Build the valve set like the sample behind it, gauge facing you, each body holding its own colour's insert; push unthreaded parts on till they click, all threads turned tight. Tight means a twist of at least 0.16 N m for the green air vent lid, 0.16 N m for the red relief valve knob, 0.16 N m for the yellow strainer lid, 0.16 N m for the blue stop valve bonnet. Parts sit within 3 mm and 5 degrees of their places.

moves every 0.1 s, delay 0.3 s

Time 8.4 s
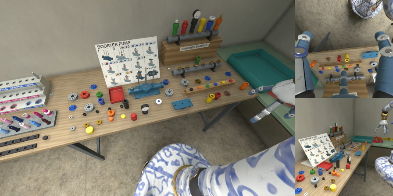C555 R618606309500600499408500539142t500418647i571541647m429541647e558530255

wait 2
R500501500e501495501
Re502489501
Re502485502
R500500500e502485502
Re502486502
Re502488502
R500499500
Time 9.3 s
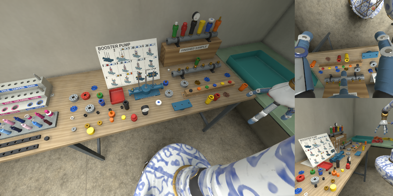C555 R618610309500600499408500539142t500418647i571541647m429541647e558530256

Re501496500
hold
hold
hold
hold
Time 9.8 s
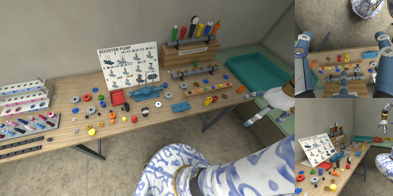C555 R618615309500600499408500539142t500418647i571541647m429541647e559530256

B501500503
B505498512
B511496524
B516495537
B521494548
B525492558
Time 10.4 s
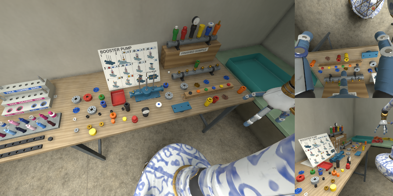C555 R618615309500600499408500539142t500418647i571541647m429541647e560530258

B528491565
B531491570
B533491575
B533491576
B532491574
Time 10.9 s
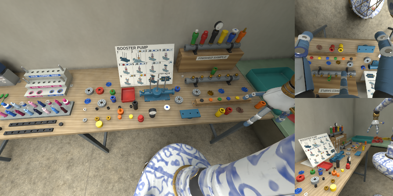C555 R618615309500600499408500539142t500418647i571541647m429541647e560531259

B531491571
R500500500 B529491566
B525492559
B521493549
B516495538
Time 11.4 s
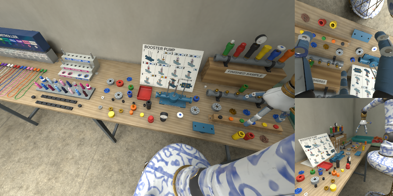C555 R618615309500600499408500539142t500418647i571541647m429541647e560530258

B511496526
B506498513
hold
hold
hold
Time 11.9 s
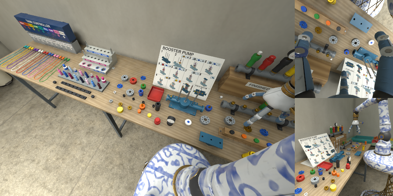C555 R618615309500600499408500539142t500418647i571541647m429541647e560530256

hold
hold
R501501499
R505506494500501500500t500506500i495497500m505497500
R510513489t500512500i490494500m510494500
R514517485500502500500t500511500i490494500m510494500
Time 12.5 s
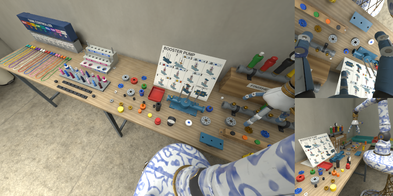C555 R618615309500600499408500539142t500418647i571541647m429541647e560530256

R516519483500502500500t500509499i491495499m509495499
R517520483500502499500t500506500i491495500m509495500
R517521482500503499500t500505500i490495500m510495500
R517521482500503500500t500506500i490494500m510494500
R517521482500502500500t500507500i490494500m510494500
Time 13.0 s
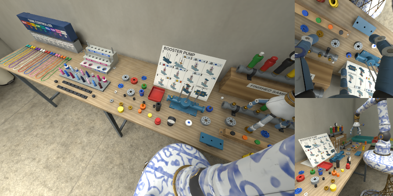C555 R623622303499600499409500542121t500431647i559534647m441534647e562531257

R517520482500502499500t500508500i490494500m510494500
R517520483500502499500t500508500i490494500m510494500
R517520483500502500500t500508500i490494500m510494500
R517521482500503500500t500508500i490494500m510494500
R516520482t500509500i490494500m510494500
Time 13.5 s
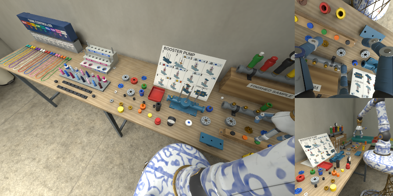C555 R633635292500600500411500546089t500442647i543525647m457525647e571534259

R516520482500502499500t500510500i495497500m505497500
R517521482500503499500t500512500i495497500m505497500
R517521482t500512500
R517521483500502500500t500504499i492495498m508495498
R516521484500503499500t500515495i479488491m521488491
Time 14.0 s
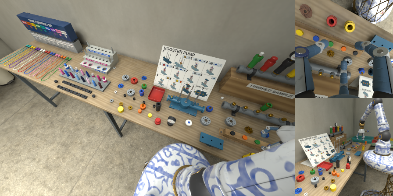C555 R641645283500600500413500549062t500455647i531518647m469518647e579537260

R515522484t500503499i498499499m502499499
R513522486500502499500t500501501i507504502m493504502
R509520491
R504517495500501500500
R501509498
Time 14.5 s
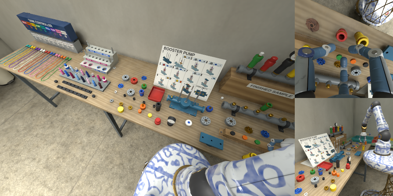C555 R650657274500600500415500553028t500471644i517509642m483509642e589542260

R500502500
hold
hold
R497513498
R494525497
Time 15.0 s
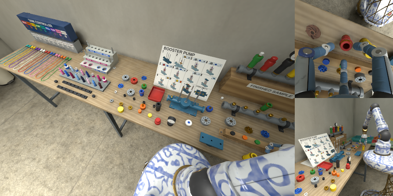C555 R653665271500600500416500555050t500467646i529516646m471516646e594546260

R496526498
R498521499
R499514500
R500508500
R500504500
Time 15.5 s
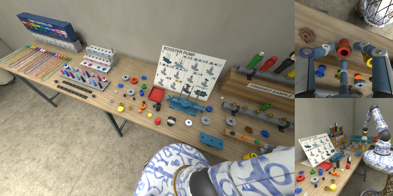C555 R651674270500600500416500555050t500467646i529516647m471516647e599550261

hold
hold
hold
Rt500505500i496498500m504498500
hold
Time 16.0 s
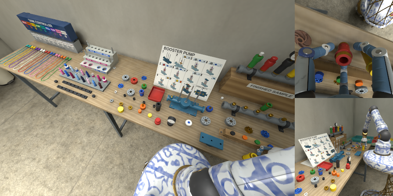C555 R651677270500600500416500555050t500467646i529516647m471516647e601551261

Rt500505500i496498500m504498500
Rt500505500i496498500m504498500
Rt500504500i496498500m504498500
Rt500504500i496498500m504498500
Rt500504500i496498500m504498500
Rt500504500i496497500m504497500
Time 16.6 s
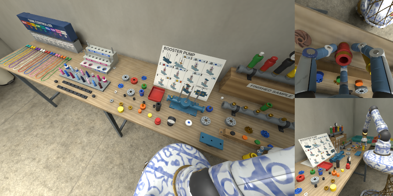C555 R651677270500600500416500555038t500474646i524514647m476514647e601551261

Rt500505500i496497500m504497500
Rt500499500i498499500m500499500
Rt500509496i488493494m512493494
Rt500519490i476486485m524486485
Rt500527485i469482477m532482477
Ri470483479
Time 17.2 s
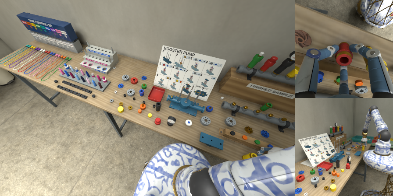C555 R651677270500600500416500555028t500478647i519511647m481511647e601551261

R500490501t500525486m530483479
R500473502500501500500
R501463511500503500500i470483479
R502463528500505500500
R503470542500506500500
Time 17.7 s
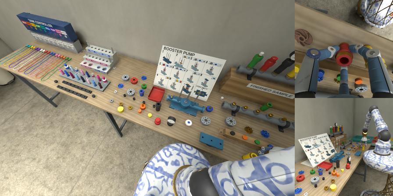C555 R651672271500600500417500555024t500481646i518510646m482511646e597548261

R504478550500506500500
R504484553500507501500
R504487555500507501500
R504488555501507500500e500512527
R504488554501507500500
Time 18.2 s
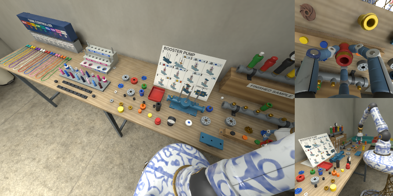C555 R653658290500600500422501563024t500481645i518510646m482511646e591545267

R504488554500506500500
R505489554500506500500
R505489554501507500500m529481479
R504490555501507500500
R503496549501506500500
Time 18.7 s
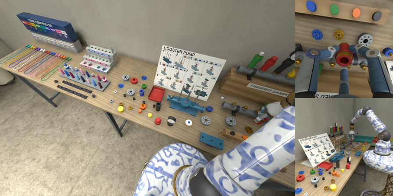C555 R655651320500600499431501573024t500481645i518510646m482511646e592552281

R503505537501504499500
R503508523501503499500
R501505509
hold
R500499500
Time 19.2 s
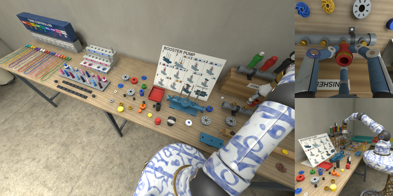C555 R658650345500600499440501580024t500481646i518510646m482510646e596569295

hold
hold
R502510498
R504519497
R503519499
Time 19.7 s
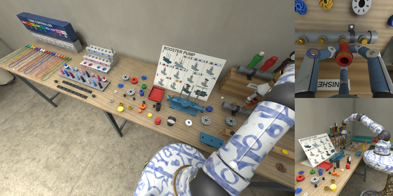C555 R658650346500600500440500580024t500481646i518510646m482510646e596569296

R501514500
R499511499
R500510499
R500513500
R500515500
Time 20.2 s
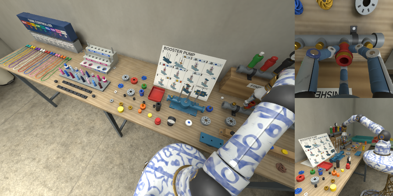C555 R659659345500600500440500580024t500481646i518510646m482510646e598572297

R500518500
R500522501m530483479
R500521501
hold
hold
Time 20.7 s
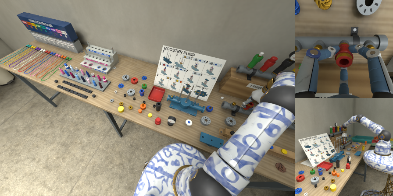C555 R659662346501600501440500580024t500481645i518510645m482510645e599573298

R501509501
R501500500
R500497500
R500496500
hold
hold
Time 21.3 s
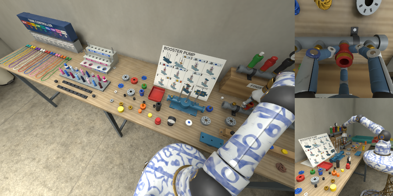C555 R659662345500600500440500580024t500481645i518510645m482510645e598572297

Rt500513495i484491492m516491492
Rt500500499i499500500m501500500
Rt500499500i501500500m499500500
Rt500499499i501501499m499501499
Rt500499499i501501499m499501499
Rt500498500m498501500
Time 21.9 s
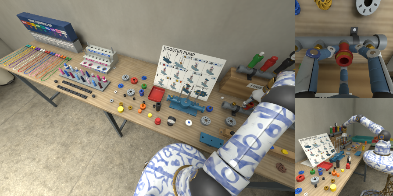C555 R659661345500600500440500580028t500478646i520511646m481511646e598572297

R500500500t500490501i507504501m492504501
Ri508504501
hold
hold
Rt500499500
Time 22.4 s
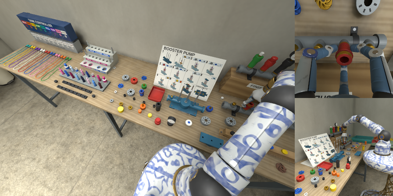C555 R659661345500600500440500580042t500470646i525515646m475514646e598572297

Rm499501500
R499488500
R499468500
R489458498500502500500
R472461496500505500500
R457473494500507500500
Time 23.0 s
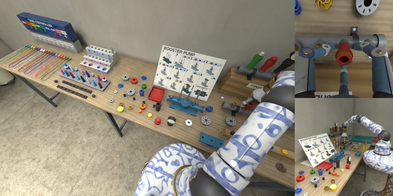C555 R658657345500600500440500580049t500467646i528516646m472516646e597570295

R448488493499508500500e462464492
R445499493499508501500e462469492
R444504493500508501500
R444505493500507501500
R444506493499507501500
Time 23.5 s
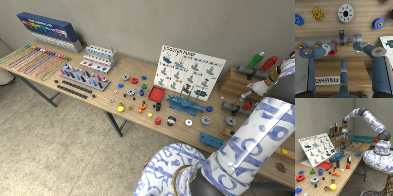C555 R642643343501600500448500585049t500467646i528516646m472516646e584554291

R444506493499507501500
R444505493500507501500
R444505493500507501500
R444505493499507501500
R445505493499507501500
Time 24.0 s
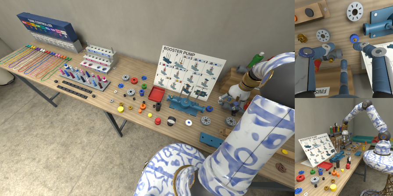C555 R609646339501600500462500592049t500467646i528516646m472516646e564540283

R445506493500508501500
R445506495500508501500
R445505500499507501500
R445505506499507501500
R445506512500507501500
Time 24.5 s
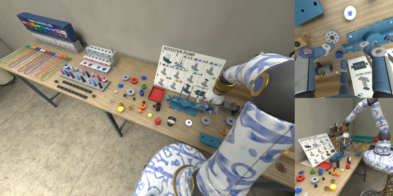C555 R581649336501600500474500597049t500467646i528516646m472516646e554535277

R448506518500507501500
R451506525500507501500
R453506529500507501500
R454506531501507501500e478514524
R454506532501508501500e477517524
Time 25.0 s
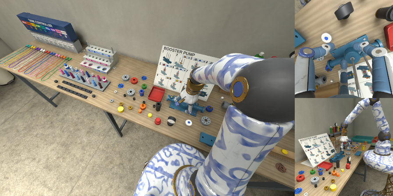C555 R551652340501600500487500599049t500467646i528516646m472516646e545536279

R454506533501508501500e478519524
R455506533500507501500e478521524
R455505533501507501500
R455506533501507501500
R455506533501507501500
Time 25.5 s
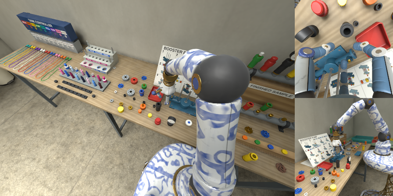C555 R526655357501600500502500600049t500467646i528516646m472516646e533544292

R456507533501507501500
R457508532501507501500
R462511528501506501500
R473517521501505501500
R486515512
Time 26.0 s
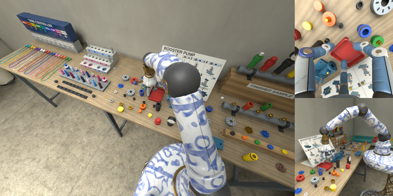C555 R499659377500600499517501599049t500467646i528516646m472516646e518564307

R496507505
hold
hold
hold
hold
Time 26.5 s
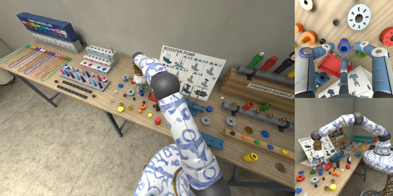C555 R488665384500600500522500597049t500467646i528516646m472516646e514574312

R501499501
hold
hold
hold
R503513501500501499500
R505526501
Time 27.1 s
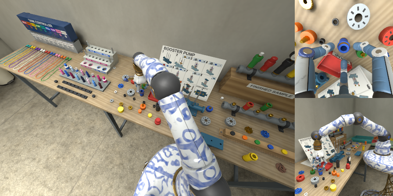C555 R488665385499600500522500597049t500467646i528516646m472516646e514574312

R504528501
R502522500
R500515500
R500509500
hold
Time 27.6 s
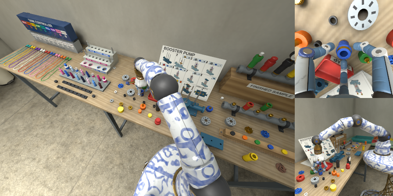C555 R490676385500600500523500597049t500467646i528516646m472516646e513579315

R500500500
hold
R500500500
hold
hold
hold
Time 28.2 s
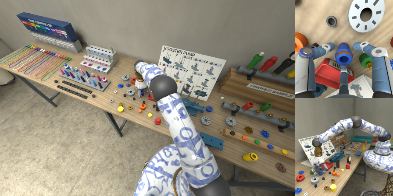C555 R490679385500600500523500597049t500467646i528516646m472516646e513580315

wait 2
Rt500504500i496498500m503498500
hold
Rt500504500i496498500
Rt500504500i496498500m503498500
Rt500504500i496498500m503498500
Rt500504500i496498500m503498500
Rt500504500i496498500m503498500
Rt500504500i496498500m503498500
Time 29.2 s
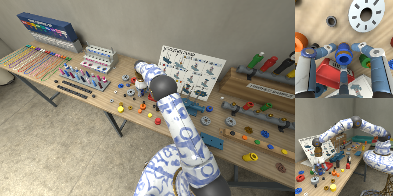C555 R490678385500600500523500597039t500473646i524514646m475514646e513580315

Rt500504500i496498500m503498500
Rt500499500i501500500m503498500
Ri501500500m503498501
Rt500506498i493495497m506497498
Rt500517494i480488490m517490491
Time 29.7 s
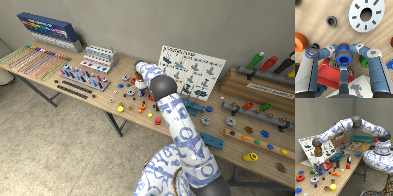C555 R490678385500600500523500597030t500478647i519512647m479512646e513580315

Rt500521490i475486485m522488486
R500491499t500519491i477486486
R501475499500499500500t500518491
R510464500500497500500
R524462502500495500500
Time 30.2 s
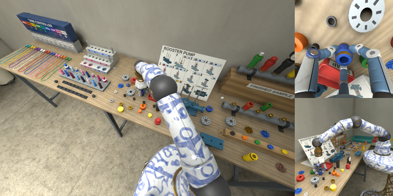C555 R490678385500600500523500597025t500480646i518511646m482510646e513579315

R537466504500493500500
R545473505499492500500
R548479505499492499500
R550483505500492499500
R550484504500492500500m520488488
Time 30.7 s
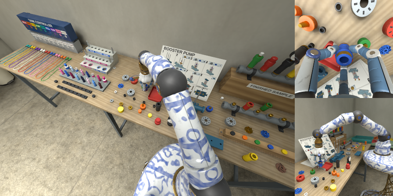C555 R502660386500600501514499599025t500480646i518511646m482510646e522568312

R550484504500492500500
R551484504500492499500
R551484502500492499500t500519491i475487485m521487487
R550483499500492500500t500521489i472485482m524485484
R549482494500492500500t500524487i469484479m527484481
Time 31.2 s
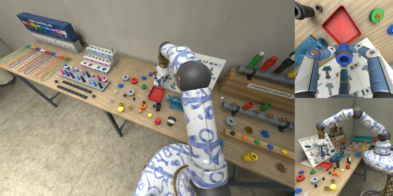C555 R526652388500600500500500600025t500480646i518510646m483511645e534563311

R548482490500492499500t500525486i468483478m528483480
R547482486500492499500i469483478e517487488
R546482482500492500500t500522488i472484481m526485483
R545482478499492500500t500520490i474486484m523487486
R544482475499492499500t500521489i473485483m524486485
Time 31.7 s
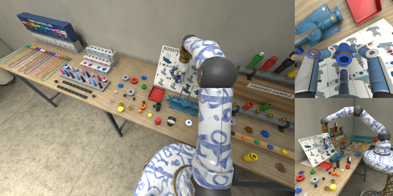C555 R553643386500600500485500599024t500480646i517511646m482510645e547557308

R543482475500492499500t500523487i470484480m527484482
R543483475500492500500t500525486i469483478m528483480
R544484475499492500500
R539491478499494499500t500519490i475486484m523487486
R529501484500495499500
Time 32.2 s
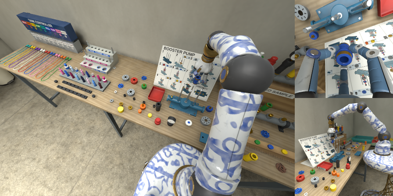C555 R578633374500600501470499595024t500480646i517511646m482510645e557549298

R517506491i476486485m522488487
R507504497t500517491i477487486m520489488
R501501499
hold
hold
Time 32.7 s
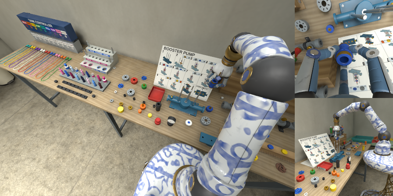C555 R596630364500600500460500592025t500480646i517511646m482510645e563546292

B500498500
B500492500
B500483500
B500474500
B500467500
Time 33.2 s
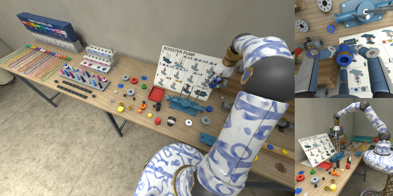C555 R596630364501600500460500592025t500480646i517511646m482510646e564546292

B500460500
B500454500
B499449500
B499445500
B500443500
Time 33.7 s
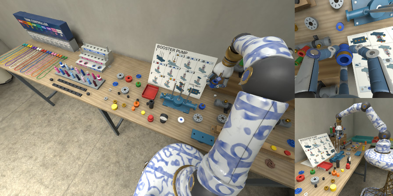C555 R596630364501600500460500592025t500480646i517511646m482510646e564546292

B500442500
B500443500
B499445500
B499448500
B500453500
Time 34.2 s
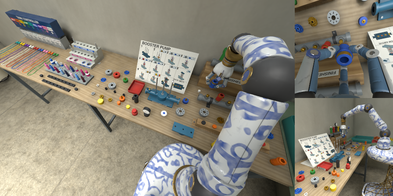C555 R596631364500600500460500592025t500480646i517511646m482510646e566546291

B500459500
B500466500
B500473500
B500481500
B500490500
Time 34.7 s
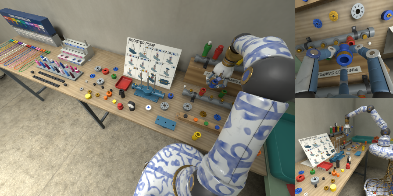C555 R596631364500600500460500592025t500480646i517511646m482510646e563546292

hold
hold
Rt499517492i477487486m521490489
hold
hold
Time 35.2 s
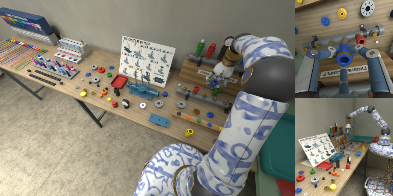C555 R596631364500600500460500592025t500480646i517511646m482510646e563546292

hold
R518508497500497500500
R537516493500494500500
R548520492500492500500
R550521491500492500500
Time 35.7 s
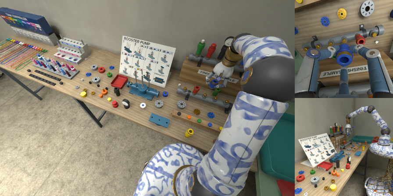C555 R597631364501600500459500591025t500481646i517511646m482511646e564546292

R550523491500492500500t499520490i474486483m524487486
R549525491500491500500t499522488i471484480m527486483
R539527493501493499500t499524486i469482477m529484480
R526527495501495499500t499524486
R513516497t499524486
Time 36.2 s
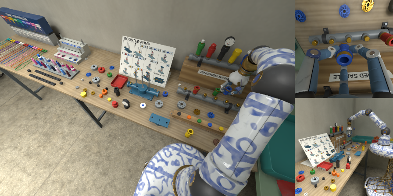C555 R623643359499600500446500584025t500481646i517512646m482511646e577553296

R505505499t499523486m530484480
Rt499523487
hold
hold
hold
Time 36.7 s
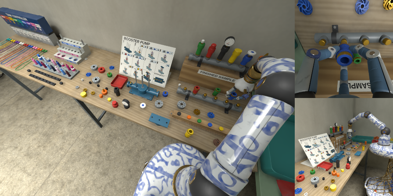C555 R633652357500600500441500581024t500481645i517512646m482511646e585560297

R500509499501500501500
R500519499501500502500
R501519499501500502500
R500513500t499523487
R500510500t499523487
R500511500t499523487
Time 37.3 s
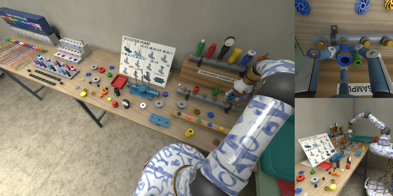C555 R632657357498600501441498581024t500481645i517512646m482511646e587562298

R500513500t499523487
R500515500t499523487
R500519501t499522488
R500522501t500523488i470481479m529483480
R500522501
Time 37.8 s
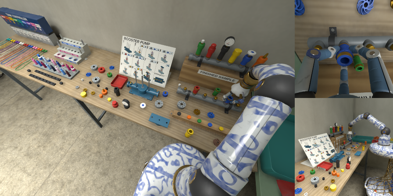C555 R633662357498600502441497581024t500482645i517512645m482511645e588564299

R500522501
hold
R502502503500500500500
hold
hold
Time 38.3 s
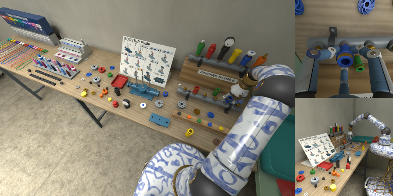C555 R634663358499600503441497581024t500482644i517512645m483512644e589565300

hold
hold
R501504501
R501503501
R501502501
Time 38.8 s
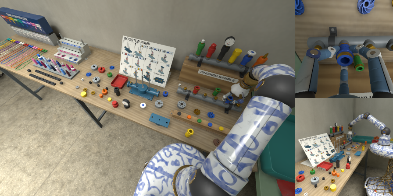C555 R633662358498600502441497581024t500481645i518512645m483511645e588564299

R501501500
R500501500
R500501500
hold
R500502500
R500500500
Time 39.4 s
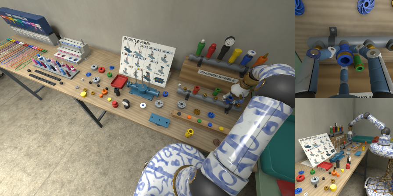C555 R633662357499600503441497581024t500481645i517512645m482511645e588563298

R500498500
Rt500521488i472482481m527484481
Rt500517491i477485486m522487486
Rt500520490i474483484m525485484
Rt500522488i472482481m528484481
Rt500519490i475484484m525486484
Rt500508497i490494495m510494495
Rt500499500i501500500m499500500
Rt500499500i501501500m499501500
Rt500498500i501501500m499501500
Rt500498500i501501500m499501500
Rt500495500i504502500m496502500
Rt500490500i508504500m492504500
Ri508503500
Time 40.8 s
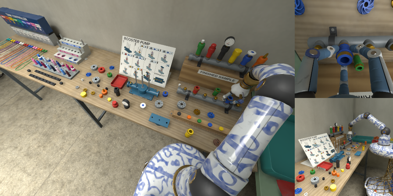C555 R633662357499600503441497581030t500478646i520513646m480512646e587563298

Rt500494501
Rm498501501
hold
R500497500t500499500
R500482499
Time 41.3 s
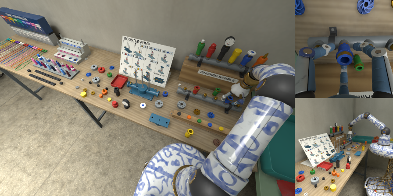C555 R633662357499600503441497581049t500468647i528517646m472516646e587563298

R498465496
R490463482
R482471467
R479482461
R481492464
R488498477
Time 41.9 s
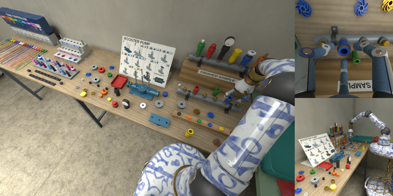C555 R631650354499600503441497581050t500467647i528517646m472517647e584556293

hold
hold
hold
Rm499500500
Rt500494502i505503502m494503502
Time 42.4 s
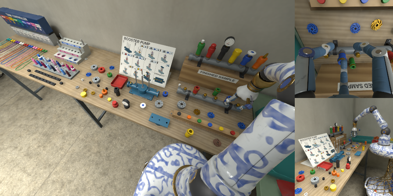C555 R623645340499600503441497581050t500467647i528517646m472517647e577544283

Rt500479504i518510504m482510504
Rt500466503i533518503m468519502
Rt500461498i536520498m464521498
Ri526515496m474515496
Rt500483496m486508496
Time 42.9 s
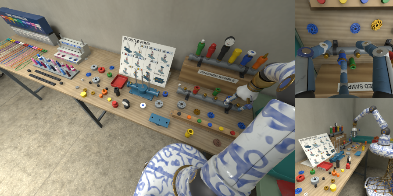C555 R623645340499600503441497581075t500454650i539523650m461522650e577545283

hold
hold
Rt500499500
R499500499t500505501i499499500m502499500
R494503495t500514501i494497500m507496500
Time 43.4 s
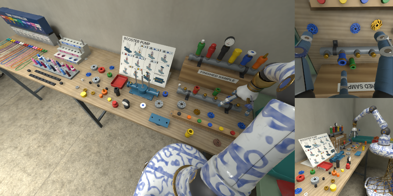C555 R623645340499600503441497581142t500418646i570540647m430541647e577545283

R488507491t500512500i490495500m510494500
R483511488500500499500t500509499i491495499m509495499
R480513485t500506499i492495499m509495499
R479513484t500505500i491495500m510494500
R478513484499500500500t500505500i490494500m511494500
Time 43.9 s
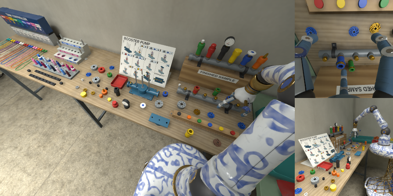C555 R619648337499600503441497581127t500430647i562536647m438536647e576543282

R478514484t500506500i490494500m511494500
R479514484500499499500t500507500i490494500m510494500
R479514484t500507500i490494500m510494500
R479515484t500508500i490494499m510494497
R481516485499500500500t500508500i490494495m510494493
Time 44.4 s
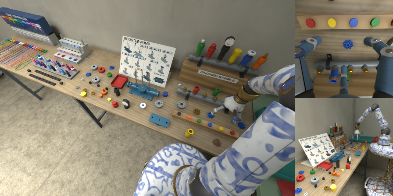C555 R608655328500600502441498580099t500439647i549528647m453528646e571540278

R483517487t500509500i490494490m510494489
R487517491t500508500i489494487m511494489
R493515495t500511495i490494491m510494493
R498509498t500512490i492495495m503498496
Rt500512488i497498499m502499499
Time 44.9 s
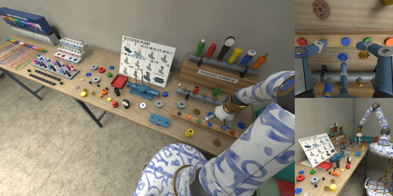C555 R597664320501600502440499580065t500451647i532519640m469518638e568538276

R500501500t500512490i497499499m502499499
Rt500509495
Rt500503501i496498498m503498499
Rt500501502i489494495m510494495
Rt500496500i500500501m501500500
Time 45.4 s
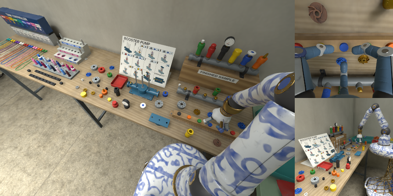C555 R596668319501600502440499580041t500470634i524514633m476514633e569539278

Rt500501498i503501502
R500500500t500503498
R500507500500500499500
R500516500m499500501
R501518500
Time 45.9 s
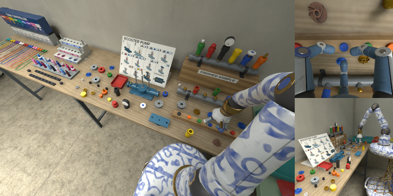C555 R596668320501600502440499580036t500472633i522512633m479513632e569539278

R501516500
R500513500
R500511500
R500507500
R500505500
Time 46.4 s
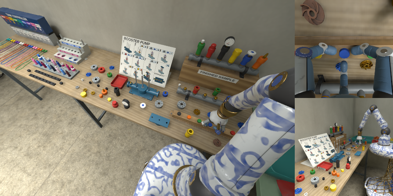C555 R596676320501600502440499580036t500474633i522513633m478513633e572543284

hold
Rt500499502
R500504500
R500502500i501500503
R500499500
R500499500t500499502i501501503
hold
Rt500499501
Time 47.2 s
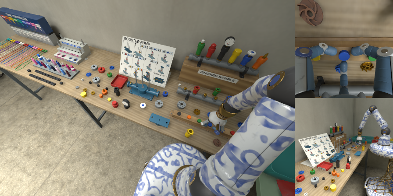C555 R596676320501600502440500580035t500474632i522513632m478513633e572543284

Ri502501502
Rt500502500i498499501m502499500
Rt500505500i495498500m505497500
Ri495497500
Rt500504500i495497500m505497500
R500500500t500503500i495497500m505497500
Rt500503500i495497500m505497500
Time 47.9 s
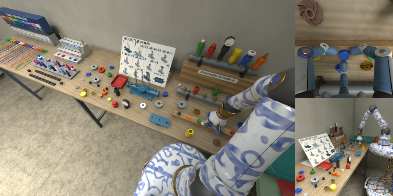C555 R596676320501600502440499580027t500478633i518511633m481511633e572543284

Rt500504500i500500499m500500499
Rt500501499i497499498m503499498
Rt500503497i493497496m507497496
Rt500504496i490494494m510494494
Rt500505496m510494493
R500496500m509495494
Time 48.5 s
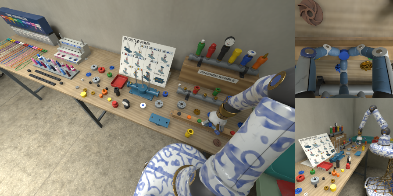C555 R596676320501600502440499580022t500481633i517510633m483510633e572543284

R500491500
R500486500
R501482500
R505475505
R511467512
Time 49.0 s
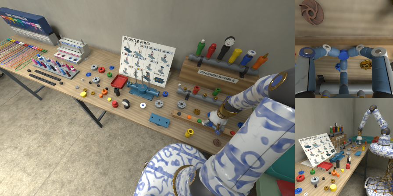C555 R596675320502600502440499580020t500481632i515508632m485508632e571542283

R519467521
R527471529
R532475534
R533478535
R534478535500500500500e513515520
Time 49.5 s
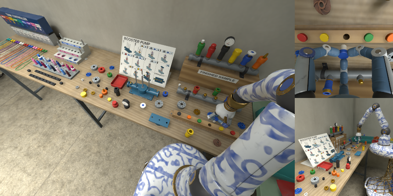C555 R603659327502600502440499580019t500481632i515508632m486508632e569539278

R534478536
R533479536
R533481534
R528491529
R521502522500500500500
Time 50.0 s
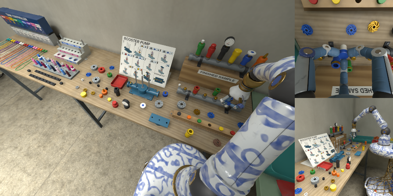C555 R619647344501600501440500580019t500481632i515508632m486508632e575546286

R512504513
hold
hold
Rm507494495
R500499500501500499500
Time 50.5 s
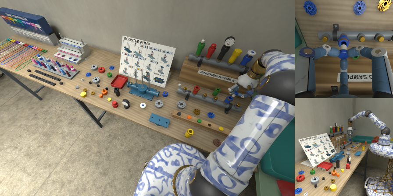C555 R632644357500600500440500580019t500481632i515508632m486508632e584558295

R500489500504501498500
R499481500507501496500
R499494500510500495500
R499514500511500495500
R501516500507500496500
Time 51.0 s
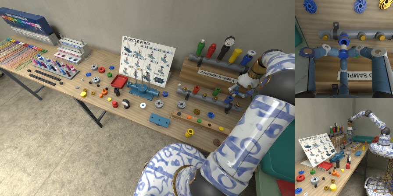C555 R632642357502600503441499580019t500480632i515508632m485508632e583556294

hold
hold
hold
R499509500
R499518500499500499500
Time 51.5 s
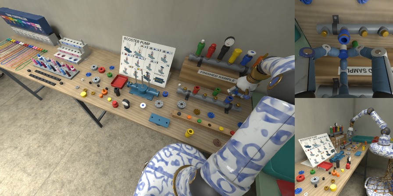C555 R632644358509598517440492580019t500480632i515508632m485508632e580550289

R499518500
R500514499
R500513499
R500514500
R500512500i493494494
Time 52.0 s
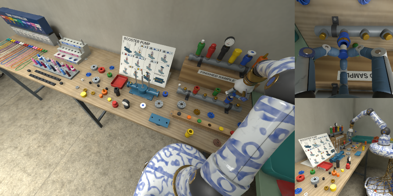C555 R632650358510598516440494580019t500480632i515508632m485508632e581552290

R500509500
R500505500
hold
hold
Rt500503499i496497498m504497498
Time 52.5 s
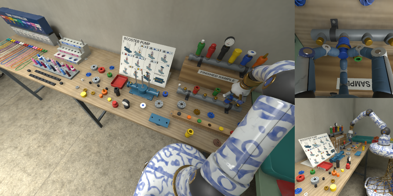C555 R632657358510598516440493580019t500480632i515508632m485508632e582554293

R500500500t500501500i499500500m501500500
R500499500t500499500i501500500m499500500
R500497499t500498500i502501500m498501500
R499484493t500497500i502501500m498501500
R498473485499500501500t500497500i503502500m497502500
R497482470497500502500t500496500i506504500m494504500
R495500457496500503500
R495511451496500503500
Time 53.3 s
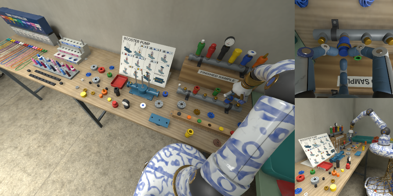C555 R632652356510598516440494580024t500477632i517509632m483509632e581552291

R494514450496500503500
R495516451496500503500
R495517451496500502500
R495519451495500502500
R495520454495500503500
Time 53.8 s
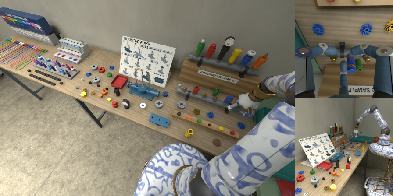C555 R629654332505599510440495580035t500474632i522512632m478512632e579544280

R496523464496500503500
R497523476
R498515488
R500505496499500500500
R500500500
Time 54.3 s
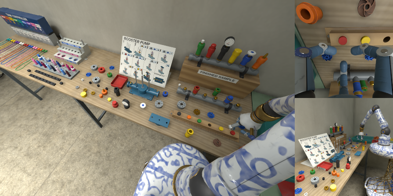C555 R626666308501600503440498580035t500474632i522512632m478512632e582542273

hold
hold
hold
R500508500
R500517500
R501518500
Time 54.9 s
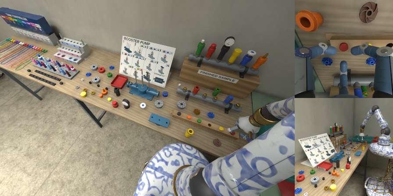C555 R626668307501600502440499580035t500474632i522512632m478512632e583543273

R501514500
R500510500
R500506500
R500503500
hold
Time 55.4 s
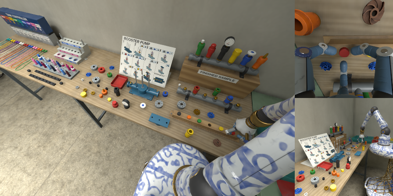C555 R626675307501600502440499580035t500474632i522512632m478512632e587547276

hold
hold
Rt500506500i496498500m504498500
hold
Ri496498500
Rt500503500i496498500m504498500
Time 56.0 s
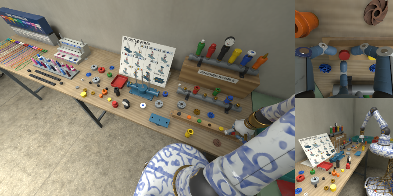C555 R626676307501600502440499580035t500474632i522512632m478512632e588547277

Rt500503500i496498500m504498500
Ri496498500
Rt500503500i500501500m500501500
Rt500501499i497499498m503499498
Rt500503497i494497496m507496496
Rt500504496i490494494m510494494
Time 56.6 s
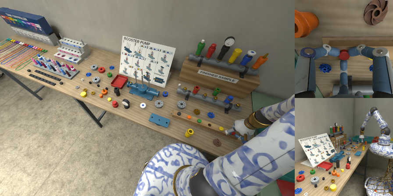C555 R626676307501600502440499580022t500481633i517509633m483509633e588547277

R500497500i491495495m509495495
R500493500m508496495
R499488500
R499484500i492496495
R497478504
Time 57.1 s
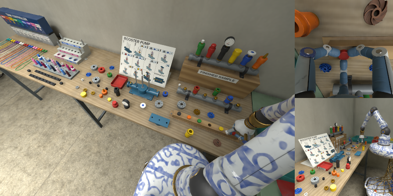C555 R626676307501600502440499580020t500482631i516508632m484508632e587547276

R492470513e480488498
R485468525
R478474537
R475480544
R473483547499500501500
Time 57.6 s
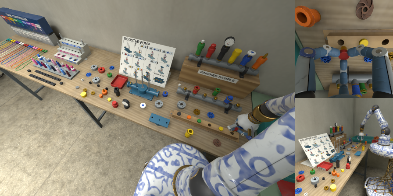C555 R623664311501600503440499580020t500482631i516508632m485508632e581542274

R472484547
R472484547
R472484547
R472484547
R473484547
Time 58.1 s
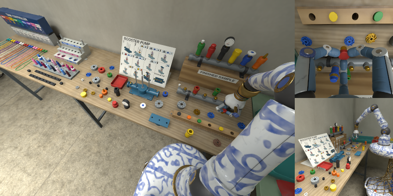C555 R608652338501600501440500580020t500482631i516508632m485508632e570542282

R473484547
R473485547
R473486546500500501500
R476492541
R481503533
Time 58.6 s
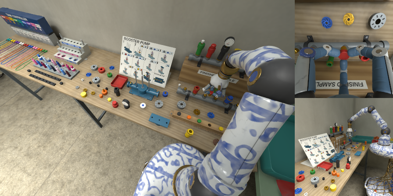C555 R593644364501600501440500580020t500482631i516508632m485508632e566547294

R488508521
R495505508
hold
hold
hold
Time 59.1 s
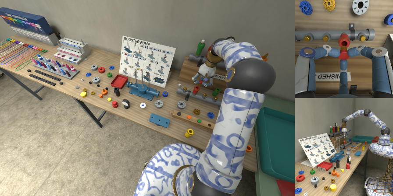C555 R585644378500600500440500580020t500482631i516508632m485508632e564555303

R500510500504500500500
R500519500507500500500
R500517500506500499500
R500513500
R500512500
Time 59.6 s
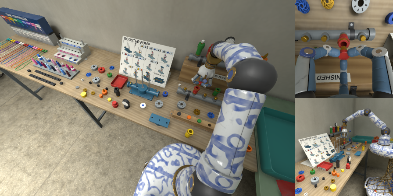C555 R585647378500600504441497580020t500482631i516508632m485508632e564555303

R500513500
R500513500
R500509500
R500504500
hold
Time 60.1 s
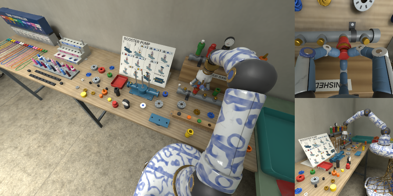C555 R585655379501600508440494580020t500482631i516508632m485508631e564555303

hold
Rt500502500i496498498m504498498
R500499500t500501500i499500500m501500500
Rt500499500i501500500m499500500
R499496500t500498500i501501500m499501500
R491485501499495500500t500497499i502501499m498501499
R480475502498488500500t500497499i502502499m498501499
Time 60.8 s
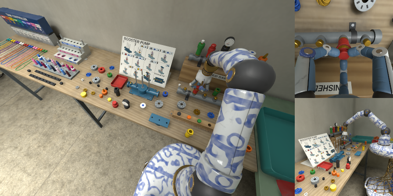C555 R585656379501600508440494580022t500481632i517509632m484509632e565556304

R465478504498482499500t500495500i505503500m495503500
R453487506498478499500t500496501i504503501
R452493506498478499500m496503501
R460496505498481499500t500499501
R477498502499489500500
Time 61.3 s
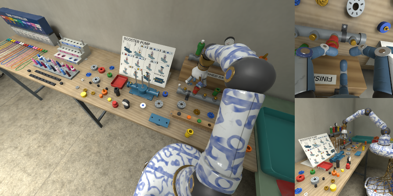C555 R570647380501600506422497563032t500475631i521511632m479511632e559553302

hold
hold
R501500500500500500500
Rt500499501i501501501m500500501
Rt500493506i506504506m494504506
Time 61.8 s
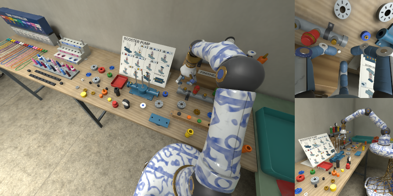C555 R559646382500600504412498548035t500474632i522512632m478513632e556553303

Rt500477514i521512514m480512514
Rt500462515i533519515m467519515
Rt500454507i538522508m462522508
Rt500466500i530518501m470517501
Rm482510498
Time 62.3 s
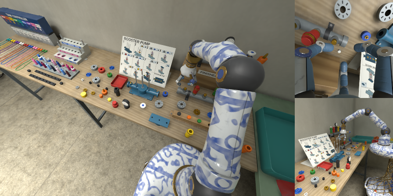C555 R559646382500600504412498548078t500452646i541523646m460523646e556553303

hold
Ri502501499
Rt500499500
R499500500t500505500i498499500m503499500
R496502501500498500500t500513500i493496500m508496500
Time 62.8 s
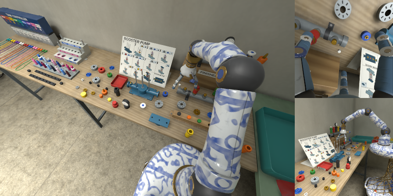C555 R559646382500600504412498548142t500419647i571541647m429541647e556553303

R492505501500496500500i490494500m510494500
R489507501499495500500t500510500i491494500m509495500
R488508501499494500500t500506500i491495500m509495500
R486509502500493500500t500505500i491495500m509495500
R485510502500493500500t500504500i491495500m509495500
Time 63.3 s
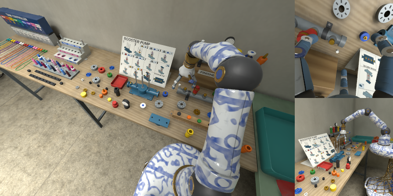C555 R556648382500600503410499543123t500432647i561535647m439535647e555554304

R485511502499493500500t500505500i491495500m509495500
R485510502499493500500t500506500i491495500m509495500
R485510502500493500500t500508500i491495500m509494500
R485510501500493500500t500508500i491494500m509494500
R485510501499493500500t500508500i490494500m510494500
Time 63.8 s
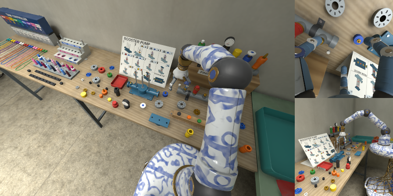C555 R548653383500600502405499531098t500440647i548528647m452528647e553557307

R485511502499493500500t500508500i490494500m510494500
R486512502500493500500t500508500i490494500m510494500
R486511502500493500500t500510500i495497500m505497500
R486511501499493500500t500512500i495498500m505498500
R487511501499493500500t500502500i497499499m503499499
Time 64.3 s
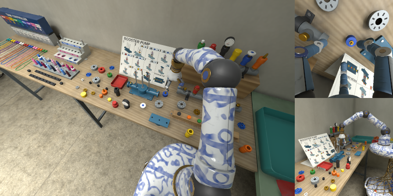C555 R541659384500600501402500519071t500451647i535520647m465520647e551560310

R490512501500494500500t500503499i492496498m508496498
R493511500500495500500t500503500i499499500m501499500
R496510500t500504499i498499499m502499499
R499509500t500508499i494496498m506496498
R500505500t500503500i502501500m498501500
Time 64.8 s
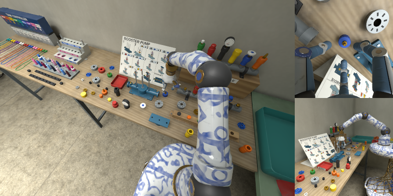C555 R534665385500600500400500507052t500461646i527516646m473516646e548564313

hold
hold
hold
R501512500e496505503
R502524500
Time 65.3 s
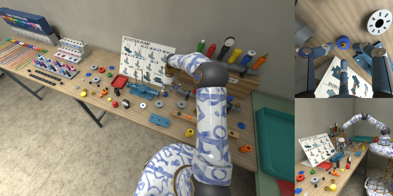C555 R534668385500600500400500505050t500466646i528516646m472516646e548566315

R501525500
R501520500
R500514500
R500508500
R500504500
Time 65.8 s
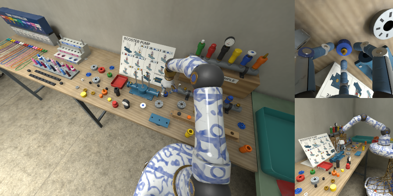C555 R534678385500600500400500505051t500466646i529517646m471517646e547571318

hold
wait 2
Rt500505500i496498500m504498500
hold
Rt500505500
Rt500505500i497498500m504498500
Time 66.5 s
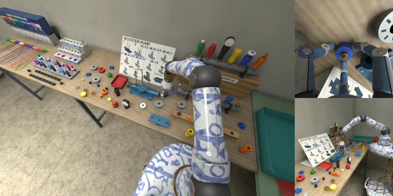C555 R534680385500600500400500505051t500466646i529517646m471517646e547572318

Rt500505500i497498500m503498500
Rt500505500i497498500m503498500
Rt500499500i501500500m504498500
Rt500504498i495497498m505497498
Rt500512495i485491494m514492494
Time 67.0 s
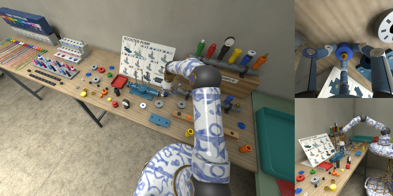C555 R534680385500600500400500505038t500474647i524514646m476514646e547572318

Rt500515494i482490492m516491492
R501491498500499500500
R504476497500497500500
R513467491500494500500
R526468482500490500500i482491492
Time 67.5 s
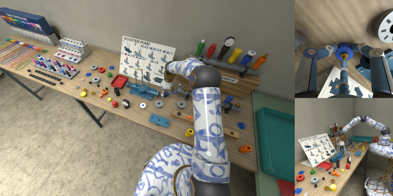C555 R534680385500600500400500505035t500476646i523514646m478513646e547571318

R536473475500487500500i481491491m518491491
R540478472500487500500t500513495i478490490m521490490
R541482471500487499500t500515493i476489488m524489488
R542484471499486499500t500516493i474489487m525489487
R543485472499486500500
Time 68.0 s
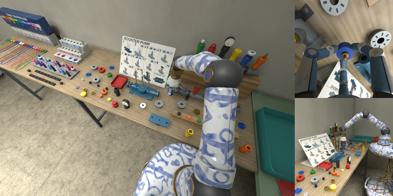C555 R547665376500600501401500489034t500477645i524512646m477512646e556556306

R545485474499487500500
R546484478499487500500
R547484483499486500500
R549484487500486499500
R550484492500487499500
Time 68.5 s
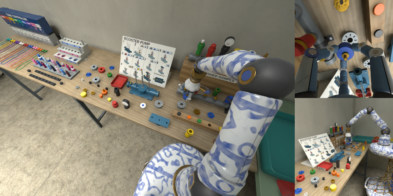C555 R567657362500600501406500466034t500478645i524513646m477512646e566548295

R550485496499487500500i474490487m526490487
R552486500499486500500
R552486502500486499500
R551486502500487499500
R551486502500487499500
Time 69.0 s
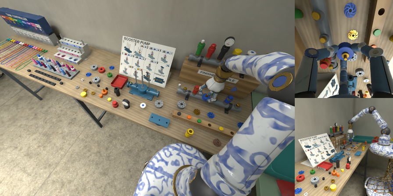C555 R597647356500600500419499441034t500478645i524513646m477513646e580548286

R552487502500487500500
R545494502500488500500t500514493i474491487m526490487
R534505502501491499500
R520508501501494499500
R508504500t500511495i476493489m523492489
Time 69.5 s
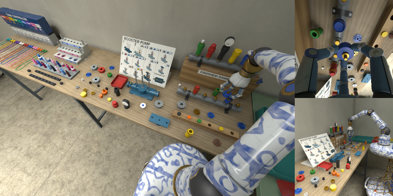C555 R625640357499600499437499423034t500479645i524513646m477513646e592557287

Rt500507498i480495492m519494492
R499500500i479494492
Ri479493491m521494491
R500504501499500502500
R501512503499499505500
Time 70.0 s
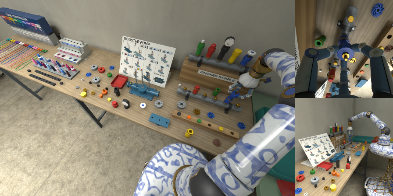C555 R633643357500600500443500418034t500478645i523514646m477513646e595560288

R501517504499499506500
R501516502
R500512500
R500509500
R500507500
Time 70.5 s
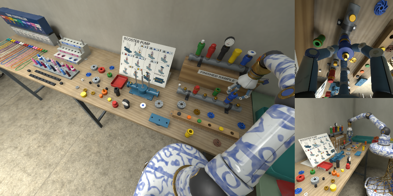C555 R632648358493600498444495418034t500478646i523514646m477513646e598566290

R500505500
R499504500i476493490m523494490
Rt500508497i476492489m525493489
Rt500510495i473491487m527492486
Rt500512495i471490486m529490485
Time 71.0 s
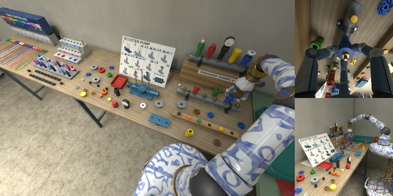C555 R633652359494600499444495418034t500479646i523514646m477514646e599566291

Ri473491487
Rt500506498i486495495m515495494
R499501500t500499500i500499500m500500501
Rt500499500i501500500m499501500
R499500500t500498500i501501500m499501500
R499500499500496500500t500498500i501501500m499501499e509503491
R498499497501489499500t500497500i501502500m498502500e519506483
R498498496501483498500t500492500i504503500m496502500e525511478
R498499497501481497500t500491500e528519478
R499500499501482497500t500492500i502500500e531530480
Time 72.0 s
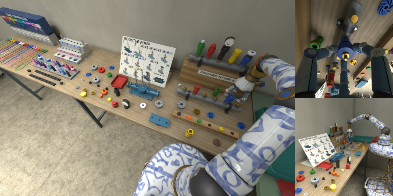C555 R633652358494600498446495416039t500476646i526515646m475515646e600567290

R499500500501482498500t500497500i500499500e534546483
R501499500501486498500t500501500e527545488
R502499500
hold
hold
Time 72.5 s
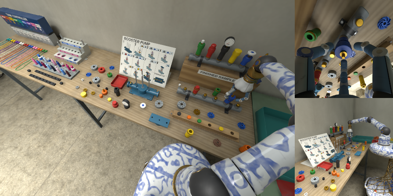C555 R632652358499600500479499402051t500465646i529517646m472517646e618585277

hold
R500500500t500500501
Rt500501501i498499500m502499500
R500500500500499500500t500504500i496498500m504498500e502505500
R500501500t500505500
R500502500t500505500i496498500m504498500
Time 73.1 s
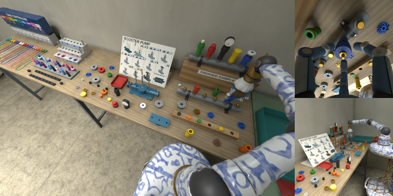C555 R632651358500600500482500402050t500467646i529516646m472517646e619587277

R500502500t500505500i496498500m504497500
Rt500499500m504497500
R500501500t500499500i496498500m504497500e502506499
Rt500504499i497498499m504498499e502506499
R500501500500503500500t500513496i488493495m513493494
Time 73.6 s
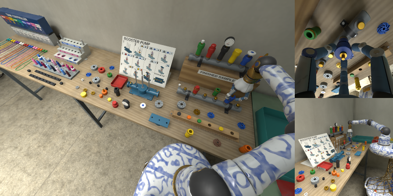C555 R632652358500600500482500402039t500472647i524514646m476514646e620588277

R500501500500522500500t500519492i479488489m521488488
R500501500500543500500t500520491i476487487m524485486
R500500500500553500500m523485487e497493500
R501500500500555500500m522485487
R501500499500555500500i477488488
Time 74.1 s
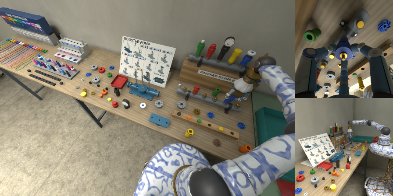C555 R632652358500600500460500408035t500474646i522512646m479513646e619588277

R500500499500555500500e498493500
R500500499500555500500
R501500500500554501500
R501499500500554500500e496493501
R501499499500555500500
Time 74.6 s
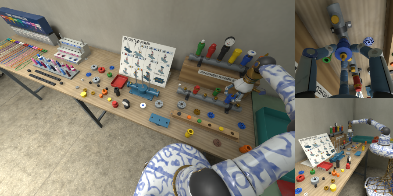C555 R632653358500600500401500487034t500474646i521513646m479513646e618584278

R501500499500555500500
R500500499500555500500e495492502
R500499499500554500500
R501499499500555501500
R501499499500555501500e495492503
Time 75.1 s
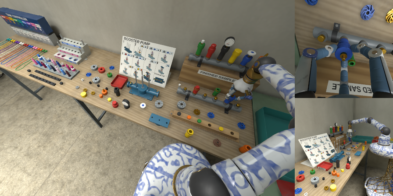C555 R632653358500600500430500572034t500475646i521513646m478514646e616580278

R500499499500554500500
R500499499500554500500
R500499499500555500500e493492503
R500499499500555500500
R500499499500555501500
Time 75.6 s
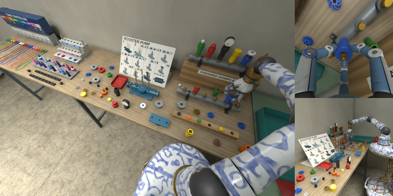C555 R632653358500600500535500594034t500475646i521513646m479514646e611574280

R500499499500554501500e493492503
R500499499500554500500
R499499499500554500500i477488487
R499499500500554500500e491492504
R499499500500555500500
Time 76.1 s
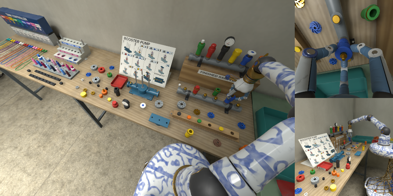C555 R632653358500600500598500518034t500474646i521513646m479514646e607570283

R499499500500555500500
R499499500500555500500e492494504
R499499500500554501500
R499499500501554501500
R499499501500553500500
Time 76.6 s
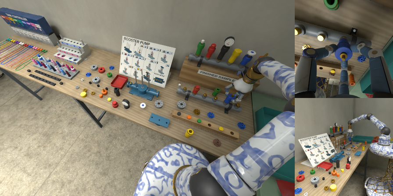C555 R632653358500600500566500424034t500475646i521513646m479514646e602566286

R499499501500544500500
R499499501500534500500e486494509
R498500500500530500500e472491519
R499499501500525500500e466492524
R499498502500513500500i477489488
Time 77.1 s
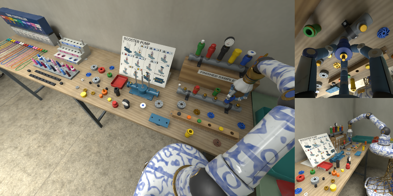C555 R632653358500600500479500402034t500475646i521513646m479514646e596563290

hold
hold
R499498501t500515494i479490490m520486490e495499502
Rt500507498i491496497m509494497e494499503
R499497501t500499500i501500500m500501500
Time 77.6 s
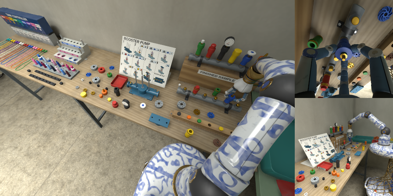C555 R632653357500600500452500412034t500475646i521513646m479514646e588561296

R499497501500496500500t500499500i501500500m499500500
R499497501500477499500t500498499i501500499m499500499
R500498500500456499500t500498499i500500499m498500499
R500500499500447500500t500496500i502501499m497502500
R500500499500445500500m497502500
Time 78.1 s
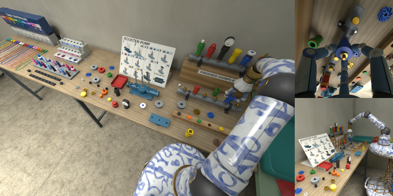C555 R632652358500600500458500409039t500473646i524515647m477515647e587560296

R500500499500445500500
R500499499500445500500i502500500m498501500
R500499500500446500500t500498501i502500501m498500501
R500500500500446500500i502500501
R501500499500446500500m498500501
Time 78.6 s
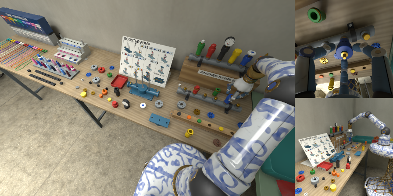C555 R632652357500600500554500416045t500469646i526516646m474516646e591561293

R501499499500446500500m499500500e512503491
R500499499500446499500
R500500500500445500500
R500500500500446500500
R500500500500446500500
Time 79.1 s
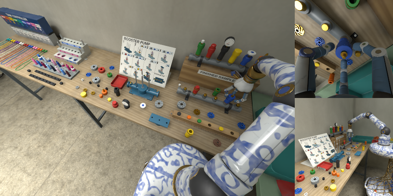C555 R632652357500600500600500492049t500467647i528516647m472516647e596562290

R500500500500446500500e511507492
R500500500500446500500
R501500499500445500500
R500500500500445500500
R499500500500446500500
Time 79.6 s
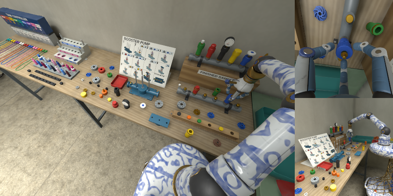C555 R632652357500600500549500587049t500467647i528516647m472516647e602565285

R500500500500446499500e511508493
R500500499500446499500
R500500499500446500500
R500500500500446500500
R500500500500445500500
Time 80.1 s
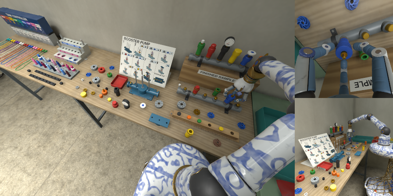C555 R632652357500600500450500587049t500467647i528516647m472516647e607569282

R500500500500445500500e509510496
R500500500500446499500
R500500500500446499500
R500500499500446500500
R500500500500446500500e509513495
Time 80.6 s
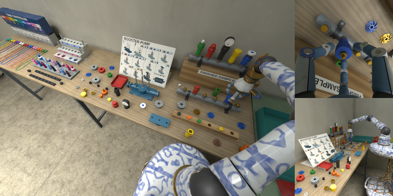C555 R632652357500600500401500512049t500467647i528516647m472516647e611573280

R500500500500448500500
R500500500500459500500e507511497
R500500500500471500500
R500500500500477500500
R499500500500478500500e504508498
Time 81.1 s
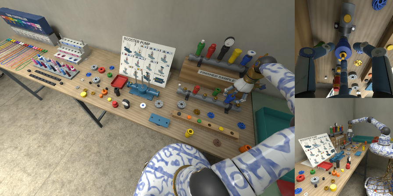C555 R632652357500600500444500417049t500467647i528516647m472516647e615579278

R499500500500480500500e513529495
R501500499500489500500e513529496
hold
hold
R499500500500500500500
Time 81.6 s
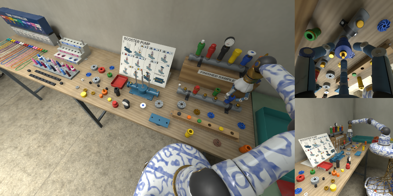C555 R632652358500600500481500402049t500467647i528516647m472516647e619586277

Rt500504500i497498500m503498500
R500501500t500506500i496497500m505497500
Ri496497500
R500501500t500501500i496497500m505497500
Ri496498500m505497500
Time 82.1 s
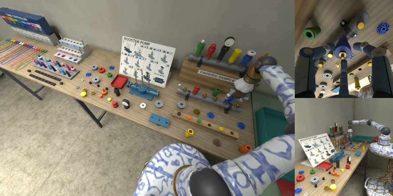C555 R632652357500600500483500401048t500468647i528516647m472516647e620589277

R499502499i496498500m502499500
Rt500502500i499500500
R500501500t500510497i490495496m510494496
R500501500500505500500t500518493i482490491m519489490
R500501500500525500500t500522490i476486486m525485485
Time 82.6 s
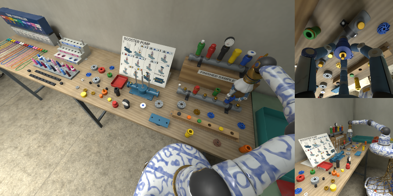C555 R632653357500600500483500402038t500470647i522513647m478513647e620589277

R500500500500545500500t500519492i479487489m521487488e498496500
R500500500500553500500t500520491i477486487m523485487
R501500500500555500500
R501500499500555500500i478486487e498493501
R501499499500555500500
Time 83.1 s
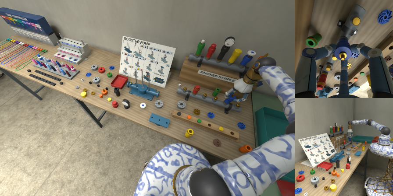C555 R632653357500600500441500419034t500473646i521512646m480513646e619587277

R501499499500555501500
R501499499500555500500e496492502
R501499499499554500500
R501499498500554501500
R501499498500555500500e496492501
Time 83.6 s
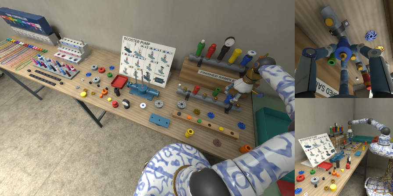C555 R632653358500600501401500510034t500473646i520513646m479513646e617583277

R501499498499555500500
R500499498499555501500
R500499497500555500500t500519492i478484487m523483486e495491501
R500499497500555500500
R500499497500555501500
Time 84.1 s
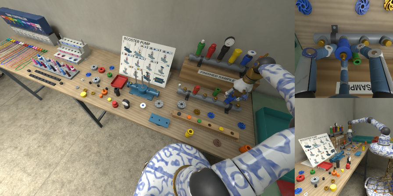C555 R632653358500600500457500590034t500474646i520513646m479513646e614578279

R499499498500555501500
R499499498499554500500e493492503
R499499498499554500500
R499499498500555501500
R499499498500555501500
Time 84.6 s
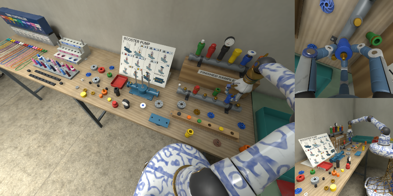C555 R632653358500600501547499588034t500474646i521514646m479514646e611573280

R498499499500554501500e492492504
R498499499500554500500
R498499499500554500500e492492504
R498499500500555500500
R498499500500555501500
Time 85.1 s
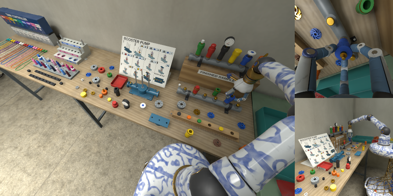C555 R632653357500600500600500505034t500474646i522513646m480513646e607569283

R499499501500554501500e491495505
R499499501500554500500
R499498501500555500500
R499498501500552500500i476485486m521483487
R499499501501543500500
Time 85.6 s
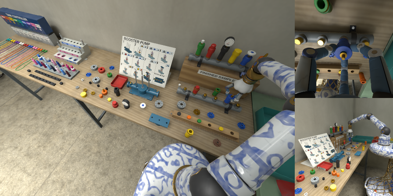C555 R632653357500600500547500412034t500473646i522512646m480513646e601565287

R499499501501534500500e486494509
R499500501500530501500e472492521
R499499501500523500500t500514494i482488490m515486491e467493524
R500498502500511499500i482488491
Rt500516494i480487489m517485490
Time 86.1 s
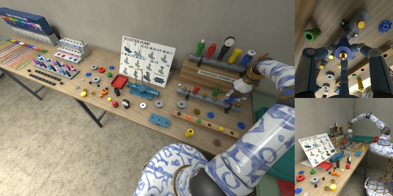C555 R632653357500600500466500406034t500473646i522512646m480513646e592561293

R500499501500500500500t500519493i477485487m520484488
Rt500519492i476485486m521483487
R500498501t500511496i486491494m512490494
Rt500501500i499499500m501499500e496499503
R500497501t500499500i501500500m499500500
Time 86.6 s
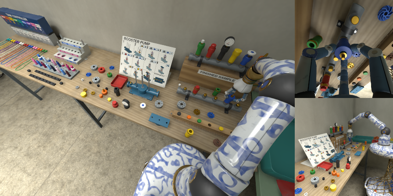C555 R632653357500600500451500413034t500473646i522512646m480513646e587560296

Rt500498500i501501500m499500500
R500498500500489500500t500498499i501500499m498500499e498500501
R500499500500467500500t500497499i501500499m498501499
R500499500500451499500t500496500i504502499m494503499
R501500499500446499500i504502499m494503500
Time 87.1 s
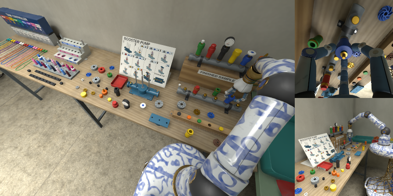C555 R632653357500600500453500412039t500471647i524514647m478514647e586560297

R500500499500446500500i504502500
R500500500500446500500i502501500
R500500500500446500500e513502491
R500500500500446500500
R501500499500445500500
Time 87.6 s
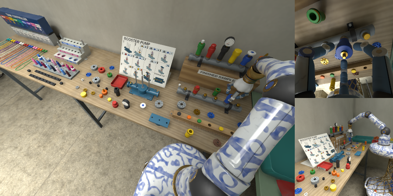C555 R632652357500600500542500409050t500467646i529517646m472517646e589560294

R501500500500445499500
R500499500500446499500
R500499500500446500500e512505492
R500500499500446500500
R501500499500446500500
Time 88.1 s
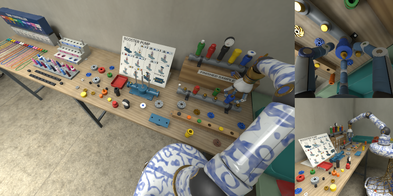C555 R632653357501600500600499500050t500467646i529517646m472517646e595562290

R500500500500445500500
R500500500500445500500
R500500500500446500500e511508493
R500500500500446499500
R500500500500446499500
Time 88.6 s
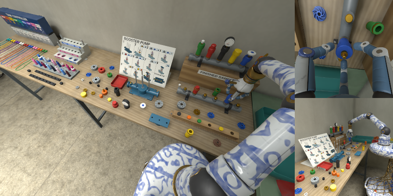C555 R632653357500600500551500586050t500467646i529517646m472517646e601565286

R499500499499445500500
R500500499499446500500e511509494
R500500500500446500500
R501500500500445500500
R500500500500446500500
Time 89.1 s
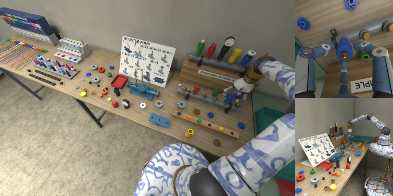C555 R632652357500600500453500588050t500467646i529517646m472517646e607569283

R500500500500446499500
R500500500501446499500e509509494
R500500500500446500500
R500500499500445500500
R500500500500445500500
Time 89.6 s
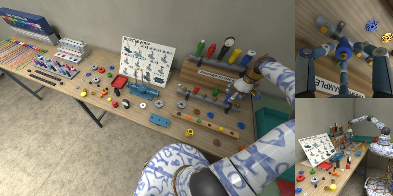C555 R632652357500600500400500505050t500467646i529517646m472517646e611573280

R500500499500446500500e509513496
R500500500500452500500
R500500500500464499500e506509497
R500500500500473499500
R500500500500476500500
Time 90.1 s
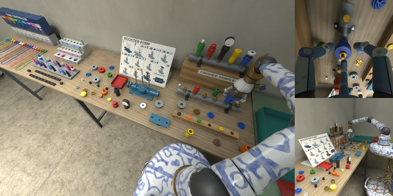C555 R632652357500600500442500419050t500467646i529517646m472517646e615579278

R499501500500477501500e511523496
R500500499500485500500e514530495
hold
R500500500500499500500
hold
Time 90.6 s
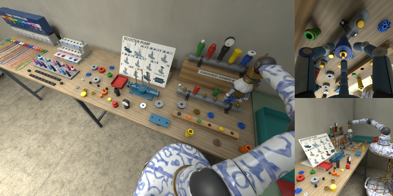C555 R632652357500600500482500402050t500467646i529517646m472517646e619587277

R500500500
Rt500501500m501499500
Rt500505500i497498500m503498500
R500501500
Rt500505500m503498500
R500501500t500499500i497498501m503498501
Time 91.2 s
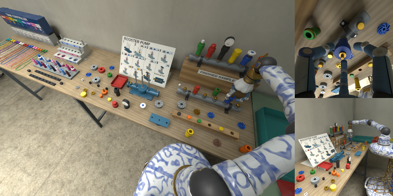C555 R632652357500600500483500402050t500468646i529517646m472516646e620588277

R500501499t500499500i497498501m503498501
R500502499i496498500m504498500
Ri495498500m505497500
R500500500500502500500i495498500m501499500
R500500500500519500500i496498500
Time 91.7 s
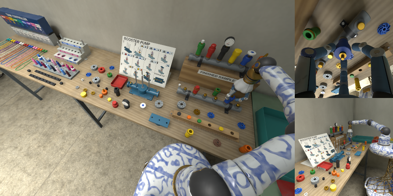C555 R632653357500600500482500402041t500470647i525514647m476514647e620589277

R500500500500540500500t500502499i498499499m504498498e499497501
R500500500500551500500t500510497i489494495m514492494
R500500500500554500500t500517493i480489489m522486488
R500499500500555500500t500519492i476487486m526483485e497493502
R501499500500555500500
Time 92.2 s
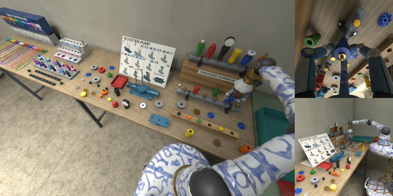C555 R632653357500600500454500411038t500470647i521512647m477515647e620588277

R501499501500555500500m525482485
R501499500500555500500t500517493
R502499500500554500500e496493502
R503499500500555500500
R503499499500555500500
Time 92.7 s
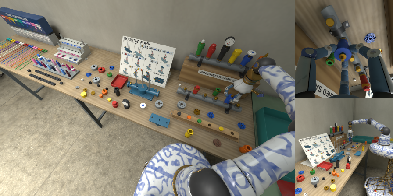C555 R632654357500600500400500494034t500473645i519511646m479515647e618583277

R503499499500555500500e495491502
R503499499500555500500
R503498498500555500500
R503499498499555500500i476488487m524480485e494492502
R503499497499555500500
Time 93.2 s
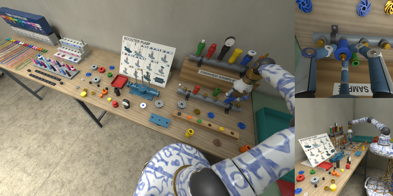C555 R632654358500600500443500582034t500474645i520511646m480516647e615578278

R502498497500554500500
R502498497500554500500e494492502
R502499497500555500500i475488486m523479485
R501498497500555500500
R501498496500555500500i475489486
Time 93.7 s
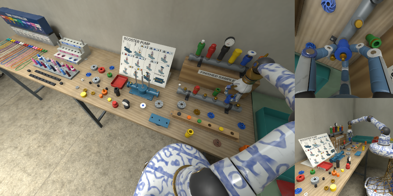C555 R632654358500600500541500591034t500474645i520511646m480516647e611573280

R500498496500555501500e493492503
R500498497499555501500e493494504
R500498497499554501500
R499498497500554500500i473490485m522480485
R498498498500555500500e490492504
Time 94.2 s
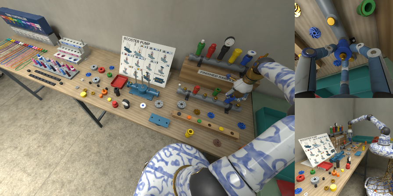C555 R632654358500600501599500511034t500473646i521511646m480515647e607569283

R498498498500555500500
R498498499500554500500
R498498499500554500500i475491486e491494506
R498498500500554501500
R499498500500547501500
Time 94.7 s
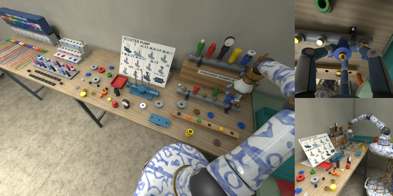C555 R633654357500600500560500420034t500473646i520511646m480514647e601565286

R499498501500536500500i473493486m520478486e486494509
R498499501500531500500i472496487m517474486e476492516
R498498501500528500500i471499487m515471486e467493523
R498497502500517500500i470502487m512469486
Ri472504488m512467486
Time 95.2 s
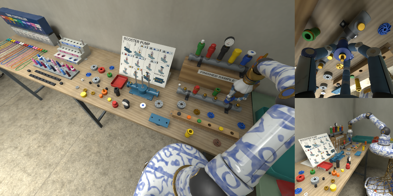C555 R632654357500600500471500404033t500473646i521505645m485520646e593562292

Rt501518493i472505488m511465485
Rt501518493i472506488
Rt501513495i480500492m511475490e495499504
Rt500504498i494500498m504494498
R497497503t500499500i501500500m499500500
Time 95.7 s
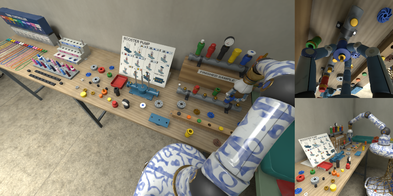C555 R633654357500600500452500412032t500473646i520504645m486521646e588561296

R498496503t500499500i501500500m498500500e494499503
R498492502t500498500i500501499m497499500e491498504
R498478501500498500500t500497500i500501499m498500500e488493502
R499464497500492500500t500493500i503505499m491501500
R500463487500474500500t500495500i506508500m489499500
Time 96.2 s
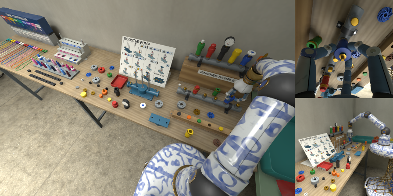C555 R633653357500600500452500412038t500472646i525505646m485523646e585561297

R501473475500457500500t500498500i505509501m490496500
R503488465500449499500m494496500
R503500460500448499500t500501501i501504501m496497501
R502508458499448500500m498498501
R503512458499447500500
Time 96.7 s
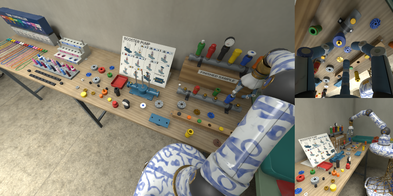C555 R633639352500600500486500401050t500466646i528513646m474521646e583553291

R503514460499448500500e506490472
R502514460499448500500e507492472
R502514459500448500500
R502513459500448500500
R503513459499447500500
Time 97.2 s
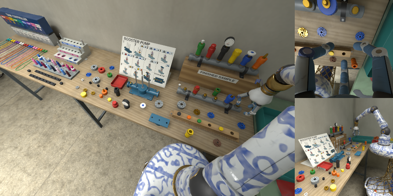C555 R634644327500600500581500442051t500466647i529516646m471518647e585543272

R503514460499447500500
R502514459499448500500
R502514459500448500500
R502515461500448500500e507500473
R503517463499450500500e510503475
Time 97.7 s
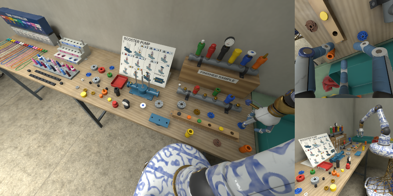C555 R635651305500600500593500537051t500467647i529516646m471518647e586540259

R502521471499459499500e512505482
R501521481499470500500e512507488
R500513490500484500500e508505495
R500504497500495500500e502501499
hold
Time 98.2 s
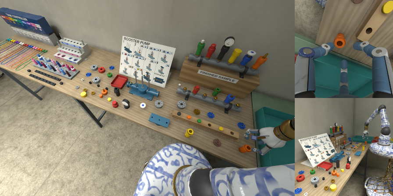C555 R636661286500600500532500595051t500467647i529516646m471518647e592542248

hold
R500512501i499500500m501499500
R499524502
R500526502
R500521500
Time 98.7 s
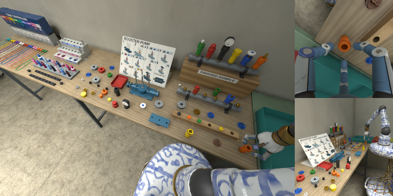C555 R636664285500600500523500597051t500467647i529516646m471518647e594544248

R500515499
R499509500
hold
hold
hold
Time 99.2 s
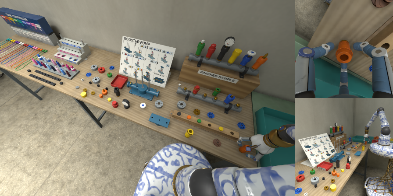C555 R636675285500600500523500597050t500467647i528516646m472517647e600548251

R501500500t500506500i496498500m505497500
hold
R500500500t500506500i496498500m505497500
Rt500506500i496498500m505497500
Rt500506500i496498500m505497500
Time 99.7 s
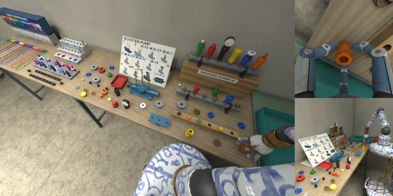C555 R636676285500600500523500597043t500471647i526515646m475515647e600548251

Rt500506500i496498500m505497500
Rt500506500i496497500m505497500
Rt500506500i496497500m505497500
Rt500500499i499499500m501499499
Rt500510495i488493494m513491493
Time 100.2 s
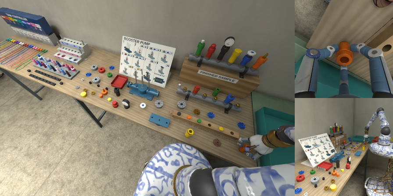C555 R636676285500600500523500597029t500479647i521512647m481511647e600548251

Rt500520489i476486485m525485483
Rt500528485i468482478m533481476
R500491500i470483479m532482477
R500477501t500521489i476486485m525485483
R501467508500495500500t500518491i478487487m523485486
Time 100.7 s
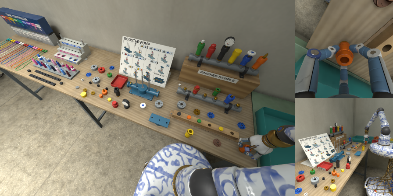C555 R636676285500600500523500597024t500481646i519511646m483510646e600548251

R503464521500488500500
R507468534500484500500t500520489i475485485m526484483
R508476543499483500500t500523487i472483482m529482480
R509482547500483500500t500525486i470482479m531481477
R509486548500482500500e516515515
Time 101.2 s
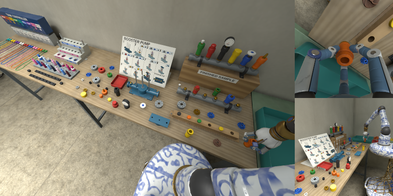C555 R637660294500600500508500600025t500481646i519512646m483511646e594544250

R509487548500482500500
R510488548501483500500
R509488548501483500500
R510488548500483500500
R510488549500483500500t500523487i473483482m529483480
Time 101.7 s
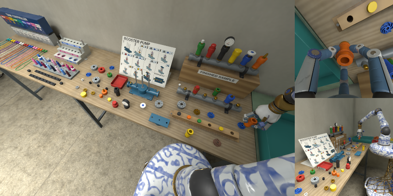C555 R642652317500600499478501598024t500482646i519511646m483511646e600550258

R509490549501483499500t500525485i470482479m531481477
R508496543501485499500
R506505532501489499500t500525486
R504508519501493499500
R502505507
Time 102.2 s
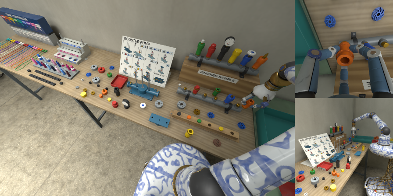C555 R648647345500600499446501584024t500482646i519512646m483511646e607566278

Rt500522488i473483482m529482480
Rt500517491i478486487m523485485
R500499500500500500500
hold
Rt500518491
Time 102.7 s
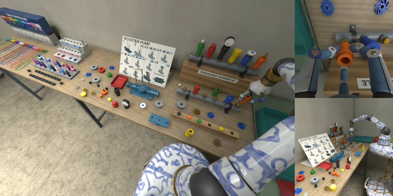C555 R649649350500600500441500581024t500482646i519512646m483511646e608570282

R500505500501500500500
R500515501502500499500
R500519501
R500515501t500519490i477486486m525485484
R500512500t500518491i478487487m524486486
R500510500m523486486
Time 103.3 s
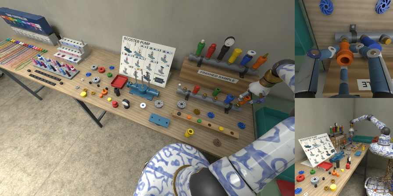C555 R649652351501600501441500581025t500481646i519511646m483510646e609570281

R500511500
R500513500
R501514500
R501518500t500521489i475485485m526484483
R500519500t500523487i473484483m529483480
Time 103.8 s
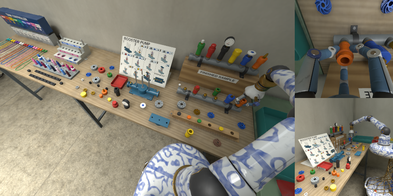C555 R649660351501600501441500581025t500481646i519511646m483511646e610573282

R500518500t500525486i470482481m531481478
hold
hold
R501507500
R501499500e503502498
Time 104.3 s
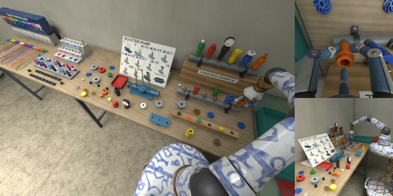C555 R649661351502600502441499581024t500482645i519511644m484510645e611573283

R500497500
R500496500
R500496500
hold
hold
Rt500514494i483490492m517490491
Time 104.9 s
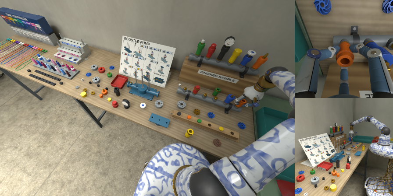C555 R649660351501600501441499581024t500481646i519511646m484510646e611574281

Rt500501500i499500500m501500500
Rt500499500i501500500m499500500
Rt500499499i501501499m499501499
Rt500498499i501500499m499500499
Rt500498499i501501499m498501499
Rt500491500i507504500m491504500
R500500500t500490501i508505501m491505501
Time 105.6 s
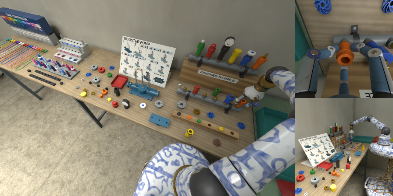C555 R649660351501600501441499581029t500479646i522513646m481512646e611573281

Ri506504501
Ri502501500
Rt500498500
Rm499500500
R500491500
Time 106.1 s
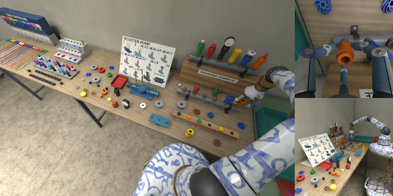C555 R649660351501600501441499581048t500469646i529517647m473516647e610573282

R500474500
R498461502501505500500
R495456507502514500500
R489464518503521500500
R481478530503526500500
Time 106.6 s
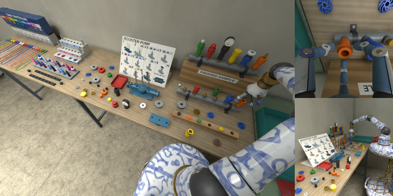C555 R649650351501600502443499582050t500467646i529516646m472516647e608569281

R477493538504528501500
R476505540504528501500
R476513540505528501500
R476518539505528501500
R479524535505528502500
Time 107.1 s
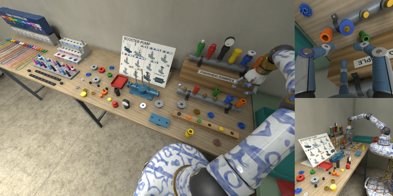C555 R639641367503600507488493599050t500467646i529516646m472516647e600568291

R483533529506528502500
R489536519505522501500
R496535508
R500526501501502500500e506510501
R500512499
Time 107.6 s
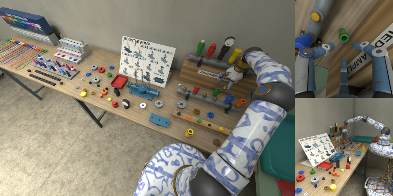C555 R629654384506599513534486593050t500467646i529516646m472516647e595574301

hold
hold
hold
R500513500
R499525499500501500500
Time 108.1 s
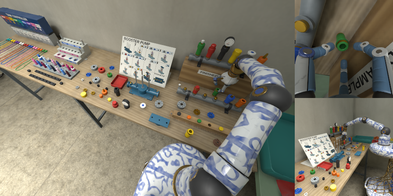C555 R629662385506599514539484591050t500467646i529516646m472516647e596578303

R499526499
R500521500
R500515500
R500508500
R500503500
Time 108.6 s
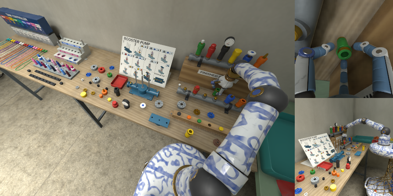C555 R628672385506599514539484591050t500467646i529516646m472516647e597581304

R500501500
hold
hold
Rt500502500i498499500m503498499
Rt500505500i496498500m505497499
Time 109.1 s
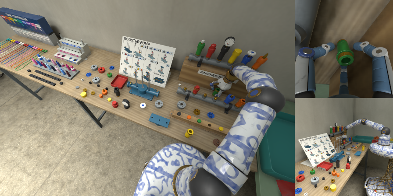C555 R628675385506599514539484591050t500467646i529516646m472516647e597584305

Rm504497500
Rt500505500i497498500m504498500
Rt500505500i497498500m503498500
Rt500505500i497498500m504498500
Rt500505500i497498500m504498500
Rt500505500i497498500m504498500
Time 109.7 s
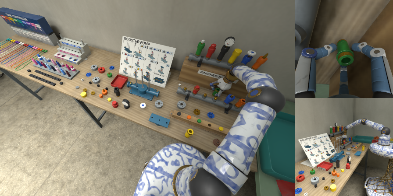C555 R628675385506599514539484591038t500474646i524514646m477513646e597584304

Rt500505500i497498500m504498500
Rt500499500i496498500m501499500
Rt500505498i493496498m507496497
Rt500515492i481489490m519489489
Rt500524488i473485483m528484482
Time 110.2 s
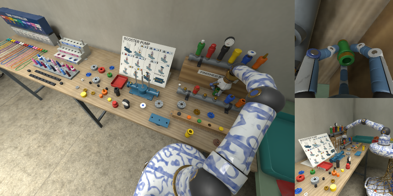C555 R628675385506599514539484591030t500479647i521512647m481512647e597584304

Rt500522489
R500497500t500521489i473485483
R500484500i473484482m527486482
R499468499500498500500m528486482
R497455496499491500500t500521488i472483481m529485481
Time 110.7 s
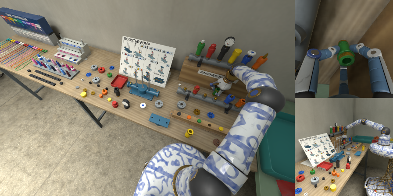C555 R628675385506599514539484591025t500482645i520512646m482509646e597584304

R494449494498484500500t500522488
R488449489497480500500t500523487i470483479m530484479
R483452485497479500500m530485479
R481458483497481500500
R483467485498484500500
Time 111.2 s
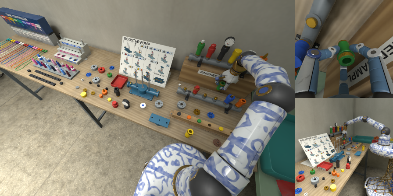C555 R626654383504599514524486596025t500482645i520511646m482509645e596575301

R490481491499491500500
R497494496499497500500
Re503503500
hold
R500499500
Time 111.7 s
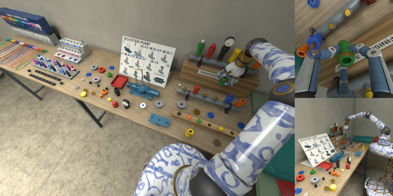C555 R619637376502599511497489599025t500482645i520511646m482510645e593562293

hold
B500506500
B500516500
B500527500
Rm531486480 B500536500
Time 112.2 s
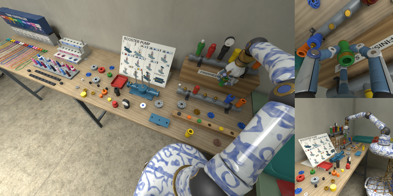C555 R619637376501599511497489599025t500482645i520511646m482510645e593562293

B500543500
B500548501
B500549501
B500547500
B500543500
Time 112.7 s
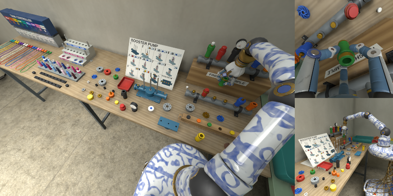C555 R619637376501599511497489599025t500482645i520511646m483510645e593562293

B500536500
B500527500
B500516500
hold
hold
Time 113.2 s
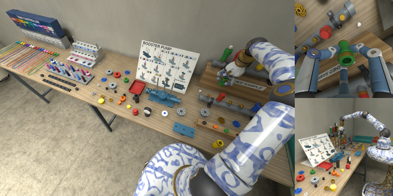C555 R619637376502599511497489599025t500482645i520511646m483510645e594562292

R489508488499486500500 B500500500
R477516479498472500500
R476523479498470501500
R484526485498476501500
R492518492498487501500
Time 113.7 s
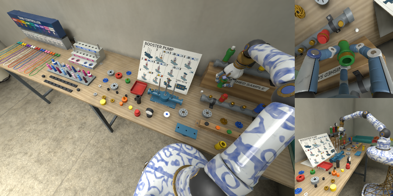C555 R614641372500600510477490597025t500482645i520511646m483510645e594560289

hold
Ri469483478m531486479
R501499500500500500500
R501501500
R501510499502500502500
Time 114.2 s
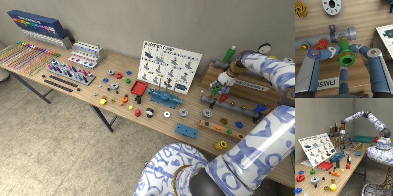C555 R609648367496600507456492589025t500482645i520511646m483510645e596560287

R502518499504500503500
R502517499503500502500
R500513499
R500511500
R501510500
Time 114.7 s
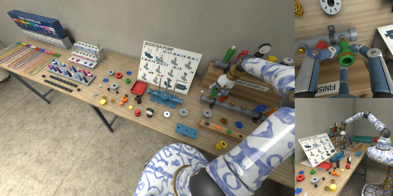C555 R609654367494599511456488589025t500482645i520511646m483510645e598562286

R501512500501500500500
R500514500
R500516500t500521488i468484478m530486480
R500520501t500522488i470483481m529482480
R500520501
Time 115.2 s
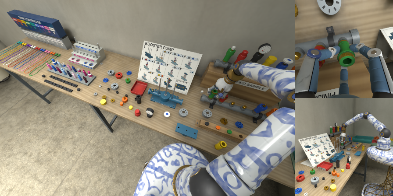C555 R610659368494599512456486589024t500483645i520512645m483511645e600564288

hold
hold
hold
R499506501
R499500502
R499498502
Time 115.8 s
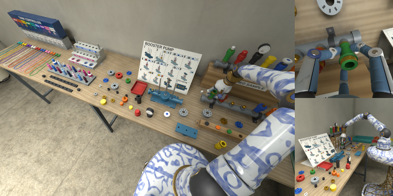C555 R610661368494599512456486589023t500485643i522511645m484510644e600565288

R499497501
R499497501
hold
hold
Rt500511495i482492492m515492492
Rt500501500i499500500m501500500
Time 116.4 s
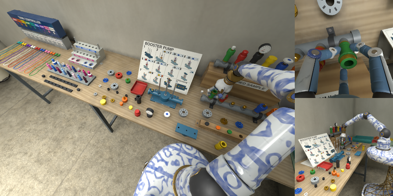C555 R610660367493599511456487589023t500484644i523510646m484509645e599564287

Rt500499500i501500500m499500500
Rt500499500i501501500m499501500
Rt500499499i501501499m499501499
Rt500499499i502502499m498501499
Rt500489500i506505500m491506500
Rt500486501i506506501m491506501
Ri503504500
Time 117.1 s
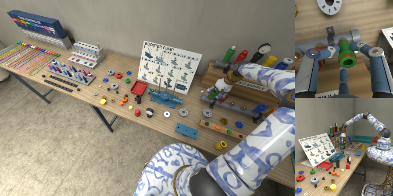C555 R610660367493599511456487589030t500480645i525511646m481510645e599564287

Rt500495501i500502500
R500490499e501498497
R500473499e498492493
R499463491499499500500
R497463479499498499500
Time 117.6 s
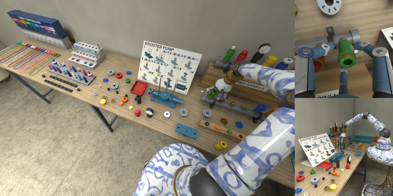C555 R610658367493599511456487589050t500467646i529517646m472516646e599563286

R497473465498497499500
R496489455498497499500
R496502451498497499500
R495508450497497499500
R495510449497497499500
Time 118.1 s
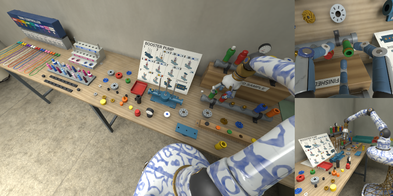C555 R608643353495599510452489587050t500467646i529517646m472516646e594550274

R495510449497496499500e488484471
R496510450497496499500
R496510450497497499500
R495510450497497499500
R495510450498497499500
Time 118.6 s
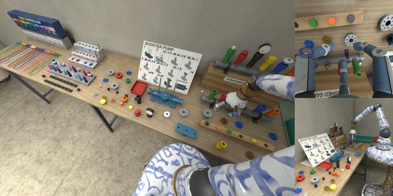C555 R606647328497600506447493585050t500467646i529517646m472516646e588542260

R496511451498497499500
R496513451497497499500
R497516457497497499500
R497519470498498499500
R498516483
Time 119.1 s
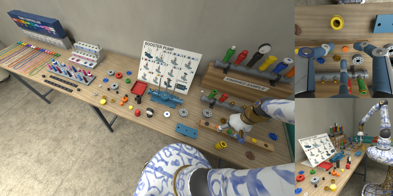C555 R603654298499600502442498581050t500467646i529517646m472516646e575534247

R499508493
R500501499499500500500
hold
hold
R500512501
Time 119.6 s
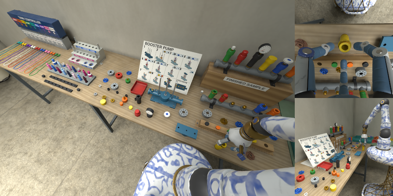C555 R602661289500600501440500580050t500467646i529517646m472516646e575534246

R499524502
R499526502
R499521500
R499514499
R500508500
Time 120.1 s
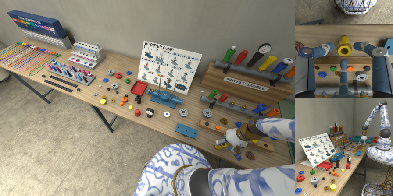C555 R602669290500600500440500580050t500467646i529517646m472516646e583537250

R500503500
hold
hold
R500500500
Rt500502500i498499500m502500500
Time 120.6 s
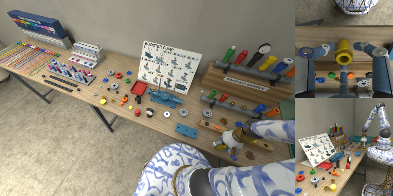C555 R602673290500600500440500580050t500467646i529517646m472516646e586539252

Rt500504500i496498500m503498500
Rt500504500
Rt500504500i497498500m503498500
Rt500504500i497498500m503498500
Rt500504500i497498500m503498500
Rt500504500i497498500m503498500
Rt500504500i497498500m503498500
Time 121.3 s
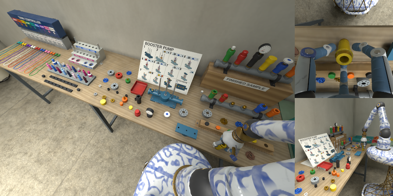C555 R602673290500600500440500580042t500471646i526515646m475514646e586539252

Rt500504500i497498500m503499500
Rt500504500i497498500m503499500
Rt500499500i501501500m503498500
Rm503498500
Rm503498501
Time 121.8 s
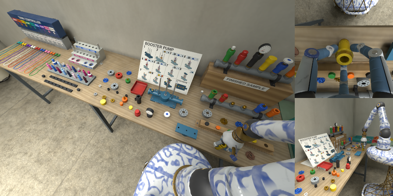C555 R602673290500600500440500580031t500477646i522512646m480511646e586539252

Rm504498500
Rm504498500
Rm505497500
Rt500503499i496498499m504498498
Rt500510496i487493495m512493493
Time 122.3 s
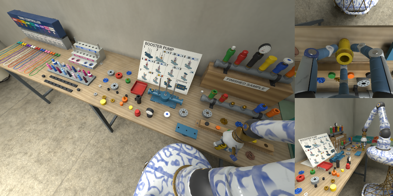C555 R602673290500600500440500580030t500476646i523513646m484509647e586539252

R500497500t500514494i482490492m516491490
R500484501t500515494i480488490m518490489e491494489
R502470503t500517492i478487487m520489486
R511465511t500518491i477486486m521489485
R521466522t500520490i474484484m524487484
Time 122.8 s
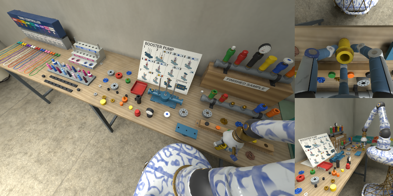C555 R602672290500600500440500580024t500478646i521513646m487507645e586539252

R529473530t500523488i471482481m526487481
R532481534t500524487i470482479m527486480
R535486536
R535488536500500500500i470481479
R535489537
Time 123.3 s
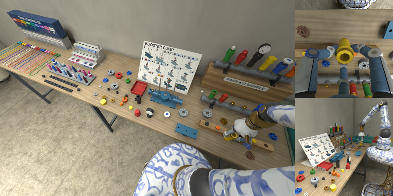C555 R614654302500600500440500580023t500479645i521513646m488506645e584538249

R535490536
R535490536
R534489537e524525521
R534489536
R535489536
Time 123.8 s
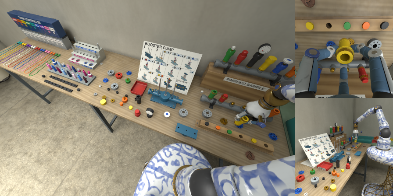C555 R633649322499600499440500580023t500479645i521513646m488506645e599549258

R535490537m527487481
R534494536
R527502528
R518509519501500499500
R510507510
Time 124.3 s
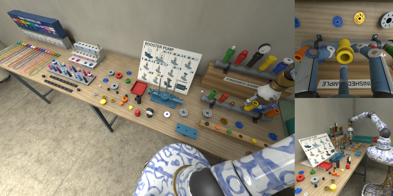C555 R652643342499600499440500580023t500479645i521513646m488506645e609566275

hold
R500500500
Rt500518491i476483485m521491488
R500501500t500516493i479484487m518493490
R502509502498500501500
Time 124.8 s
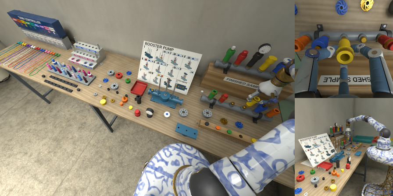C555 R657646347500600500440500580023t500479645i521513646m488506645e611573281

R503518504496500502500
R502519504
R501514501
R500509499
R500510500
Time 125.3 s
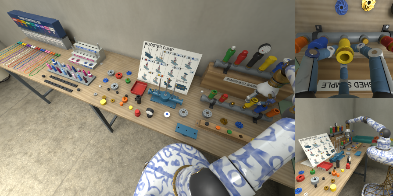C555 R658652348498600496440502580024t500478646i521512646m488507645e611578284

R500513500
R500514500
R500515499t500518491i476484485m519491488
R500519500t500520490i474485485m523487483
R500518500t500522488i471483482m526485480
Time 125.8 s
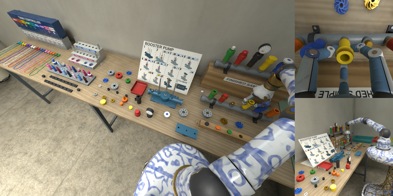C555 R658657348499600497440502580023t500479645i521512645m488507645e613581285

Rt500523488i470482482m526485481
hold
hold
R499506498
R499500498
R499497498
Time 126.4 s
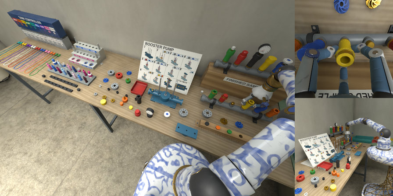C555 R659659349499600497440502580022t500480645i521513645m489506643e613582286

R499496498
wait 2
Rt500512494i484490492m515492491
Rt500500499i499500500m501500500
Rt500499500i501500500m499500500
Rt500499500i501501500m499500500
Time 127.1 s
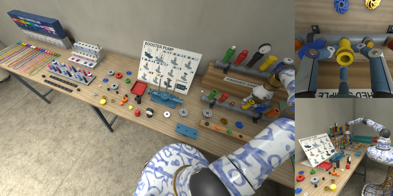C555 R658658348498600496440502580023t500479645i521513645m488506644e612581285

R500498499t500499500i501500500m499500499
Rt500498500i502501500m499501499
Rt500491500i508504500m489507500
Rt500491501i508503500m485510501
Ri505502500m488508502
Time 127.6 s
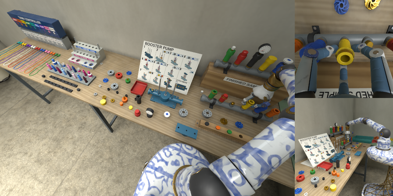C555 R658658348498600496440502580029t500476645i523515646m485508644e612581285

Ri501499501
R500490500i499499500m498501501
R499472500
R496463492e496481489
R491464478e497469474
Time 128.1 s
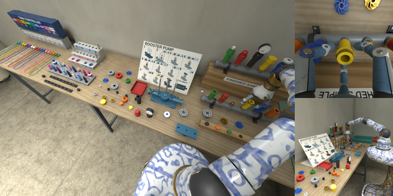C555 R658656348498600496440502580050t500468646i529517647m471517646e612580285

R488476465
R484494457
R482508453
R481515452
R484519458
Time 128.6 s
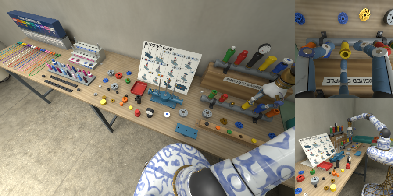C555 R654642337499600497440502580050t500467646i529517646m471517646e610568275

R489523470500500500500
R493520482
hold
hold
R500500501
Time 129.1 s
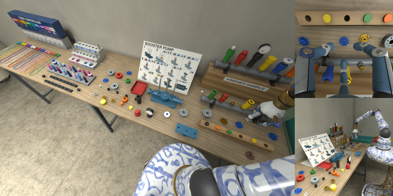C555 R645652316499600497440502580050t500467646i529517646m471517646e605554257

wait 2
Rt500499500
Rt500492502i506503502m494503502
Rt500477504i520511504m481511504
Rt500464503i533519503m467519503
Rt500460498i535520498m465521498
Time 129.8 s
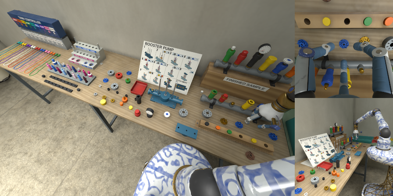C555 R645653315499600497440502580051t500467646i529517646m471517647e605554257

Ri525514496m475515496
hold
hold
Rt500498499
Rt500499500
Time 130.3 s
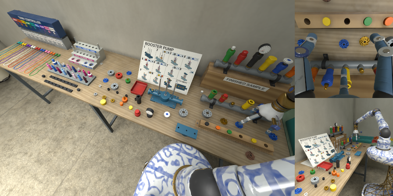C555 R645653315499600497440502580142t500420647i568539648m432540648e605554257

R500500499t500505500i498499500m502499500
R502502495t500512500i493496500m507496500
R503505490501500500500t500512500i490495500m510494500
R504507486t500509499i491495499m509495499
R505507484501500500500t500506499i491495499m508495499
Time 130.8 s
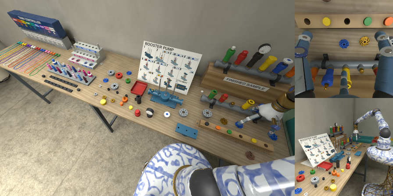C555 R645653315499600497440502580142t500421647i569540647m431540647e605554256

R506508483501500499500t500505500i491495500m509495500
R506509482501500499500t500505500i490494500m510494500
R506509482502500499500t500506500i489494500m510494500e503502486
R506510482t500507500i490494500m509494500
R505510483501501500500t500508500i490494500m510494500
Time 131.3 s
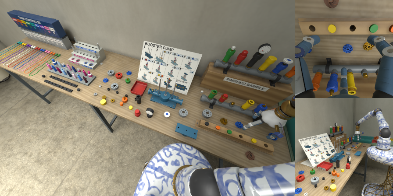C555 R648657307500600499440501580111t500435646i554531647m445532647e606554251

R505511484501501500500t500508500i490494497m510494498
R505512486501500499500t500508500i490494494m510494495
R504512488501500499500t500508500i490494490m510494490
R501512494t500508500i489494489m511494488
R500510498t500511495i490494492m510494491
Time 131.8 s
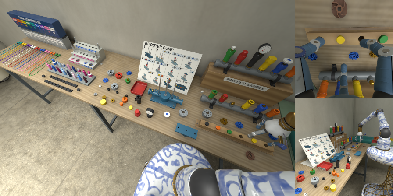C555 R651662299500600501441499581083t500445646i540523646m459524646e607555245

R500506500t500512491i495497496m508495495
Rt500511488m503499498
Rt500512490i497499499m503499499
Rt500509495
Rt500504501i496498498m504498499
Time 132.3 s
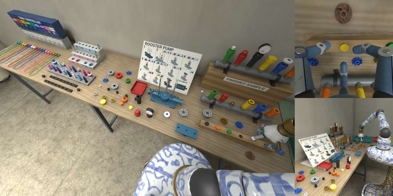C555 R652668295501600502441499581049t500461642i525514633m475514633e609556244

Rt500502502i489493494m511493494
Rt500496500i500499500m500499500
Rt500501498i503501502m497501502
R500501500t500502498
R499509500m497502501
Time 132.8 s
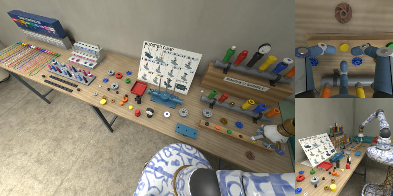C555 R652668296501600502441499581030t500472635i518510630m483510630e609556244

R499516501500499500500m499501500
R499517501
R500514500
R500510500
R500506500
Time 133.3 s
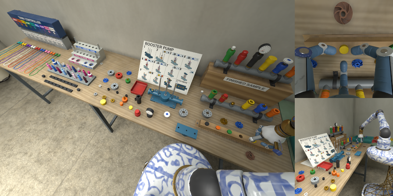C555 R651671296501600502440499580036t500473633i523513633m478513633e610558245

hold
hold
R500500500
hold
Rt500503500i497499500m502499500
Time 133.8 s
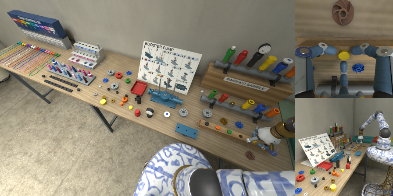C555 R651676296501600502440499580036t500474633i523513633m478513633e612560246

Rt500505500i495498500m504498500
Rt500505500
Rt500504500i496497500m504498500
Rt500503500i496497500m504497500
Rt500503500i496497500m504497500
Rt500503500i495497500m504497500
Rt500500499i498499499m502499499
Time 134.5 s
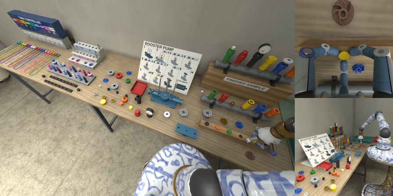C555 R651676296501600502440499580025t500479633i518510633m482511633e612561246

Rt500502497i495498496m505498496
Rt500505496i492496494m508496494
R500499500i491495494m509495494
R500495500m508496495
R500491500i492496495
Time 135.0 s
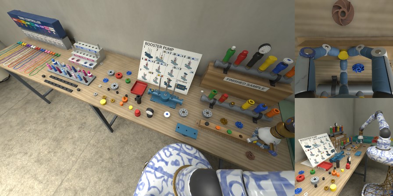C555 R651676296501600502440499580021t500481632i515508632m484509632e612561246

R500487500t500505497
R500481500t500503498i495497497m505498497
R500470504
R500461511
R502460525t500504498m505497497e493493506
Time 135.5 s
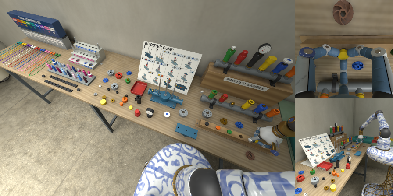C555 R651673296501600502440499580019t500481632i514508632m484508632e610559246

R504464538i494496496m506496497
R505469546t500505497i493496495m507496496
R505472549t500506497i493495495
R505473550
R505474550
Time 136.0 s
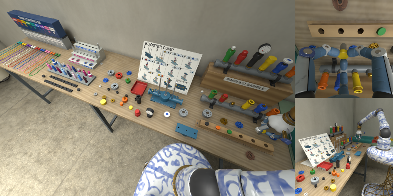C555 R653652309501600502440499580019t500481632i514508632m485508632e606555251

R504475550500500500500m507495495
R505478549
R504489541500500500500
R503500530
R502503516
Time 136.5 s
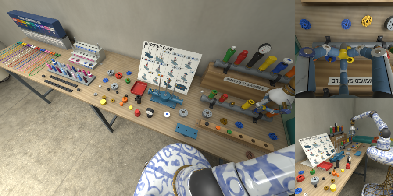C555 R656638336500600501440499580019t500481632i514508632m485508632e609564272

R501502505
hold
hold
R500504500504500497500
R500509501507500494500
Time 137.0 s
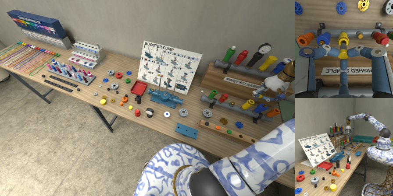C555 R657637347500600501440499580019t500481632i514508632m485508632e609570280

R500511500509500493500
R500511500508501494500
R499511500505500497500e502495488
R499512500502500499500e504502495
R500516500
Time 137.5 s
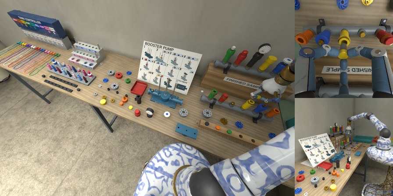C555 R657640347507599510440497580019t500481632i514508632m485508632e608565274

R500519500
R500516500
R501510500
R500505500i494494495
hold
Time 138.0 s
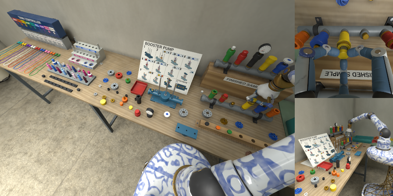C555 R657648347510598514440495580019t500481632i514508632m485508632e610565271

hold
R501500500t500503498i496497498m503497498
Rt500501500i499500500m500499500
R500499500t500499500i500501500m499500500
R499496499t500498500i501501500m498501500
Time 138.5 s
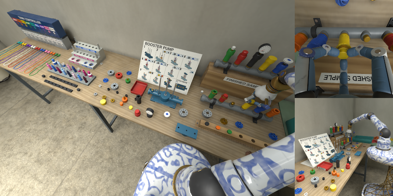C555 R657651347510598514440495580019t500481632i515507632m485508631e610565272

R495485495t500497500i502501500m497501500
R489475488499500501500t500497500i503501500m497502500
R479486476497500502500t500495500i506504500m495503500
R471505467497500503500i506504500m495503501
R467516463497500503500t500498500
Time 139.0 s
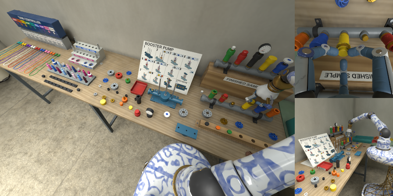C555 R654645345510599514440495580025t500477632i517509632m482509632e608561269

R466521462496500503500e489483479
R467522463496500503500m499501500
R468523463496500503500
R468524464496500503500
R470524466497500503500
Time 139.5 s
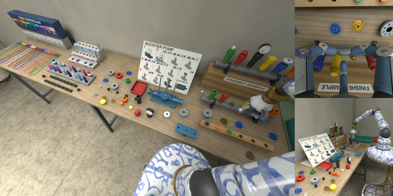C555 R637653326506599508440497580036t500474632i523513632m478512632e601550257

R476526473497500503500
R483526481
R492516491498500501500
R498505497499500501500
R500500500
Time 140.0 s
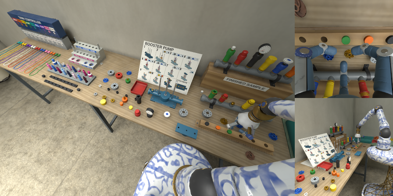C555 R623665310502600504441498580036t500474632i523513632m477513632e597546254

hold
hold
hold
R500509500
R499517500500499500500
R499518501
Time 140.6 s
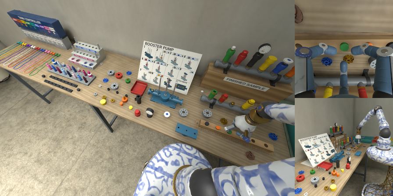C555 R622668309501600502441499580036t500474632i523513632m477513632e598547255

R500514500
R499509500
R500506500
hold
hold
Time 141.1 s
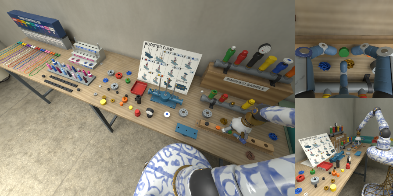C555 R622675309501600502440499580036t500474632i523513632m477513632e601551258

hold
Rt500505500i496498500m504498500
hold
Ri496498500m504498500
Rt500503500i496498500m504498500
Rt500503500i496498500m504498500
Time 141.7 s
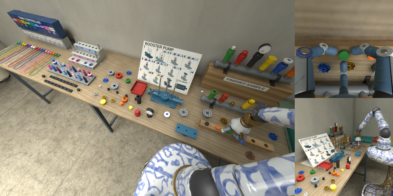C555 R622676309501600502440499580030t500478632i520512632m480512632e602551258

Ri496498500m504498500
Rt500503500i496497500m504498500
Rt500500499i498499499m502499499
Rt500502498i495497496m505497496
Rt500505496i492495493m508495493
R500498500i492495494
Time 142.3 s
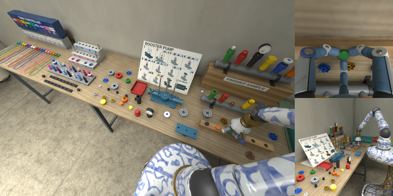C555 R622676309501600503440499580021t500481633i516509633m484509633e602551258

R499494500i492496495m508496495
R499489500m507497496
R500484500e495494491
R500476502
R499466506
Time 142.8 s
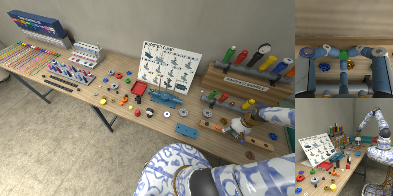C555 R621674309501600502440499580020t500481631i515508631m485508631e600550257

R496463516
R492466530
R490471542
R489476546
R489479547
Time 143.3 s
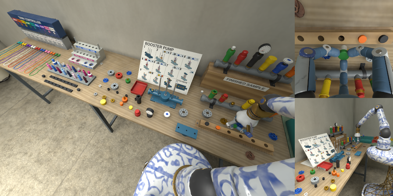C555 R620657316501600502440499580020t500481631i515508631m485508631e594544256

R489480548
R489480548500500501500
R490480547
R490480548500500500500e502517531
R489481549e501519534
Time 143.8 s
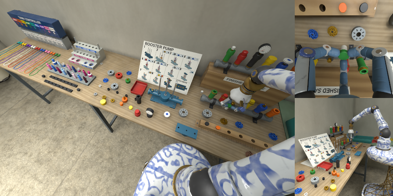C555 R615646339501600502440499580020t500481631i515508631m485508631e594547266

R490489543
R492500533
R495505521
R498504509
hold
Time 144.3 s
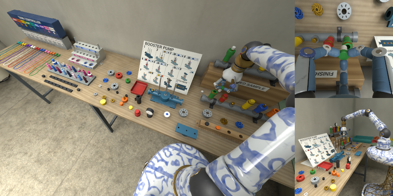C555 R609638365501600501440500580020t500481631i515509631m485508631e594558287

hold
hold
R501509500501501497500
R501518500501501495500
R500518500501500496500
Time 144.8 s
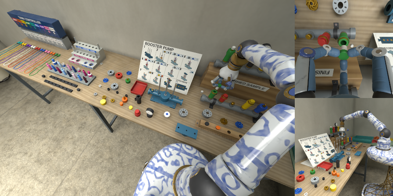C555 R609639368501600501440499580020t500481631i515509631m485508631e594559288

R501514500
R500515500
R500518500
R500516501
R500510500
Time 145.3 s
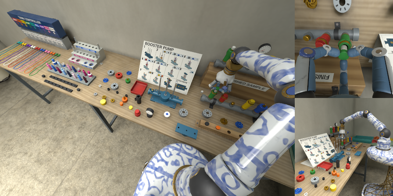C555 R609648368506600503440502580020t500481631i515509631m485508631e594560290

Rt500504498i494496497m505497498
R501501500t500503499i496497498m504497499
Rt500504498i495496497m505497497
Ri494496497
Rt500503498i495497497m505497497
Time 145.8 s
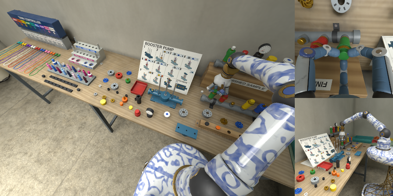C555 R609653368506600503440501580020t500481631i515509632m484508632e594562291

Rt500501499i498499499m502499499
R500499500t500499500i500501500m499500500
Rt500499500i501501500m499501500
R500496500t500498500i502501500m498501500
R500484500500499500500t500497500i502501500m498501500
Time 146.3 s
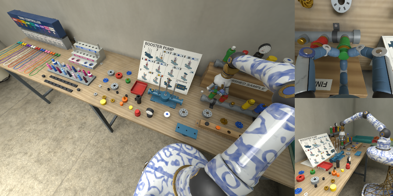C555 R609653368506600503440501580021t500480632i516509632m484509632e594562291

R497470501500498500500t500495500i505503500m495503500
R489462503500496500500m495503501
R481461505499494500500t500497501
R478467506499494500500e491493500
R479475506499495501500i501501501
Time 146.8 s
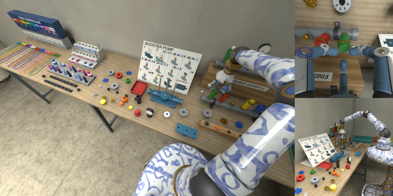C555 R607641369506600503438501578032t500475632i520511632m479511632e592558289

R487487504
R495496502500499500500m500501500
R500500500
hold
Rm499500500
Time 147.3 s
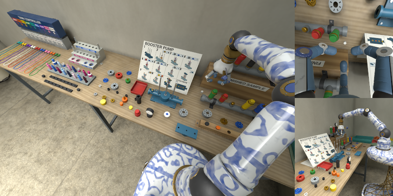C555 R599630371506600502432502574035t500474633i522513633m478512633e588555289

Rt500494506i506504506m494503506
Rt500478514i521512514m479512514
Rt500462515i533519515m467519515
Rt500455508i538522508m462522508
Rt500466500i530518500m470518500
Rt500481498m482510498
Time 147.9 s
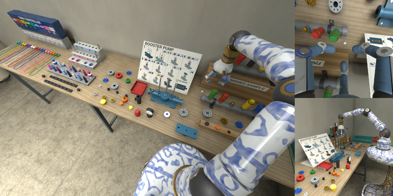C555 R599631371506600502432502574051t500467640i529517640m471517639e588555289

Rt500492498
hold
Ri501500500
B500505500
B500514500
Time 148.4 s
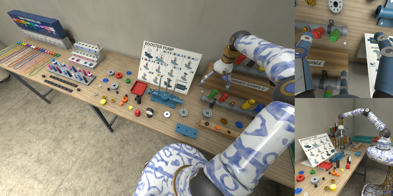C555 R599631371506600502432502574142t500418647i570541647m429541647e588555289

B500525500
B500533500
B500540500
B500546500
B500549500
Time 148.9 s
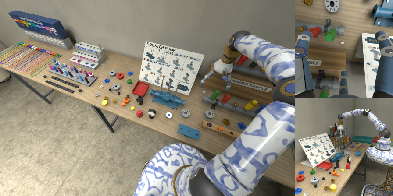C555 R599631371505600503432502574142t500417646i571541647m429541647e588555289

B500550500
B500549500
B501547500
B501542500
B500534500
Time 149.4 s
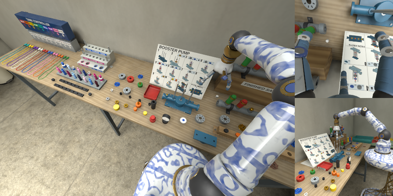C555 R599631371506600502432502574142t500417646i571541647m429541647e586555290

B500525500
B500516500
B500507500
hold
hold
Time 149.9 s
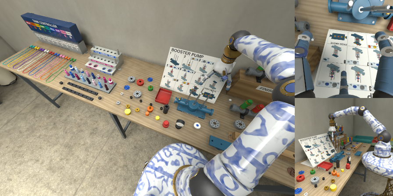C555 R599630371506600502432502574142t500417646i571541647m429541647e588555289

hold
hold
hold
hold
R484506505500495500500t500506500i495497500m505497500
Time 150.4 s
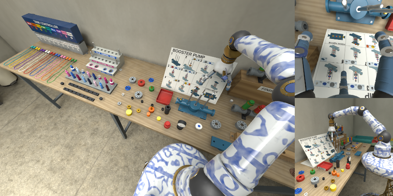C555 R599631371506600502432502574142t500417646i571541647m429541647e588555289

R467512510499490500500t500512500i490494500m510495500
R458514512499488500500t500512500i490494500m510495500
R456515513499487501500t500510500i491495500m509495500
R455516513499487501500t500507500i490494500m509495500
R455516514499487501500t500505500i490494500m509495500
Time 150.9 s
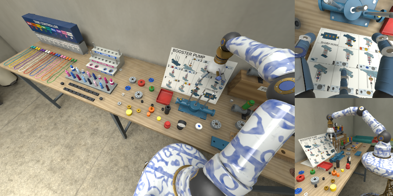C555 R587635374505600502424503565127t500428647i562536647m438536647e585556293

R455515513500487501500t500505500i491495500m509495500
R455516513500487501500t500506500i490494500m509495500e488514519
R454516513499487501500t500507500i490494500m509495500e486516521
R455516513499487500500t500508500i490494500m509495500e483516521
R456516513500487500500t500508500i490494500m510494500
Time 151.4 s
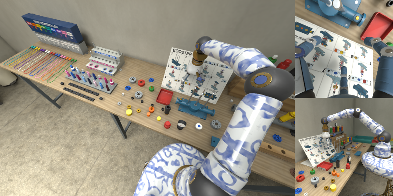C555 R562643382503600501410502544100t500438647i548528647m450529647e578562304

R455516513500487501500t500509500i490494500m510494500
R455516514500486501500t500508500i490494500m510494500
R455516513500486501500t500509500i495497500m506497500
R456516513500487501500t500512500i496498500m505497500
R456516513500487501500t500512500m504498500
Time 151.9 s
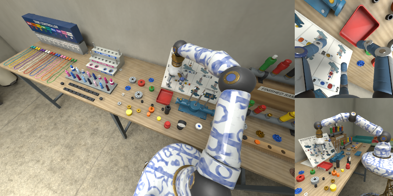C555 R540652389503600500403502522073t500450647i535520647m463521647e569570313

R456518513500487501500t500502500i495498499m505497499
R458519512500488501500t500504498i492495497m510494497
R468521509501490501500t500502499i499499499m502499499
R480521506501493501500t500507499i497498499m504497499
R491513503t500502501i505503501m496502501
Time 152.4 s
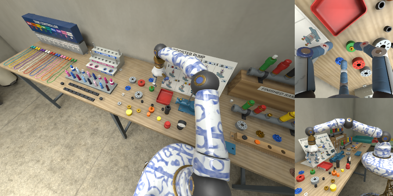C555 R514662396501600499400501495051t500462647i527516646m473516646e548586325

R497504501i504502501m496502501
hold
hold
R501512500500499500500
R501523500
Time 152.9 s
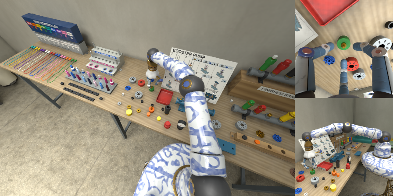C555 R508668398500600500401500489051t500466647i529516646m471516646e544592326

R500525500
R500520500
R500513500
R500508500
R500504500
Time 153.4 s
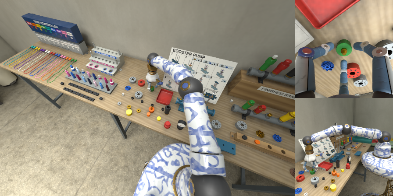C555 R508677398500600500401500488052t500466647i529517646m471517646e544595327

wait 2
Rt500503500i498499500m502499500
Rt500505500i496498500m504498500
Rt500505500
Rt500505500i496498500m504498500
Rt500505500i496498500m504498500
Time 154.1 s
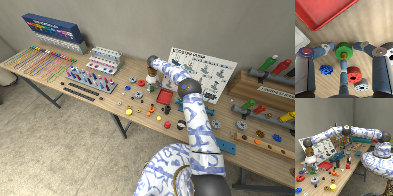C555 R508680398500600500401500488049t500467647i529516646m471516646e543598327

Rt500505500m504498500
Rt500502500i496498500m504498500
Rt500503499i496498499m504498499
Rt500511495i487492494m513492494
Rt500518492i479487489m521487489
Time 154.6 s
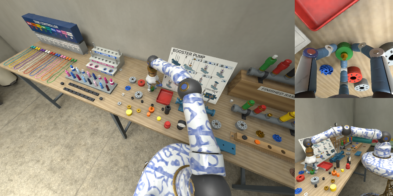C555 R508680398500600500401500488038t500474647i524514647m476514647e543598327

R500497500t500520491i476486487m524486487e504501499
R500481499
R502464499t500518492
R507454498500497500500
R515452498500494500500t500513495i484490492m517491492
R529459497500493500500i483490492
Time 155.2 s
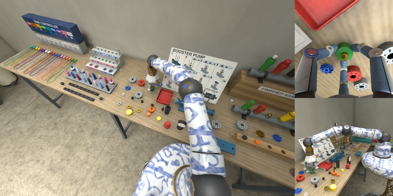C555 R508677398500600500401500488034t500476646i522513646m478513646e544596327

R541470495500492500500t500515493i480488490m520489489
R550481494500492500500t500517492i478487488m522488488
R553488494499493500500
R554491494499493500500e536493489
R553493494500492500500
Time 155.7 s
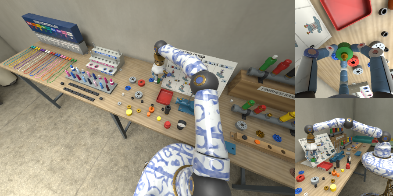C555 R520655397500600501402500478035t500476646i523513646m478513646e554582323

R554493494500492500500
R554492494500492500500
R554493494500493499500
R553493494499493499500
R552493493499492500500t500518492i477487488m523487488
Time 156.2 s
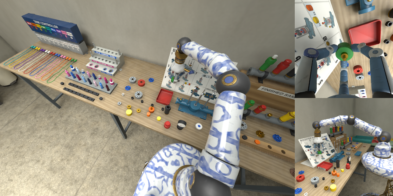C555 R553649393499600501407500462034t500476646i523513646m478513646e576576314

R553493491500492500500
R553492488500493499500e525501483
R551492484500493499500
R550493481500492500500
R549493478500492500500
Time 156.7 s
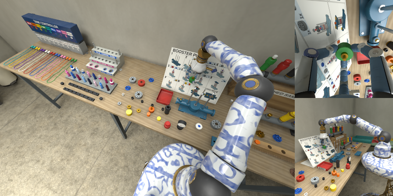C555 R582645389500600500414500449034t500476646i523513646m478513646e589576307

R548493475500492499500
R547492473500493499500
R546492472500493500500
R546492472500492500500
R546493473499492499500e516502480
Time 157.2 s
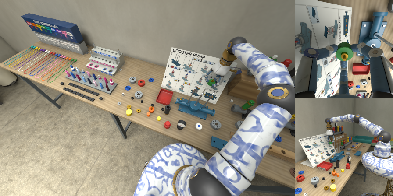C555 R609642377500600501422500437034t500476646i523513646m478513646e601573295

R546493472499493499500e516504481
R546493472500493500500
R546493472500492500500
R546494472500492499500
R544497472500493499500
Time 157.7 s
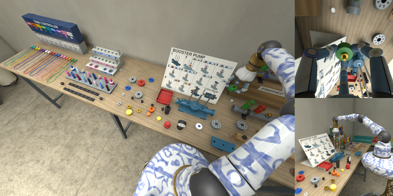C555 R634638362500600500432500427034t500476646i523513646m478513646e610573283

R534504478500495500500
R522511486499496500500
R511509494
hold
Rt500515494i479489490m521489490
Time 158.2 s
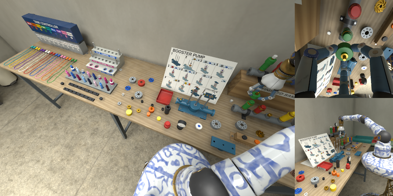C555 R655637349499600501441500419034t500476646i523513646m478513646e614576278

Rt500512495i483491492m517492492
R500500500
hold
R500504500
R499513499500500499500
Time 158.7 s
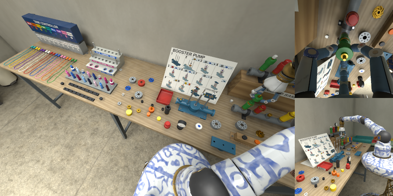C555 R658639347500600500443500418035t500476646i523513646m478513646e615578278

R499517498
R500515499
R500511500
R500508500
R500507500
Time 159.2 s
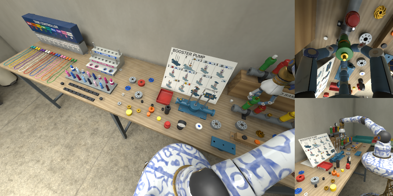C555 R657644347501600500443500418035t500476646i523513646m478513646e616578277

R500506500
R500504500500512500500e502503499
R501501499500534500500t500513495i482490491m518491491e500500501
R501501499500549501500t500515494i479489490m520489490
R501501499500554501500t500517493i477488488m523487488
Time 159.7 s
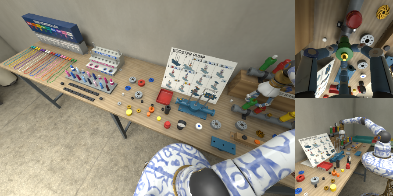C555 R657649347501600500437500422035t500476646i523513646m478513646e617580276

R501501499500555500500t500518492i476488487m524487487
R500501499500555500500
R500501499500555500500e497496502
R500500499500555501500
R500500499500555501500
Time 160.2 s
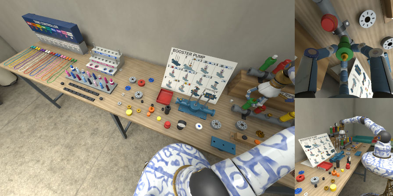C555 R658649347500600500400500509034t500476646i522513646m478513646e615577278

R500500499500555501500
R500500499500554500500
R500500499500555500500
R499500500500555501500e496496503
R499500500500555501500
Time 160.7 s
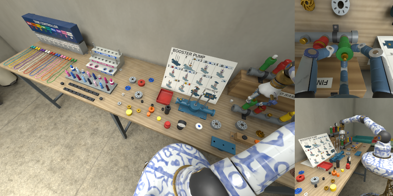C555 R658649346500600500457500590034t500477646i523514646m478514646e612574280

R499500500500554501500
R499500500500555500500
R500500500500555500500
R499500500501554501500
R499500501501554501500e495496503
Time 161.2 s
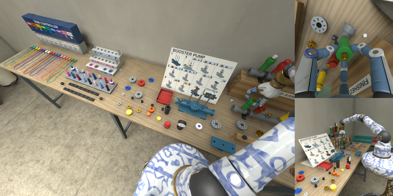C555 R657649346500600500556500583034t500477646i523513646m478513646e609571282

R500500501500555500500
R500500501500555500500
R500500501500554501500
R500500501501554501500
R500500501501555500500
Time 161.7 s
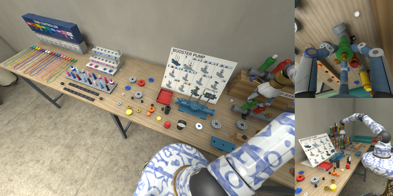C555 R657649346501600501600499494034t500477646i523513646m478513646e605569285

R500500501500555500500e495498505
R500500501500554500500
R500500501500554501500
R500500501501555501500
R500500501501555500500
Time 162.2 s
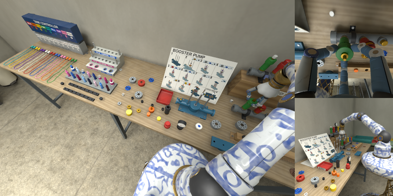C555 R657649347501600500546500411034t500477646i523513646m478513646e601568289

R500500501500555500500
R500500501500547501500
R500500501500535500500t500517493i475489488
R500501500500527500500e492502510
R499502500500524501500e481507523
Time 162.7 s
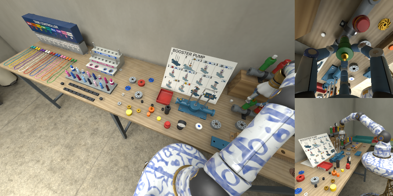C555 R657649347500600500451500413034t500477646i523513646m479514646e598568293

R499501501500522501500e474514534
R499500502500514500500e480513525
hold
Rm522486487
hold
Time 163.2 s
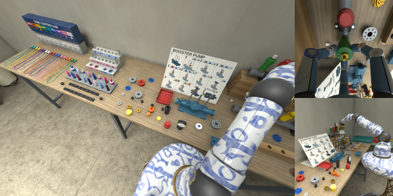C555 R658649346500600500419500441034t500477646i523514646m479514646e589572304

Rt500513494i479491490m518488490
R499500501t500505498i492496497m507495497
R499499501t500499500i500500501m500501500
Rt500499500i501500500m499501500
R499499501500497500500t500499500i501501500m499501500
R499499500500478500500t500498500i501501499m498501500
R500499499500455500500t500494500i503502499m495502500
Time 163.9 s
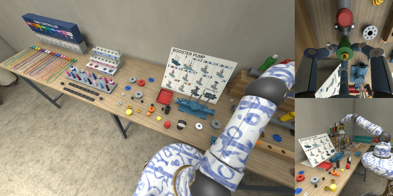C555 R658648347501600500419500442038t500475646i526514647m478515646e589572305

R501499499500444500500t500492500i503502500
R500499499500442499500t500495500
R500499499500442499500i500500501m498500500
R500499499500442500500i499499500
R501499499500442500500i499499500m499500501
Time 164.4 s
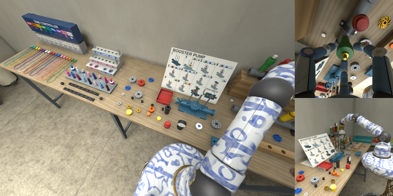C555 R658648347501600500483500401049t500467646i529517646m473517646e591570302

R500499499500442499500
R499499499500442499500
R500499498499442500500
R501499499499442500500
R500500500500442500500
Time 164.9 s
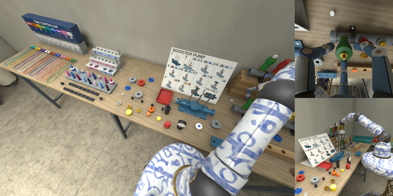C555 R658648346501600500573500432050t500467646i529517647m472517647e593569298

R500500500500442500500
R500500499500443500500
R500500499500442500500
R500499500500442499500
R500499500500442499500
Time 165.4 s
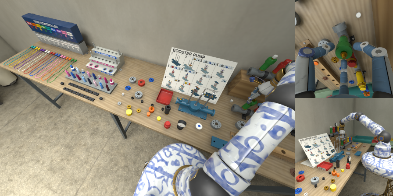C555 R658648346500600500590500545050t500467646i529517647m472517647e597568293

R500500500500442500500
R500500500500442500500
R500500500500443499500
R500500499499443499500
R500500499499442499500
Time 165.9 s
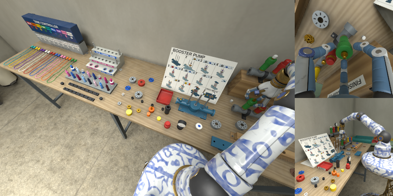C555 R657648346500600500500500600050t500467646i529517647m472517647e601568289

R500500500500441500500
R500499500500442500500
R500499500500442499500
R500500500500442499500
R500500500500442500500
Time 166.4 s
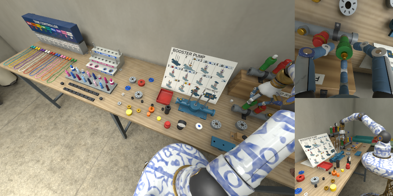C555 R658648346500600500411500546050t500467646i529517647m472517647e605569286

R500500500500444500500
R500500499500456499500
R500500500500469499500
R500500500500476500500
R500500500500479500500e506504495
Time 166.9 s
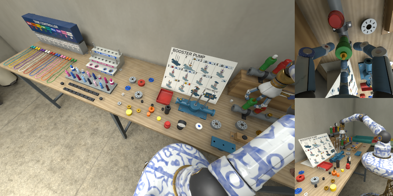C555 R658648346500600500414500449050t500467646i529517647m472517647e608570283

R499501500500479500500e514511488
R500500499500484500500e517514486
hold
R500499500500499500500
hold
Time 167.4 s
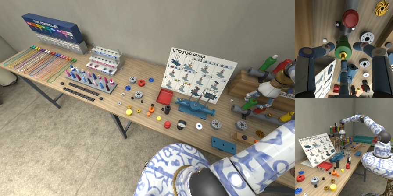C555 R657648346500600500441500420050t500467646i529517647m472517647e613575278

R500500500m501499500
Rt500505500i496497500m505497500
R500501500
Ri496498500m505497500
R500501500t500505500i495498500m505497500
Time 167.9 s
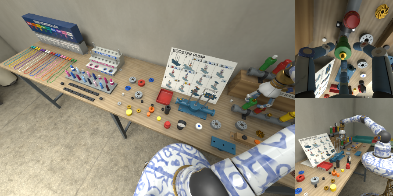C555 R658648346500600500441500419049t500467646i529516647m472516647e613575278

R500501500t500499500i495498500m500499499
R500502499t500499500i496497500
R500502499i496497500m500500499
Rt500506498i495497498m507496498
R500500500500515500500t500514495i487493493m517491493
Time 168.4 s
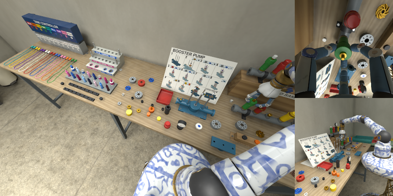C555 R658649346500600500441500419039t500471647i522513647m476514647e614575278

R500500500500539501500t500516494i484491491m520489491
R500500500500554501500
R500500500500558500500i483491491m518487491
R500499500500558500500t500516494i481490490m520485490
R501499500500558501500t500518493i478489488m522483488e496498505
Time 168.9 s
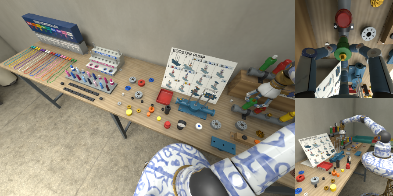C555 R657649346500600500415500447035t500473646i520511646m478515646e613575278

R501500500500558501500t500519492i477488487m523483487
R501500500499558500500m523482487
R501499500499558500500
R502499500500558500500
R502499499500558500500
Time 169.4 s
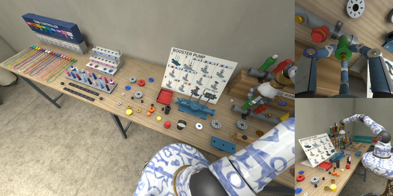C555 R657649346500600500420500560034t500475646i520512646m478515646e609571282

R502499499500558500500
R502499499500558501500
R502499498500559501500
R502499498500559500500i475489487m522481487e496498504
R501499498500558500500
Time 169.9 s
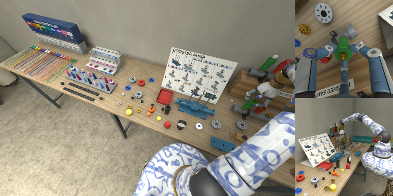C555 R657649346500600500517500599034t500475646i521512646m479515646e605569286

R501499498500558500500
R501499498500558501500
R501499497500558501500i475489486m521480487
R500499497500558500500
R500499498500559500500
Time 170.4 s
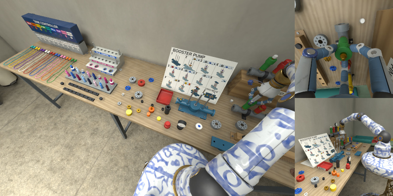C555 R657649346500600500592500539034t500475646i521512646m479515646e602568288

R500499498500558501500
R499499498500558501500
R499499498500558501500
R499499499500558501500
R498499499500558501500
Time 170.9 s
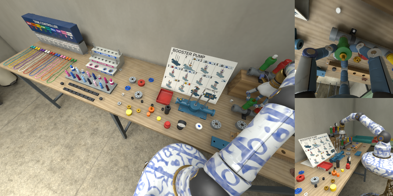C555 R658649346500600500570500428034t500474646i520512646m478514646e597568293

R498499499500558500500
R498499500499558500500
R498499501500549501500
R499499501500535501500e498501502
R499499501500526500500
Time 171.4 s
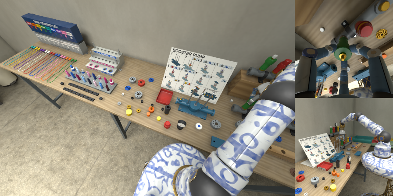C555 R658649346500600500478500402034t500474646i520511646m478514646e594568297

R499500501500524500500
R498500501500523500500i476490487m521480487e489506515
R499500501500516500500e486509518
R499499502
R499499502500501500500
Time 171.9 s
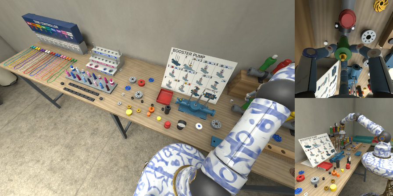C555 R658649346500600500425500434034t500474646i519512646m477514646e593569299

hold
Rt500517493i479490489m521484489
Rt500508497i490495496m510492496
R499499502t500499500i500500501m500500501
R499498502i501500500m499500500
R499498502500498500500t500498500i501501500m498500500
R499499501500482500500t500498500i500501499m498500499
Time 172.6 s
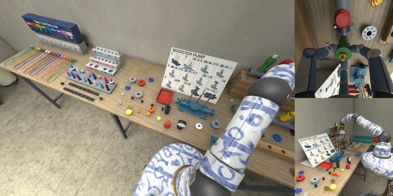C555 R658649346500600500418500442035t500474646i520513646m477514647e589571304

R500499500500459500500t500496500i501501499m497502500
R500499499500445499500t500496500i505502499m496502500
R501500499500442499500i507502499m497502500
R500500500500442500500i505501500
R500499500500442500500
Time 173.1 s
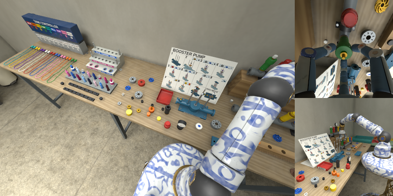C555 R657648346500600500439500421042t500470646i523516647m474515647e590571303

R500499500500442499500
R500500500500442499500
R501500500500442500500
R501499499500442500500
R500499499500442500500
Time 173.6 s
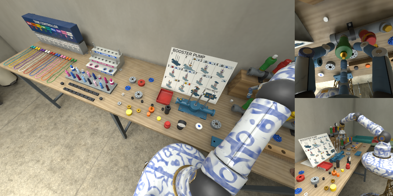C555 R657648346500600500553500415050t500467646i529517646m472517647e594569298

R499499500500442500500
R500500500500442499500
R501500499500442499500
R500500500500442500500
R500500500500442500500
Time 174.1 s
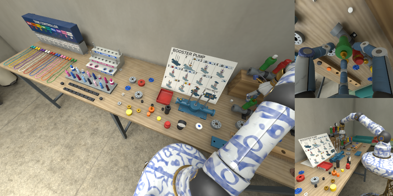C555 R658648346500600500600500498050t500467646i529517646m471517647e597568295

R500500500500443500500
R500499500500442500500
R500500499500442499500
R500500499500442499500
R500499500500442500500
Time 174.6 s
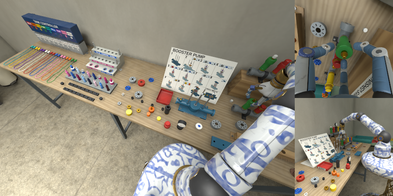C555 R658648346500600500538500593050t500467646i529517646m471517647e601568290

R500500500500442500500
R500500500500442499500
R500500500500442499500
R500500500500442499500
R500500500500442500500
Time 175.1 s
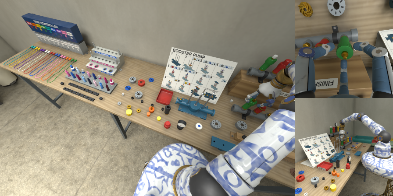C555 R658648346500600500443500582050t500467646i529517646m471517647e604569287

R500500499500442500500
R500500500500443499500
R500500500500453499500
R500500500500468500500
R500500499500476500500
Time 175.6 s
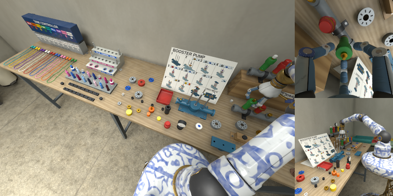C555 R658648346500600500401500486050t500467646i529517646m471517647e607571284

R500499500500478500500
R499500500500479500500e510508491
R499500500500483500500e517514485
R501500499
R501500499500498500500
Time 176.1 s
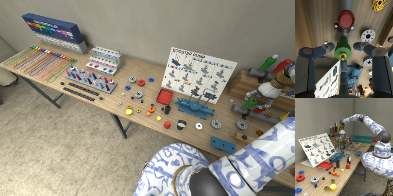C555 R658648346500600500432500426050t500467646i529517646m471517647e611573280

hold
hold
R500500500t500505500i496498500m505497500
hold
R500501500i496498500m505497500
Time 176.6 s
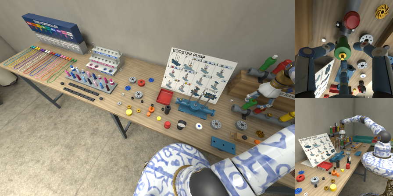C555 R658649346500600500442500419050t500467646i529517646m471517647e614576278

R500501500t500504500i496498500m505497499
R500502500t500499500i496498500m501500499
Rt500499500i496498500
Ri496498500
R500500500500505500500i496497500
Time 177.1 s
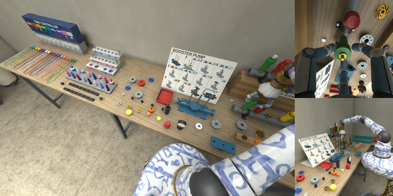C555 R658649346500600500441500419041t500472647i525514646m475514647e614576278

R500500500500525500500i496497500m499500500
R500500500500546500500t500504499i496498498m504497499
R500500501500556500500t500511496i487493493m513491494
R500500501500558500500t500518493i479489488m522486489
R500499501501558500500t500518492i476487486m524484487
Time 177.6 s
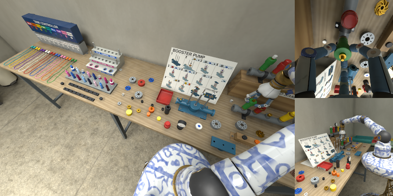C555 R658649346500600500429500430038t500471647i520511647m475516646e613575279

R501499501501558500500i476488486m523483488e496496503
R501499501500558500500t500516493m522482488
R501499501500558501500i475489486m521481488
R502499501500559500500
R502499501500559500500
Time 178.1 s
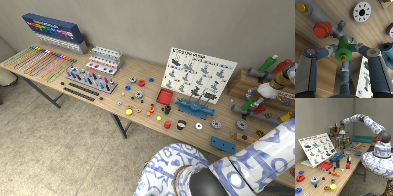C555 R657650346500600500404500529034t500475645i520509646m478517646e610572281

R503499500500558500500i475490486m520481488
R503499500500558500500
R503499499500559500500
R503499498500559500500
R503499498500558500500i474490486
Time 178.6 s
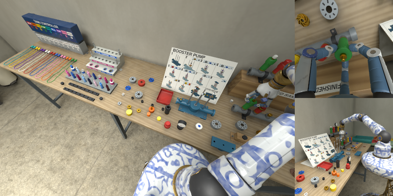C555 R657650346500600500493500600034t500475645i521509646m478517646e606570286

R503499498500558500500
R503499497500559500500e496498503
R502499497500559500500
R502499497500559500500
R501499497500559500500
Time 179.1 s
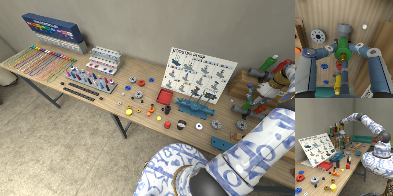C555 R657650346500600500580500561034t500475645i520510646m478516646e602569289

R501499496500558501500
R500499496500558501500
R499499497500558500500
R499499498500558500500
R499499498500558501500
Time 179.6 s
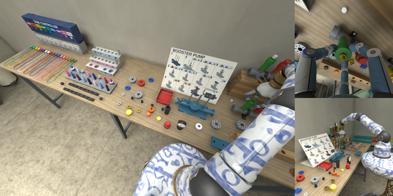C555 R658650346500600500590500456034t500474646i520510646m478515646e599569292

R498499498500558501500i474491486
R498499499500558501500
R498499500500556501500
R498499501500545500500i473494486m519481488
R498499501500532500500i472497487m517479489
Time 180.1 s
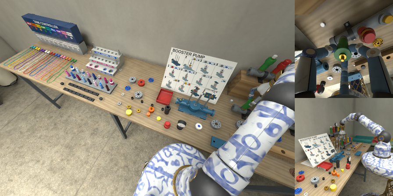C555 R658650346500600500502500400034t500474646i520509646m478516646e595569296

R498499501500526501500t501516493i471499487m515476489
R498499500500525501500t501516493i469501486m513474489e495503507
R498499501500522501500t501516493i470503487m512472489e487508516
R497499503500513500500t501517493i471505487m511470488
Rt501517493i472507488m510468488
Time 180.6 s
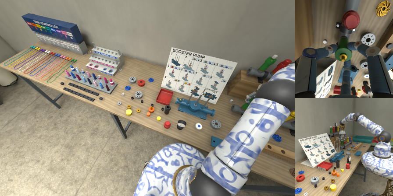C555 R658650346500600500432500426033t500475645i522504645m483521645e593570299

Rt501516493m509466488
Rt501517493i471508488
Rt501511496i481501492m510479492
R498498504t500503499i495501499m502495499
Rt500499500i501500500m499500500
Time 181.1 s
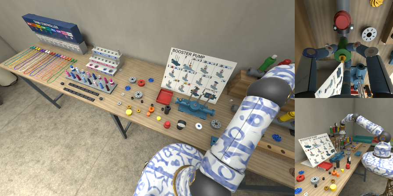C555 R658650345500600500419500441032t500475645i519503645m483522645e589571304

R497497503t500499500i500501500m498500500
R497492502500499500500t500498500i499501499m497500500
R495475499500494500500t500497500i498502499m497500500
R488463495500486500500t500493500i503506499m493500501
R473469486500476500500i506510500m492497501
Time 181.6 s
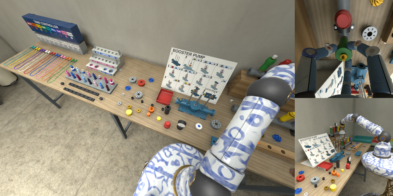C555 R658649346500600500419501442038t500473646i525503646m482523645e589571303

R460483479499468500500i506510501m492495501
R453494476499465500500t500499501i503508502
R452501475499464500500i501504501m497497501
R452504474499464500500
R452505474499464500500i500501500m499499500
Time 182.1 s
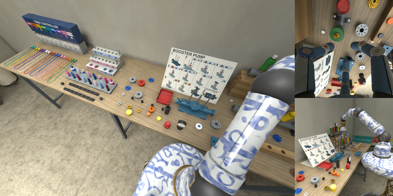C555 R647637341501600501442501418049t500466646i528512646m474520646e580556297

R452506475499464500500
R452506476499464501500
R452505477499464501500
R451506480499465500500
R449507485499465500500
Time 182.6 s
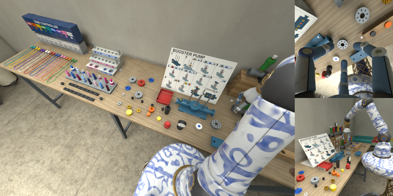C555 R618639326501600501513501401051t500466647i529516647m471517647e562537277

R447507490499464501500
R447507497499465501500
R447507503499465500500
R447508508500464500500
R447508511500464501500
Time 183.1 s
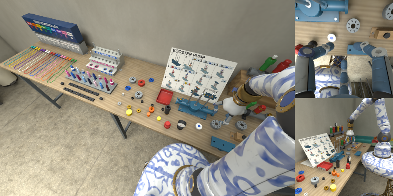C555 R594642318501600501567500426051t500466647i529516647m471517646e554531264

R448508512500465501500
R449508513500465501500
R448508514500465501500
R448508514500465501500
R448508514500465501500
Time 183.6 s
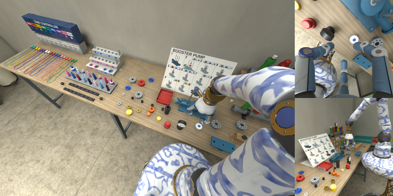C555 R562647322501600500600499491051t500466647i529516647m471517646e548530263

R448508513500465501500
R448508513500465500500
R448508513500465500500
R448508513500465501500
R448508513500465501500
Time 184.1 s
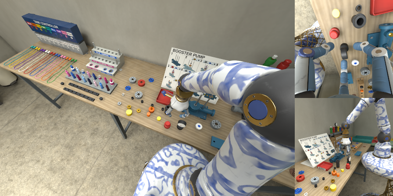C555 R537651329501600500587499550051t500466647i529516647m471517646e544532270

R449508513500465501500
R449508513501465501500
R449507513501466501500
R449507513500465501500
R449509513500465501500
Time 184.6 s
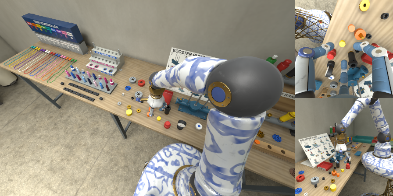C555 R505656337501600500530500595051t500466647i529516647m471517646e534540285

R450511512501465501500
R451516512501465500500
R458521511501469500500
R475526507500480501500
R491524502500490501500
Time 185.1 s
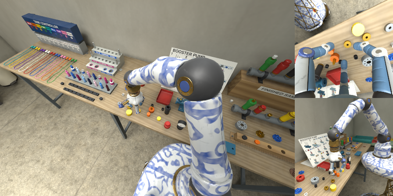C555 R478661344500600500464500593051t500466647i529516647m471517646e523553299

R499514500
R500504500
hold
hold
R503508499501500500500
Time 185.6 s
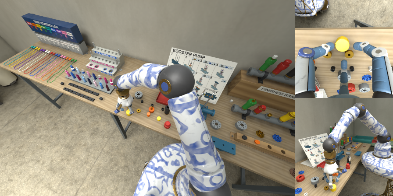C555 R468672346500600500441500580051t500466647i529516647m471517646e519560305

R504517498
R502518498
R501515499
R501510500
R500506500
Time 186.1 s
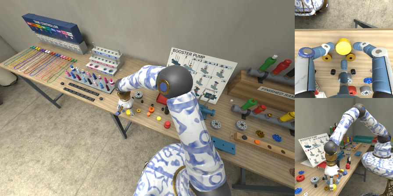C555 R469677346500600501441500580051t500466647i529516647m471517646e518562306

hold
hold
hold
Rt500506500i495498500m504497500
hold
Rt500506500i496497500
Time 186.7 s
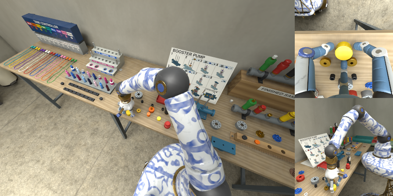C555 R469680346500600501441500580051t500466647i529516647m471517646e517564307

Rt500506500i496497500m504497500
Rt500506500i496497500m504498500
R500500500t500500499i499500500m504498500
Rt500504498i495497498m504498498
Rt500512495i486491493m513492494
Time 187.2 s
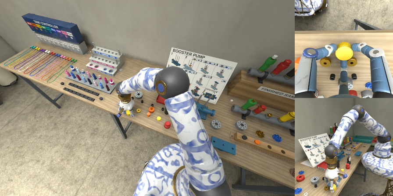C555 R469680346500600501441500580038t500474647i524514647m476514647e517564307

Rt500519492i478487488m520488489
Rt500515494i482489491m516490492
R501490500500499500500
R502473499500497500500m516491493
R512464496500493500500
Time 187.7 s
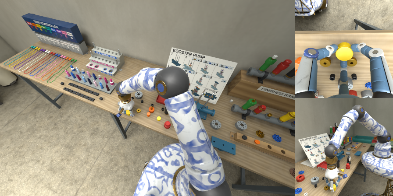C555 R469680346500600501441500580035t500476646i523513646m478513646e517564307

R528465493500489500500t500515494i481489491m518490492
R541472491500486500500t500517493i479487490m520489490
R548481489499484500500t500519492i477486488m522488489
R551487488499484500500t500519491i476485487m523487488
R552490488500484499500
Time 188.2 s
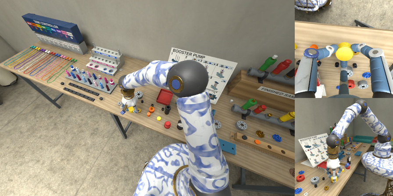C555 R480664343500600501429499570034t500476646i523513646m478513646e528552300

R552491487500484499500
R552492487499484499500
R552492488499484499500
R552491488499484499500
R552491488500484499500
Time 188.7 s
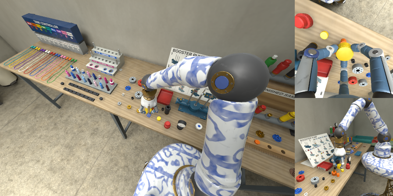C555 R507659336499600501411499545034t500477646i523513646m478513646e545541288

R552491488500484499500
R552491489499484499500
R552491491499484499500
R552492493500484499500
R553492496500484499500
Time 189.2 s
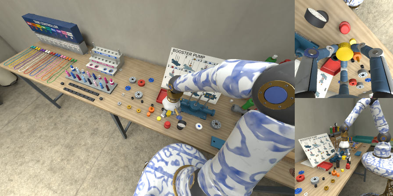C555 R536654330499600501401499517034t500477646i523513646m478513646e556534274

R553491499500484499500
R553491502500484499500
R552492504500484499500
R552492506500484499500
R553492507500484499500
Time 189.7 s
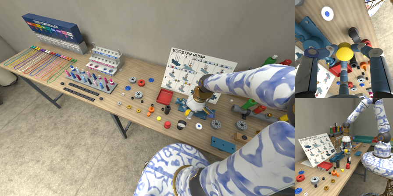C555 R565649328499600501401499487034t500477646i523513646m478513646e563533266

R553492507500484499500
R552492507500484499500
R553492507500484499500
R552492506500485499500
R552493506500485499500
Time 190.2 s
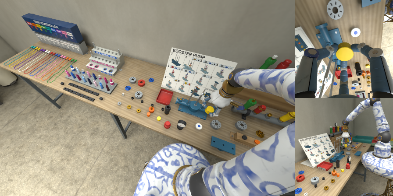C555 R593645332499600501409499458034t500477646i523513646m478513646e575537266

R552492507500484499500e530518501
R552492507501484499500
R552492507501484499500
R551492507500484499500t500519492i475486487
R547493506500486499500
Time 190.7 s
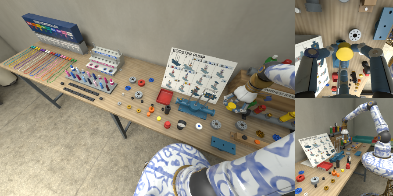C555 R622640335499600500426500433034t500477646i523513646m478513646e591545267

R539495505500489499500e524523503
R526496503500492499500e522520498
Re511511497
R502500500t500516493i478487489m521488490
Rt500513495i482489492m517491492
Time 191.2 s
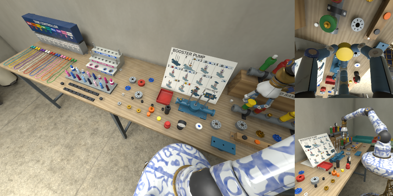C555 R645637338499600500444499417034t500477646i522514646m478513646e605558269

hold
B501497500
B502490500
B504479500
B506467500
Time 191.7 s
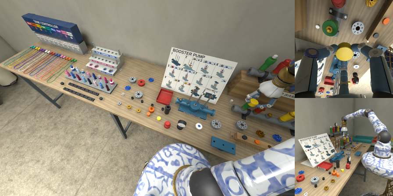C555 R645637338500600500444500417035t500476646i523513646m478513646e606559268

B508458500
R501500500 B510451500
B511447500
B511444500
B511443500
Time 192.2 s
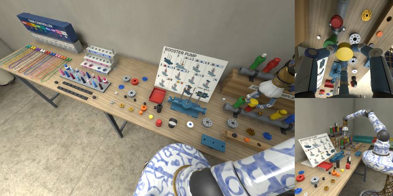C555 R645637338500600500444500417035t500476646i523513646m478513646e606559269

B511445500
B510450500
B509456500
B507465500
B505475500
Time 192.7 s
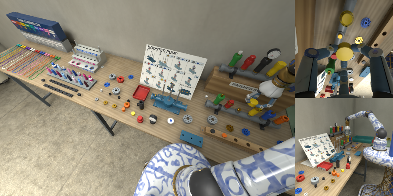C555 R645637338500600500444500417035t500476646i523513646m478513646e603559269

B503486500
hold
hold
hold
hold
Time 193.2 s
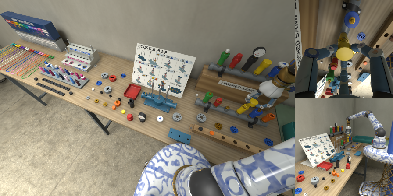C555 R645637338500600500444500417035t500476646i523513646m478513646e605559269

hold
hold
R500509502498500502500
R500518503496501504500
R501518503
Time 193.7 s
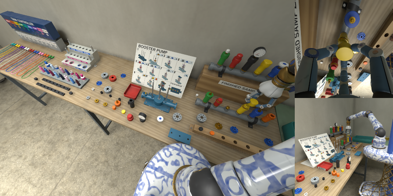C555 R645637338500600500444500417035t500476646i523513646m478513646e606559269

R500513501
R500510499
R500508500
R500506500
R500504500500504500500
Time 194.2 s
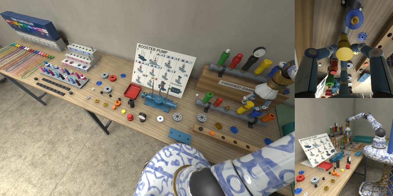C555 R645644339496600497444495417035t500476646i523513646m478513646e608563272

R500502499500523500500
R501502499500543500500t500514494i480490491m518489491
R501502499500553501500t500516493i478488489m520488490
R500501499500555501500t500518492i475487487m522486488
R500501499500555501500i475486486m523486487
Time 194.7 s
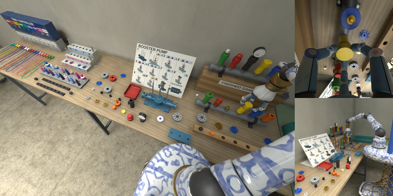C555 R645647339496600498420496440034t500477646i523513646m478514646e608563273

R500501499500556501500
R500501499500556500500
R499501500500555500500
R499501500500555501500
R499501500501555501500
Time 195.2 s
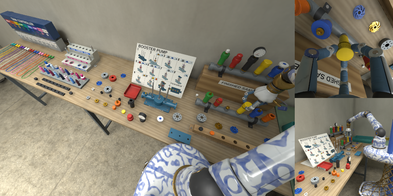C555 R646647339496600503404495529034t500477646i523514646m478513646e604559274

R499501500501555500500
R499501501500555500500
R499501501500555501500
R499501501501555501500
R499501501501554500500
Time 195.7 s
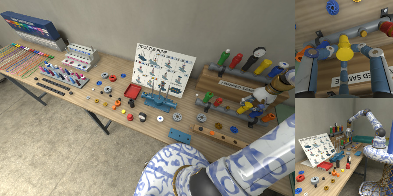C555 R645647338501600505486496599034t500477646i523513646m478513646e595553279

R499501502500554500500
R500501502500555500500
R500501502501555500500
R500501502501555500500e493502510
R500501502500555500500
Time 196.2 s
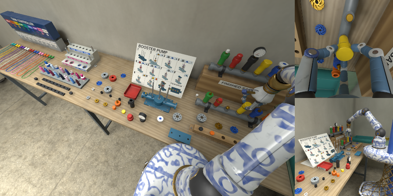C555 R645647338504600501578496563034t500477646i523513646m478513646e589552285

R500501502500555500500
R500501502500555500500
R500501502500555500500
R501501502500555500500
R500501501500554500500
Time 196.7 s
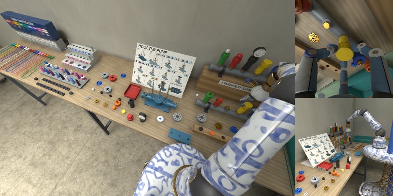C555 R645647338504600497594495465034t500477646i523514646m478513646e585554291

R501501501500554500500
R501502501500554500500
R500501501499554500500
R500501501499554501500
R500502501500555501500
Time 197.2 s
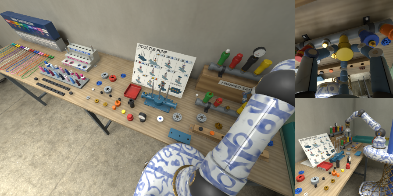C555 R645647339500600495528495404034t500477646i523514646m478513646e583557296

R500502501500555500500i475487487m524486487
R500501500500551500500
R500501501500531501500
R499501501500511501500
hold
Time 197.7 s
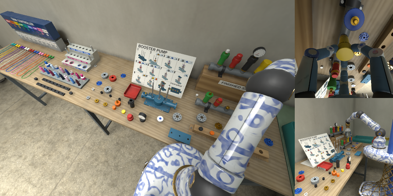C555 R646647339496600497432496427034t500477646i523514646m478514646e581561301

hold
Rt500513494i480490491m518489491
R499500501t500505499i493497498m506496498
Rt500499500i501500500m499500500
R499499501500495500500t500499500i501500500m499501500
R499499501501475500500t500498500i501501500m498501500
R499500500502454501500t500498500i501501500m498501500
R500499499503444501500t500494500i504502500m495503500
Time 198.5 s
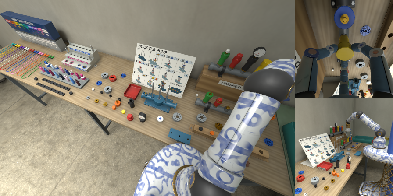C555 R646647339495600498419495441036t500476646i524514647m478514646e580561302

R500499499503442500500t500494500m496502500
R500499499503442500500t500495500i503501500
R500499499503441500500i500499500
R500499498502442500500i499499500m499500500
R500499499502442500500
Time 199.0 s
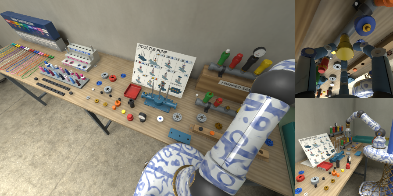C555 R645647339496600498497498400048t500469647i529517647m473517646e583558297

R500499499502442500500
R500500499502442500500
R500500499502442500500
R500499500502442500500
R500499500502442500500
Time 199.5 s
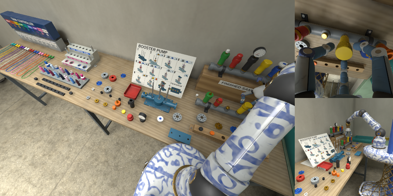C555 R645647338497600498588502453049t500467647i528516647m472517646e587556291

R500500499502443500500
R500500499501443500500e511500488
R500500500501442500500
R500500500501442500500
R499500500501442500500
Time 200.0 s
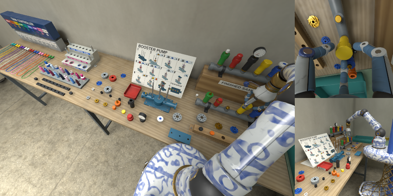C555 R645647338498600499588502548049t500467647i528516647m472517646e590555287

R500500499501442500500
R500500499501442500500
R500500500501442500500
R500499500501442500500
R500499500501442499500
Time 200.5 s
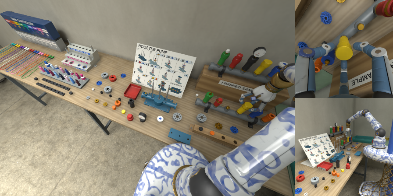C555 R645647338498600499497501600049t500467647i528516647m472517646e596555281

R500500500501443499500
R500500500501442500500
R500500500500442500500
R500500499500442499500
R500500499501442499500
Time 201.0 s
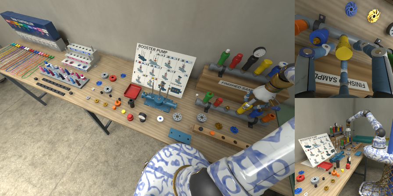C555 R645646338499600500410500543049t500467647i528516647m472517646e600557276

R500500500501442500500
R500500500500447500500e511508490
R500500500500467499500
R500500499500488500500
R500500500500498500500
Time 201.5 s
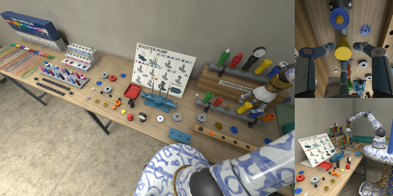C555 R645646338500600500421500439049t500467647i528516647m472517646e605559272

hold
Rt500503500i497499500m502499500
Rt500505500i495497500m504498500
R500501500t500505500
Rt500505500i495497500m504498500
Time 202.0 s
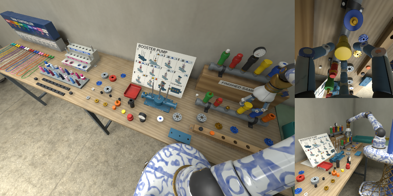C555 R645646338500600500443500418049t500467647i528516647m472517646e607561270

R500501500t500501500i495497500m504497500
R500501500500501500500t500499500i495497500
R500502500t500504499i495497498m504497499
Rt500513495i487493493m512493494
R500501500500504500500t500520492i479488488m521488489
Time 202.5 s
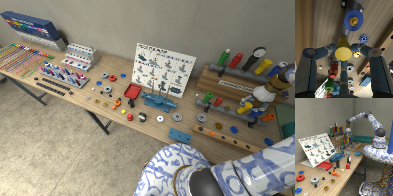C555 R645647338500600500442500418038t500472647i523513647m476514647e607561270

R500501500501524500500t500521491i477486486m523486487
R500501500501546500500m522486488
R500500500500556501500i477487487
R500500500500558501500
R501500500500558501500
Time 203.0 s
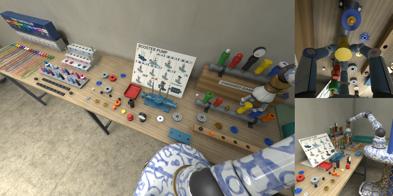C555 R645647338500600500430500429035t500474646i521512646m478514646e606560270

R501500500500558500500
R501500501500559500500
R501500501500558501500
R501500500500558501500
R501500500500558500500
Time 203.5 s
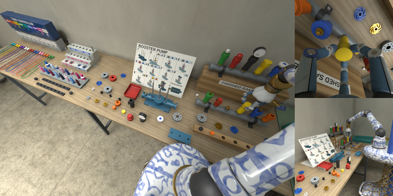C555 R645647338500600500408500539034t500475646i521513646m478514646e600556276

R501500500500558500500
R501500500500558501500
R501500500500558501500
R501500500500558500500
R501500500500558500500
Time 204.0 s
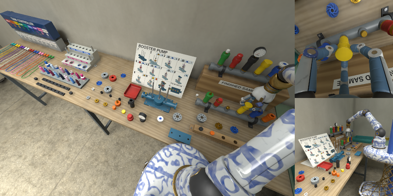C555 R645647338500600500482500598034t500475646i521513646m478515646e595555281

R501500500500558500500
R501500500500558500500t500518492i476485487m520484489
R501500499501558500500
R501500499501558500500
R500500499500558501500
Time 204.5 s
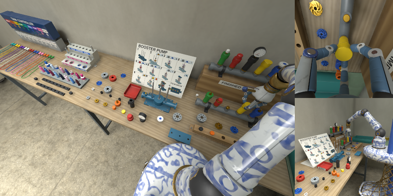C555 R645647338500600500586500552034t500475646i521512646m478514646e589555287

R500500500500558501500e494501507
R500500500500558501500
R499500500500558500500
R499500500500558500500
R499500500500558501500
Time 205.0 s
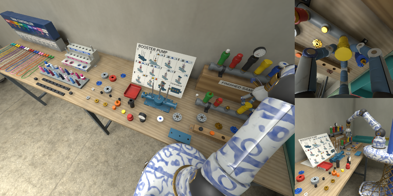C555 R645648338500600501585500447034t500474646i521512646m478513646e585555292

R499500500500558501500
R499500501500558501500
R499500501500558500500
R499500501500558500500
R500500501500553501500
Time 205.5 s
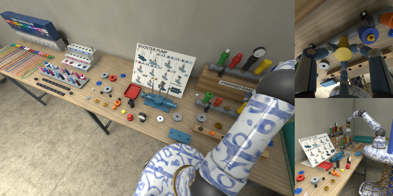C555 R645648338500600500491500400034t500474646i521512646m478513646e580557297

R500500501500533501500
R500500501500512500500
hold
hold
Rt500515494i482489491m516488492
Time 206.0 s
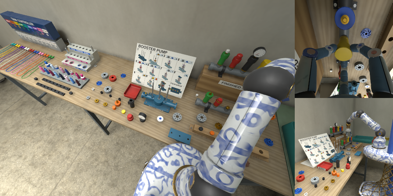C555 R645648338500600500419500441034t500474646i521512646m478513646e577559301

R500499501t500505499i494496498m506496498
Rt500499500i501500500m499500500
R500498501500495500500t500499500i501500500m499500500
R500498501500475500500t500498500i501501500m498500500
R500499501500454500500t500498500i501501500m498501500
R501499500500444499500t500495500i504502500m496503500
R501500500500442499500i505502499
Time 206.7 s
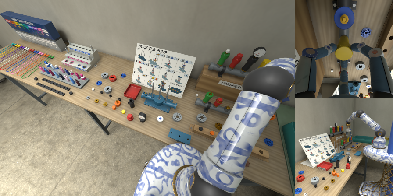C555 R645647338500600500429500429039t500472647i524514647m476514646e578558301

R500500500500441499500m497501500
R500499499500442500500i502501500
R500499499500442500500m499500500
R501499500500442499500
R501499500500442499500
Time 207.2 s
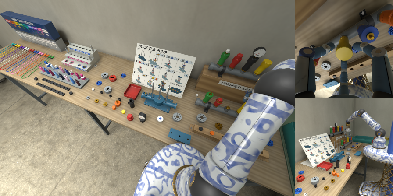C555 R645647338500600500519500402049t500467647i528516646m472516646e581556296

R500500500500442500500
R500500500500442500500
R500500500500442500500
R500500500500442500500
R500500500500442499500
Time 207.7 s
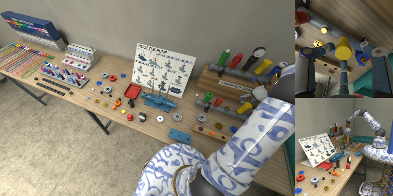C555 R645647338500600500596500472050t500467647i529516647m472516646e586555291

R500499500500442499500
R500499499500442500500
R500500499500442500500
R500500500500442499500
R500500500500442499500e512502489
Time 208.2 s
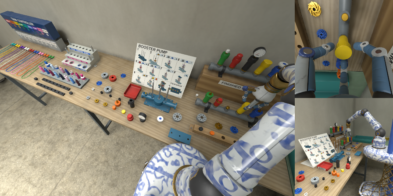C555 R646647338500600500560500580050t500467647i529516647m472516646e592554285

R500500500499442500500
R500500500499443500500
R500500500500442499500
R500500500501442499500
R500500499500442500500
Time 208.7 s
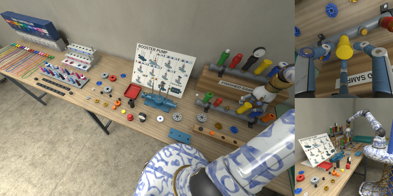C555 R645647338500600500456500590050t500467647i529516647m472516646e597556279

R500500500499442500500
R500500500500442499500
R500499499500442499500
R500500499500442500500
R500500500500443500500
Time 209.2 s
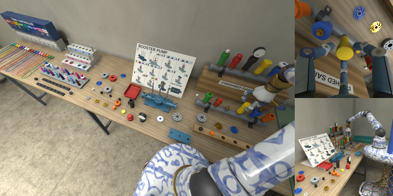C555 R645647338500600500401500512050t500467647i529516647m472516646e601557276

R500500500500446500500
R500500500500466500500
R500500500
hold
hold
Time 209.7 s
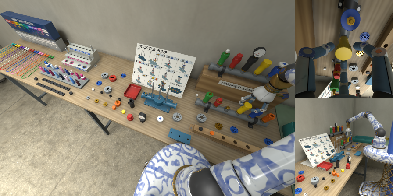C555 R646647338500600500441500419050t500467647i529516647m472516646e607561271

R500500500500500500500t500503500i497499500m502499500
R500501500t500505500i495498500m504498500
Rt500505500i495497500
R499501500t500505500i495497500m504498500
R499502500t500505500i495497500m504498500
R500502500500500499500t500501500i495497500m501499500
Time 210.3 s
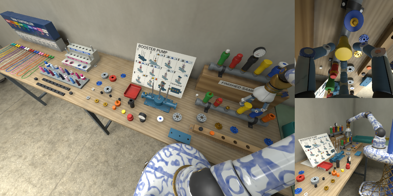C555 R645647338500600500442500419045t500470647i527516647m473516646e607561271

Rt500501499i498499499
R500501499500504500500t500509497i490494496m510494496
R500501500500524500500t500516493i482489490m520489490
R500500500500546500500t500518492i480488489m522487489
R500500500501556501500t500518492i478488488m522486488e493495506
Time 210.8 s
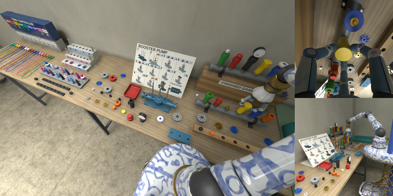C555 R645648338501600500441500419038t500473647i522513647m475514647e607561271

R500500500501558501500t500519492i477488487m523484488
R500500500500558500500i476488487m522484488
R500500501500558500500
R500500501500558501500
R501500501501558501500
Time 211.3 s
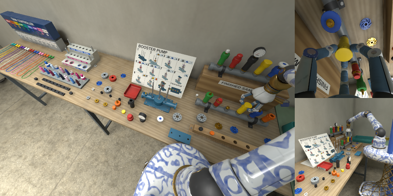C555 R645648338500600501401500485034t500475646i521512646m478515646e603558274

R501500501500558500500
R501499501500558500500
R501500501500558500500t500518492i476488487m521483487
R501500501501558500500
R502500501501558501500
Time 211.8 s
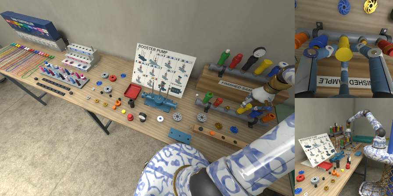C555 R645648338500600500450500587034t500475646i521512646m478515646e596555280

R502500500501558501500
R502500500500558500500
R502500500500558500500i475490487m521483488
R501500500500559500500
R501500499500558500500
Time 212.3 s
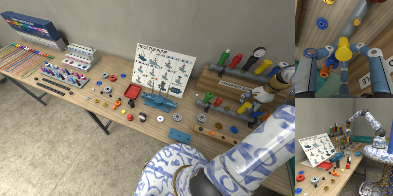C555 R645648338500600500555500584034t500475646i521511646m478514646e591555285

R501500499501558500500
R501500499501558500500
R501500499500558501500e494502507
R500500499500558501500
R500500499500558500500
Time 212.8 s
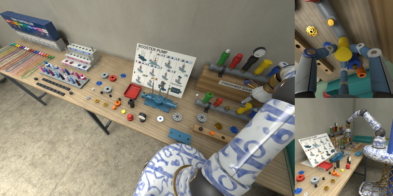C555 R645648338501600501599500489034t500475646i520512646m477513646e586555291

R499500499500558500500
R499500499500558501500
R499500500500558501500
R499500500500558500500
R499500500500558500500m520481487
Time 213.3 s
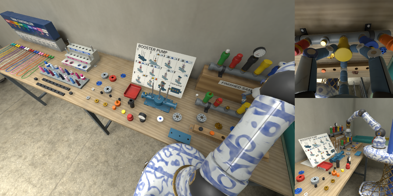C555 R645648338501600500545500411034t500475646i520512646m477513646e583556294

R499500501500559501500
R500500501500555501500i471497487m515475488
R499499501500535500500i471504489m513470487
Rt500518492i470509489m511468487
R498499501500503500500i472513490m510465487
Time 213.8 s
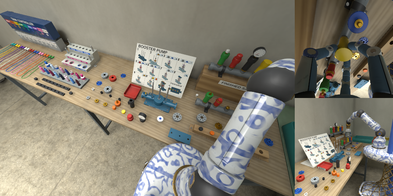C555 R645649338500600500434500425034t500476646i524501645m484521645e577559301

hold
Rt500514494i478509493m509473491
Rt500505498i494501498m505493498
R498498502t500499500i501500500m500501500
Rt500499500i501501500m499500500
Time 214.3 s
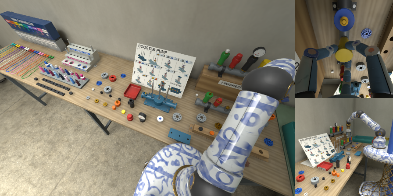C555 R646649338500600500420500440033t500477646i522499644m484522645e577560302

R497494501500500500500t500498500i500502500m497500500
R494478500500495500500t500498500i500502500m497500500
R488463499500488500500t500494500i503506500m493501501
R471467499500478500500t500493500i504512501m491497501
R455482500500470500500i504513501m491495501
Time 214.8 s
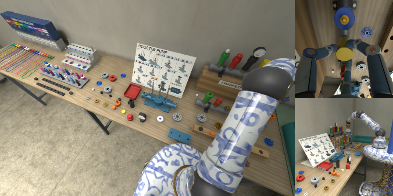C555 R645648338500600500419500441039t500474646i527499645m483524645e577559302

R446494500499467499500i501511501m494495500
R444502500499466499500m496496501
R444505500499465500500
R444506500499466501500i500502500
R444506500499466501500m500499500
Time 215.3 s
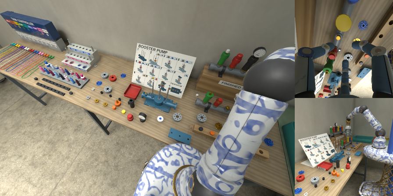C555 R624635338501600501457501410051t500466646i530514646m472519646e561544290

R444506499500466500500
R445507499500466500500
R444506500499466501500
R444506500499466501500
R444506500500467500500
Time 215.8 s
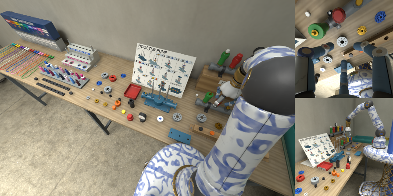C555 R594639338501600501522501402052t500466646i529517646m471517647e551536279

R444506500500467500500
R444507500499466501500
R445506500500466501500
R444506499500467501500
R444506499500467500500
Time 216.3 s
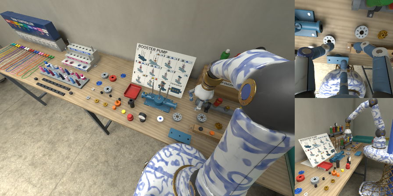C555 R563642338501600500576499435052t500466646i529517646m471517647e545533273

R444507500500466500500
R445507500500466501500
R445506502500466501500
R445506505500466500500
R445507509500467500500
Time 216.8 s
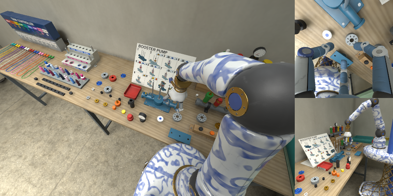C555 R535646338501600501599499488052t500466646i529517646m471517647e540534273

R446507514500467501500
R448506518500466501500
R450506522500466501500
R451507525500467501500
R452509528500467500500
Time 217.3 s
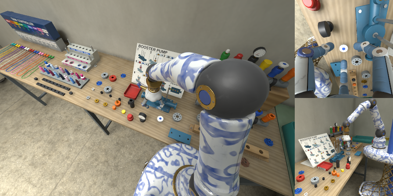C555 R505650342501600500586499551052t500466646i529517646m471517647e531539282

R455510527501468500500
R466515521501474501500
R479518514501482501500
R491512508501491501500
hold
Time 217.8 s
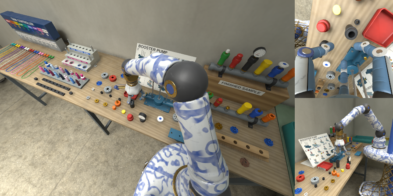C555 R477655357501600500534500594052t500466646i529517646m471517647e519556300

hold
hold
R502512500t500501501i499500501
R503524500499501500500t500503499i496498499m505497498
R502525500t500501500i499500500m501499500
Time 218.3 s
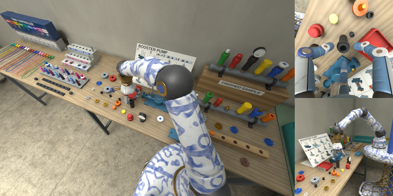C555 R473659360500600501523499597052t500466646i529517646m471517647e517559303

R501520500
R501514499m498501501
R501508500
R500503500
R500501500
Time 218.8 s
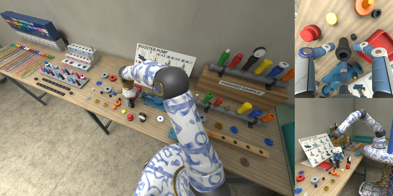C555 R473670360500600500524500597048t500468646i528516646m472516647e516563306

hold
hold
R500499500t500502500i498499500m503499500
Rt500504500i497498500m505497500
Ri497498500
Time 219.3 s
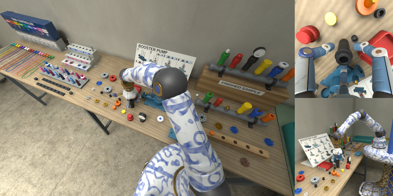C555 R473671360500600500524500597049t500468646i528517646m472516647e516564306

Rt500504501i497498501m505497500
Rt500504501i497498501m505497500
Rt500505500i496497500m505497500
Rt500506500i495497500m505497500
Rt500506500i495497500m505497500
Rt500503500i495497500m505497500
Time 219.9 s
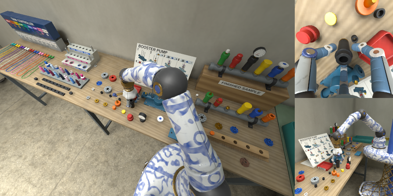C555 R473671360500600500524500597038t500473647i524514647m478513647e516564306

Ri499499499m502499499
Rt500511495i487492493m513492493
Rt500521489i475486484m525485483
R500497500t500528484i467482477m532481476
R502482499500499501500i468483478
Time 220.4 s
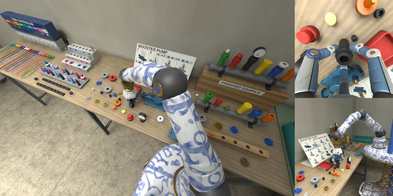C555 R473671360500600500524500597028t500478647i520511647m482511647e516564306

R506466498500498501500
R520462493500496500500t500525486m530481477
R534467489500493499500
R544476486500492499500
R549484484500492500500
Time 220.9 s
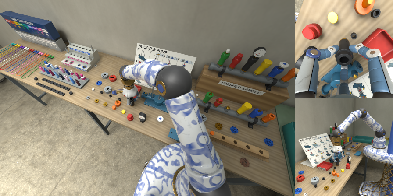C555 R475664359499600500522500598024t500480646i519511646m484510646e518560304

R550488484499492500500
R551489483499492499500
R552490483499492499500
R552490483499492499500
R551490484500492499500
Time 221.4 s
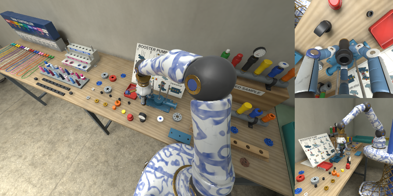C555 R497652352499600501508500600024t500480646i518511646m484510646e533545292

R551490484500492499500
R552490485499492500500
R552490487499492500500
R553491491500492499500
R554491493500492499500
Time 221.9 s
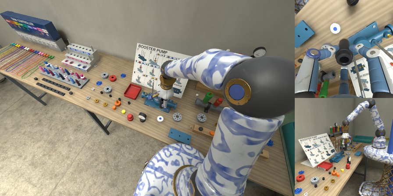C555 R525646343500600501493499600024t500480646i518511646m484510646e545536279

R554490497499492499500
R553490501499492499500
R553491504500492499500
R554492505500492499500
R554491505500492499500m530480477
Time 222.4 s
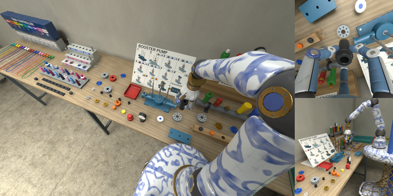C555 R554641338499600500478500598024t500480646i518511646m484510646e552533270

R553491505500492499500
R553491505500492499500
R553491506500492499500
R553491506500492499500
R553492505500492499500
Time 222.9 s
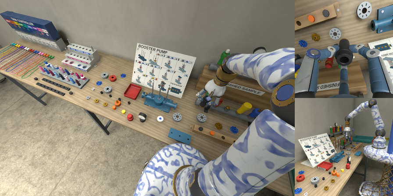C555 R586635340499600500462500592024t500480646i518511646m483510646e562535273

R554494505501492499500e528514509
R553497506501492499500
R547510505500493499500
R539523504500493499500
R523530503
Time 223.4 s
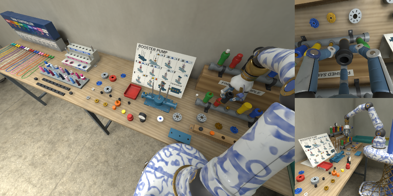C555 R613632343500600500449500586024t500480646i518511646m483510646e573540278

R507530501
R499519500
hold
hold
hold
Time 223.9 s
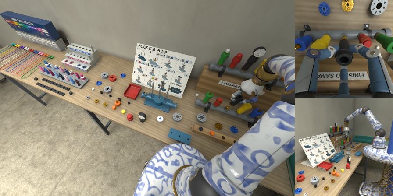C555 R629644345500600499441500581024t500480646i518511646m483510646e585550284

hold
hold
R499500500
R499500500500499500500
hold
hold
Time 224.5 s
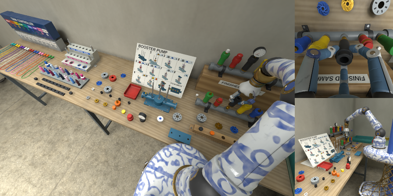C555 R629645345500600500441500581024t500480646i518511646m483510646e585549284

R501509501501500500500
R502517502502500500500
R501517501
R500513500
R500510500
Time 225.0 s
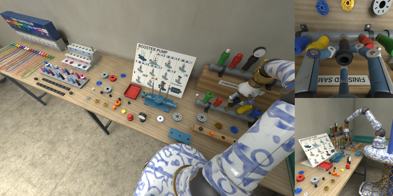C555 R629649345500600501441499581024t500480646i518511646m483510646e586551285

R500510500
R500512500
R500514500
R500516500
R500520500i470482479m531482477
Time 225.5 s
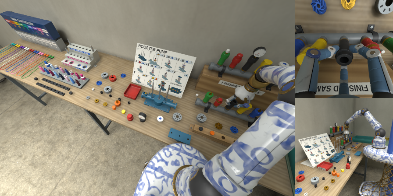C555 R629655345500600502441499580024t500480646i518511646m483510646e587553286

R500519501
hold
hold
R500507500
R500500500
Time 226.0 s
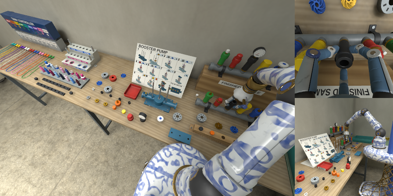C555 R630657346501600502441499581024t500480645i517511644m483509645e589553288

R500498500
R500497500
R500497500
R500497500
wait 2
Rt500514494i484490492m517490491
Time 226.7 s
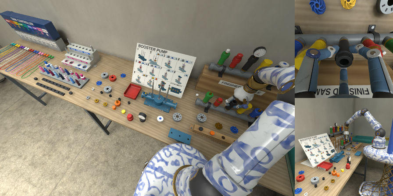C555 R629656345500600501441499581024t500480646i518511645m483509645e587553286

Rt500501500i499500500m501500500
Rt500499500i501500500m499500500
Rt500499499i501501499m499501499
Rt500499499i501501499m499501499
Rt500498499i501501499m498501499
Rt500491500i508504500m492505500
R500500500t500491501i508504501m492505501
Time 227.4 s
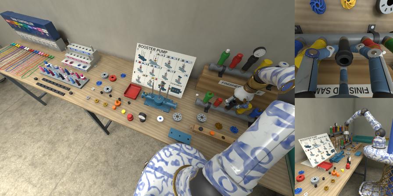C555 R629655345500600502441499581030t500477646i520513645m480511646e587553286

hold
Ri503501501
R500491500
R500474500m499501500
R495464494
R487465485
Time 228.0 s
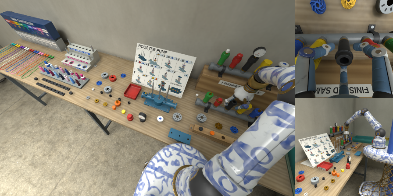C555 R629655345500600502441499580048t500468647i528516646m473515646e587553286

R479477476
R472495469
R469510465
R470518465
R475522470
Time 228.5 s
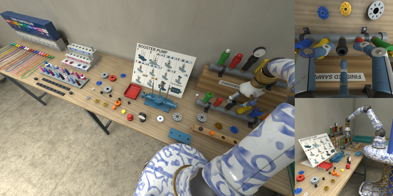C555 R623640338501600502441499581049t500468647i528516646m472516646e578541276

R482524479
R489519489
R495509496
R499502499
hold
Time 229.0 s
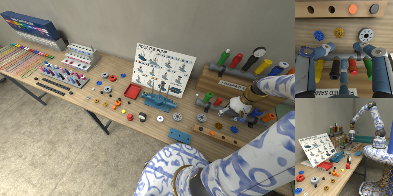C555 R610650323501600502441499581049t500468647i528516646m472516646e572537270

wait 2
Rt500499500i501500500
Rt500492502i506504502m494504502
Rt500477504i520512504m480512504
Rt500465502i533519502m466519502
Rt500461498i535520498m464520498
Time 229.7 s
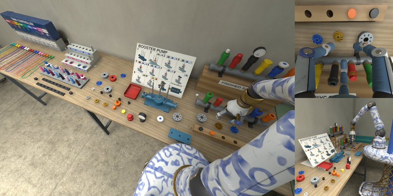C555 R608652322500600502441499580052t500466647i530517647m471517647e572537270

Rt500474497i525514496m475514496
Rt500484497
Rt500494498
hold
R499500499t500504500i498499500m502499500
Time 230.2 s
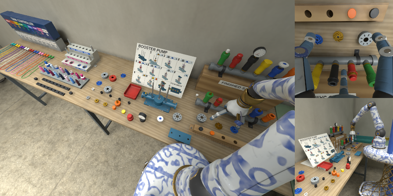C555 R608652322500600502441499580142t500420648i569540647m431540647e572537270

R495502498t500510500i493496500m507496500
R489504497t500513500i490494500m510495500
R484505495t500510499i491495499m509495499
R482506494t500507499i491495499m509495499
R480507494501500500500t500505500i491495500m509495500
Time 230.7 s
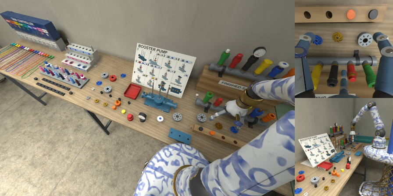C555 R606653321500600502441499581130t500427647i564537647m436537647e571537270

R479507494t500505500i490494500m511494500
R479507494t500506500i489494500m511494500
R480507494t500507500i490494500m510494500
R480508493t500508500i490494500m510494500
R480508493t500508500i490494497m510494497
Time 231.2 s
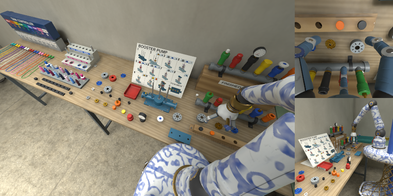C555 R595657318501600503441498581101t500438647i549528647m451528647e567535268

R480509494t500508500i490494493m510494493
R481510494t500509500i490494489m510494489
R483510495500500500500t500509500i489494489m511494489
R486511496t500511494i490494493m510494493
R491512497t500512490i496498497m503498497
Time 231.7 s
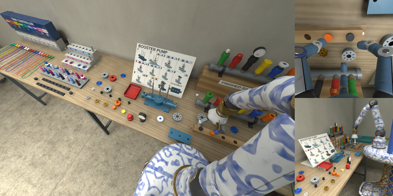C555 R584662315501600503441498580068t500450647i533519640m467519640e564534268

R497511498t500512488i498499499m502499499
R499506500t500512491i497499499m503499499
Rt500509495
R500500500t500502502i493496497m507496497
Rt500493503i499499500m501499500
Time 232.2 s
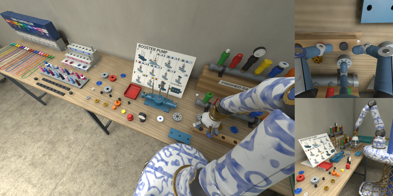C555 R580667313501600503441498581045t500467636i525514633m475514633e564535271

Rt500499499
Rt500504497
R500504500t500509495i496498497m504498497
R501513499500499499500t500499499i501500500m499500500
R501518499t500501500i501500500m499500500
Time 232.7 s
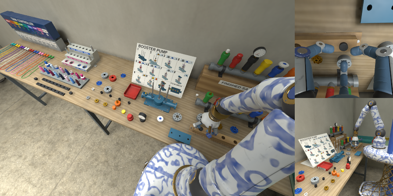C555 R580667313501600503441498580037t500471633i522513632m478513632e564535272

R500517500i503501502m497501502
R500512500
R500508500500500500500
R500504499
hold
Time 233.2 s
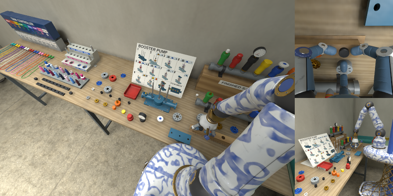C555 R580675313501600503440499580035t500474632i522512633m478512633e568539278

hold
Rt500506500i496498500m505498500
hold
Ri496498500m505498500
Rt500503500i496498500m505497500
Rt500502500i496498500m504497500
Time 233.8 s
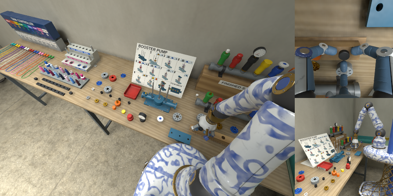C555 R580676313501600502440499580031t500477632i521512632m479512633e568539279

Rt500503500i496498500m505497499
Rt500499499i499499499m502499498
Rt500502498i495497497m505497496
Rt500505496i492495494m508495494
Ri491496494m509495494
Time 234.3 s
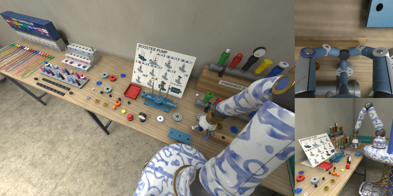C555 R580676313501600503440499580022t500481633i517510633m484509633e568539279

R500498500i492496495m508496495
R500493500
R500488500
R500485500
R503478502
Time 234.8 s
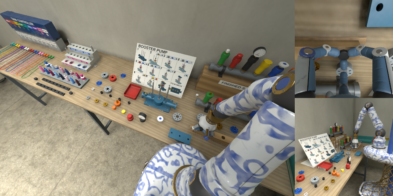C555 R580675313501600503440499580020t500481631i516508631m485508632e567539278

R508470506
R517467512
R528469519
R535473524
R537476525499500500500
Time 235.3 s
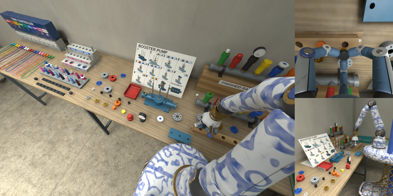C555 R583663315502600503440499580020t500481631i516508631m485508632e564534269

R537477525
R538477526500500500500
R538477525
R538477525
R538477526
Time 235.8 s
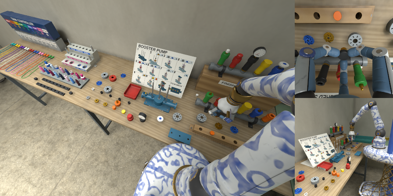C555 R600650326501600501440500580020t500481631i516508631m485508632e568536270

R538479526
R534486523500500500500
R527498518
R517504512
R507503505
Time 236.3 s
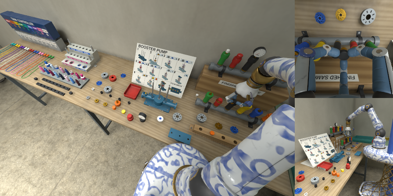C555 R623637342501600501440499580020t500481631i516508631m485508632e581545280

hold
hold
R500511499501500499500
R501521499501500498500
R501520499
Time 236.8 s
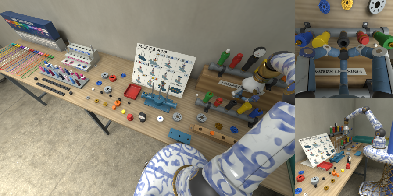C555 R629638346500600501440499580020t500481631i516508631m485508632e584548283

R500514499
R500510499
R500509500
R500509500
R500508500
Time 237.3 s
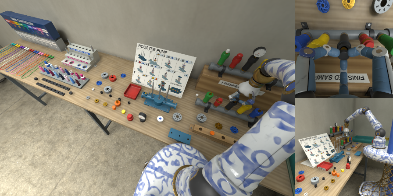C555 R629646345502600502440500580020t500481631i516508631m485508632e585549284

R500504500
hold
hold
Rt500502499i496498498m504498498
R500499500t500500501i499500500m501500500
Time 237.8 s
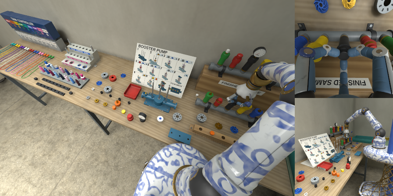C555 R629650346502600502440500580020t500481631i516508631m485508632e586550285

Rt500499500i501500500m499500500
R499496499t500498500i501501500m499501500
R496484496t500498499i502501499m498501499
R492473490t500497499i502501499m498501499
R482480479t500496500i504503500m495503500
R472495468t500496501i504503501m495503501
R468505463
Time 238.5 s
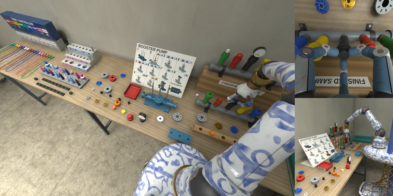C555 R628645344502600502440500580025t500479631i518510631m483509632e583547281

R467509463500501501500
R468512463i501501501m499501500
R468513463
R469516464
R470520466
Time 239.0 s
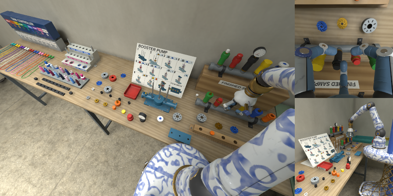C555 R614644329503600503440499580034t500475632i522512632m478512633e573537271

R475527472
R481534478
R490537488
R497533496
R499519499
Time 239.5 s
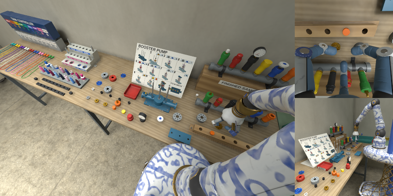C555 R597656309502600503441499580036t500474632i522513633m477513632e565533264

R500506500
hold
hold
hold
hold
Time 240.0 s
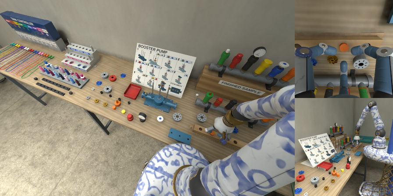C555 R595668307502600503441499580036t500474632i522513633m477513632e570536269

R501499500
hold
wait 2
R499508500
R499517499
R499518499
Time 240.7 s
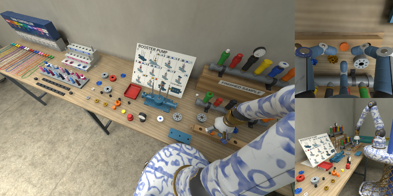C555 R595668307502600503441499580036t500474632i522513633m477513632e570536269

R500514500500499500500
R500509500
R500506500
hold
hold
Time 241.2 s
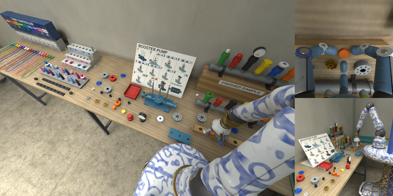C555 R595675307501600502440499580036t500474632i522513633m477513632e575540274

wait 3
R500500499
R500501499
hold
hold
R500500500t500503500i498499500m502499500
Rt500505500i496497500m504498500
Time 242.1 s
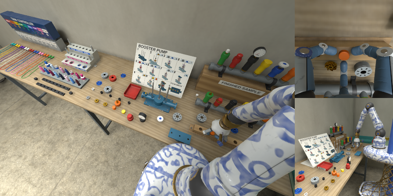C555 R595676306501600503440499580035t500474632i522513632m477513632e575540275

Rm504498500
Rt500504500i496497500m504498500
Ri496498500m504498500
Rt500503500i496498500m504498500
Rt500503500i496498500m504497500
Rt500499500i499500500m501499499
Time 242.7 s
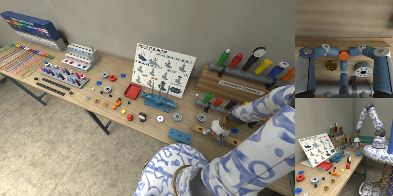C555 R595676306501600503440499580024t500480632i517510632m482510633e575540275

Rt500501499i496498498m504498497
Rt500504497i493496495m508496494
R500500500t500506496i492495494m509495494
R500496500
R500491500
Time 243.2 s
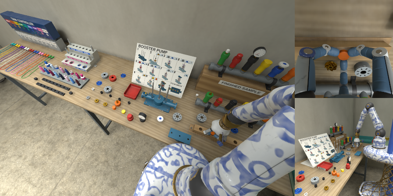C555 R595676306501600503440499580021t500481632i515509632m484509632e575540275

R500486500i493496496
R501481500
R508474502
R517470504
R530473506
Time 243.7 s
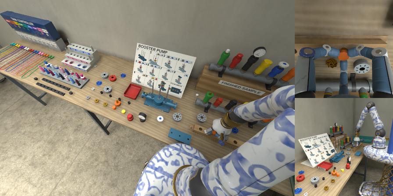C555 R595672306502600503440499580020t500481631i515508631m484509632e573538272

R541478509
R546482511
R547484511
R548485510
R548485510
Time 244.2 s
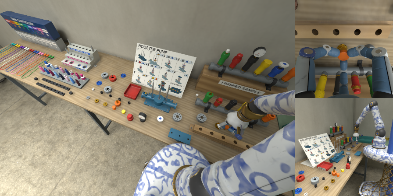C555 R610658310501600503440499580020t500481631i515508631m484509632e572535266

R548485510
R548485510500500500500
R548486511
R547486511
R547485511
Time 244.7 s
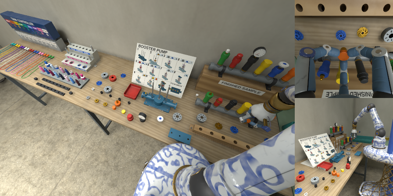C555 R636649315501600502440499580020t500481631i515508631m484509632e583541268

R547485511500500499500
R548487511
R547489510
R538498508
R526507506
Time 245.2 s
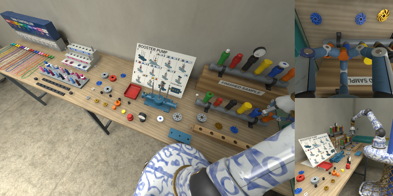C555 R662642321500600501440499580020t500481631i515508631m484509632e598553274

R514507504
hold
hold
hold
R499510499499501499500
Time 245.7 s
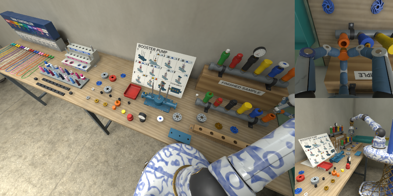C555 R677642325500600501440499580020t500481631i515508631m484509632e609569279

R499520499
R499519500
R499514500
R500511500
R500511500
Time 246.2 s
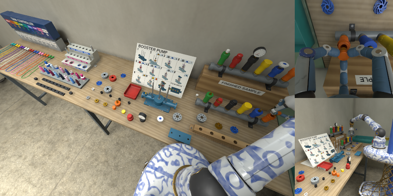C555 R677648324501600501441500580020t500481631i515508631m484509632e609570279

R500511500
R500508500m507496496
hold
R500501500
hold
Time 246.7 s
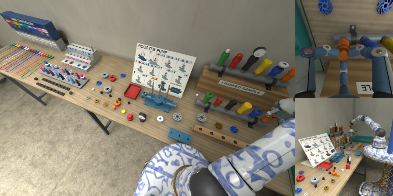C555 R677654324501600501441500580020t500481631i515508631m484509631e610571280

hold
Rt500502499i496498498m504498498
R500499500t500501500i499500500m501500500
R500498500t500499500i501500500m499500500
R499496500t500498500i501501500m499501500
R494484503500503500500t500498499i502501499m498501499
R487473508500507500500t500497499i502501499m498501499
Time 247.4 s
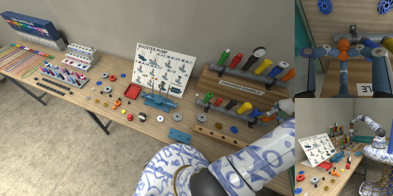C555 R677654324501600501441500580021t500481632i516509632m484509632e610571280

R477471516500512500500t500495500i505503500m495503500
R468475523500516501500t500496501i505503501
R463479526500517501500m497502501
R463481526500517501500t500499501
R467484523500515501500
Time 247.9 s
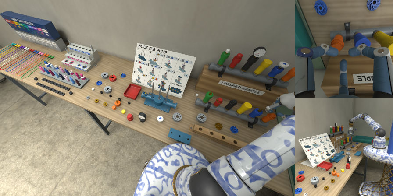C555 R670643330502600501452500588030t500476631i519511631m480511632e603563282

R473487519500512501500
R484493511500507501500
hold
hold
hold
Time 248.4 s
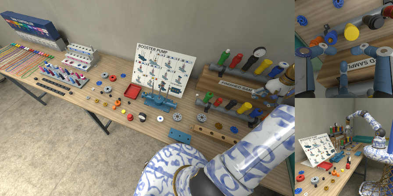C555 R652635342501600500478500597035t500474632i522512632m478513632e593557286

Ri501501501m499501501
Rt500493506i506504506m494504506
Rt500477514i521512514m479512514
Rt500462515i533519515m467519515
Rt500454507i538522508m462522508
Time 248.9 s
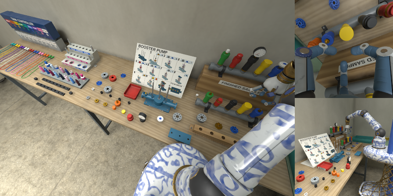C555 R652635342501600500478500598036t500474633i523513633m477513633e594557286

Rt500466501i530517501m470517501
Rt500481498i518510498
Rm492504498
Ri502502499
R500498500t500505500i498499500m501499500
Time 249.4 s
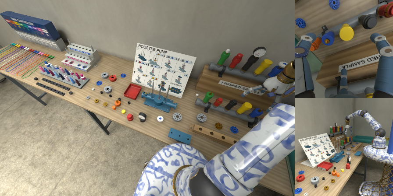C555 R652635342501600500478500598142t500420647i569539647m431540648e594557286

R497490502500501500500t500512500i492496500m507496500
R493483505500504500500t500512500i490494500m510495500
R484487511500507500500t500510499i491495499m509495499
R476495517500510500500t500506499i491495499m509495499
R472501519500511500500t500505500i490495500m509495500
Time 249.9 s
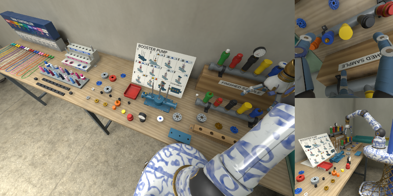C555 R651631343501600500481500598130t500429647i564537647m436537647e592556286

R471504519500511501500t500505500i489494500m510494500
R472506519500512501500t500505500i489494500m511494500
R472507519500512500500t500507500i490494500m510494500
R472506519501511500500t500508500i490494500m510494500
R472506519501511501500t500508500i490494500m510494500
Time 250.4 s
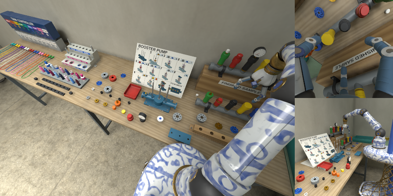C555 R638631352501600500499500600104t500437647i550529647m449530647e586554290

R473507519500511501500t500508500i490494500m510494500
R472507520500511500500t500508500i490494500m510494500
R472507519500512500500t500509500i490494500m511494500
R472507519500512501500t500512500i490494500m511494500
R473507519500511501500t500512500i490494500m511494500
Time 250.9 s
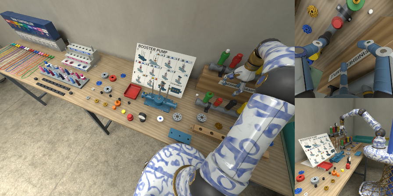C555 R621635363501600500523500597071t500450647i534520647m465520647e578554296

R473508519501511500500t500512500i491495500m510495500
R473509519501511500500t500512500i496497500m505497500
R474512518500511501500t500512500i496498500m504498500
R476517517500512501500t500502499i497498499m503498499
R479521515500512500500t500504498i492495497m508495497
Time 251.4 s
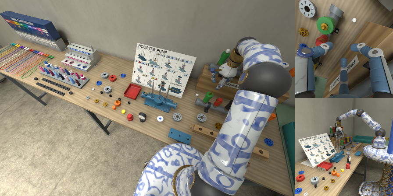C555 R608639373501600500542499591040t500466647i522513647m479513647e573556301

R482525512500511500500t500504500i499500500m500499500
R487529509501511500500t500504500i497499499m503498499
R492532506501510500500t500506498i494497497m506497497
R496533503500508500500t500502501i502501501m498502501
R498533501500505500500t500502500i500499500m501500500
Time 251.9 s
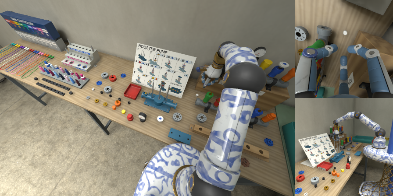C555 R595652382501600500563500578025t500476646i517510646m483509646e567564309

R499531500t500498502i506503503m494503503
R500526500t500499500m496502501
R500520500i503502501
R500511500
hold
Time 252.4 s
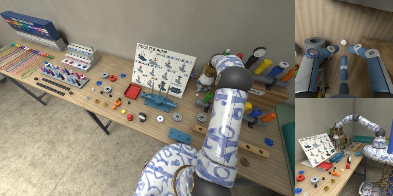C555 R594669382501600499569500573026t500478646i518510646m483510646e567571314

hold
hold
R501509500501500501500
R501517499
R501518499
R500514500
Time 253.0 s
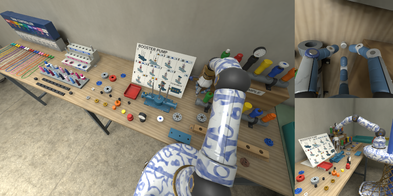C555 R594672383500600500569500573028t500478646i519511646m481511646e568573315

R500510500
R500506500
hold
hold
hold
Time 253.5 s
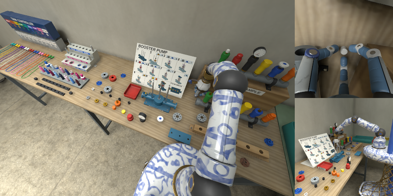C555 R594680382500600500569500573028t500478646i519511646m481511646e569576317

Rt500504500i496498500m504498500
hold
Ri496498500m504498500
Rt500504500i496498500m504498500
Ri496498500m504498500
Rt500504500i496497500m504497500
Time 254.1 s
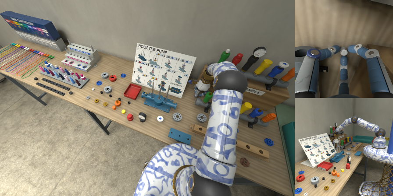C555 R594681382500600501569500573021t500482646i516509647m484509646e569576317

Rt500500501i499499500m500499500
Rt500505498i493496496m507496496
Rt500511494i486492491m514492491
Rt500515492i481489488m519490488
R500492500i483490489
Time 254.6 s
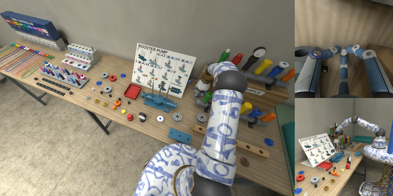C555 R594681382500600501569500573016t500484647i513508647m486508647e569576317

R500477500t500513493m517490490
R500462499500495500500
R500453498500488500500
R501449495500476500500
R501449491500463500500
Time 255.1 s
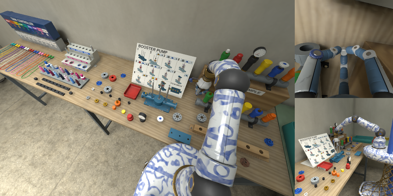C555 R594674382500600501568500573012t500485646i512507646m488507645e568574316

R502451484500456499500
R504454477499454499500
R505458470499453500500
R505463464499453500500
R504474465500459500500
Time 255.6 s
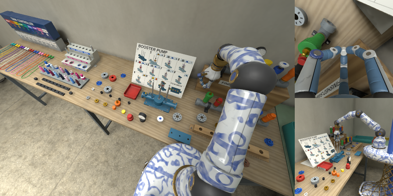C555 R595645376500600501505499600012t500485646i512507646m488507646e570556302

R503489470500468500500
R503499481499479500500
R502501492
hold
hold
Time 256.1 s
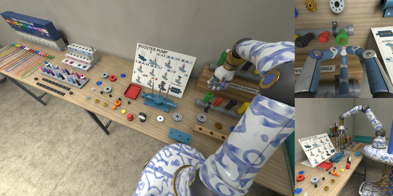C555 R597633360499600501444498583012t500485646i512507646m488507646e571545288

hold
R499511500498500500500
R499520501497500500500
R500518502i484489489m516491490
R500511501
R499507499
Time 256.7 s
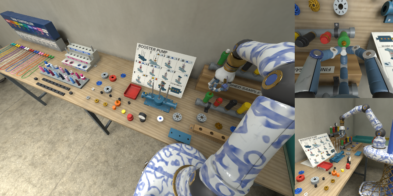C555 R597637359499600499440501580012t500485646i512507646m488507646e572546289

R499505499
R500502500
hold
R500500500
hold
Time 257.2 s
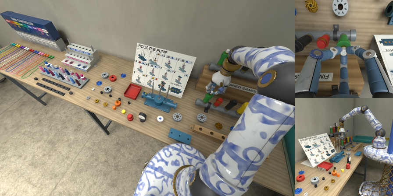C555 R597642359499600498441501580012t500485646i512507646m488507646e573547290

R500501500
R500506500
R500511500
R500512500
R501513500t500514493i485489491m514491492
Rt500513494i484491491m516491491
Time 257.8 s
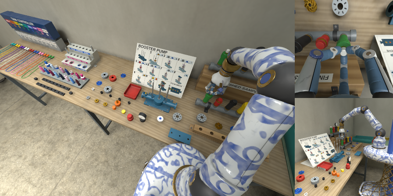C555 R597644360499600498441501580011t500485646i512506645m489507645e573548291

hold
hold
hold
R500504500
R500500499
R501498499
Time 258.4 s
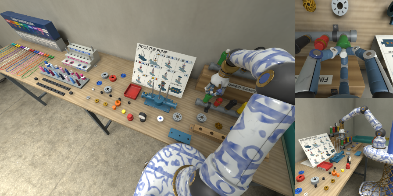C555 R597645360499600498441501580010t500485645i510507644m490507644e573548291

R501497500
R500497500
hold
hold
Rt500507496i492494495m508495495
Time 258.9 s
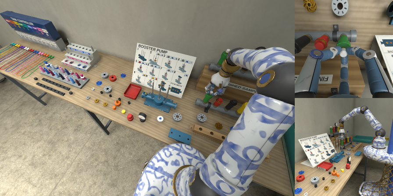C555 R597644359499600498441501580011t500485646i510507645m490507645e573548291

R501497499t500501500i499500500m501500500
Rt500499500i501501500m499500500
R500496500t500498500i501501500m499501500
R500497500t500498499i501500499m499500499
R499496499t500497499i502500499m498501499
R493483497t500492500i509504500m491505500
R485471494t500490501i511505501m487507501
R470478488m489505501
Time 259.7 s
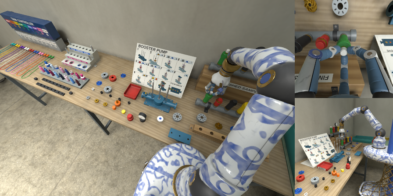C555 R597643359499600498441501580017t500482646i513509646m487509646e573547290

R457492483m495502501
R451502480m499500500
R451506479i501500500
R452508480i501500500
R451508480
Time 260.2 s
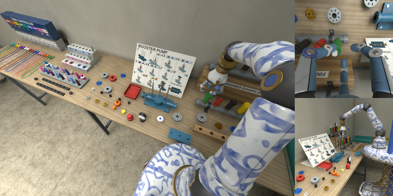C555 R585634355500600498441501580040t500472647i523514646m475515647e565540283

R451508480
R451509480
R451509481
R451508481
R450508483501500501500
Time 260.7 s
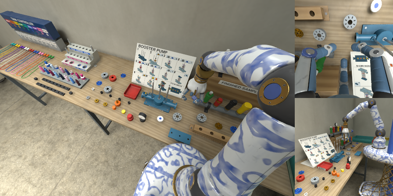C555 R555639343500600498441501580041t500472647i524514647m475515646e553534273

R449509486
R449510490
R448511493
R448511497
R448511500
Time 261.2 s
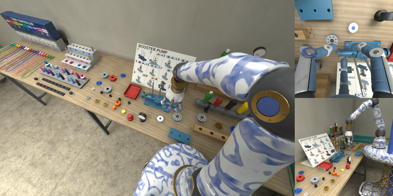C555 R528644334500600500441500581041t500472647i524514647m475515646e546533272

R448511502
R448511503
R449511503
R449512503
R450517503
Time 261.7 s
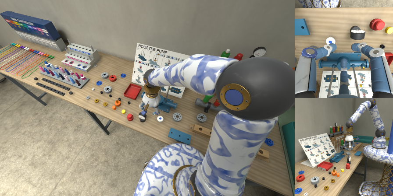C555 R499650333500600499441501581041t500472647i524514647m475515646e537538283

R455522503
R471527503501499500500
R487528502
R496518501
R500506500
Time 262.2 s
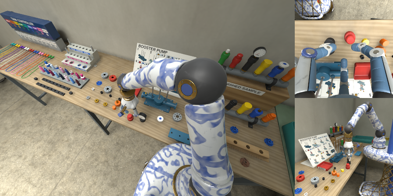C555 R473660335500600499440501580041t500472647i524514647m475515646e522549294

hold
hold
hold
hold
R501508502500501500500
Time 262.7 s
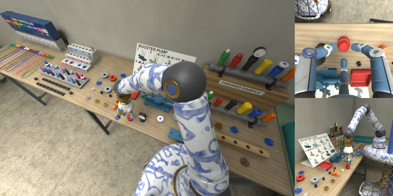C555 R471666335500600500440500580041t500472647i524514647m475515646e520551296

R501516503
R501518502
R501515500
R500510500
R500506500
hold
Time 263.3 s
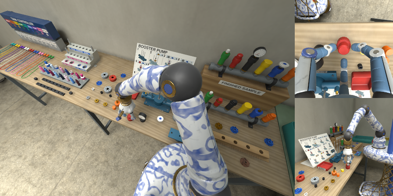C555 R472672336500600500441500580041t500472647i524514647m475515646e519554299

hold
hold
Rt500505500i496498500m504497500
hold
Rt500505500i496497500
Rt500505500i496497500m504498500
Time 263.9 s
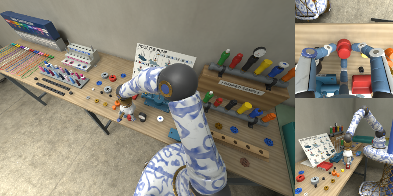C555 R472675336500600500441500580040t500472647i524514647m476514646e518555300

Rt500505500i496497500m504498500
Rt500505500i496498500m504498500
Rt500500499i500500499m504498500
Rt500507497i491494496m508495496
Rt500515493i482489490m517490490
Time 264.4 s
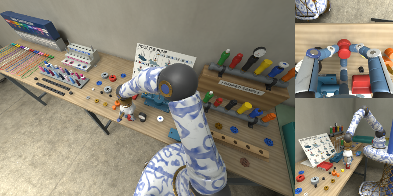C555 R472675336500600500441500580028t500479647i520511647m481511647e518555300

Ri481489490
R500490500i482490491
R500472500
R502457500500497500500
R504449500500492500500t500514493i481490490m516490491
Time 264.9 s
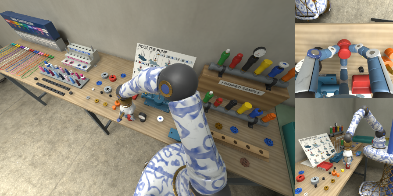C555 R472674336500600500441500580024t500481646i518510646m483510646e519555299

R512448501500486500500t500516492i479488488m519489489
R523452502500481500500t500518491i477487486m521488487
R536462504499479500500t500519490i476486485m522487486
R546474505499478499500
R552484506500478499500
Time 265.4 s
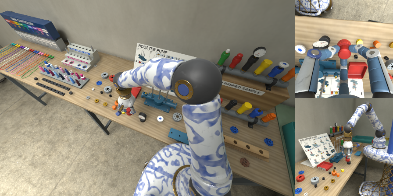C555 R475650336500600501429499570024t500481646i518510646m483510646e529543289

R554490506500478500500
R555493506500478499500
R555494507500478499500
R555494507500478499500
R555494506500478499500
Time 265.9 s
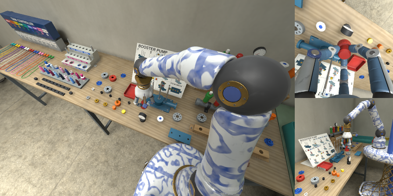C555 R498639339499600500408499540023t500481646i518510646m483510646e541537281

R555494506500478499500
R555494506500478499500
R555494507500478499500
R554493506500478499500
R555493506500478499500
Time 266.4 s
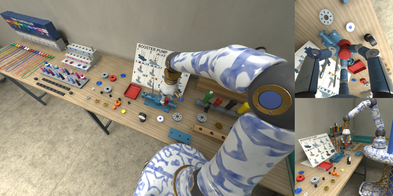C555 R532636342499600500400499495023t500481646i518510646m483510646e553534273

R555494507500478499500
R555494506500478499500
R555494506501478499500
R554494506501478499500
R555493507500478499500
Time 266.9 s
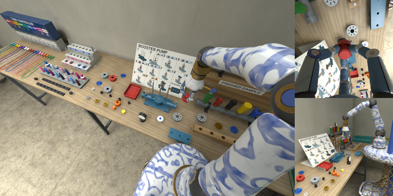C555 R558632346499600500409499459023t500481646i518510646m483510646e560534272

R555494506500478499500
R554494506500478499500
R554497506500478499500
R554502506501479499500
R544511505501482499500e535520503
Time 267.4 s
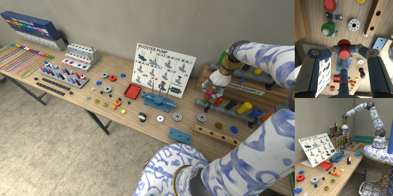C555 R592629349499600500436499423023t500481646i518510646m483510646e575540275

R525522502500488499500e532519501
R511522501501494500500e520513500
R502511501e507505500
R499502500t500513494i482489490m516491491e501500500
Rt500512495i483489491m516492492
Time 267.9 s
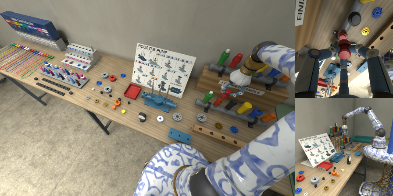C555 R613635351500600500463499407023t500481646i518510646m483510646e591549277

hold
R499505501500501499500
R498514503499502498500
R498519503499502498500
R499517502
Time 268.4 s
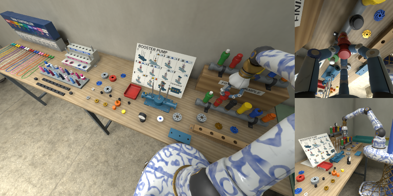C555 R613636352500600501464500407024t500481646i518510646m483510646e591550277

R500512500500500499500
R500508500
R500507500
R500506500
R500503500500513500500
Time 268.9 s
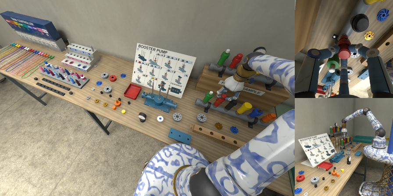C555 R613645353502600499462500407024t500481646i519510646m483510646e592552280

R500502500500535500500t501515493i480489489m518490490
R501502500500549500500t501517491i477489487m519488488
R501502500500554500500t501519491i475488485m521487487
R500502500500555501500
R500502500501556501500i475487485m521487487
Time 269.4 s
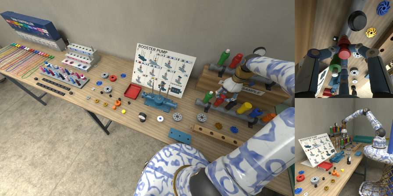C555 R613646353502600499441501419024t500481646i519509646m484511646e591552281

R500502500500556500500t501518491
R500502500500555500500
R500502500500555500500
R500502500500556501500
R500502500500555501500
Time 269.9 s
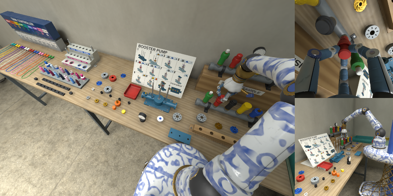C555 R613647353501600498400501508023t500481646i518510646m483510645e585550285

R500502500501555500500
R499502500501556500500
R499502500500556501500
R499502501500556501500
R499502501500556500500
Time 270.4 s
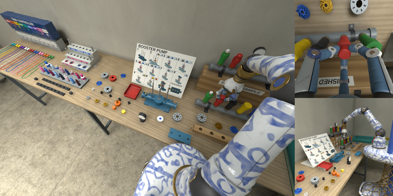C555 R613647352499600499465500594023t500481646i518510646m483510646e578549288

R499502500501555500500
R499502501501555500500
R499502501500555501500
R499502501500555501500
R499502501501556500500
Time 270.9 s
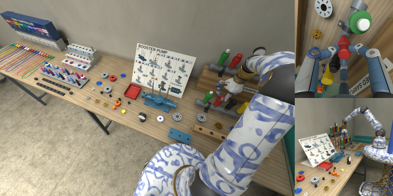C555 R613647352499600501563500578023t500481646i518510646m483510646e572548291

R499502501501556500500
R499502501500555500500
R499502502500555500500
R499502502500556500500t501518491i475488486m521486487
R500502501501556501500
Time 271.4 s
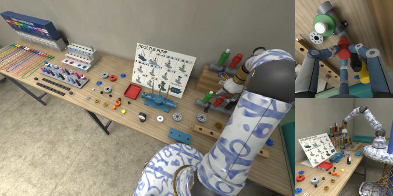C555 R613647352501600502599500485023t500481646i518510646m483510646e566548295

R500502501501555500500
R499502501500555500500
R499502502500555501500
R500502501500555501500
R499502501500555500500
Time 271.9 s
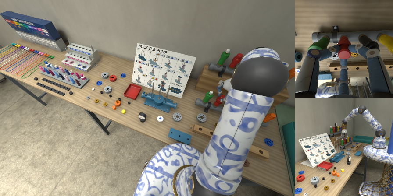C555 R613647352502600501538500408023t500481646i518510646m483510646e560550299

R499502501500556500500
R499502501500544500500
R499502501500521500500
hold
hold
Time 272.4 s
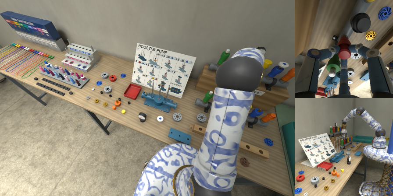C555 R613647352502600499442500419023t500481646i518510646m483510646e554554304

R499501501t501514494i480491490m516490491
Rt500505498i493497497m506496497
R499500501t500499500i501500500m499500500
R499500501500496501500t500499500i501500500m499500500
R499500500500476501500t500498500i501501500m498501500
R500499500499454500500t500498500i501501500m498501500
R500499500499444500500t500494499i503502499m496503500
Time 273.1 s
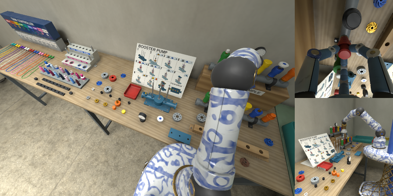C555 R613647353502600499435500424026t500480646i520511647m482511646e554554305

R500499500499443501500t500495500i504502500
R501499499499443501500t500496500i503502500m496502501
R501499499500442500500i501500501
R501498499500442500500
R500499499499442501500i499500500
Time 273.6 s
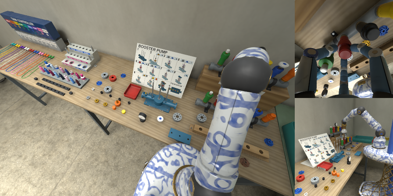C555 R613647352502600498518498402036t500474646i524514646m478513646e560551300

R500499500499442501500
R501499500499442500500
R501499499500442500500
R500500499500443501500
R500500500499442501500
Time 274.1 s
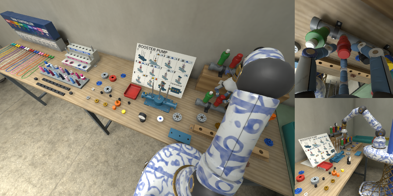C555 R613646352502600499596498472038t500473646i524514647m477514647e566549295

R500500500499442500500
R500500500499442500500
R500500499499442500500
R500500500500443500500
R500500500500443501500
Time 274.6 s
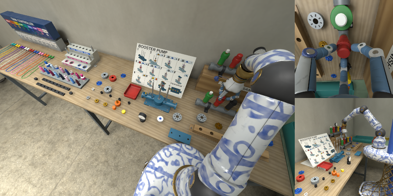C555 R613646352501600499577499564038t500473646i523514647m477514647e571548292

R500500500499442500500
R500500500499442500500
R500500500499442500500
R500500500500442500500
R500500500500442500500
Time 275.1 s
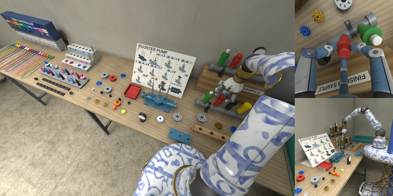C555 R613646352501600499467501594038t500473646i523514647m477514647e578548287

R500499499499442500500
R500499499499442500500
R500500500500443500500
R500501500500443500500
R500500500500442500500
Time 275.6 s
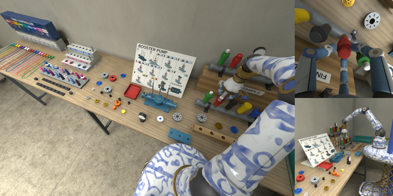C555 R613646352501600499403501524038t500473646i523514647m477514647e583549285

R500500500500442500500
R501500499499446500500
R501500499499467500500
R500500500500489500500
hold
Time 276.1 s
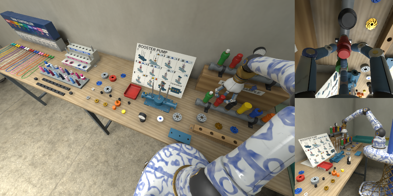C555 R613646352501600500442500418038t500473646i523514647m477514647e592552280

hold
Rt500502500i498498500m503498500
R500501500t500504500i496497500m505497500
R500501500501500501500t500504500i496497500
R500502500t500504500i495497500m505497500
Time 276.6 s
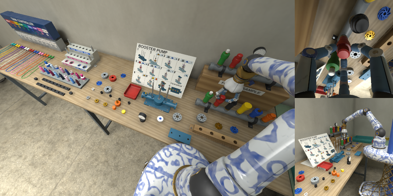C555 R613646352501600500459500409037t500473646i523514647m477513647e592552280

Rt500504500i495498500m502499500
R501501499t500504501i495498500m500500499
Rt500503499i496497498m506497498
R500501500500504500500t500510495i487492492m516491492
R500501500500524500500t500517491i480488487m524486486
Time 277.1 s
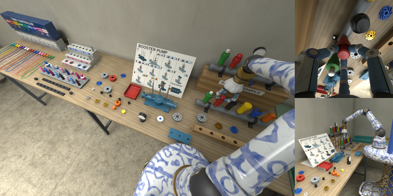C555 R613647352500600501459500409027t500478647i518510647m480511647e593552280

R500500500500546500500t500516492m522487487
R500500500500556501500t500513494i483492491m518488490
R501500500500558501500t500515493i480491489m520486488
R501500500499558501500t500517491i478490487m522484486
R501500500499558500500i477489486m523483485
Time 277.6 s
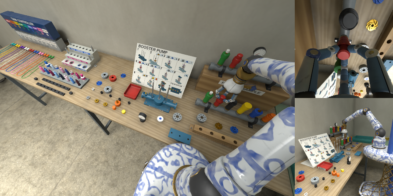C555 R613647352500600501416500446024t500480646i517508646m483512646e589551281

R501500500500558500500
R501499500500558500500m522483486
R501499500500558501500
R501499500500558501500
R501499500500558500500
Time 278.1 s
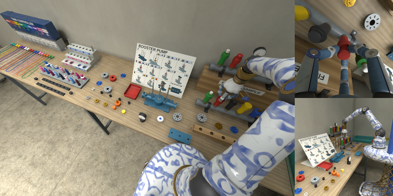C555 R613647352500600500414500550023t500480645i517509646m483512646e582549285

R501499500499558500500
R501499500500558501500i476490486m522482486
R502500500500558501500
R501499500500558501500
R501499500500558501500
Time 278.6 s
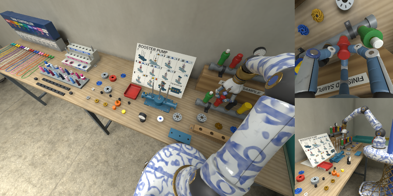C555 R613647352500600500494500600023t500480645i517509646m483511646e577548288

R501500499500558501500
R501500499499558500500i475491486m521482486
R501499499499558501500
R500500499500558501500
R500500499500558500500
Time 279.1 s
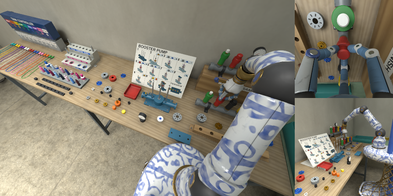C555 R613647352500600500591500540023t500479646i517508646m483511646e570548293

R500500499500558500500
R500500500500558501500
R499500500500558501500
R499500500500558501500
R499500500500558500500
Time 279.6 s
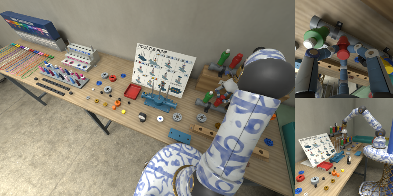C555 R614647352500600500584500446023t500479646i516508646m483510646e565549296

R499500500500558500500
R499500501500558501500t500518491i476492486
R500500501500558501500
R500500501500554500500
R499500501500534500500
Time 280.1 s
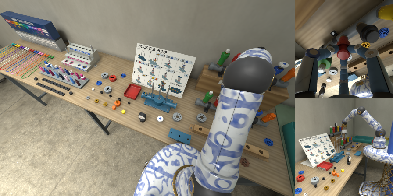C555 R613648352500600500489500401023t500479646i516509646m483510646e559552301

R500500501500512500500
hold
hold
R500499502t500509496i488495494m512490494
Rt500501500i499500500m501500500
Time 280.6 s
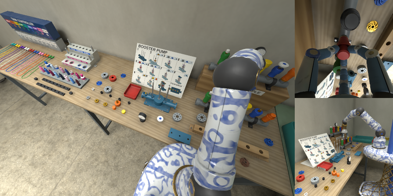C555 R614648352500600500432500426023t500480646i516510646m482510646e555554304

R500498501t500499500i501500500m499500500
R500498501500495500500t500498500i501500500m499500500
R499499500500475500500t500498499i501500499m498500499
R500499500500454499500t500497500i501500499
R501499499500444499500i502501499m497502500
R500499500500442499500
R500500500501442500500t500499500i503502500m497502500
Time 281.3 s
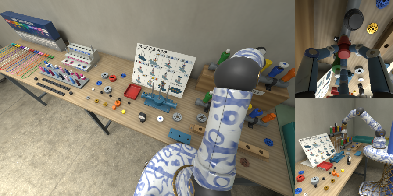C555 R613647352500600500445500417029t500477646i519512647m480511647e556553303

R500500499501443500500t500498500
R500499499500443499500t500498501i502501501
R500499499500442499500i502501501
R500499500500442500500
R500500500500442500500t500499500
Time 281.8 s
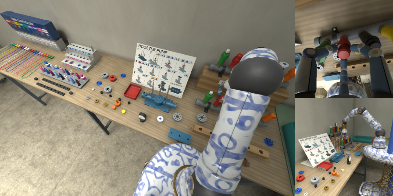C555 R613647352500600501548501412036t500475646i522513646m477513647e562550298

R500500500500442499500
R500500499501443499500
R500499500500443500500
R501499500500443500500
R500500500500442500500
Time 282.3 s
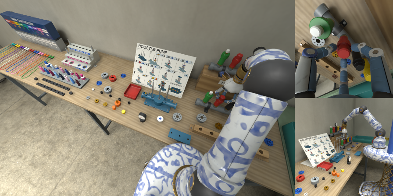C555 R613647352500600500600500503039t500473647i524514647m476514646e568548294

R500500499500442499500
R500500500500442499500
R500500500500443500500
R500500500500443500500
R500500500500442500500
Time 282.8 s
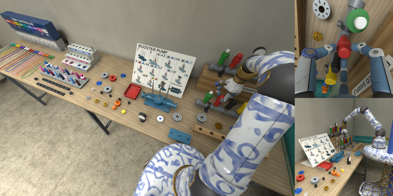C555 R613647352500600500533500594039t500472647i524514647m476514646e575548289

R500500500500442499500
R500500500500443499500
R500499499500442500500
R500499499500443500500
R500500500500443499500
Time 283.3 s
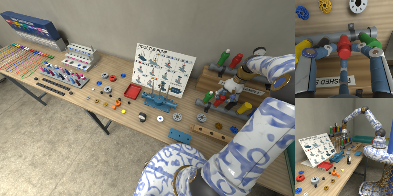C555 R613647352500600500432500573039t500472647i524514647m476514646e581548286

R500500500500442499500
R501500499500442500500
R501500499500442500500
R500500500501443500500
R499500500501447500500
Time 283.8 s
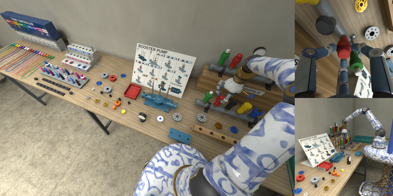C555 R613647352500600500404500473039t500472647i524514647m476514646e588550282

R500500500500467499500
R500500500500488500500
hold
hold
Rt500503500i497498500m502499500
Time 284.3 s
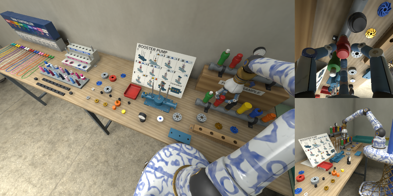C555 R613647352500600500456500410039t500472647i524514647m476514646e592552280

R500501500t500505500i495497500m504498500
Rt500505500
R501502499500500499500t500505500i495497500m504498500
Rt500505500i495497500m504498500
Rt500500499i495497500m500499500
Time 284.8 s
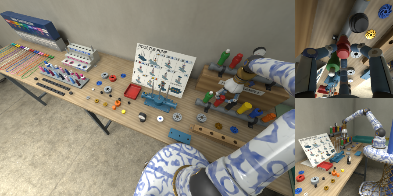C555 R613647352499600500457500410035t500475647i522513647m478513646e593552280

R500501500t500499500i495497500
R500501500500505500500t500505498i495497498m505497498
R500500500500525500500t500513495i488493493m515492493
R499500500500546500500t500517493i484491489m520489490
R499500500500556501500t500516493i483490489m519488489
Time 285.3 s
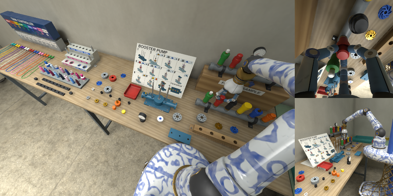C555 R614648352500600500457501410027t500477647i516509647m480511647e592552280

R500500500500558501500t500517492i480489488m520486488
R500500500500558500500t500519491i478488486m522484486
R501499501500558500500t500519491i477488485m523483486
R501499501500558500500m523483485
R501499500500558500500i476488485m522482485
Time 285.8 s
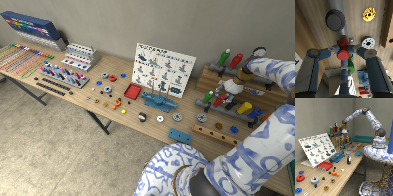C555 R613648352500600500402500479023t500480646i515508646m482512646e586550283

R502499500500558500500
R502499500500558501500
R502499500500558500500
R502499500500558500500
R503499500501558500500
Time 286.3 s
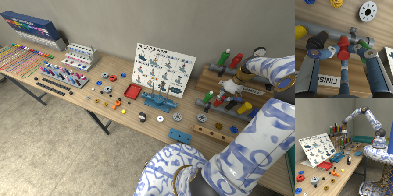C555 R613648352500600500437500578023t500481646i515509646m482513646e580548287

R503499499501559500500
R503499499500559500500i475488484m521481485
R503499498500558501500
R503499498500558501500
R502500497500558500500
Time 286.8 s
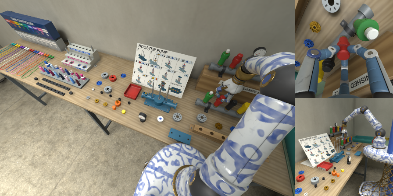C555 R613648352500600500541499591023t500481646i515509646m483513646e573548291

R502499497500558500500
R502499497500558500500m520480486
R501500497500558501500
R500500497500558501500
R500500497499558501500
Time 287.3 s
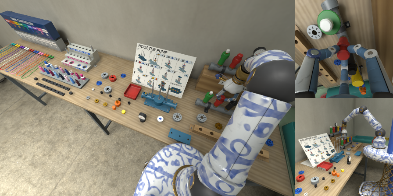C555 R613648352500600501599500516023t500480646i515509646m483512646e569549294

R499500497499558500500i475490484
R499500497499558500500
R499500498500558501500
R498500498500558501500
R498500499500559501500
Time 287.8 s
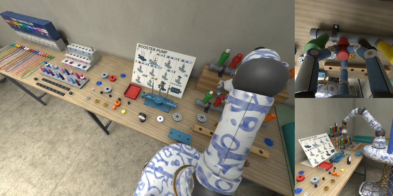C555 R614648352500600500550500413023t500480646i515508646m482511646e561551299

R499500500499559501500i473493484m518478486
R499500500499554501500i472496484m516475486
R499499500499534500500i471500486m513472486
R498499501500513500500i472504487m511469486
Rt501519490i472506487m510467485
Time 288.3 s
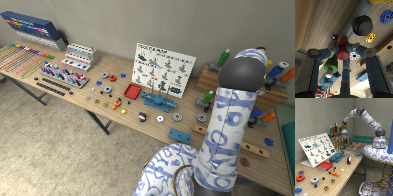C555 R614648352500600501455500411023t500480646i518502645m487516645e556553303

Rt501519490i472508487
Rt501515493i478504491m509474490
R498498501t500505498i494500498m504494498
Rt500499500i501500500m499500500
R498497501t500499500i501501500m499500500
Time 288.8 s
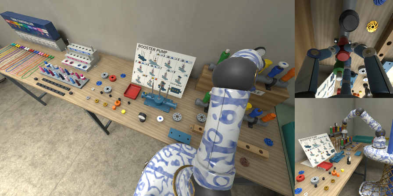C555 R614648352500600500431500428022t500481646i516500645m489518645e554554305

R498494500t500498500m497500500
R496479499500498500500t500498500i500502499m497500500
R490465497500495500500t500495499i504506499m494501500
R474469490499489500500t500489499i510512500m487501501
R459482484499485500500t500485500i514515501m482502501
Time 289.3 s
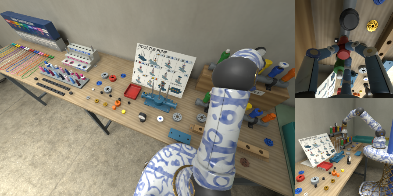C555 R613646351500600500431500428028t500477647i520500646m488520645e553553303

R451495481500483500500i511513502m485500501
R448503480500483500500i506508501
R448507481499483500500m496499500
R449508481499483500500i501502500
R449508481499482500500
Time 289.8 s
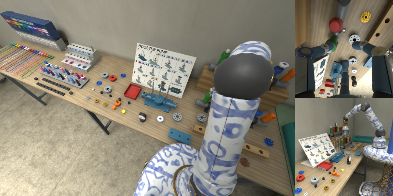C555 R595635345501600501450501414057t500462646i532516646m470520646e543540287

R449507481499483501500
R448507482499483501500
R448508483499483501500
R447508486499483500500
R446509490500483500500
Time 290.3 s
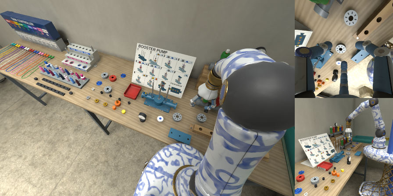C555 R566640335501600501480501402061t500461646i533519647m467520646e539533270

R446509494500483501500
R446509498499483501500
R446510502499483501500
R446510505500484501500
R446509506500483501500
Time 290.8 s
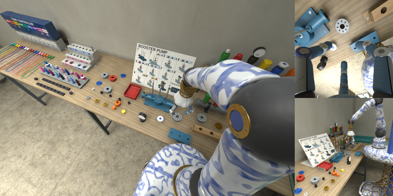C555 R537644329501600500513500401061t500461646i533519647m467520646e534532265

R446510507500483501500
R446512507500483501500
R449513507500484501500
R460517506500487501500
R474520505501491501500
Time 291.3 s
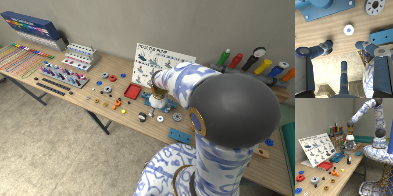C555 R508650332501600500544499410061t500461646i533519647m467520646e521537271

R488513503501495501500
R497504501
hold
hold
hold
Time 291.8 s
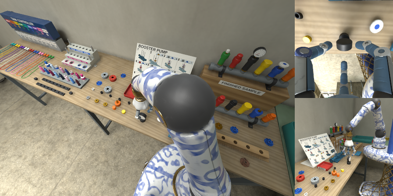C555 R492658334501600500560499420061t500461646i533519647m467520646e514542276

hold
R501515499
R502531498
R501535499
R501532499500500501500
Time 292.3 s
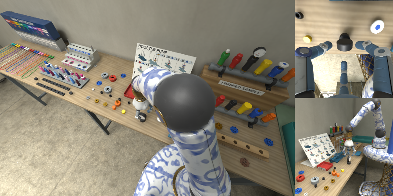C555 R492659334500600500560500420061t500461646i533519647m467519646e514542277

R501527500
R500522500
R500515500500500500500
R500509499
R500504500
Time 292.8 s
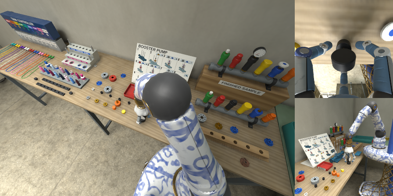C555 R493676333500600500560500420061t500461646i533519647m467520646e509549285

hold
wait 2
Rt500505500i496498500m504497500
hold
Rt500505500i496498500
Rt500505500i496498500m504498500
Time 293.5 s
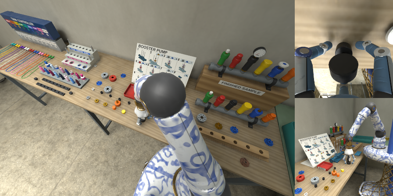C555 R493680333500600500560500420061t500461646i533519647m467519646e507551287

Rt500505500i496498500m504498500
Rt500505500i496498500m504498500
Rt500505500i496498500m504498500
Rt500504500i496498500m504498500
Rt500505500i496498500m504498500
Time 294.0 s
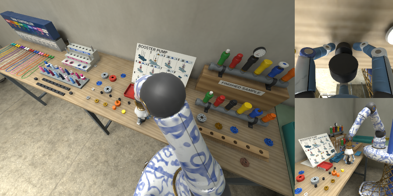C555 R493680333500600500560500420044t500471646i527515646m474515646e507551287

Rt500499500i496498500m499500500
Rt500504498i495497498m505496498
Rt500514494i483490491m518489491
Rt500520491i477487487m525486487
hold
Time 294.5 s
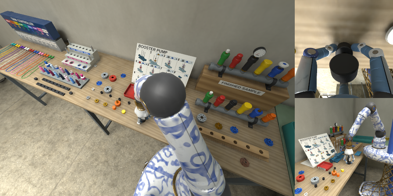C555 R493680333500600500560500420038t500473647i523513647m476514647e507551287

R502491500i479488489
R505475499
R516466497
R532468494t500519492i477487488m524486487
R543474494t500522490i474485485m527484484
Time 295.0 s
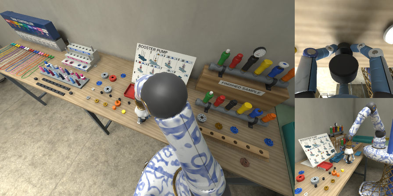C555 R493677333500600500560500420034t500476646i522513646m477513646e508550286

R548479493t500524488i471484482m530482481
R550482492t500525488i470483481m531481480
R551484492
R551484492
R551484492
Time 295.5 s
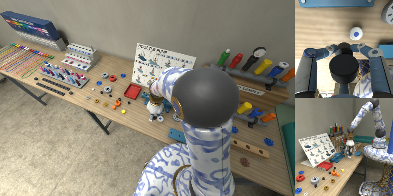C555 R516661330499600500559501420034t500476646i522513645m477513646e525537276

R551484493
R551485495500501499500
R551485498
R552485501
R552485505
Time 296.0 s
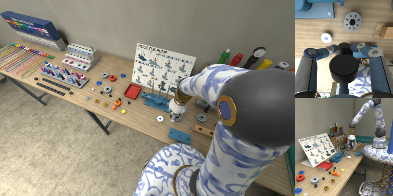C555 R543652326499600500559501419034t500477646i522513645m477513646e538532268

R551486508m532482480
R550487510
R550487513
R550487514
R550487515
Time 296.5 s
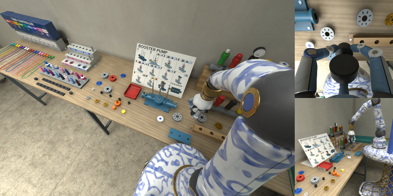C555 R568645328499600500559501419034t500477646i522513645m478513646e544532268

R549487514
R550487514
R550488515
R550488515
R549488514
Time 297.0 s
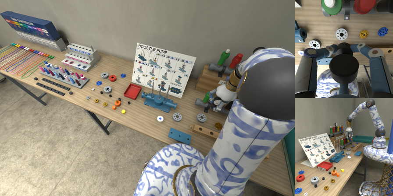C555 R598637336499600499559500419034t500477646i522513645m478513646e551537282

R549489514
R543496512
R532506509501500499500
R518509505
R507505502
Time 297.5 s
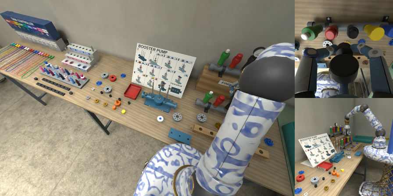C555 R624632343499600499559500419034t500477646i522513645m478513646e564547294

hold
R500499500
hold
R499505501
R499514502499501501500
R499518502
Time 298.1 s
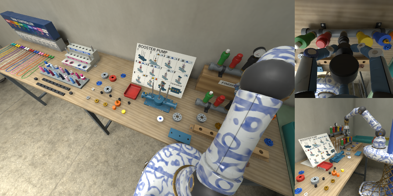C555 R630635345500600500559500419034t500477646i522513645m478513646e568550297

R500515501
R499513500
R499513500
R500514501
R500514500
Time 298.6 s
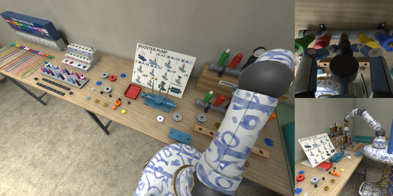C555 R629642345499600499558500418034t500477646i522513645m478513646e569553299

R500514500
R500517500
R500518500
R500517501
R500516501499500501500
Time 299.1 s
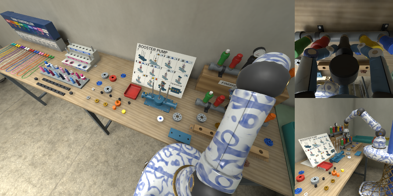C555 R630647346499600500558500418033t500477645i522513645m478513645e570555301

hold
hold
R500506500
R500499500
R500497500
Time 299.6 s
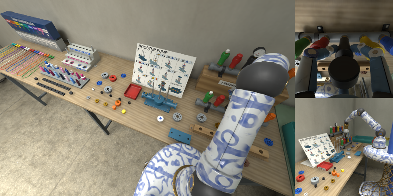C555 R630648346499600500558500418033t500477645i521512644m477512645e570555302

R500496500
R500496500
hold
hold
Rt500513495i484491493m518490492
Rt500499500i499500500m501500500
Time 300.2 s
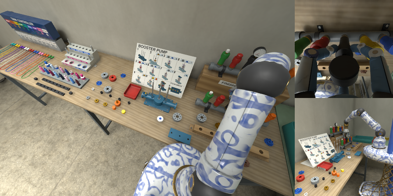C555 R629647345498600499558500418034t500477646i522512645m477512646e569554300

Ri501500500m499500500
Rt500499500i501501500m499501500
Rt500499499i501501499m499500499
Rt500498499i502501499m499501499
Rt500490500i508504500m493505499
Rt500488501i509505501m492506500
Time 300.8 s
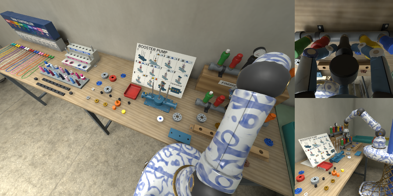C555 R629647346499600499558500418039t500474646i524514646m474514647e569554300

Ri507504501m494504501
hold
hold
hold
R500488500
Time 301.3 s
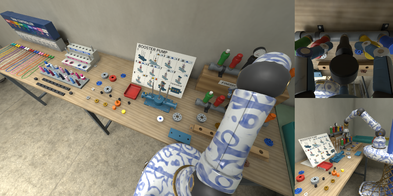C555 R629647346498600499558500418060t500462647i532519646m467519647e569554300

R500467500
R499452500500498500500
R498446499500494500500
R493446499500488500500
R485449498500483500500
R471461498500480501500
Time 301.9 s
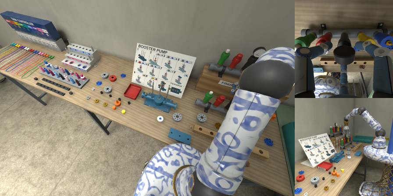C555 R629631346499600499560500420060t500462647i533519646m467519647e568549296

R456479497500478501500
R448496496500478500500
R446508496500478500500
R447513496500478500500
R446515496500478501500
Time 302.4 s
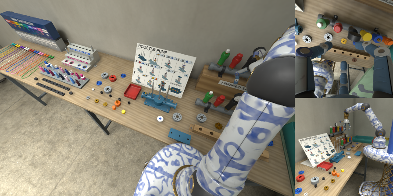C555 R614612345499600500584501445060t500462647i533519646m467519647e558539284

R446515496500479501500
R447514496500479500500
R446514496500478500500
R446514496500478501500
R447515497500478501500
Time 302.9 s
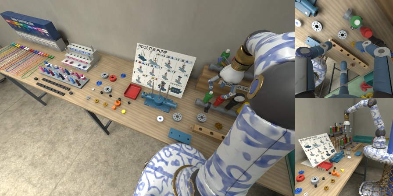C555 R587618343499600500598501480060t500462647i533519646m467519647e551534274

R447515497500479500500
R446514496500479500500
R446514497500478501500
R446515499500478501500
R447515502500478501500
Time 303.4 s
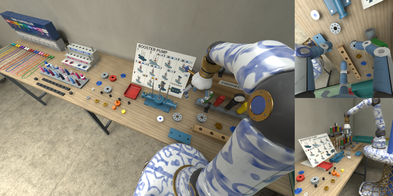C555 R558627341500600500598500522060t500462647i533519646m467519647e545532267

R447515505500478501500e483505513
R447516508500479501500
R447516510500479500500
R449516513501478501500
R449516514501478501500
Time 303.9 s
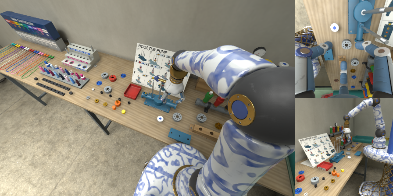C555 R525636342500600499578500563060t500462647i533519646m467519647e536534273

R450516515501478501500
R449516515501478501500
R449516516500479500500
R449516516500479500500
R450516516501478501500
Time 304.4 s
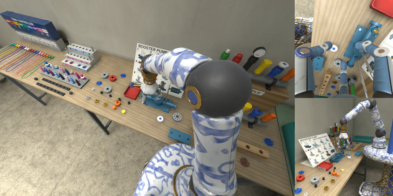C555 R497645349500600499545500589060t500462647i533519646m467519647e525543286

R450515515501478501500
R450516515501478501500
R450517516501478501500
R450518516501478501500
R459520514501482500500
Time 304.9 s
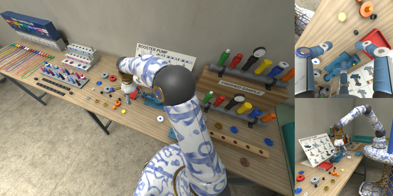C555 R469654357501600499506501600060t500462647i533519646m467519647e510559299

R472523510501487500500
R486518506501492501500
R495508502
hold
hold
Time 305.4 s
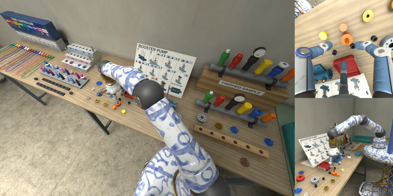C555 R449664364502600499474501597060t500462647i533519646m467519647e500577306

hold
hold
R500514501t500503500i498499501m503499500
R500527501i497498500m505498499
R500529500t500512497i485492496m516491495
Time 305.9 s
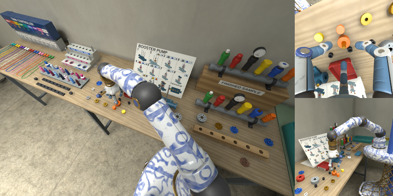C555 R447666364500600500472500596060t500462647i533519646m467519647e499579306

R501523499500499501500t500501500i498499500m502499500
R501515500t500510498i489494497m511494497
R500509500t500496501i505503502m494503502
R499504500
R500501500t500494501i507504502m492504502
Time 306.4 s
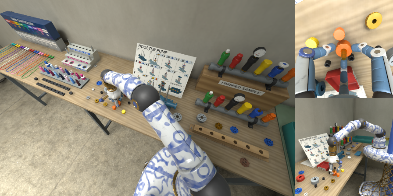C555 R447679364500600500471500596042t500469646i525514645m476514645e498585308

Rm496502501
Rt500499500i501501500m499501500
Rt500502500i497498500m503499500
Rt500504500i495497500m504498500
Rm504497500
Rt500504500i495497500m504497500
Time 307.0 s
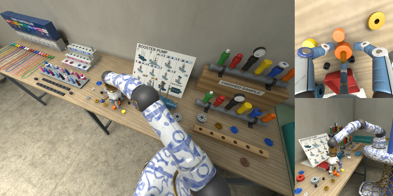C555 R447680364500600500471500596052t500466646i529517647m471517647e498586309

Rt500504500i495497500m504497500
Rt500504500i495497500m504498500
Rt500504500i498499500m504498500
Rt500501500i498499499m502499499
Rt500510496i486491493m514492494
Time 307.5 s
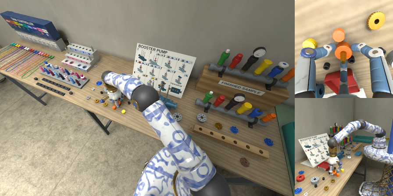C555 R447680364500600500471500596038t500472647i522513647m477513647e498586308

Rt500520491i474484484m525486485
R501497499t500520491i474484485m525486486
R505482497t500518492i476486487m522487488
R511468494
R526469487500499500500i477486487
R540477481500498499500t500519492i476485486m523487488
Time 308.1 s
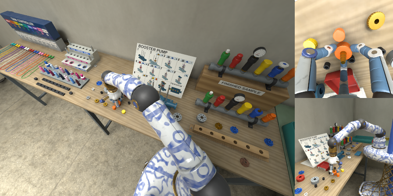C555 R448677364500600500471500596034t500473646i521512646m479512646e499583308

R546484477500498499500
R548489476499498500500t500522490i473483483m526485485
R549492476499497500500t500524488i470482480m529484482
R549492476t500525487i469481479m530483480
R549492475499498499500m530483481
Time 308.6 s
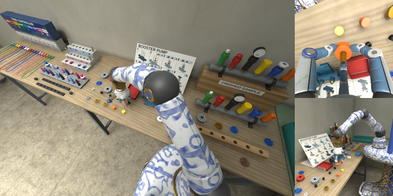C555 R465665355499600501468499595034t500473646i521513646m479512646e509563302

R549492475499498499500t500525488
R549492476499498499500
R549492476499498499500
R548492476499498499500
R549492476500498499500
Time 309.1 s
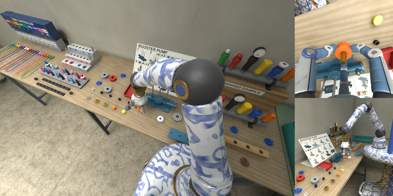C555 R492661341499600501464499593034t500474645i521513646m479512646e525546291

R549492475500497499500
R549492475
R549492476499498499500
R549492477499498499500
R550492479499498499500
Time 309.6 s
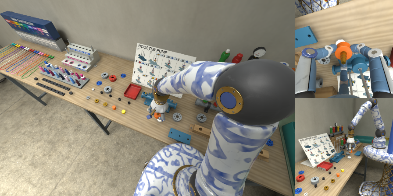C555 R518657328499600501460499592034t500474645i521513646m479512646e538535277

R551492481499498499500
R553492486499498499500
R554492490499497499500
R555493495
R555493500500498499500
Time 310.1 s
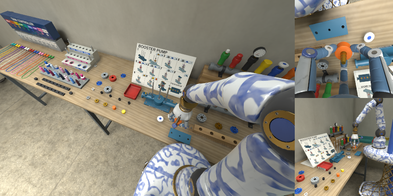C555 R548652316499600500457499590034t500474645i521513646m479512646e547530259

R555492503500498499500i469479479
R555492505500498499500
R556493506500497499500
R556493506
R555493506500498499500
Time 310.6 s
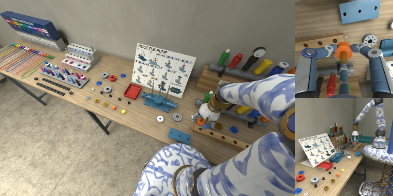C555 R574648315499600500453499588034t500474645i521513646m479512646e551530259

R555493506500498499500
R555493506500498499500
R555493506500498499500
R554493505500497499500
R554493505
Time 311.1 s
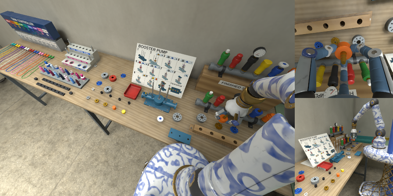C555 R604644318499600500449499586034t500474645i521512646m479512646e560533267

R554493506500498499500
R554493506500498499500
R554493505500498499500
R554493505501498499500
R553493505501498499500
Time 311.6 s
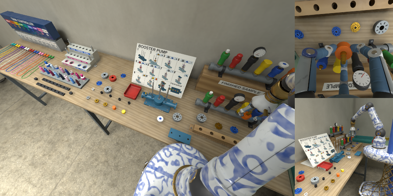C555 R633641321499600500446500584034t500474645i521512646m479512646e574540276

R553493505500498499500
R553495506500498499500
R552498506501498499500
R539505504501498499500
R524512502
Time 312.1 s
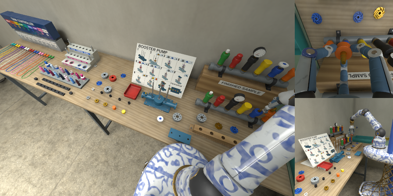C555 R663637323499600499442500582034t500474645i521512646m479512646e593554282

R510509502
Rt500522490i472481482m526484484
R500499500500500499500t500517493i478484487m520487489
hold
hold
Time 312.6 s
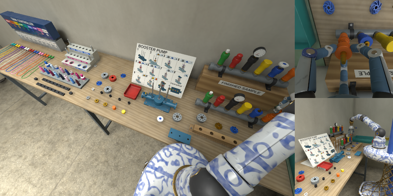C555 R678640325499600500441500580034t500474645i521512646m479512646e607572285

hold
R499508500500500499500
R498516500499500498500
R498517500
R499513501
R500513500
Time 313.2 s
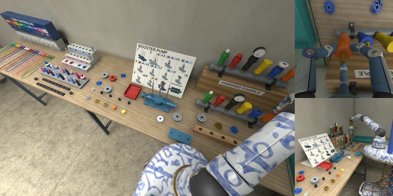C555 R677642325501600500441501580034t500473646i521512646m479512646e606570286

R500514500e500504505
R500514500
R500516500t501520491i476484486m522487488
R501519500t501523489i473483484m524485486
R501521500t500524488i469483481m528484482
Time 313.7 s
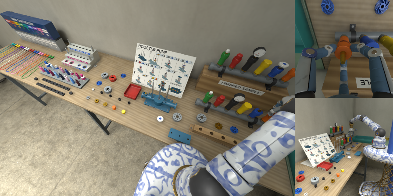C555 R677649325501600499441502580034t500473646i521512646m479512646e606572287

R501517500t500525488i468482480m530483481
R500516500
hold
hold
R501507500
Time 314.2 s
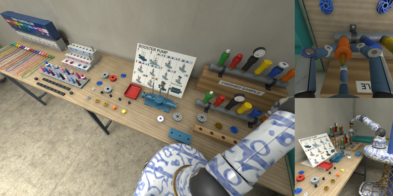C555 R678652325502600499440502580033t500473645i521512645m480511644e607572288

R501500500
R500498500
R500496499
hold
hold
R500496500500500500500t500519492i475486486m523487487
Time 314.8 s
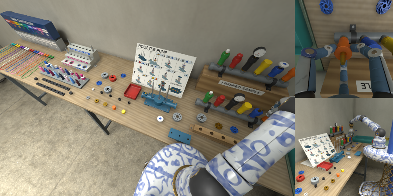C555 R677651325502600499441502580033t500473645i521512646m480511645e606572287

Rt500507498i491495497m508495497
R500496500t500499500i501500500m499500500
R500495500t500499500i501500500m499501500
Rt500499499i501501499m499501499
R498495499t500498499i501501499m499501499
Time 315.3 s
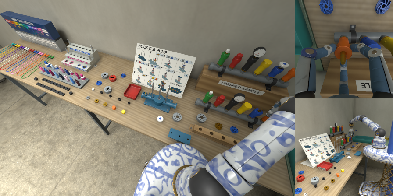C555 R677651325501600499440502580036t500472646i522513647m479512646e606572287

R493483497t500495500i505503499m494503500
R484471495500501500500t500494501i506504500m493504501
R469477490t500497501
R455491486500501501500
R449501484499502501500
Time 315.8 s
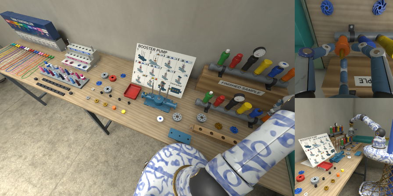C555 R674643324502600499441502581047t500467646i527516646m474515645e602566286

R448506485499502501500
R448508486500502501500
R448508487
R448508490499501501500
R447508495499502501500
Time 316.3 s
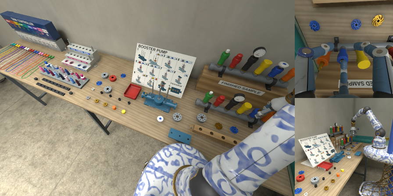C555 R650643317501600499443501582052t500466646i530517646m471517646e587548280

R447509499500502501500
R447509502500502501500
R447509506
R448509509500501501500
R448510510500502501500
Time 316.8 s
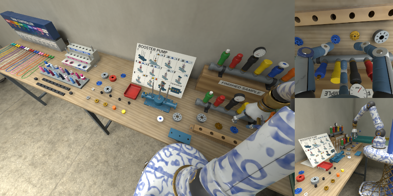C555 R618648314502600500446501584052t500466646i530517646m471517646e568536271

R448509510
R448509511500501501500
R448509511500502501500
R448510510
R448510510500501501500
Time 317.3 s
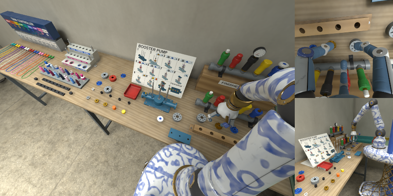C555 R590653319501600500448501586052t500466646i530517646m471517646e558533270

R447509510500502501500
R448509510
R448509510501501502500
R448509510501501502500e482504512
R448509510500502501500
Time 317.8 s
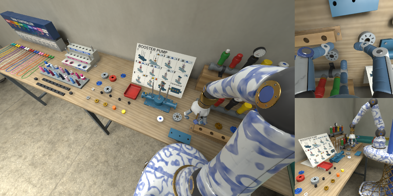C555 R561658325502600499451501587052t500466646i530517646m471517646e550534273

R448510511
R449511511501502501500
R451513509
R462516507500501501500
R476518505
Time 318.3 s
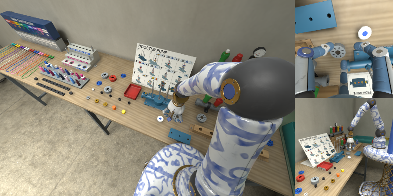C555 R533664331501600500454500589052t500466646i530517646m471517646e540537281

R489512502
R497504501
hold
hold
R502509499
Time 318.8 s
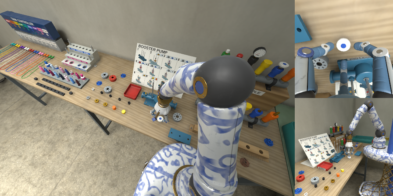C555 R521671333500600500455500589052t500466646i530517646m471517646e534541287

R502517499500501500500
R501518500
R501515500
R501510500
R500506500
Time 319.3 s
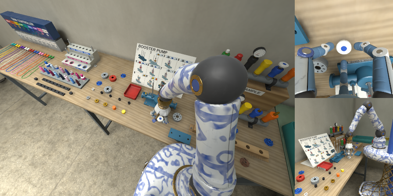C555 R521675333500600500455500590052t500466646i530517646m471517646e533543290

hold
hold
hold
Rt500504500i497498500m503498500
hold
Rt500504500i496498500m503498500
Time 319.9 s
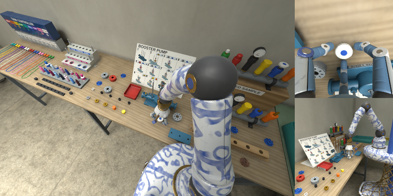C555 R521679333500600500455500590052t500466646i530517646m471517646e532546294

Rt500504500i497498500m503498500
Rt500504500i497498500m503498500
Rt500504500i497498500m503498500
Rt500504500i496498500m503498500
Rt500499500i501500500m503498500
Rt500504499i495497499m504498499
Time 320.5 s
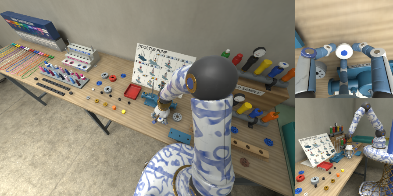C555 R521679333500600500455500590041t500472646i525515646m475514646e532546294

Rt500512495i485490493m514492493
Rt500517493i480488490m518490491
Rt500515494i481489491
R502491499
R506475499
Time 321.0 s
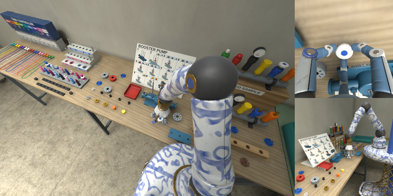C555 R521679333500600500455500590036t500474646i523514646m478512646e532546294

R517466497500499500500
R533469494500498500500t500515494i481487491m518490492
R545475492500498500500t500517493i479486489m521489490
R550481491t500520491i476484487m523488488
R551484491500498500500i475484486m524487487
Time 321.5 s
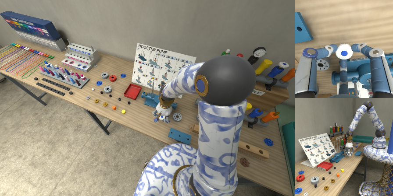C555 R525670332500600500455500589036t500475646i523514646m478512645e536541287

R551485491
R552486491499498499500
R552486491
R552486492500499499500
R552486491500498499500
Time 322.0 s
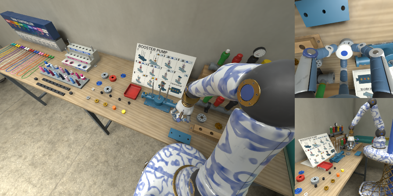C555 R551660327499600501452499588035t500475646i523514646m478512645e548534275

R552486491500498499500
R552486491500498499500
R552486491
R551485491499499499500
R551485492499498499500
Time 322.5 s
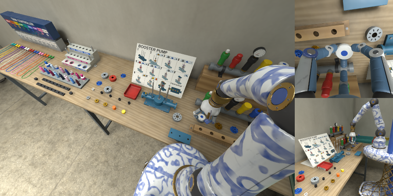C555 R579652322499600501449499586035t500475646i523514646m478512645e555533269

R552486494500498499500
R552487497500498499500
R552487501
R552487505500499500500
R551488509500498500500
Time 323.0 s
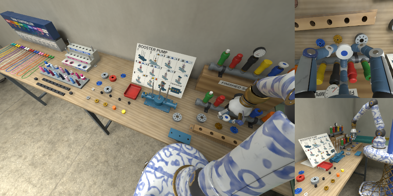C555 R611643318499600500446499584035t500475646i523514646m478512645e565535270

R550488514500498499500e525518520
R549489517500498499500e526522521
R549490518i475483485
R550491518501499499500
R543497516501498499500
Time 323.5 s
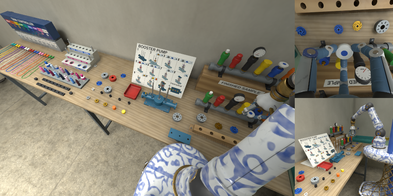C555 R639636322499600500443500582035t500475646i523514646m478512645e580544280

R531507512
R519510508
hold
Rt500518492i478485488m520489490
Rt500514494i483487491m515492493
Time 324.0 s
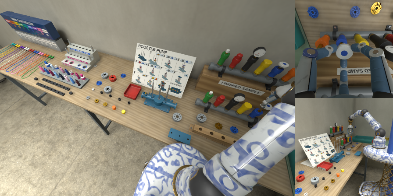C555 R661636330499600499441500581035t500475646i523513646m479512645e595559287

R500500500
R500505501500500499500m515491493
R499514502t500515494i482488491
R499518502499500499500
R500514501
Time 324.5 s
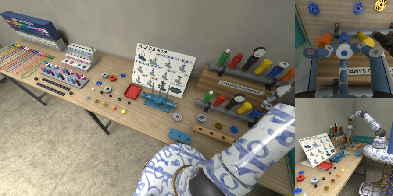C555 R662636331499600500441500581036t500474646i524513646m479512645e595559287

R500508500
R500505500
R500504500
hold
hold
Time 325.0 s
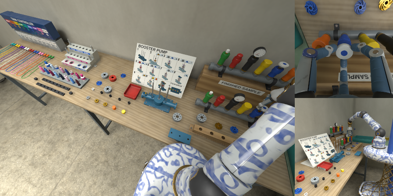C555 R661644331501600499441501581036t500474646i524513646m478512645e595560289

hold
R500506500
R500511500
R500512500
R500514500t500517493i480486490m518490492
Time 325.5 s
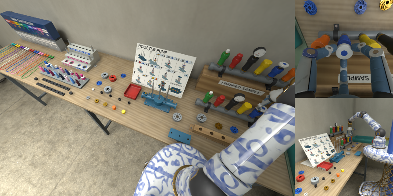C555 R662645331501600499441501581036t500474646i524513646m478512645e595561289

Rt500519492i477487489m522488489
Rt500521491i475486487m524487487
R500512500t500520491
hold
R500511500
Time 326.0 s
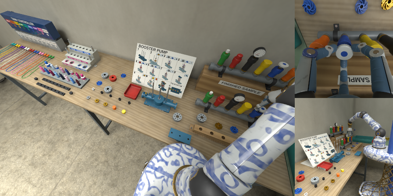C555 R662646332502600500441501581035t500475645i523514645m479512645e596561289

R500506500
R500500500
R500498500500500501500
R500497500
R500497500
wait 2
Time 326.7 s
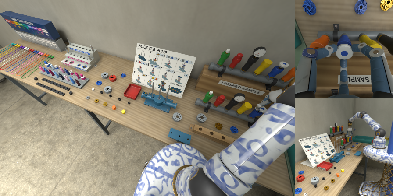C555 R661646331500600499441501581035t500475645i523514645m478512645e596561288

Rt500510496i486492494m513493494
Rt500500499i499500500m501500500
Rt500499500i501500500m499500500
Rt500499500i501501500m499501500
Rt500499500i501501500m499501500
Rt500498500i501501500m498501500
Rt500494500i504502500m495503500
hold
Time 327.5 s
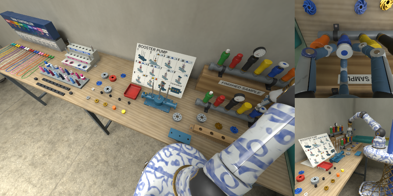C555 R662645331500600499441501581040t500473646i525515646m477513646e596561288

Ri503501500m496502500
hold
R499492500t500499500
R498478499t500499501m499501501
R494467495
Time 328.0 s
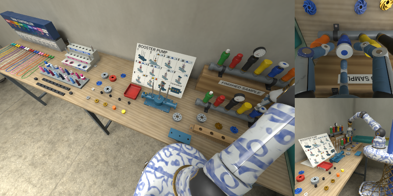C555 R662645331500600499441501581051t500467646i529517646m471517646e596561288

R488463490
R482463485
R478465482
R478470482
R481475484
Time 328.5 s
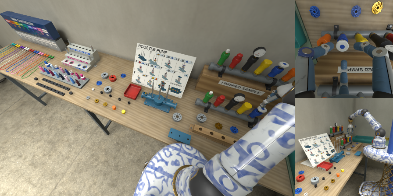C555 R658631328501600500441501581053t500466647i529517646m470518647e592555285

R487483489
R494492495
hold
hold
hold
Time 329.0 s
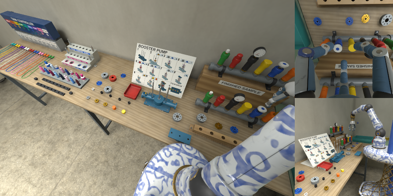C555 R648617321501600500441501581053t500466647i529517646m470518647e581543276

R487499491t500495500i505503501m496502500
R473498482500500501500t500489500i510505501m491505500
R467496478t500485500i514508500m486508500
R468497479t500483500i516509500m484509500
R469497480t500482500i516509500m483509500
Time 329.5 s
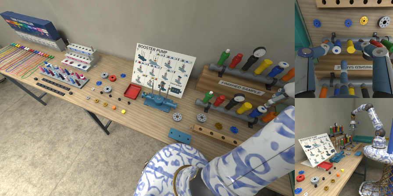C555 R642617317500600500441500581061t500461647i533519647m467519647e576539272

R469496479t500482500i516509500m484509500
R468497479t500482499i516509499m484509499
R471497481500500500500t500481499i516509499m484509499
R482498488t500487500i514508499m486508499
hold
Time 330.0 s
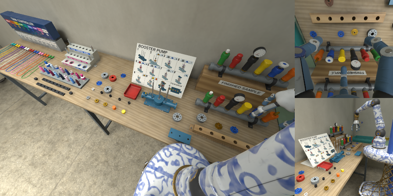C555 R625616306500600500441500581116t500433647i557533647m443533647e562531259

Rt500496500
hold
hold
hold
hold
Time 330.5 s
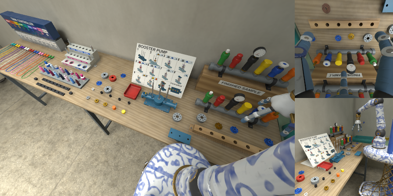C555 R620615303500600500441500581142t500418647i571541646m429541646e558530255

hold
hold
hold
hold
hold
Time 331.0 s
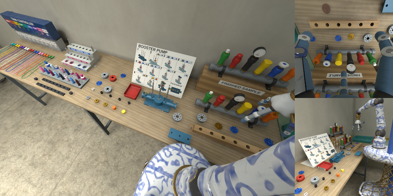C555 R621615303500600500441500581142t500418646i571541646m429541646e558530255

hold
hold
hold
hold
hold
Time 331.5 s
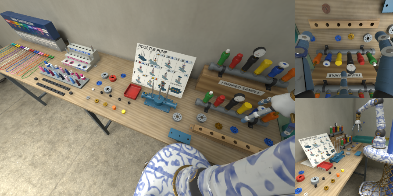C555 R621615303500600500441500581142t500418646i571541646m429541646e558530255

done
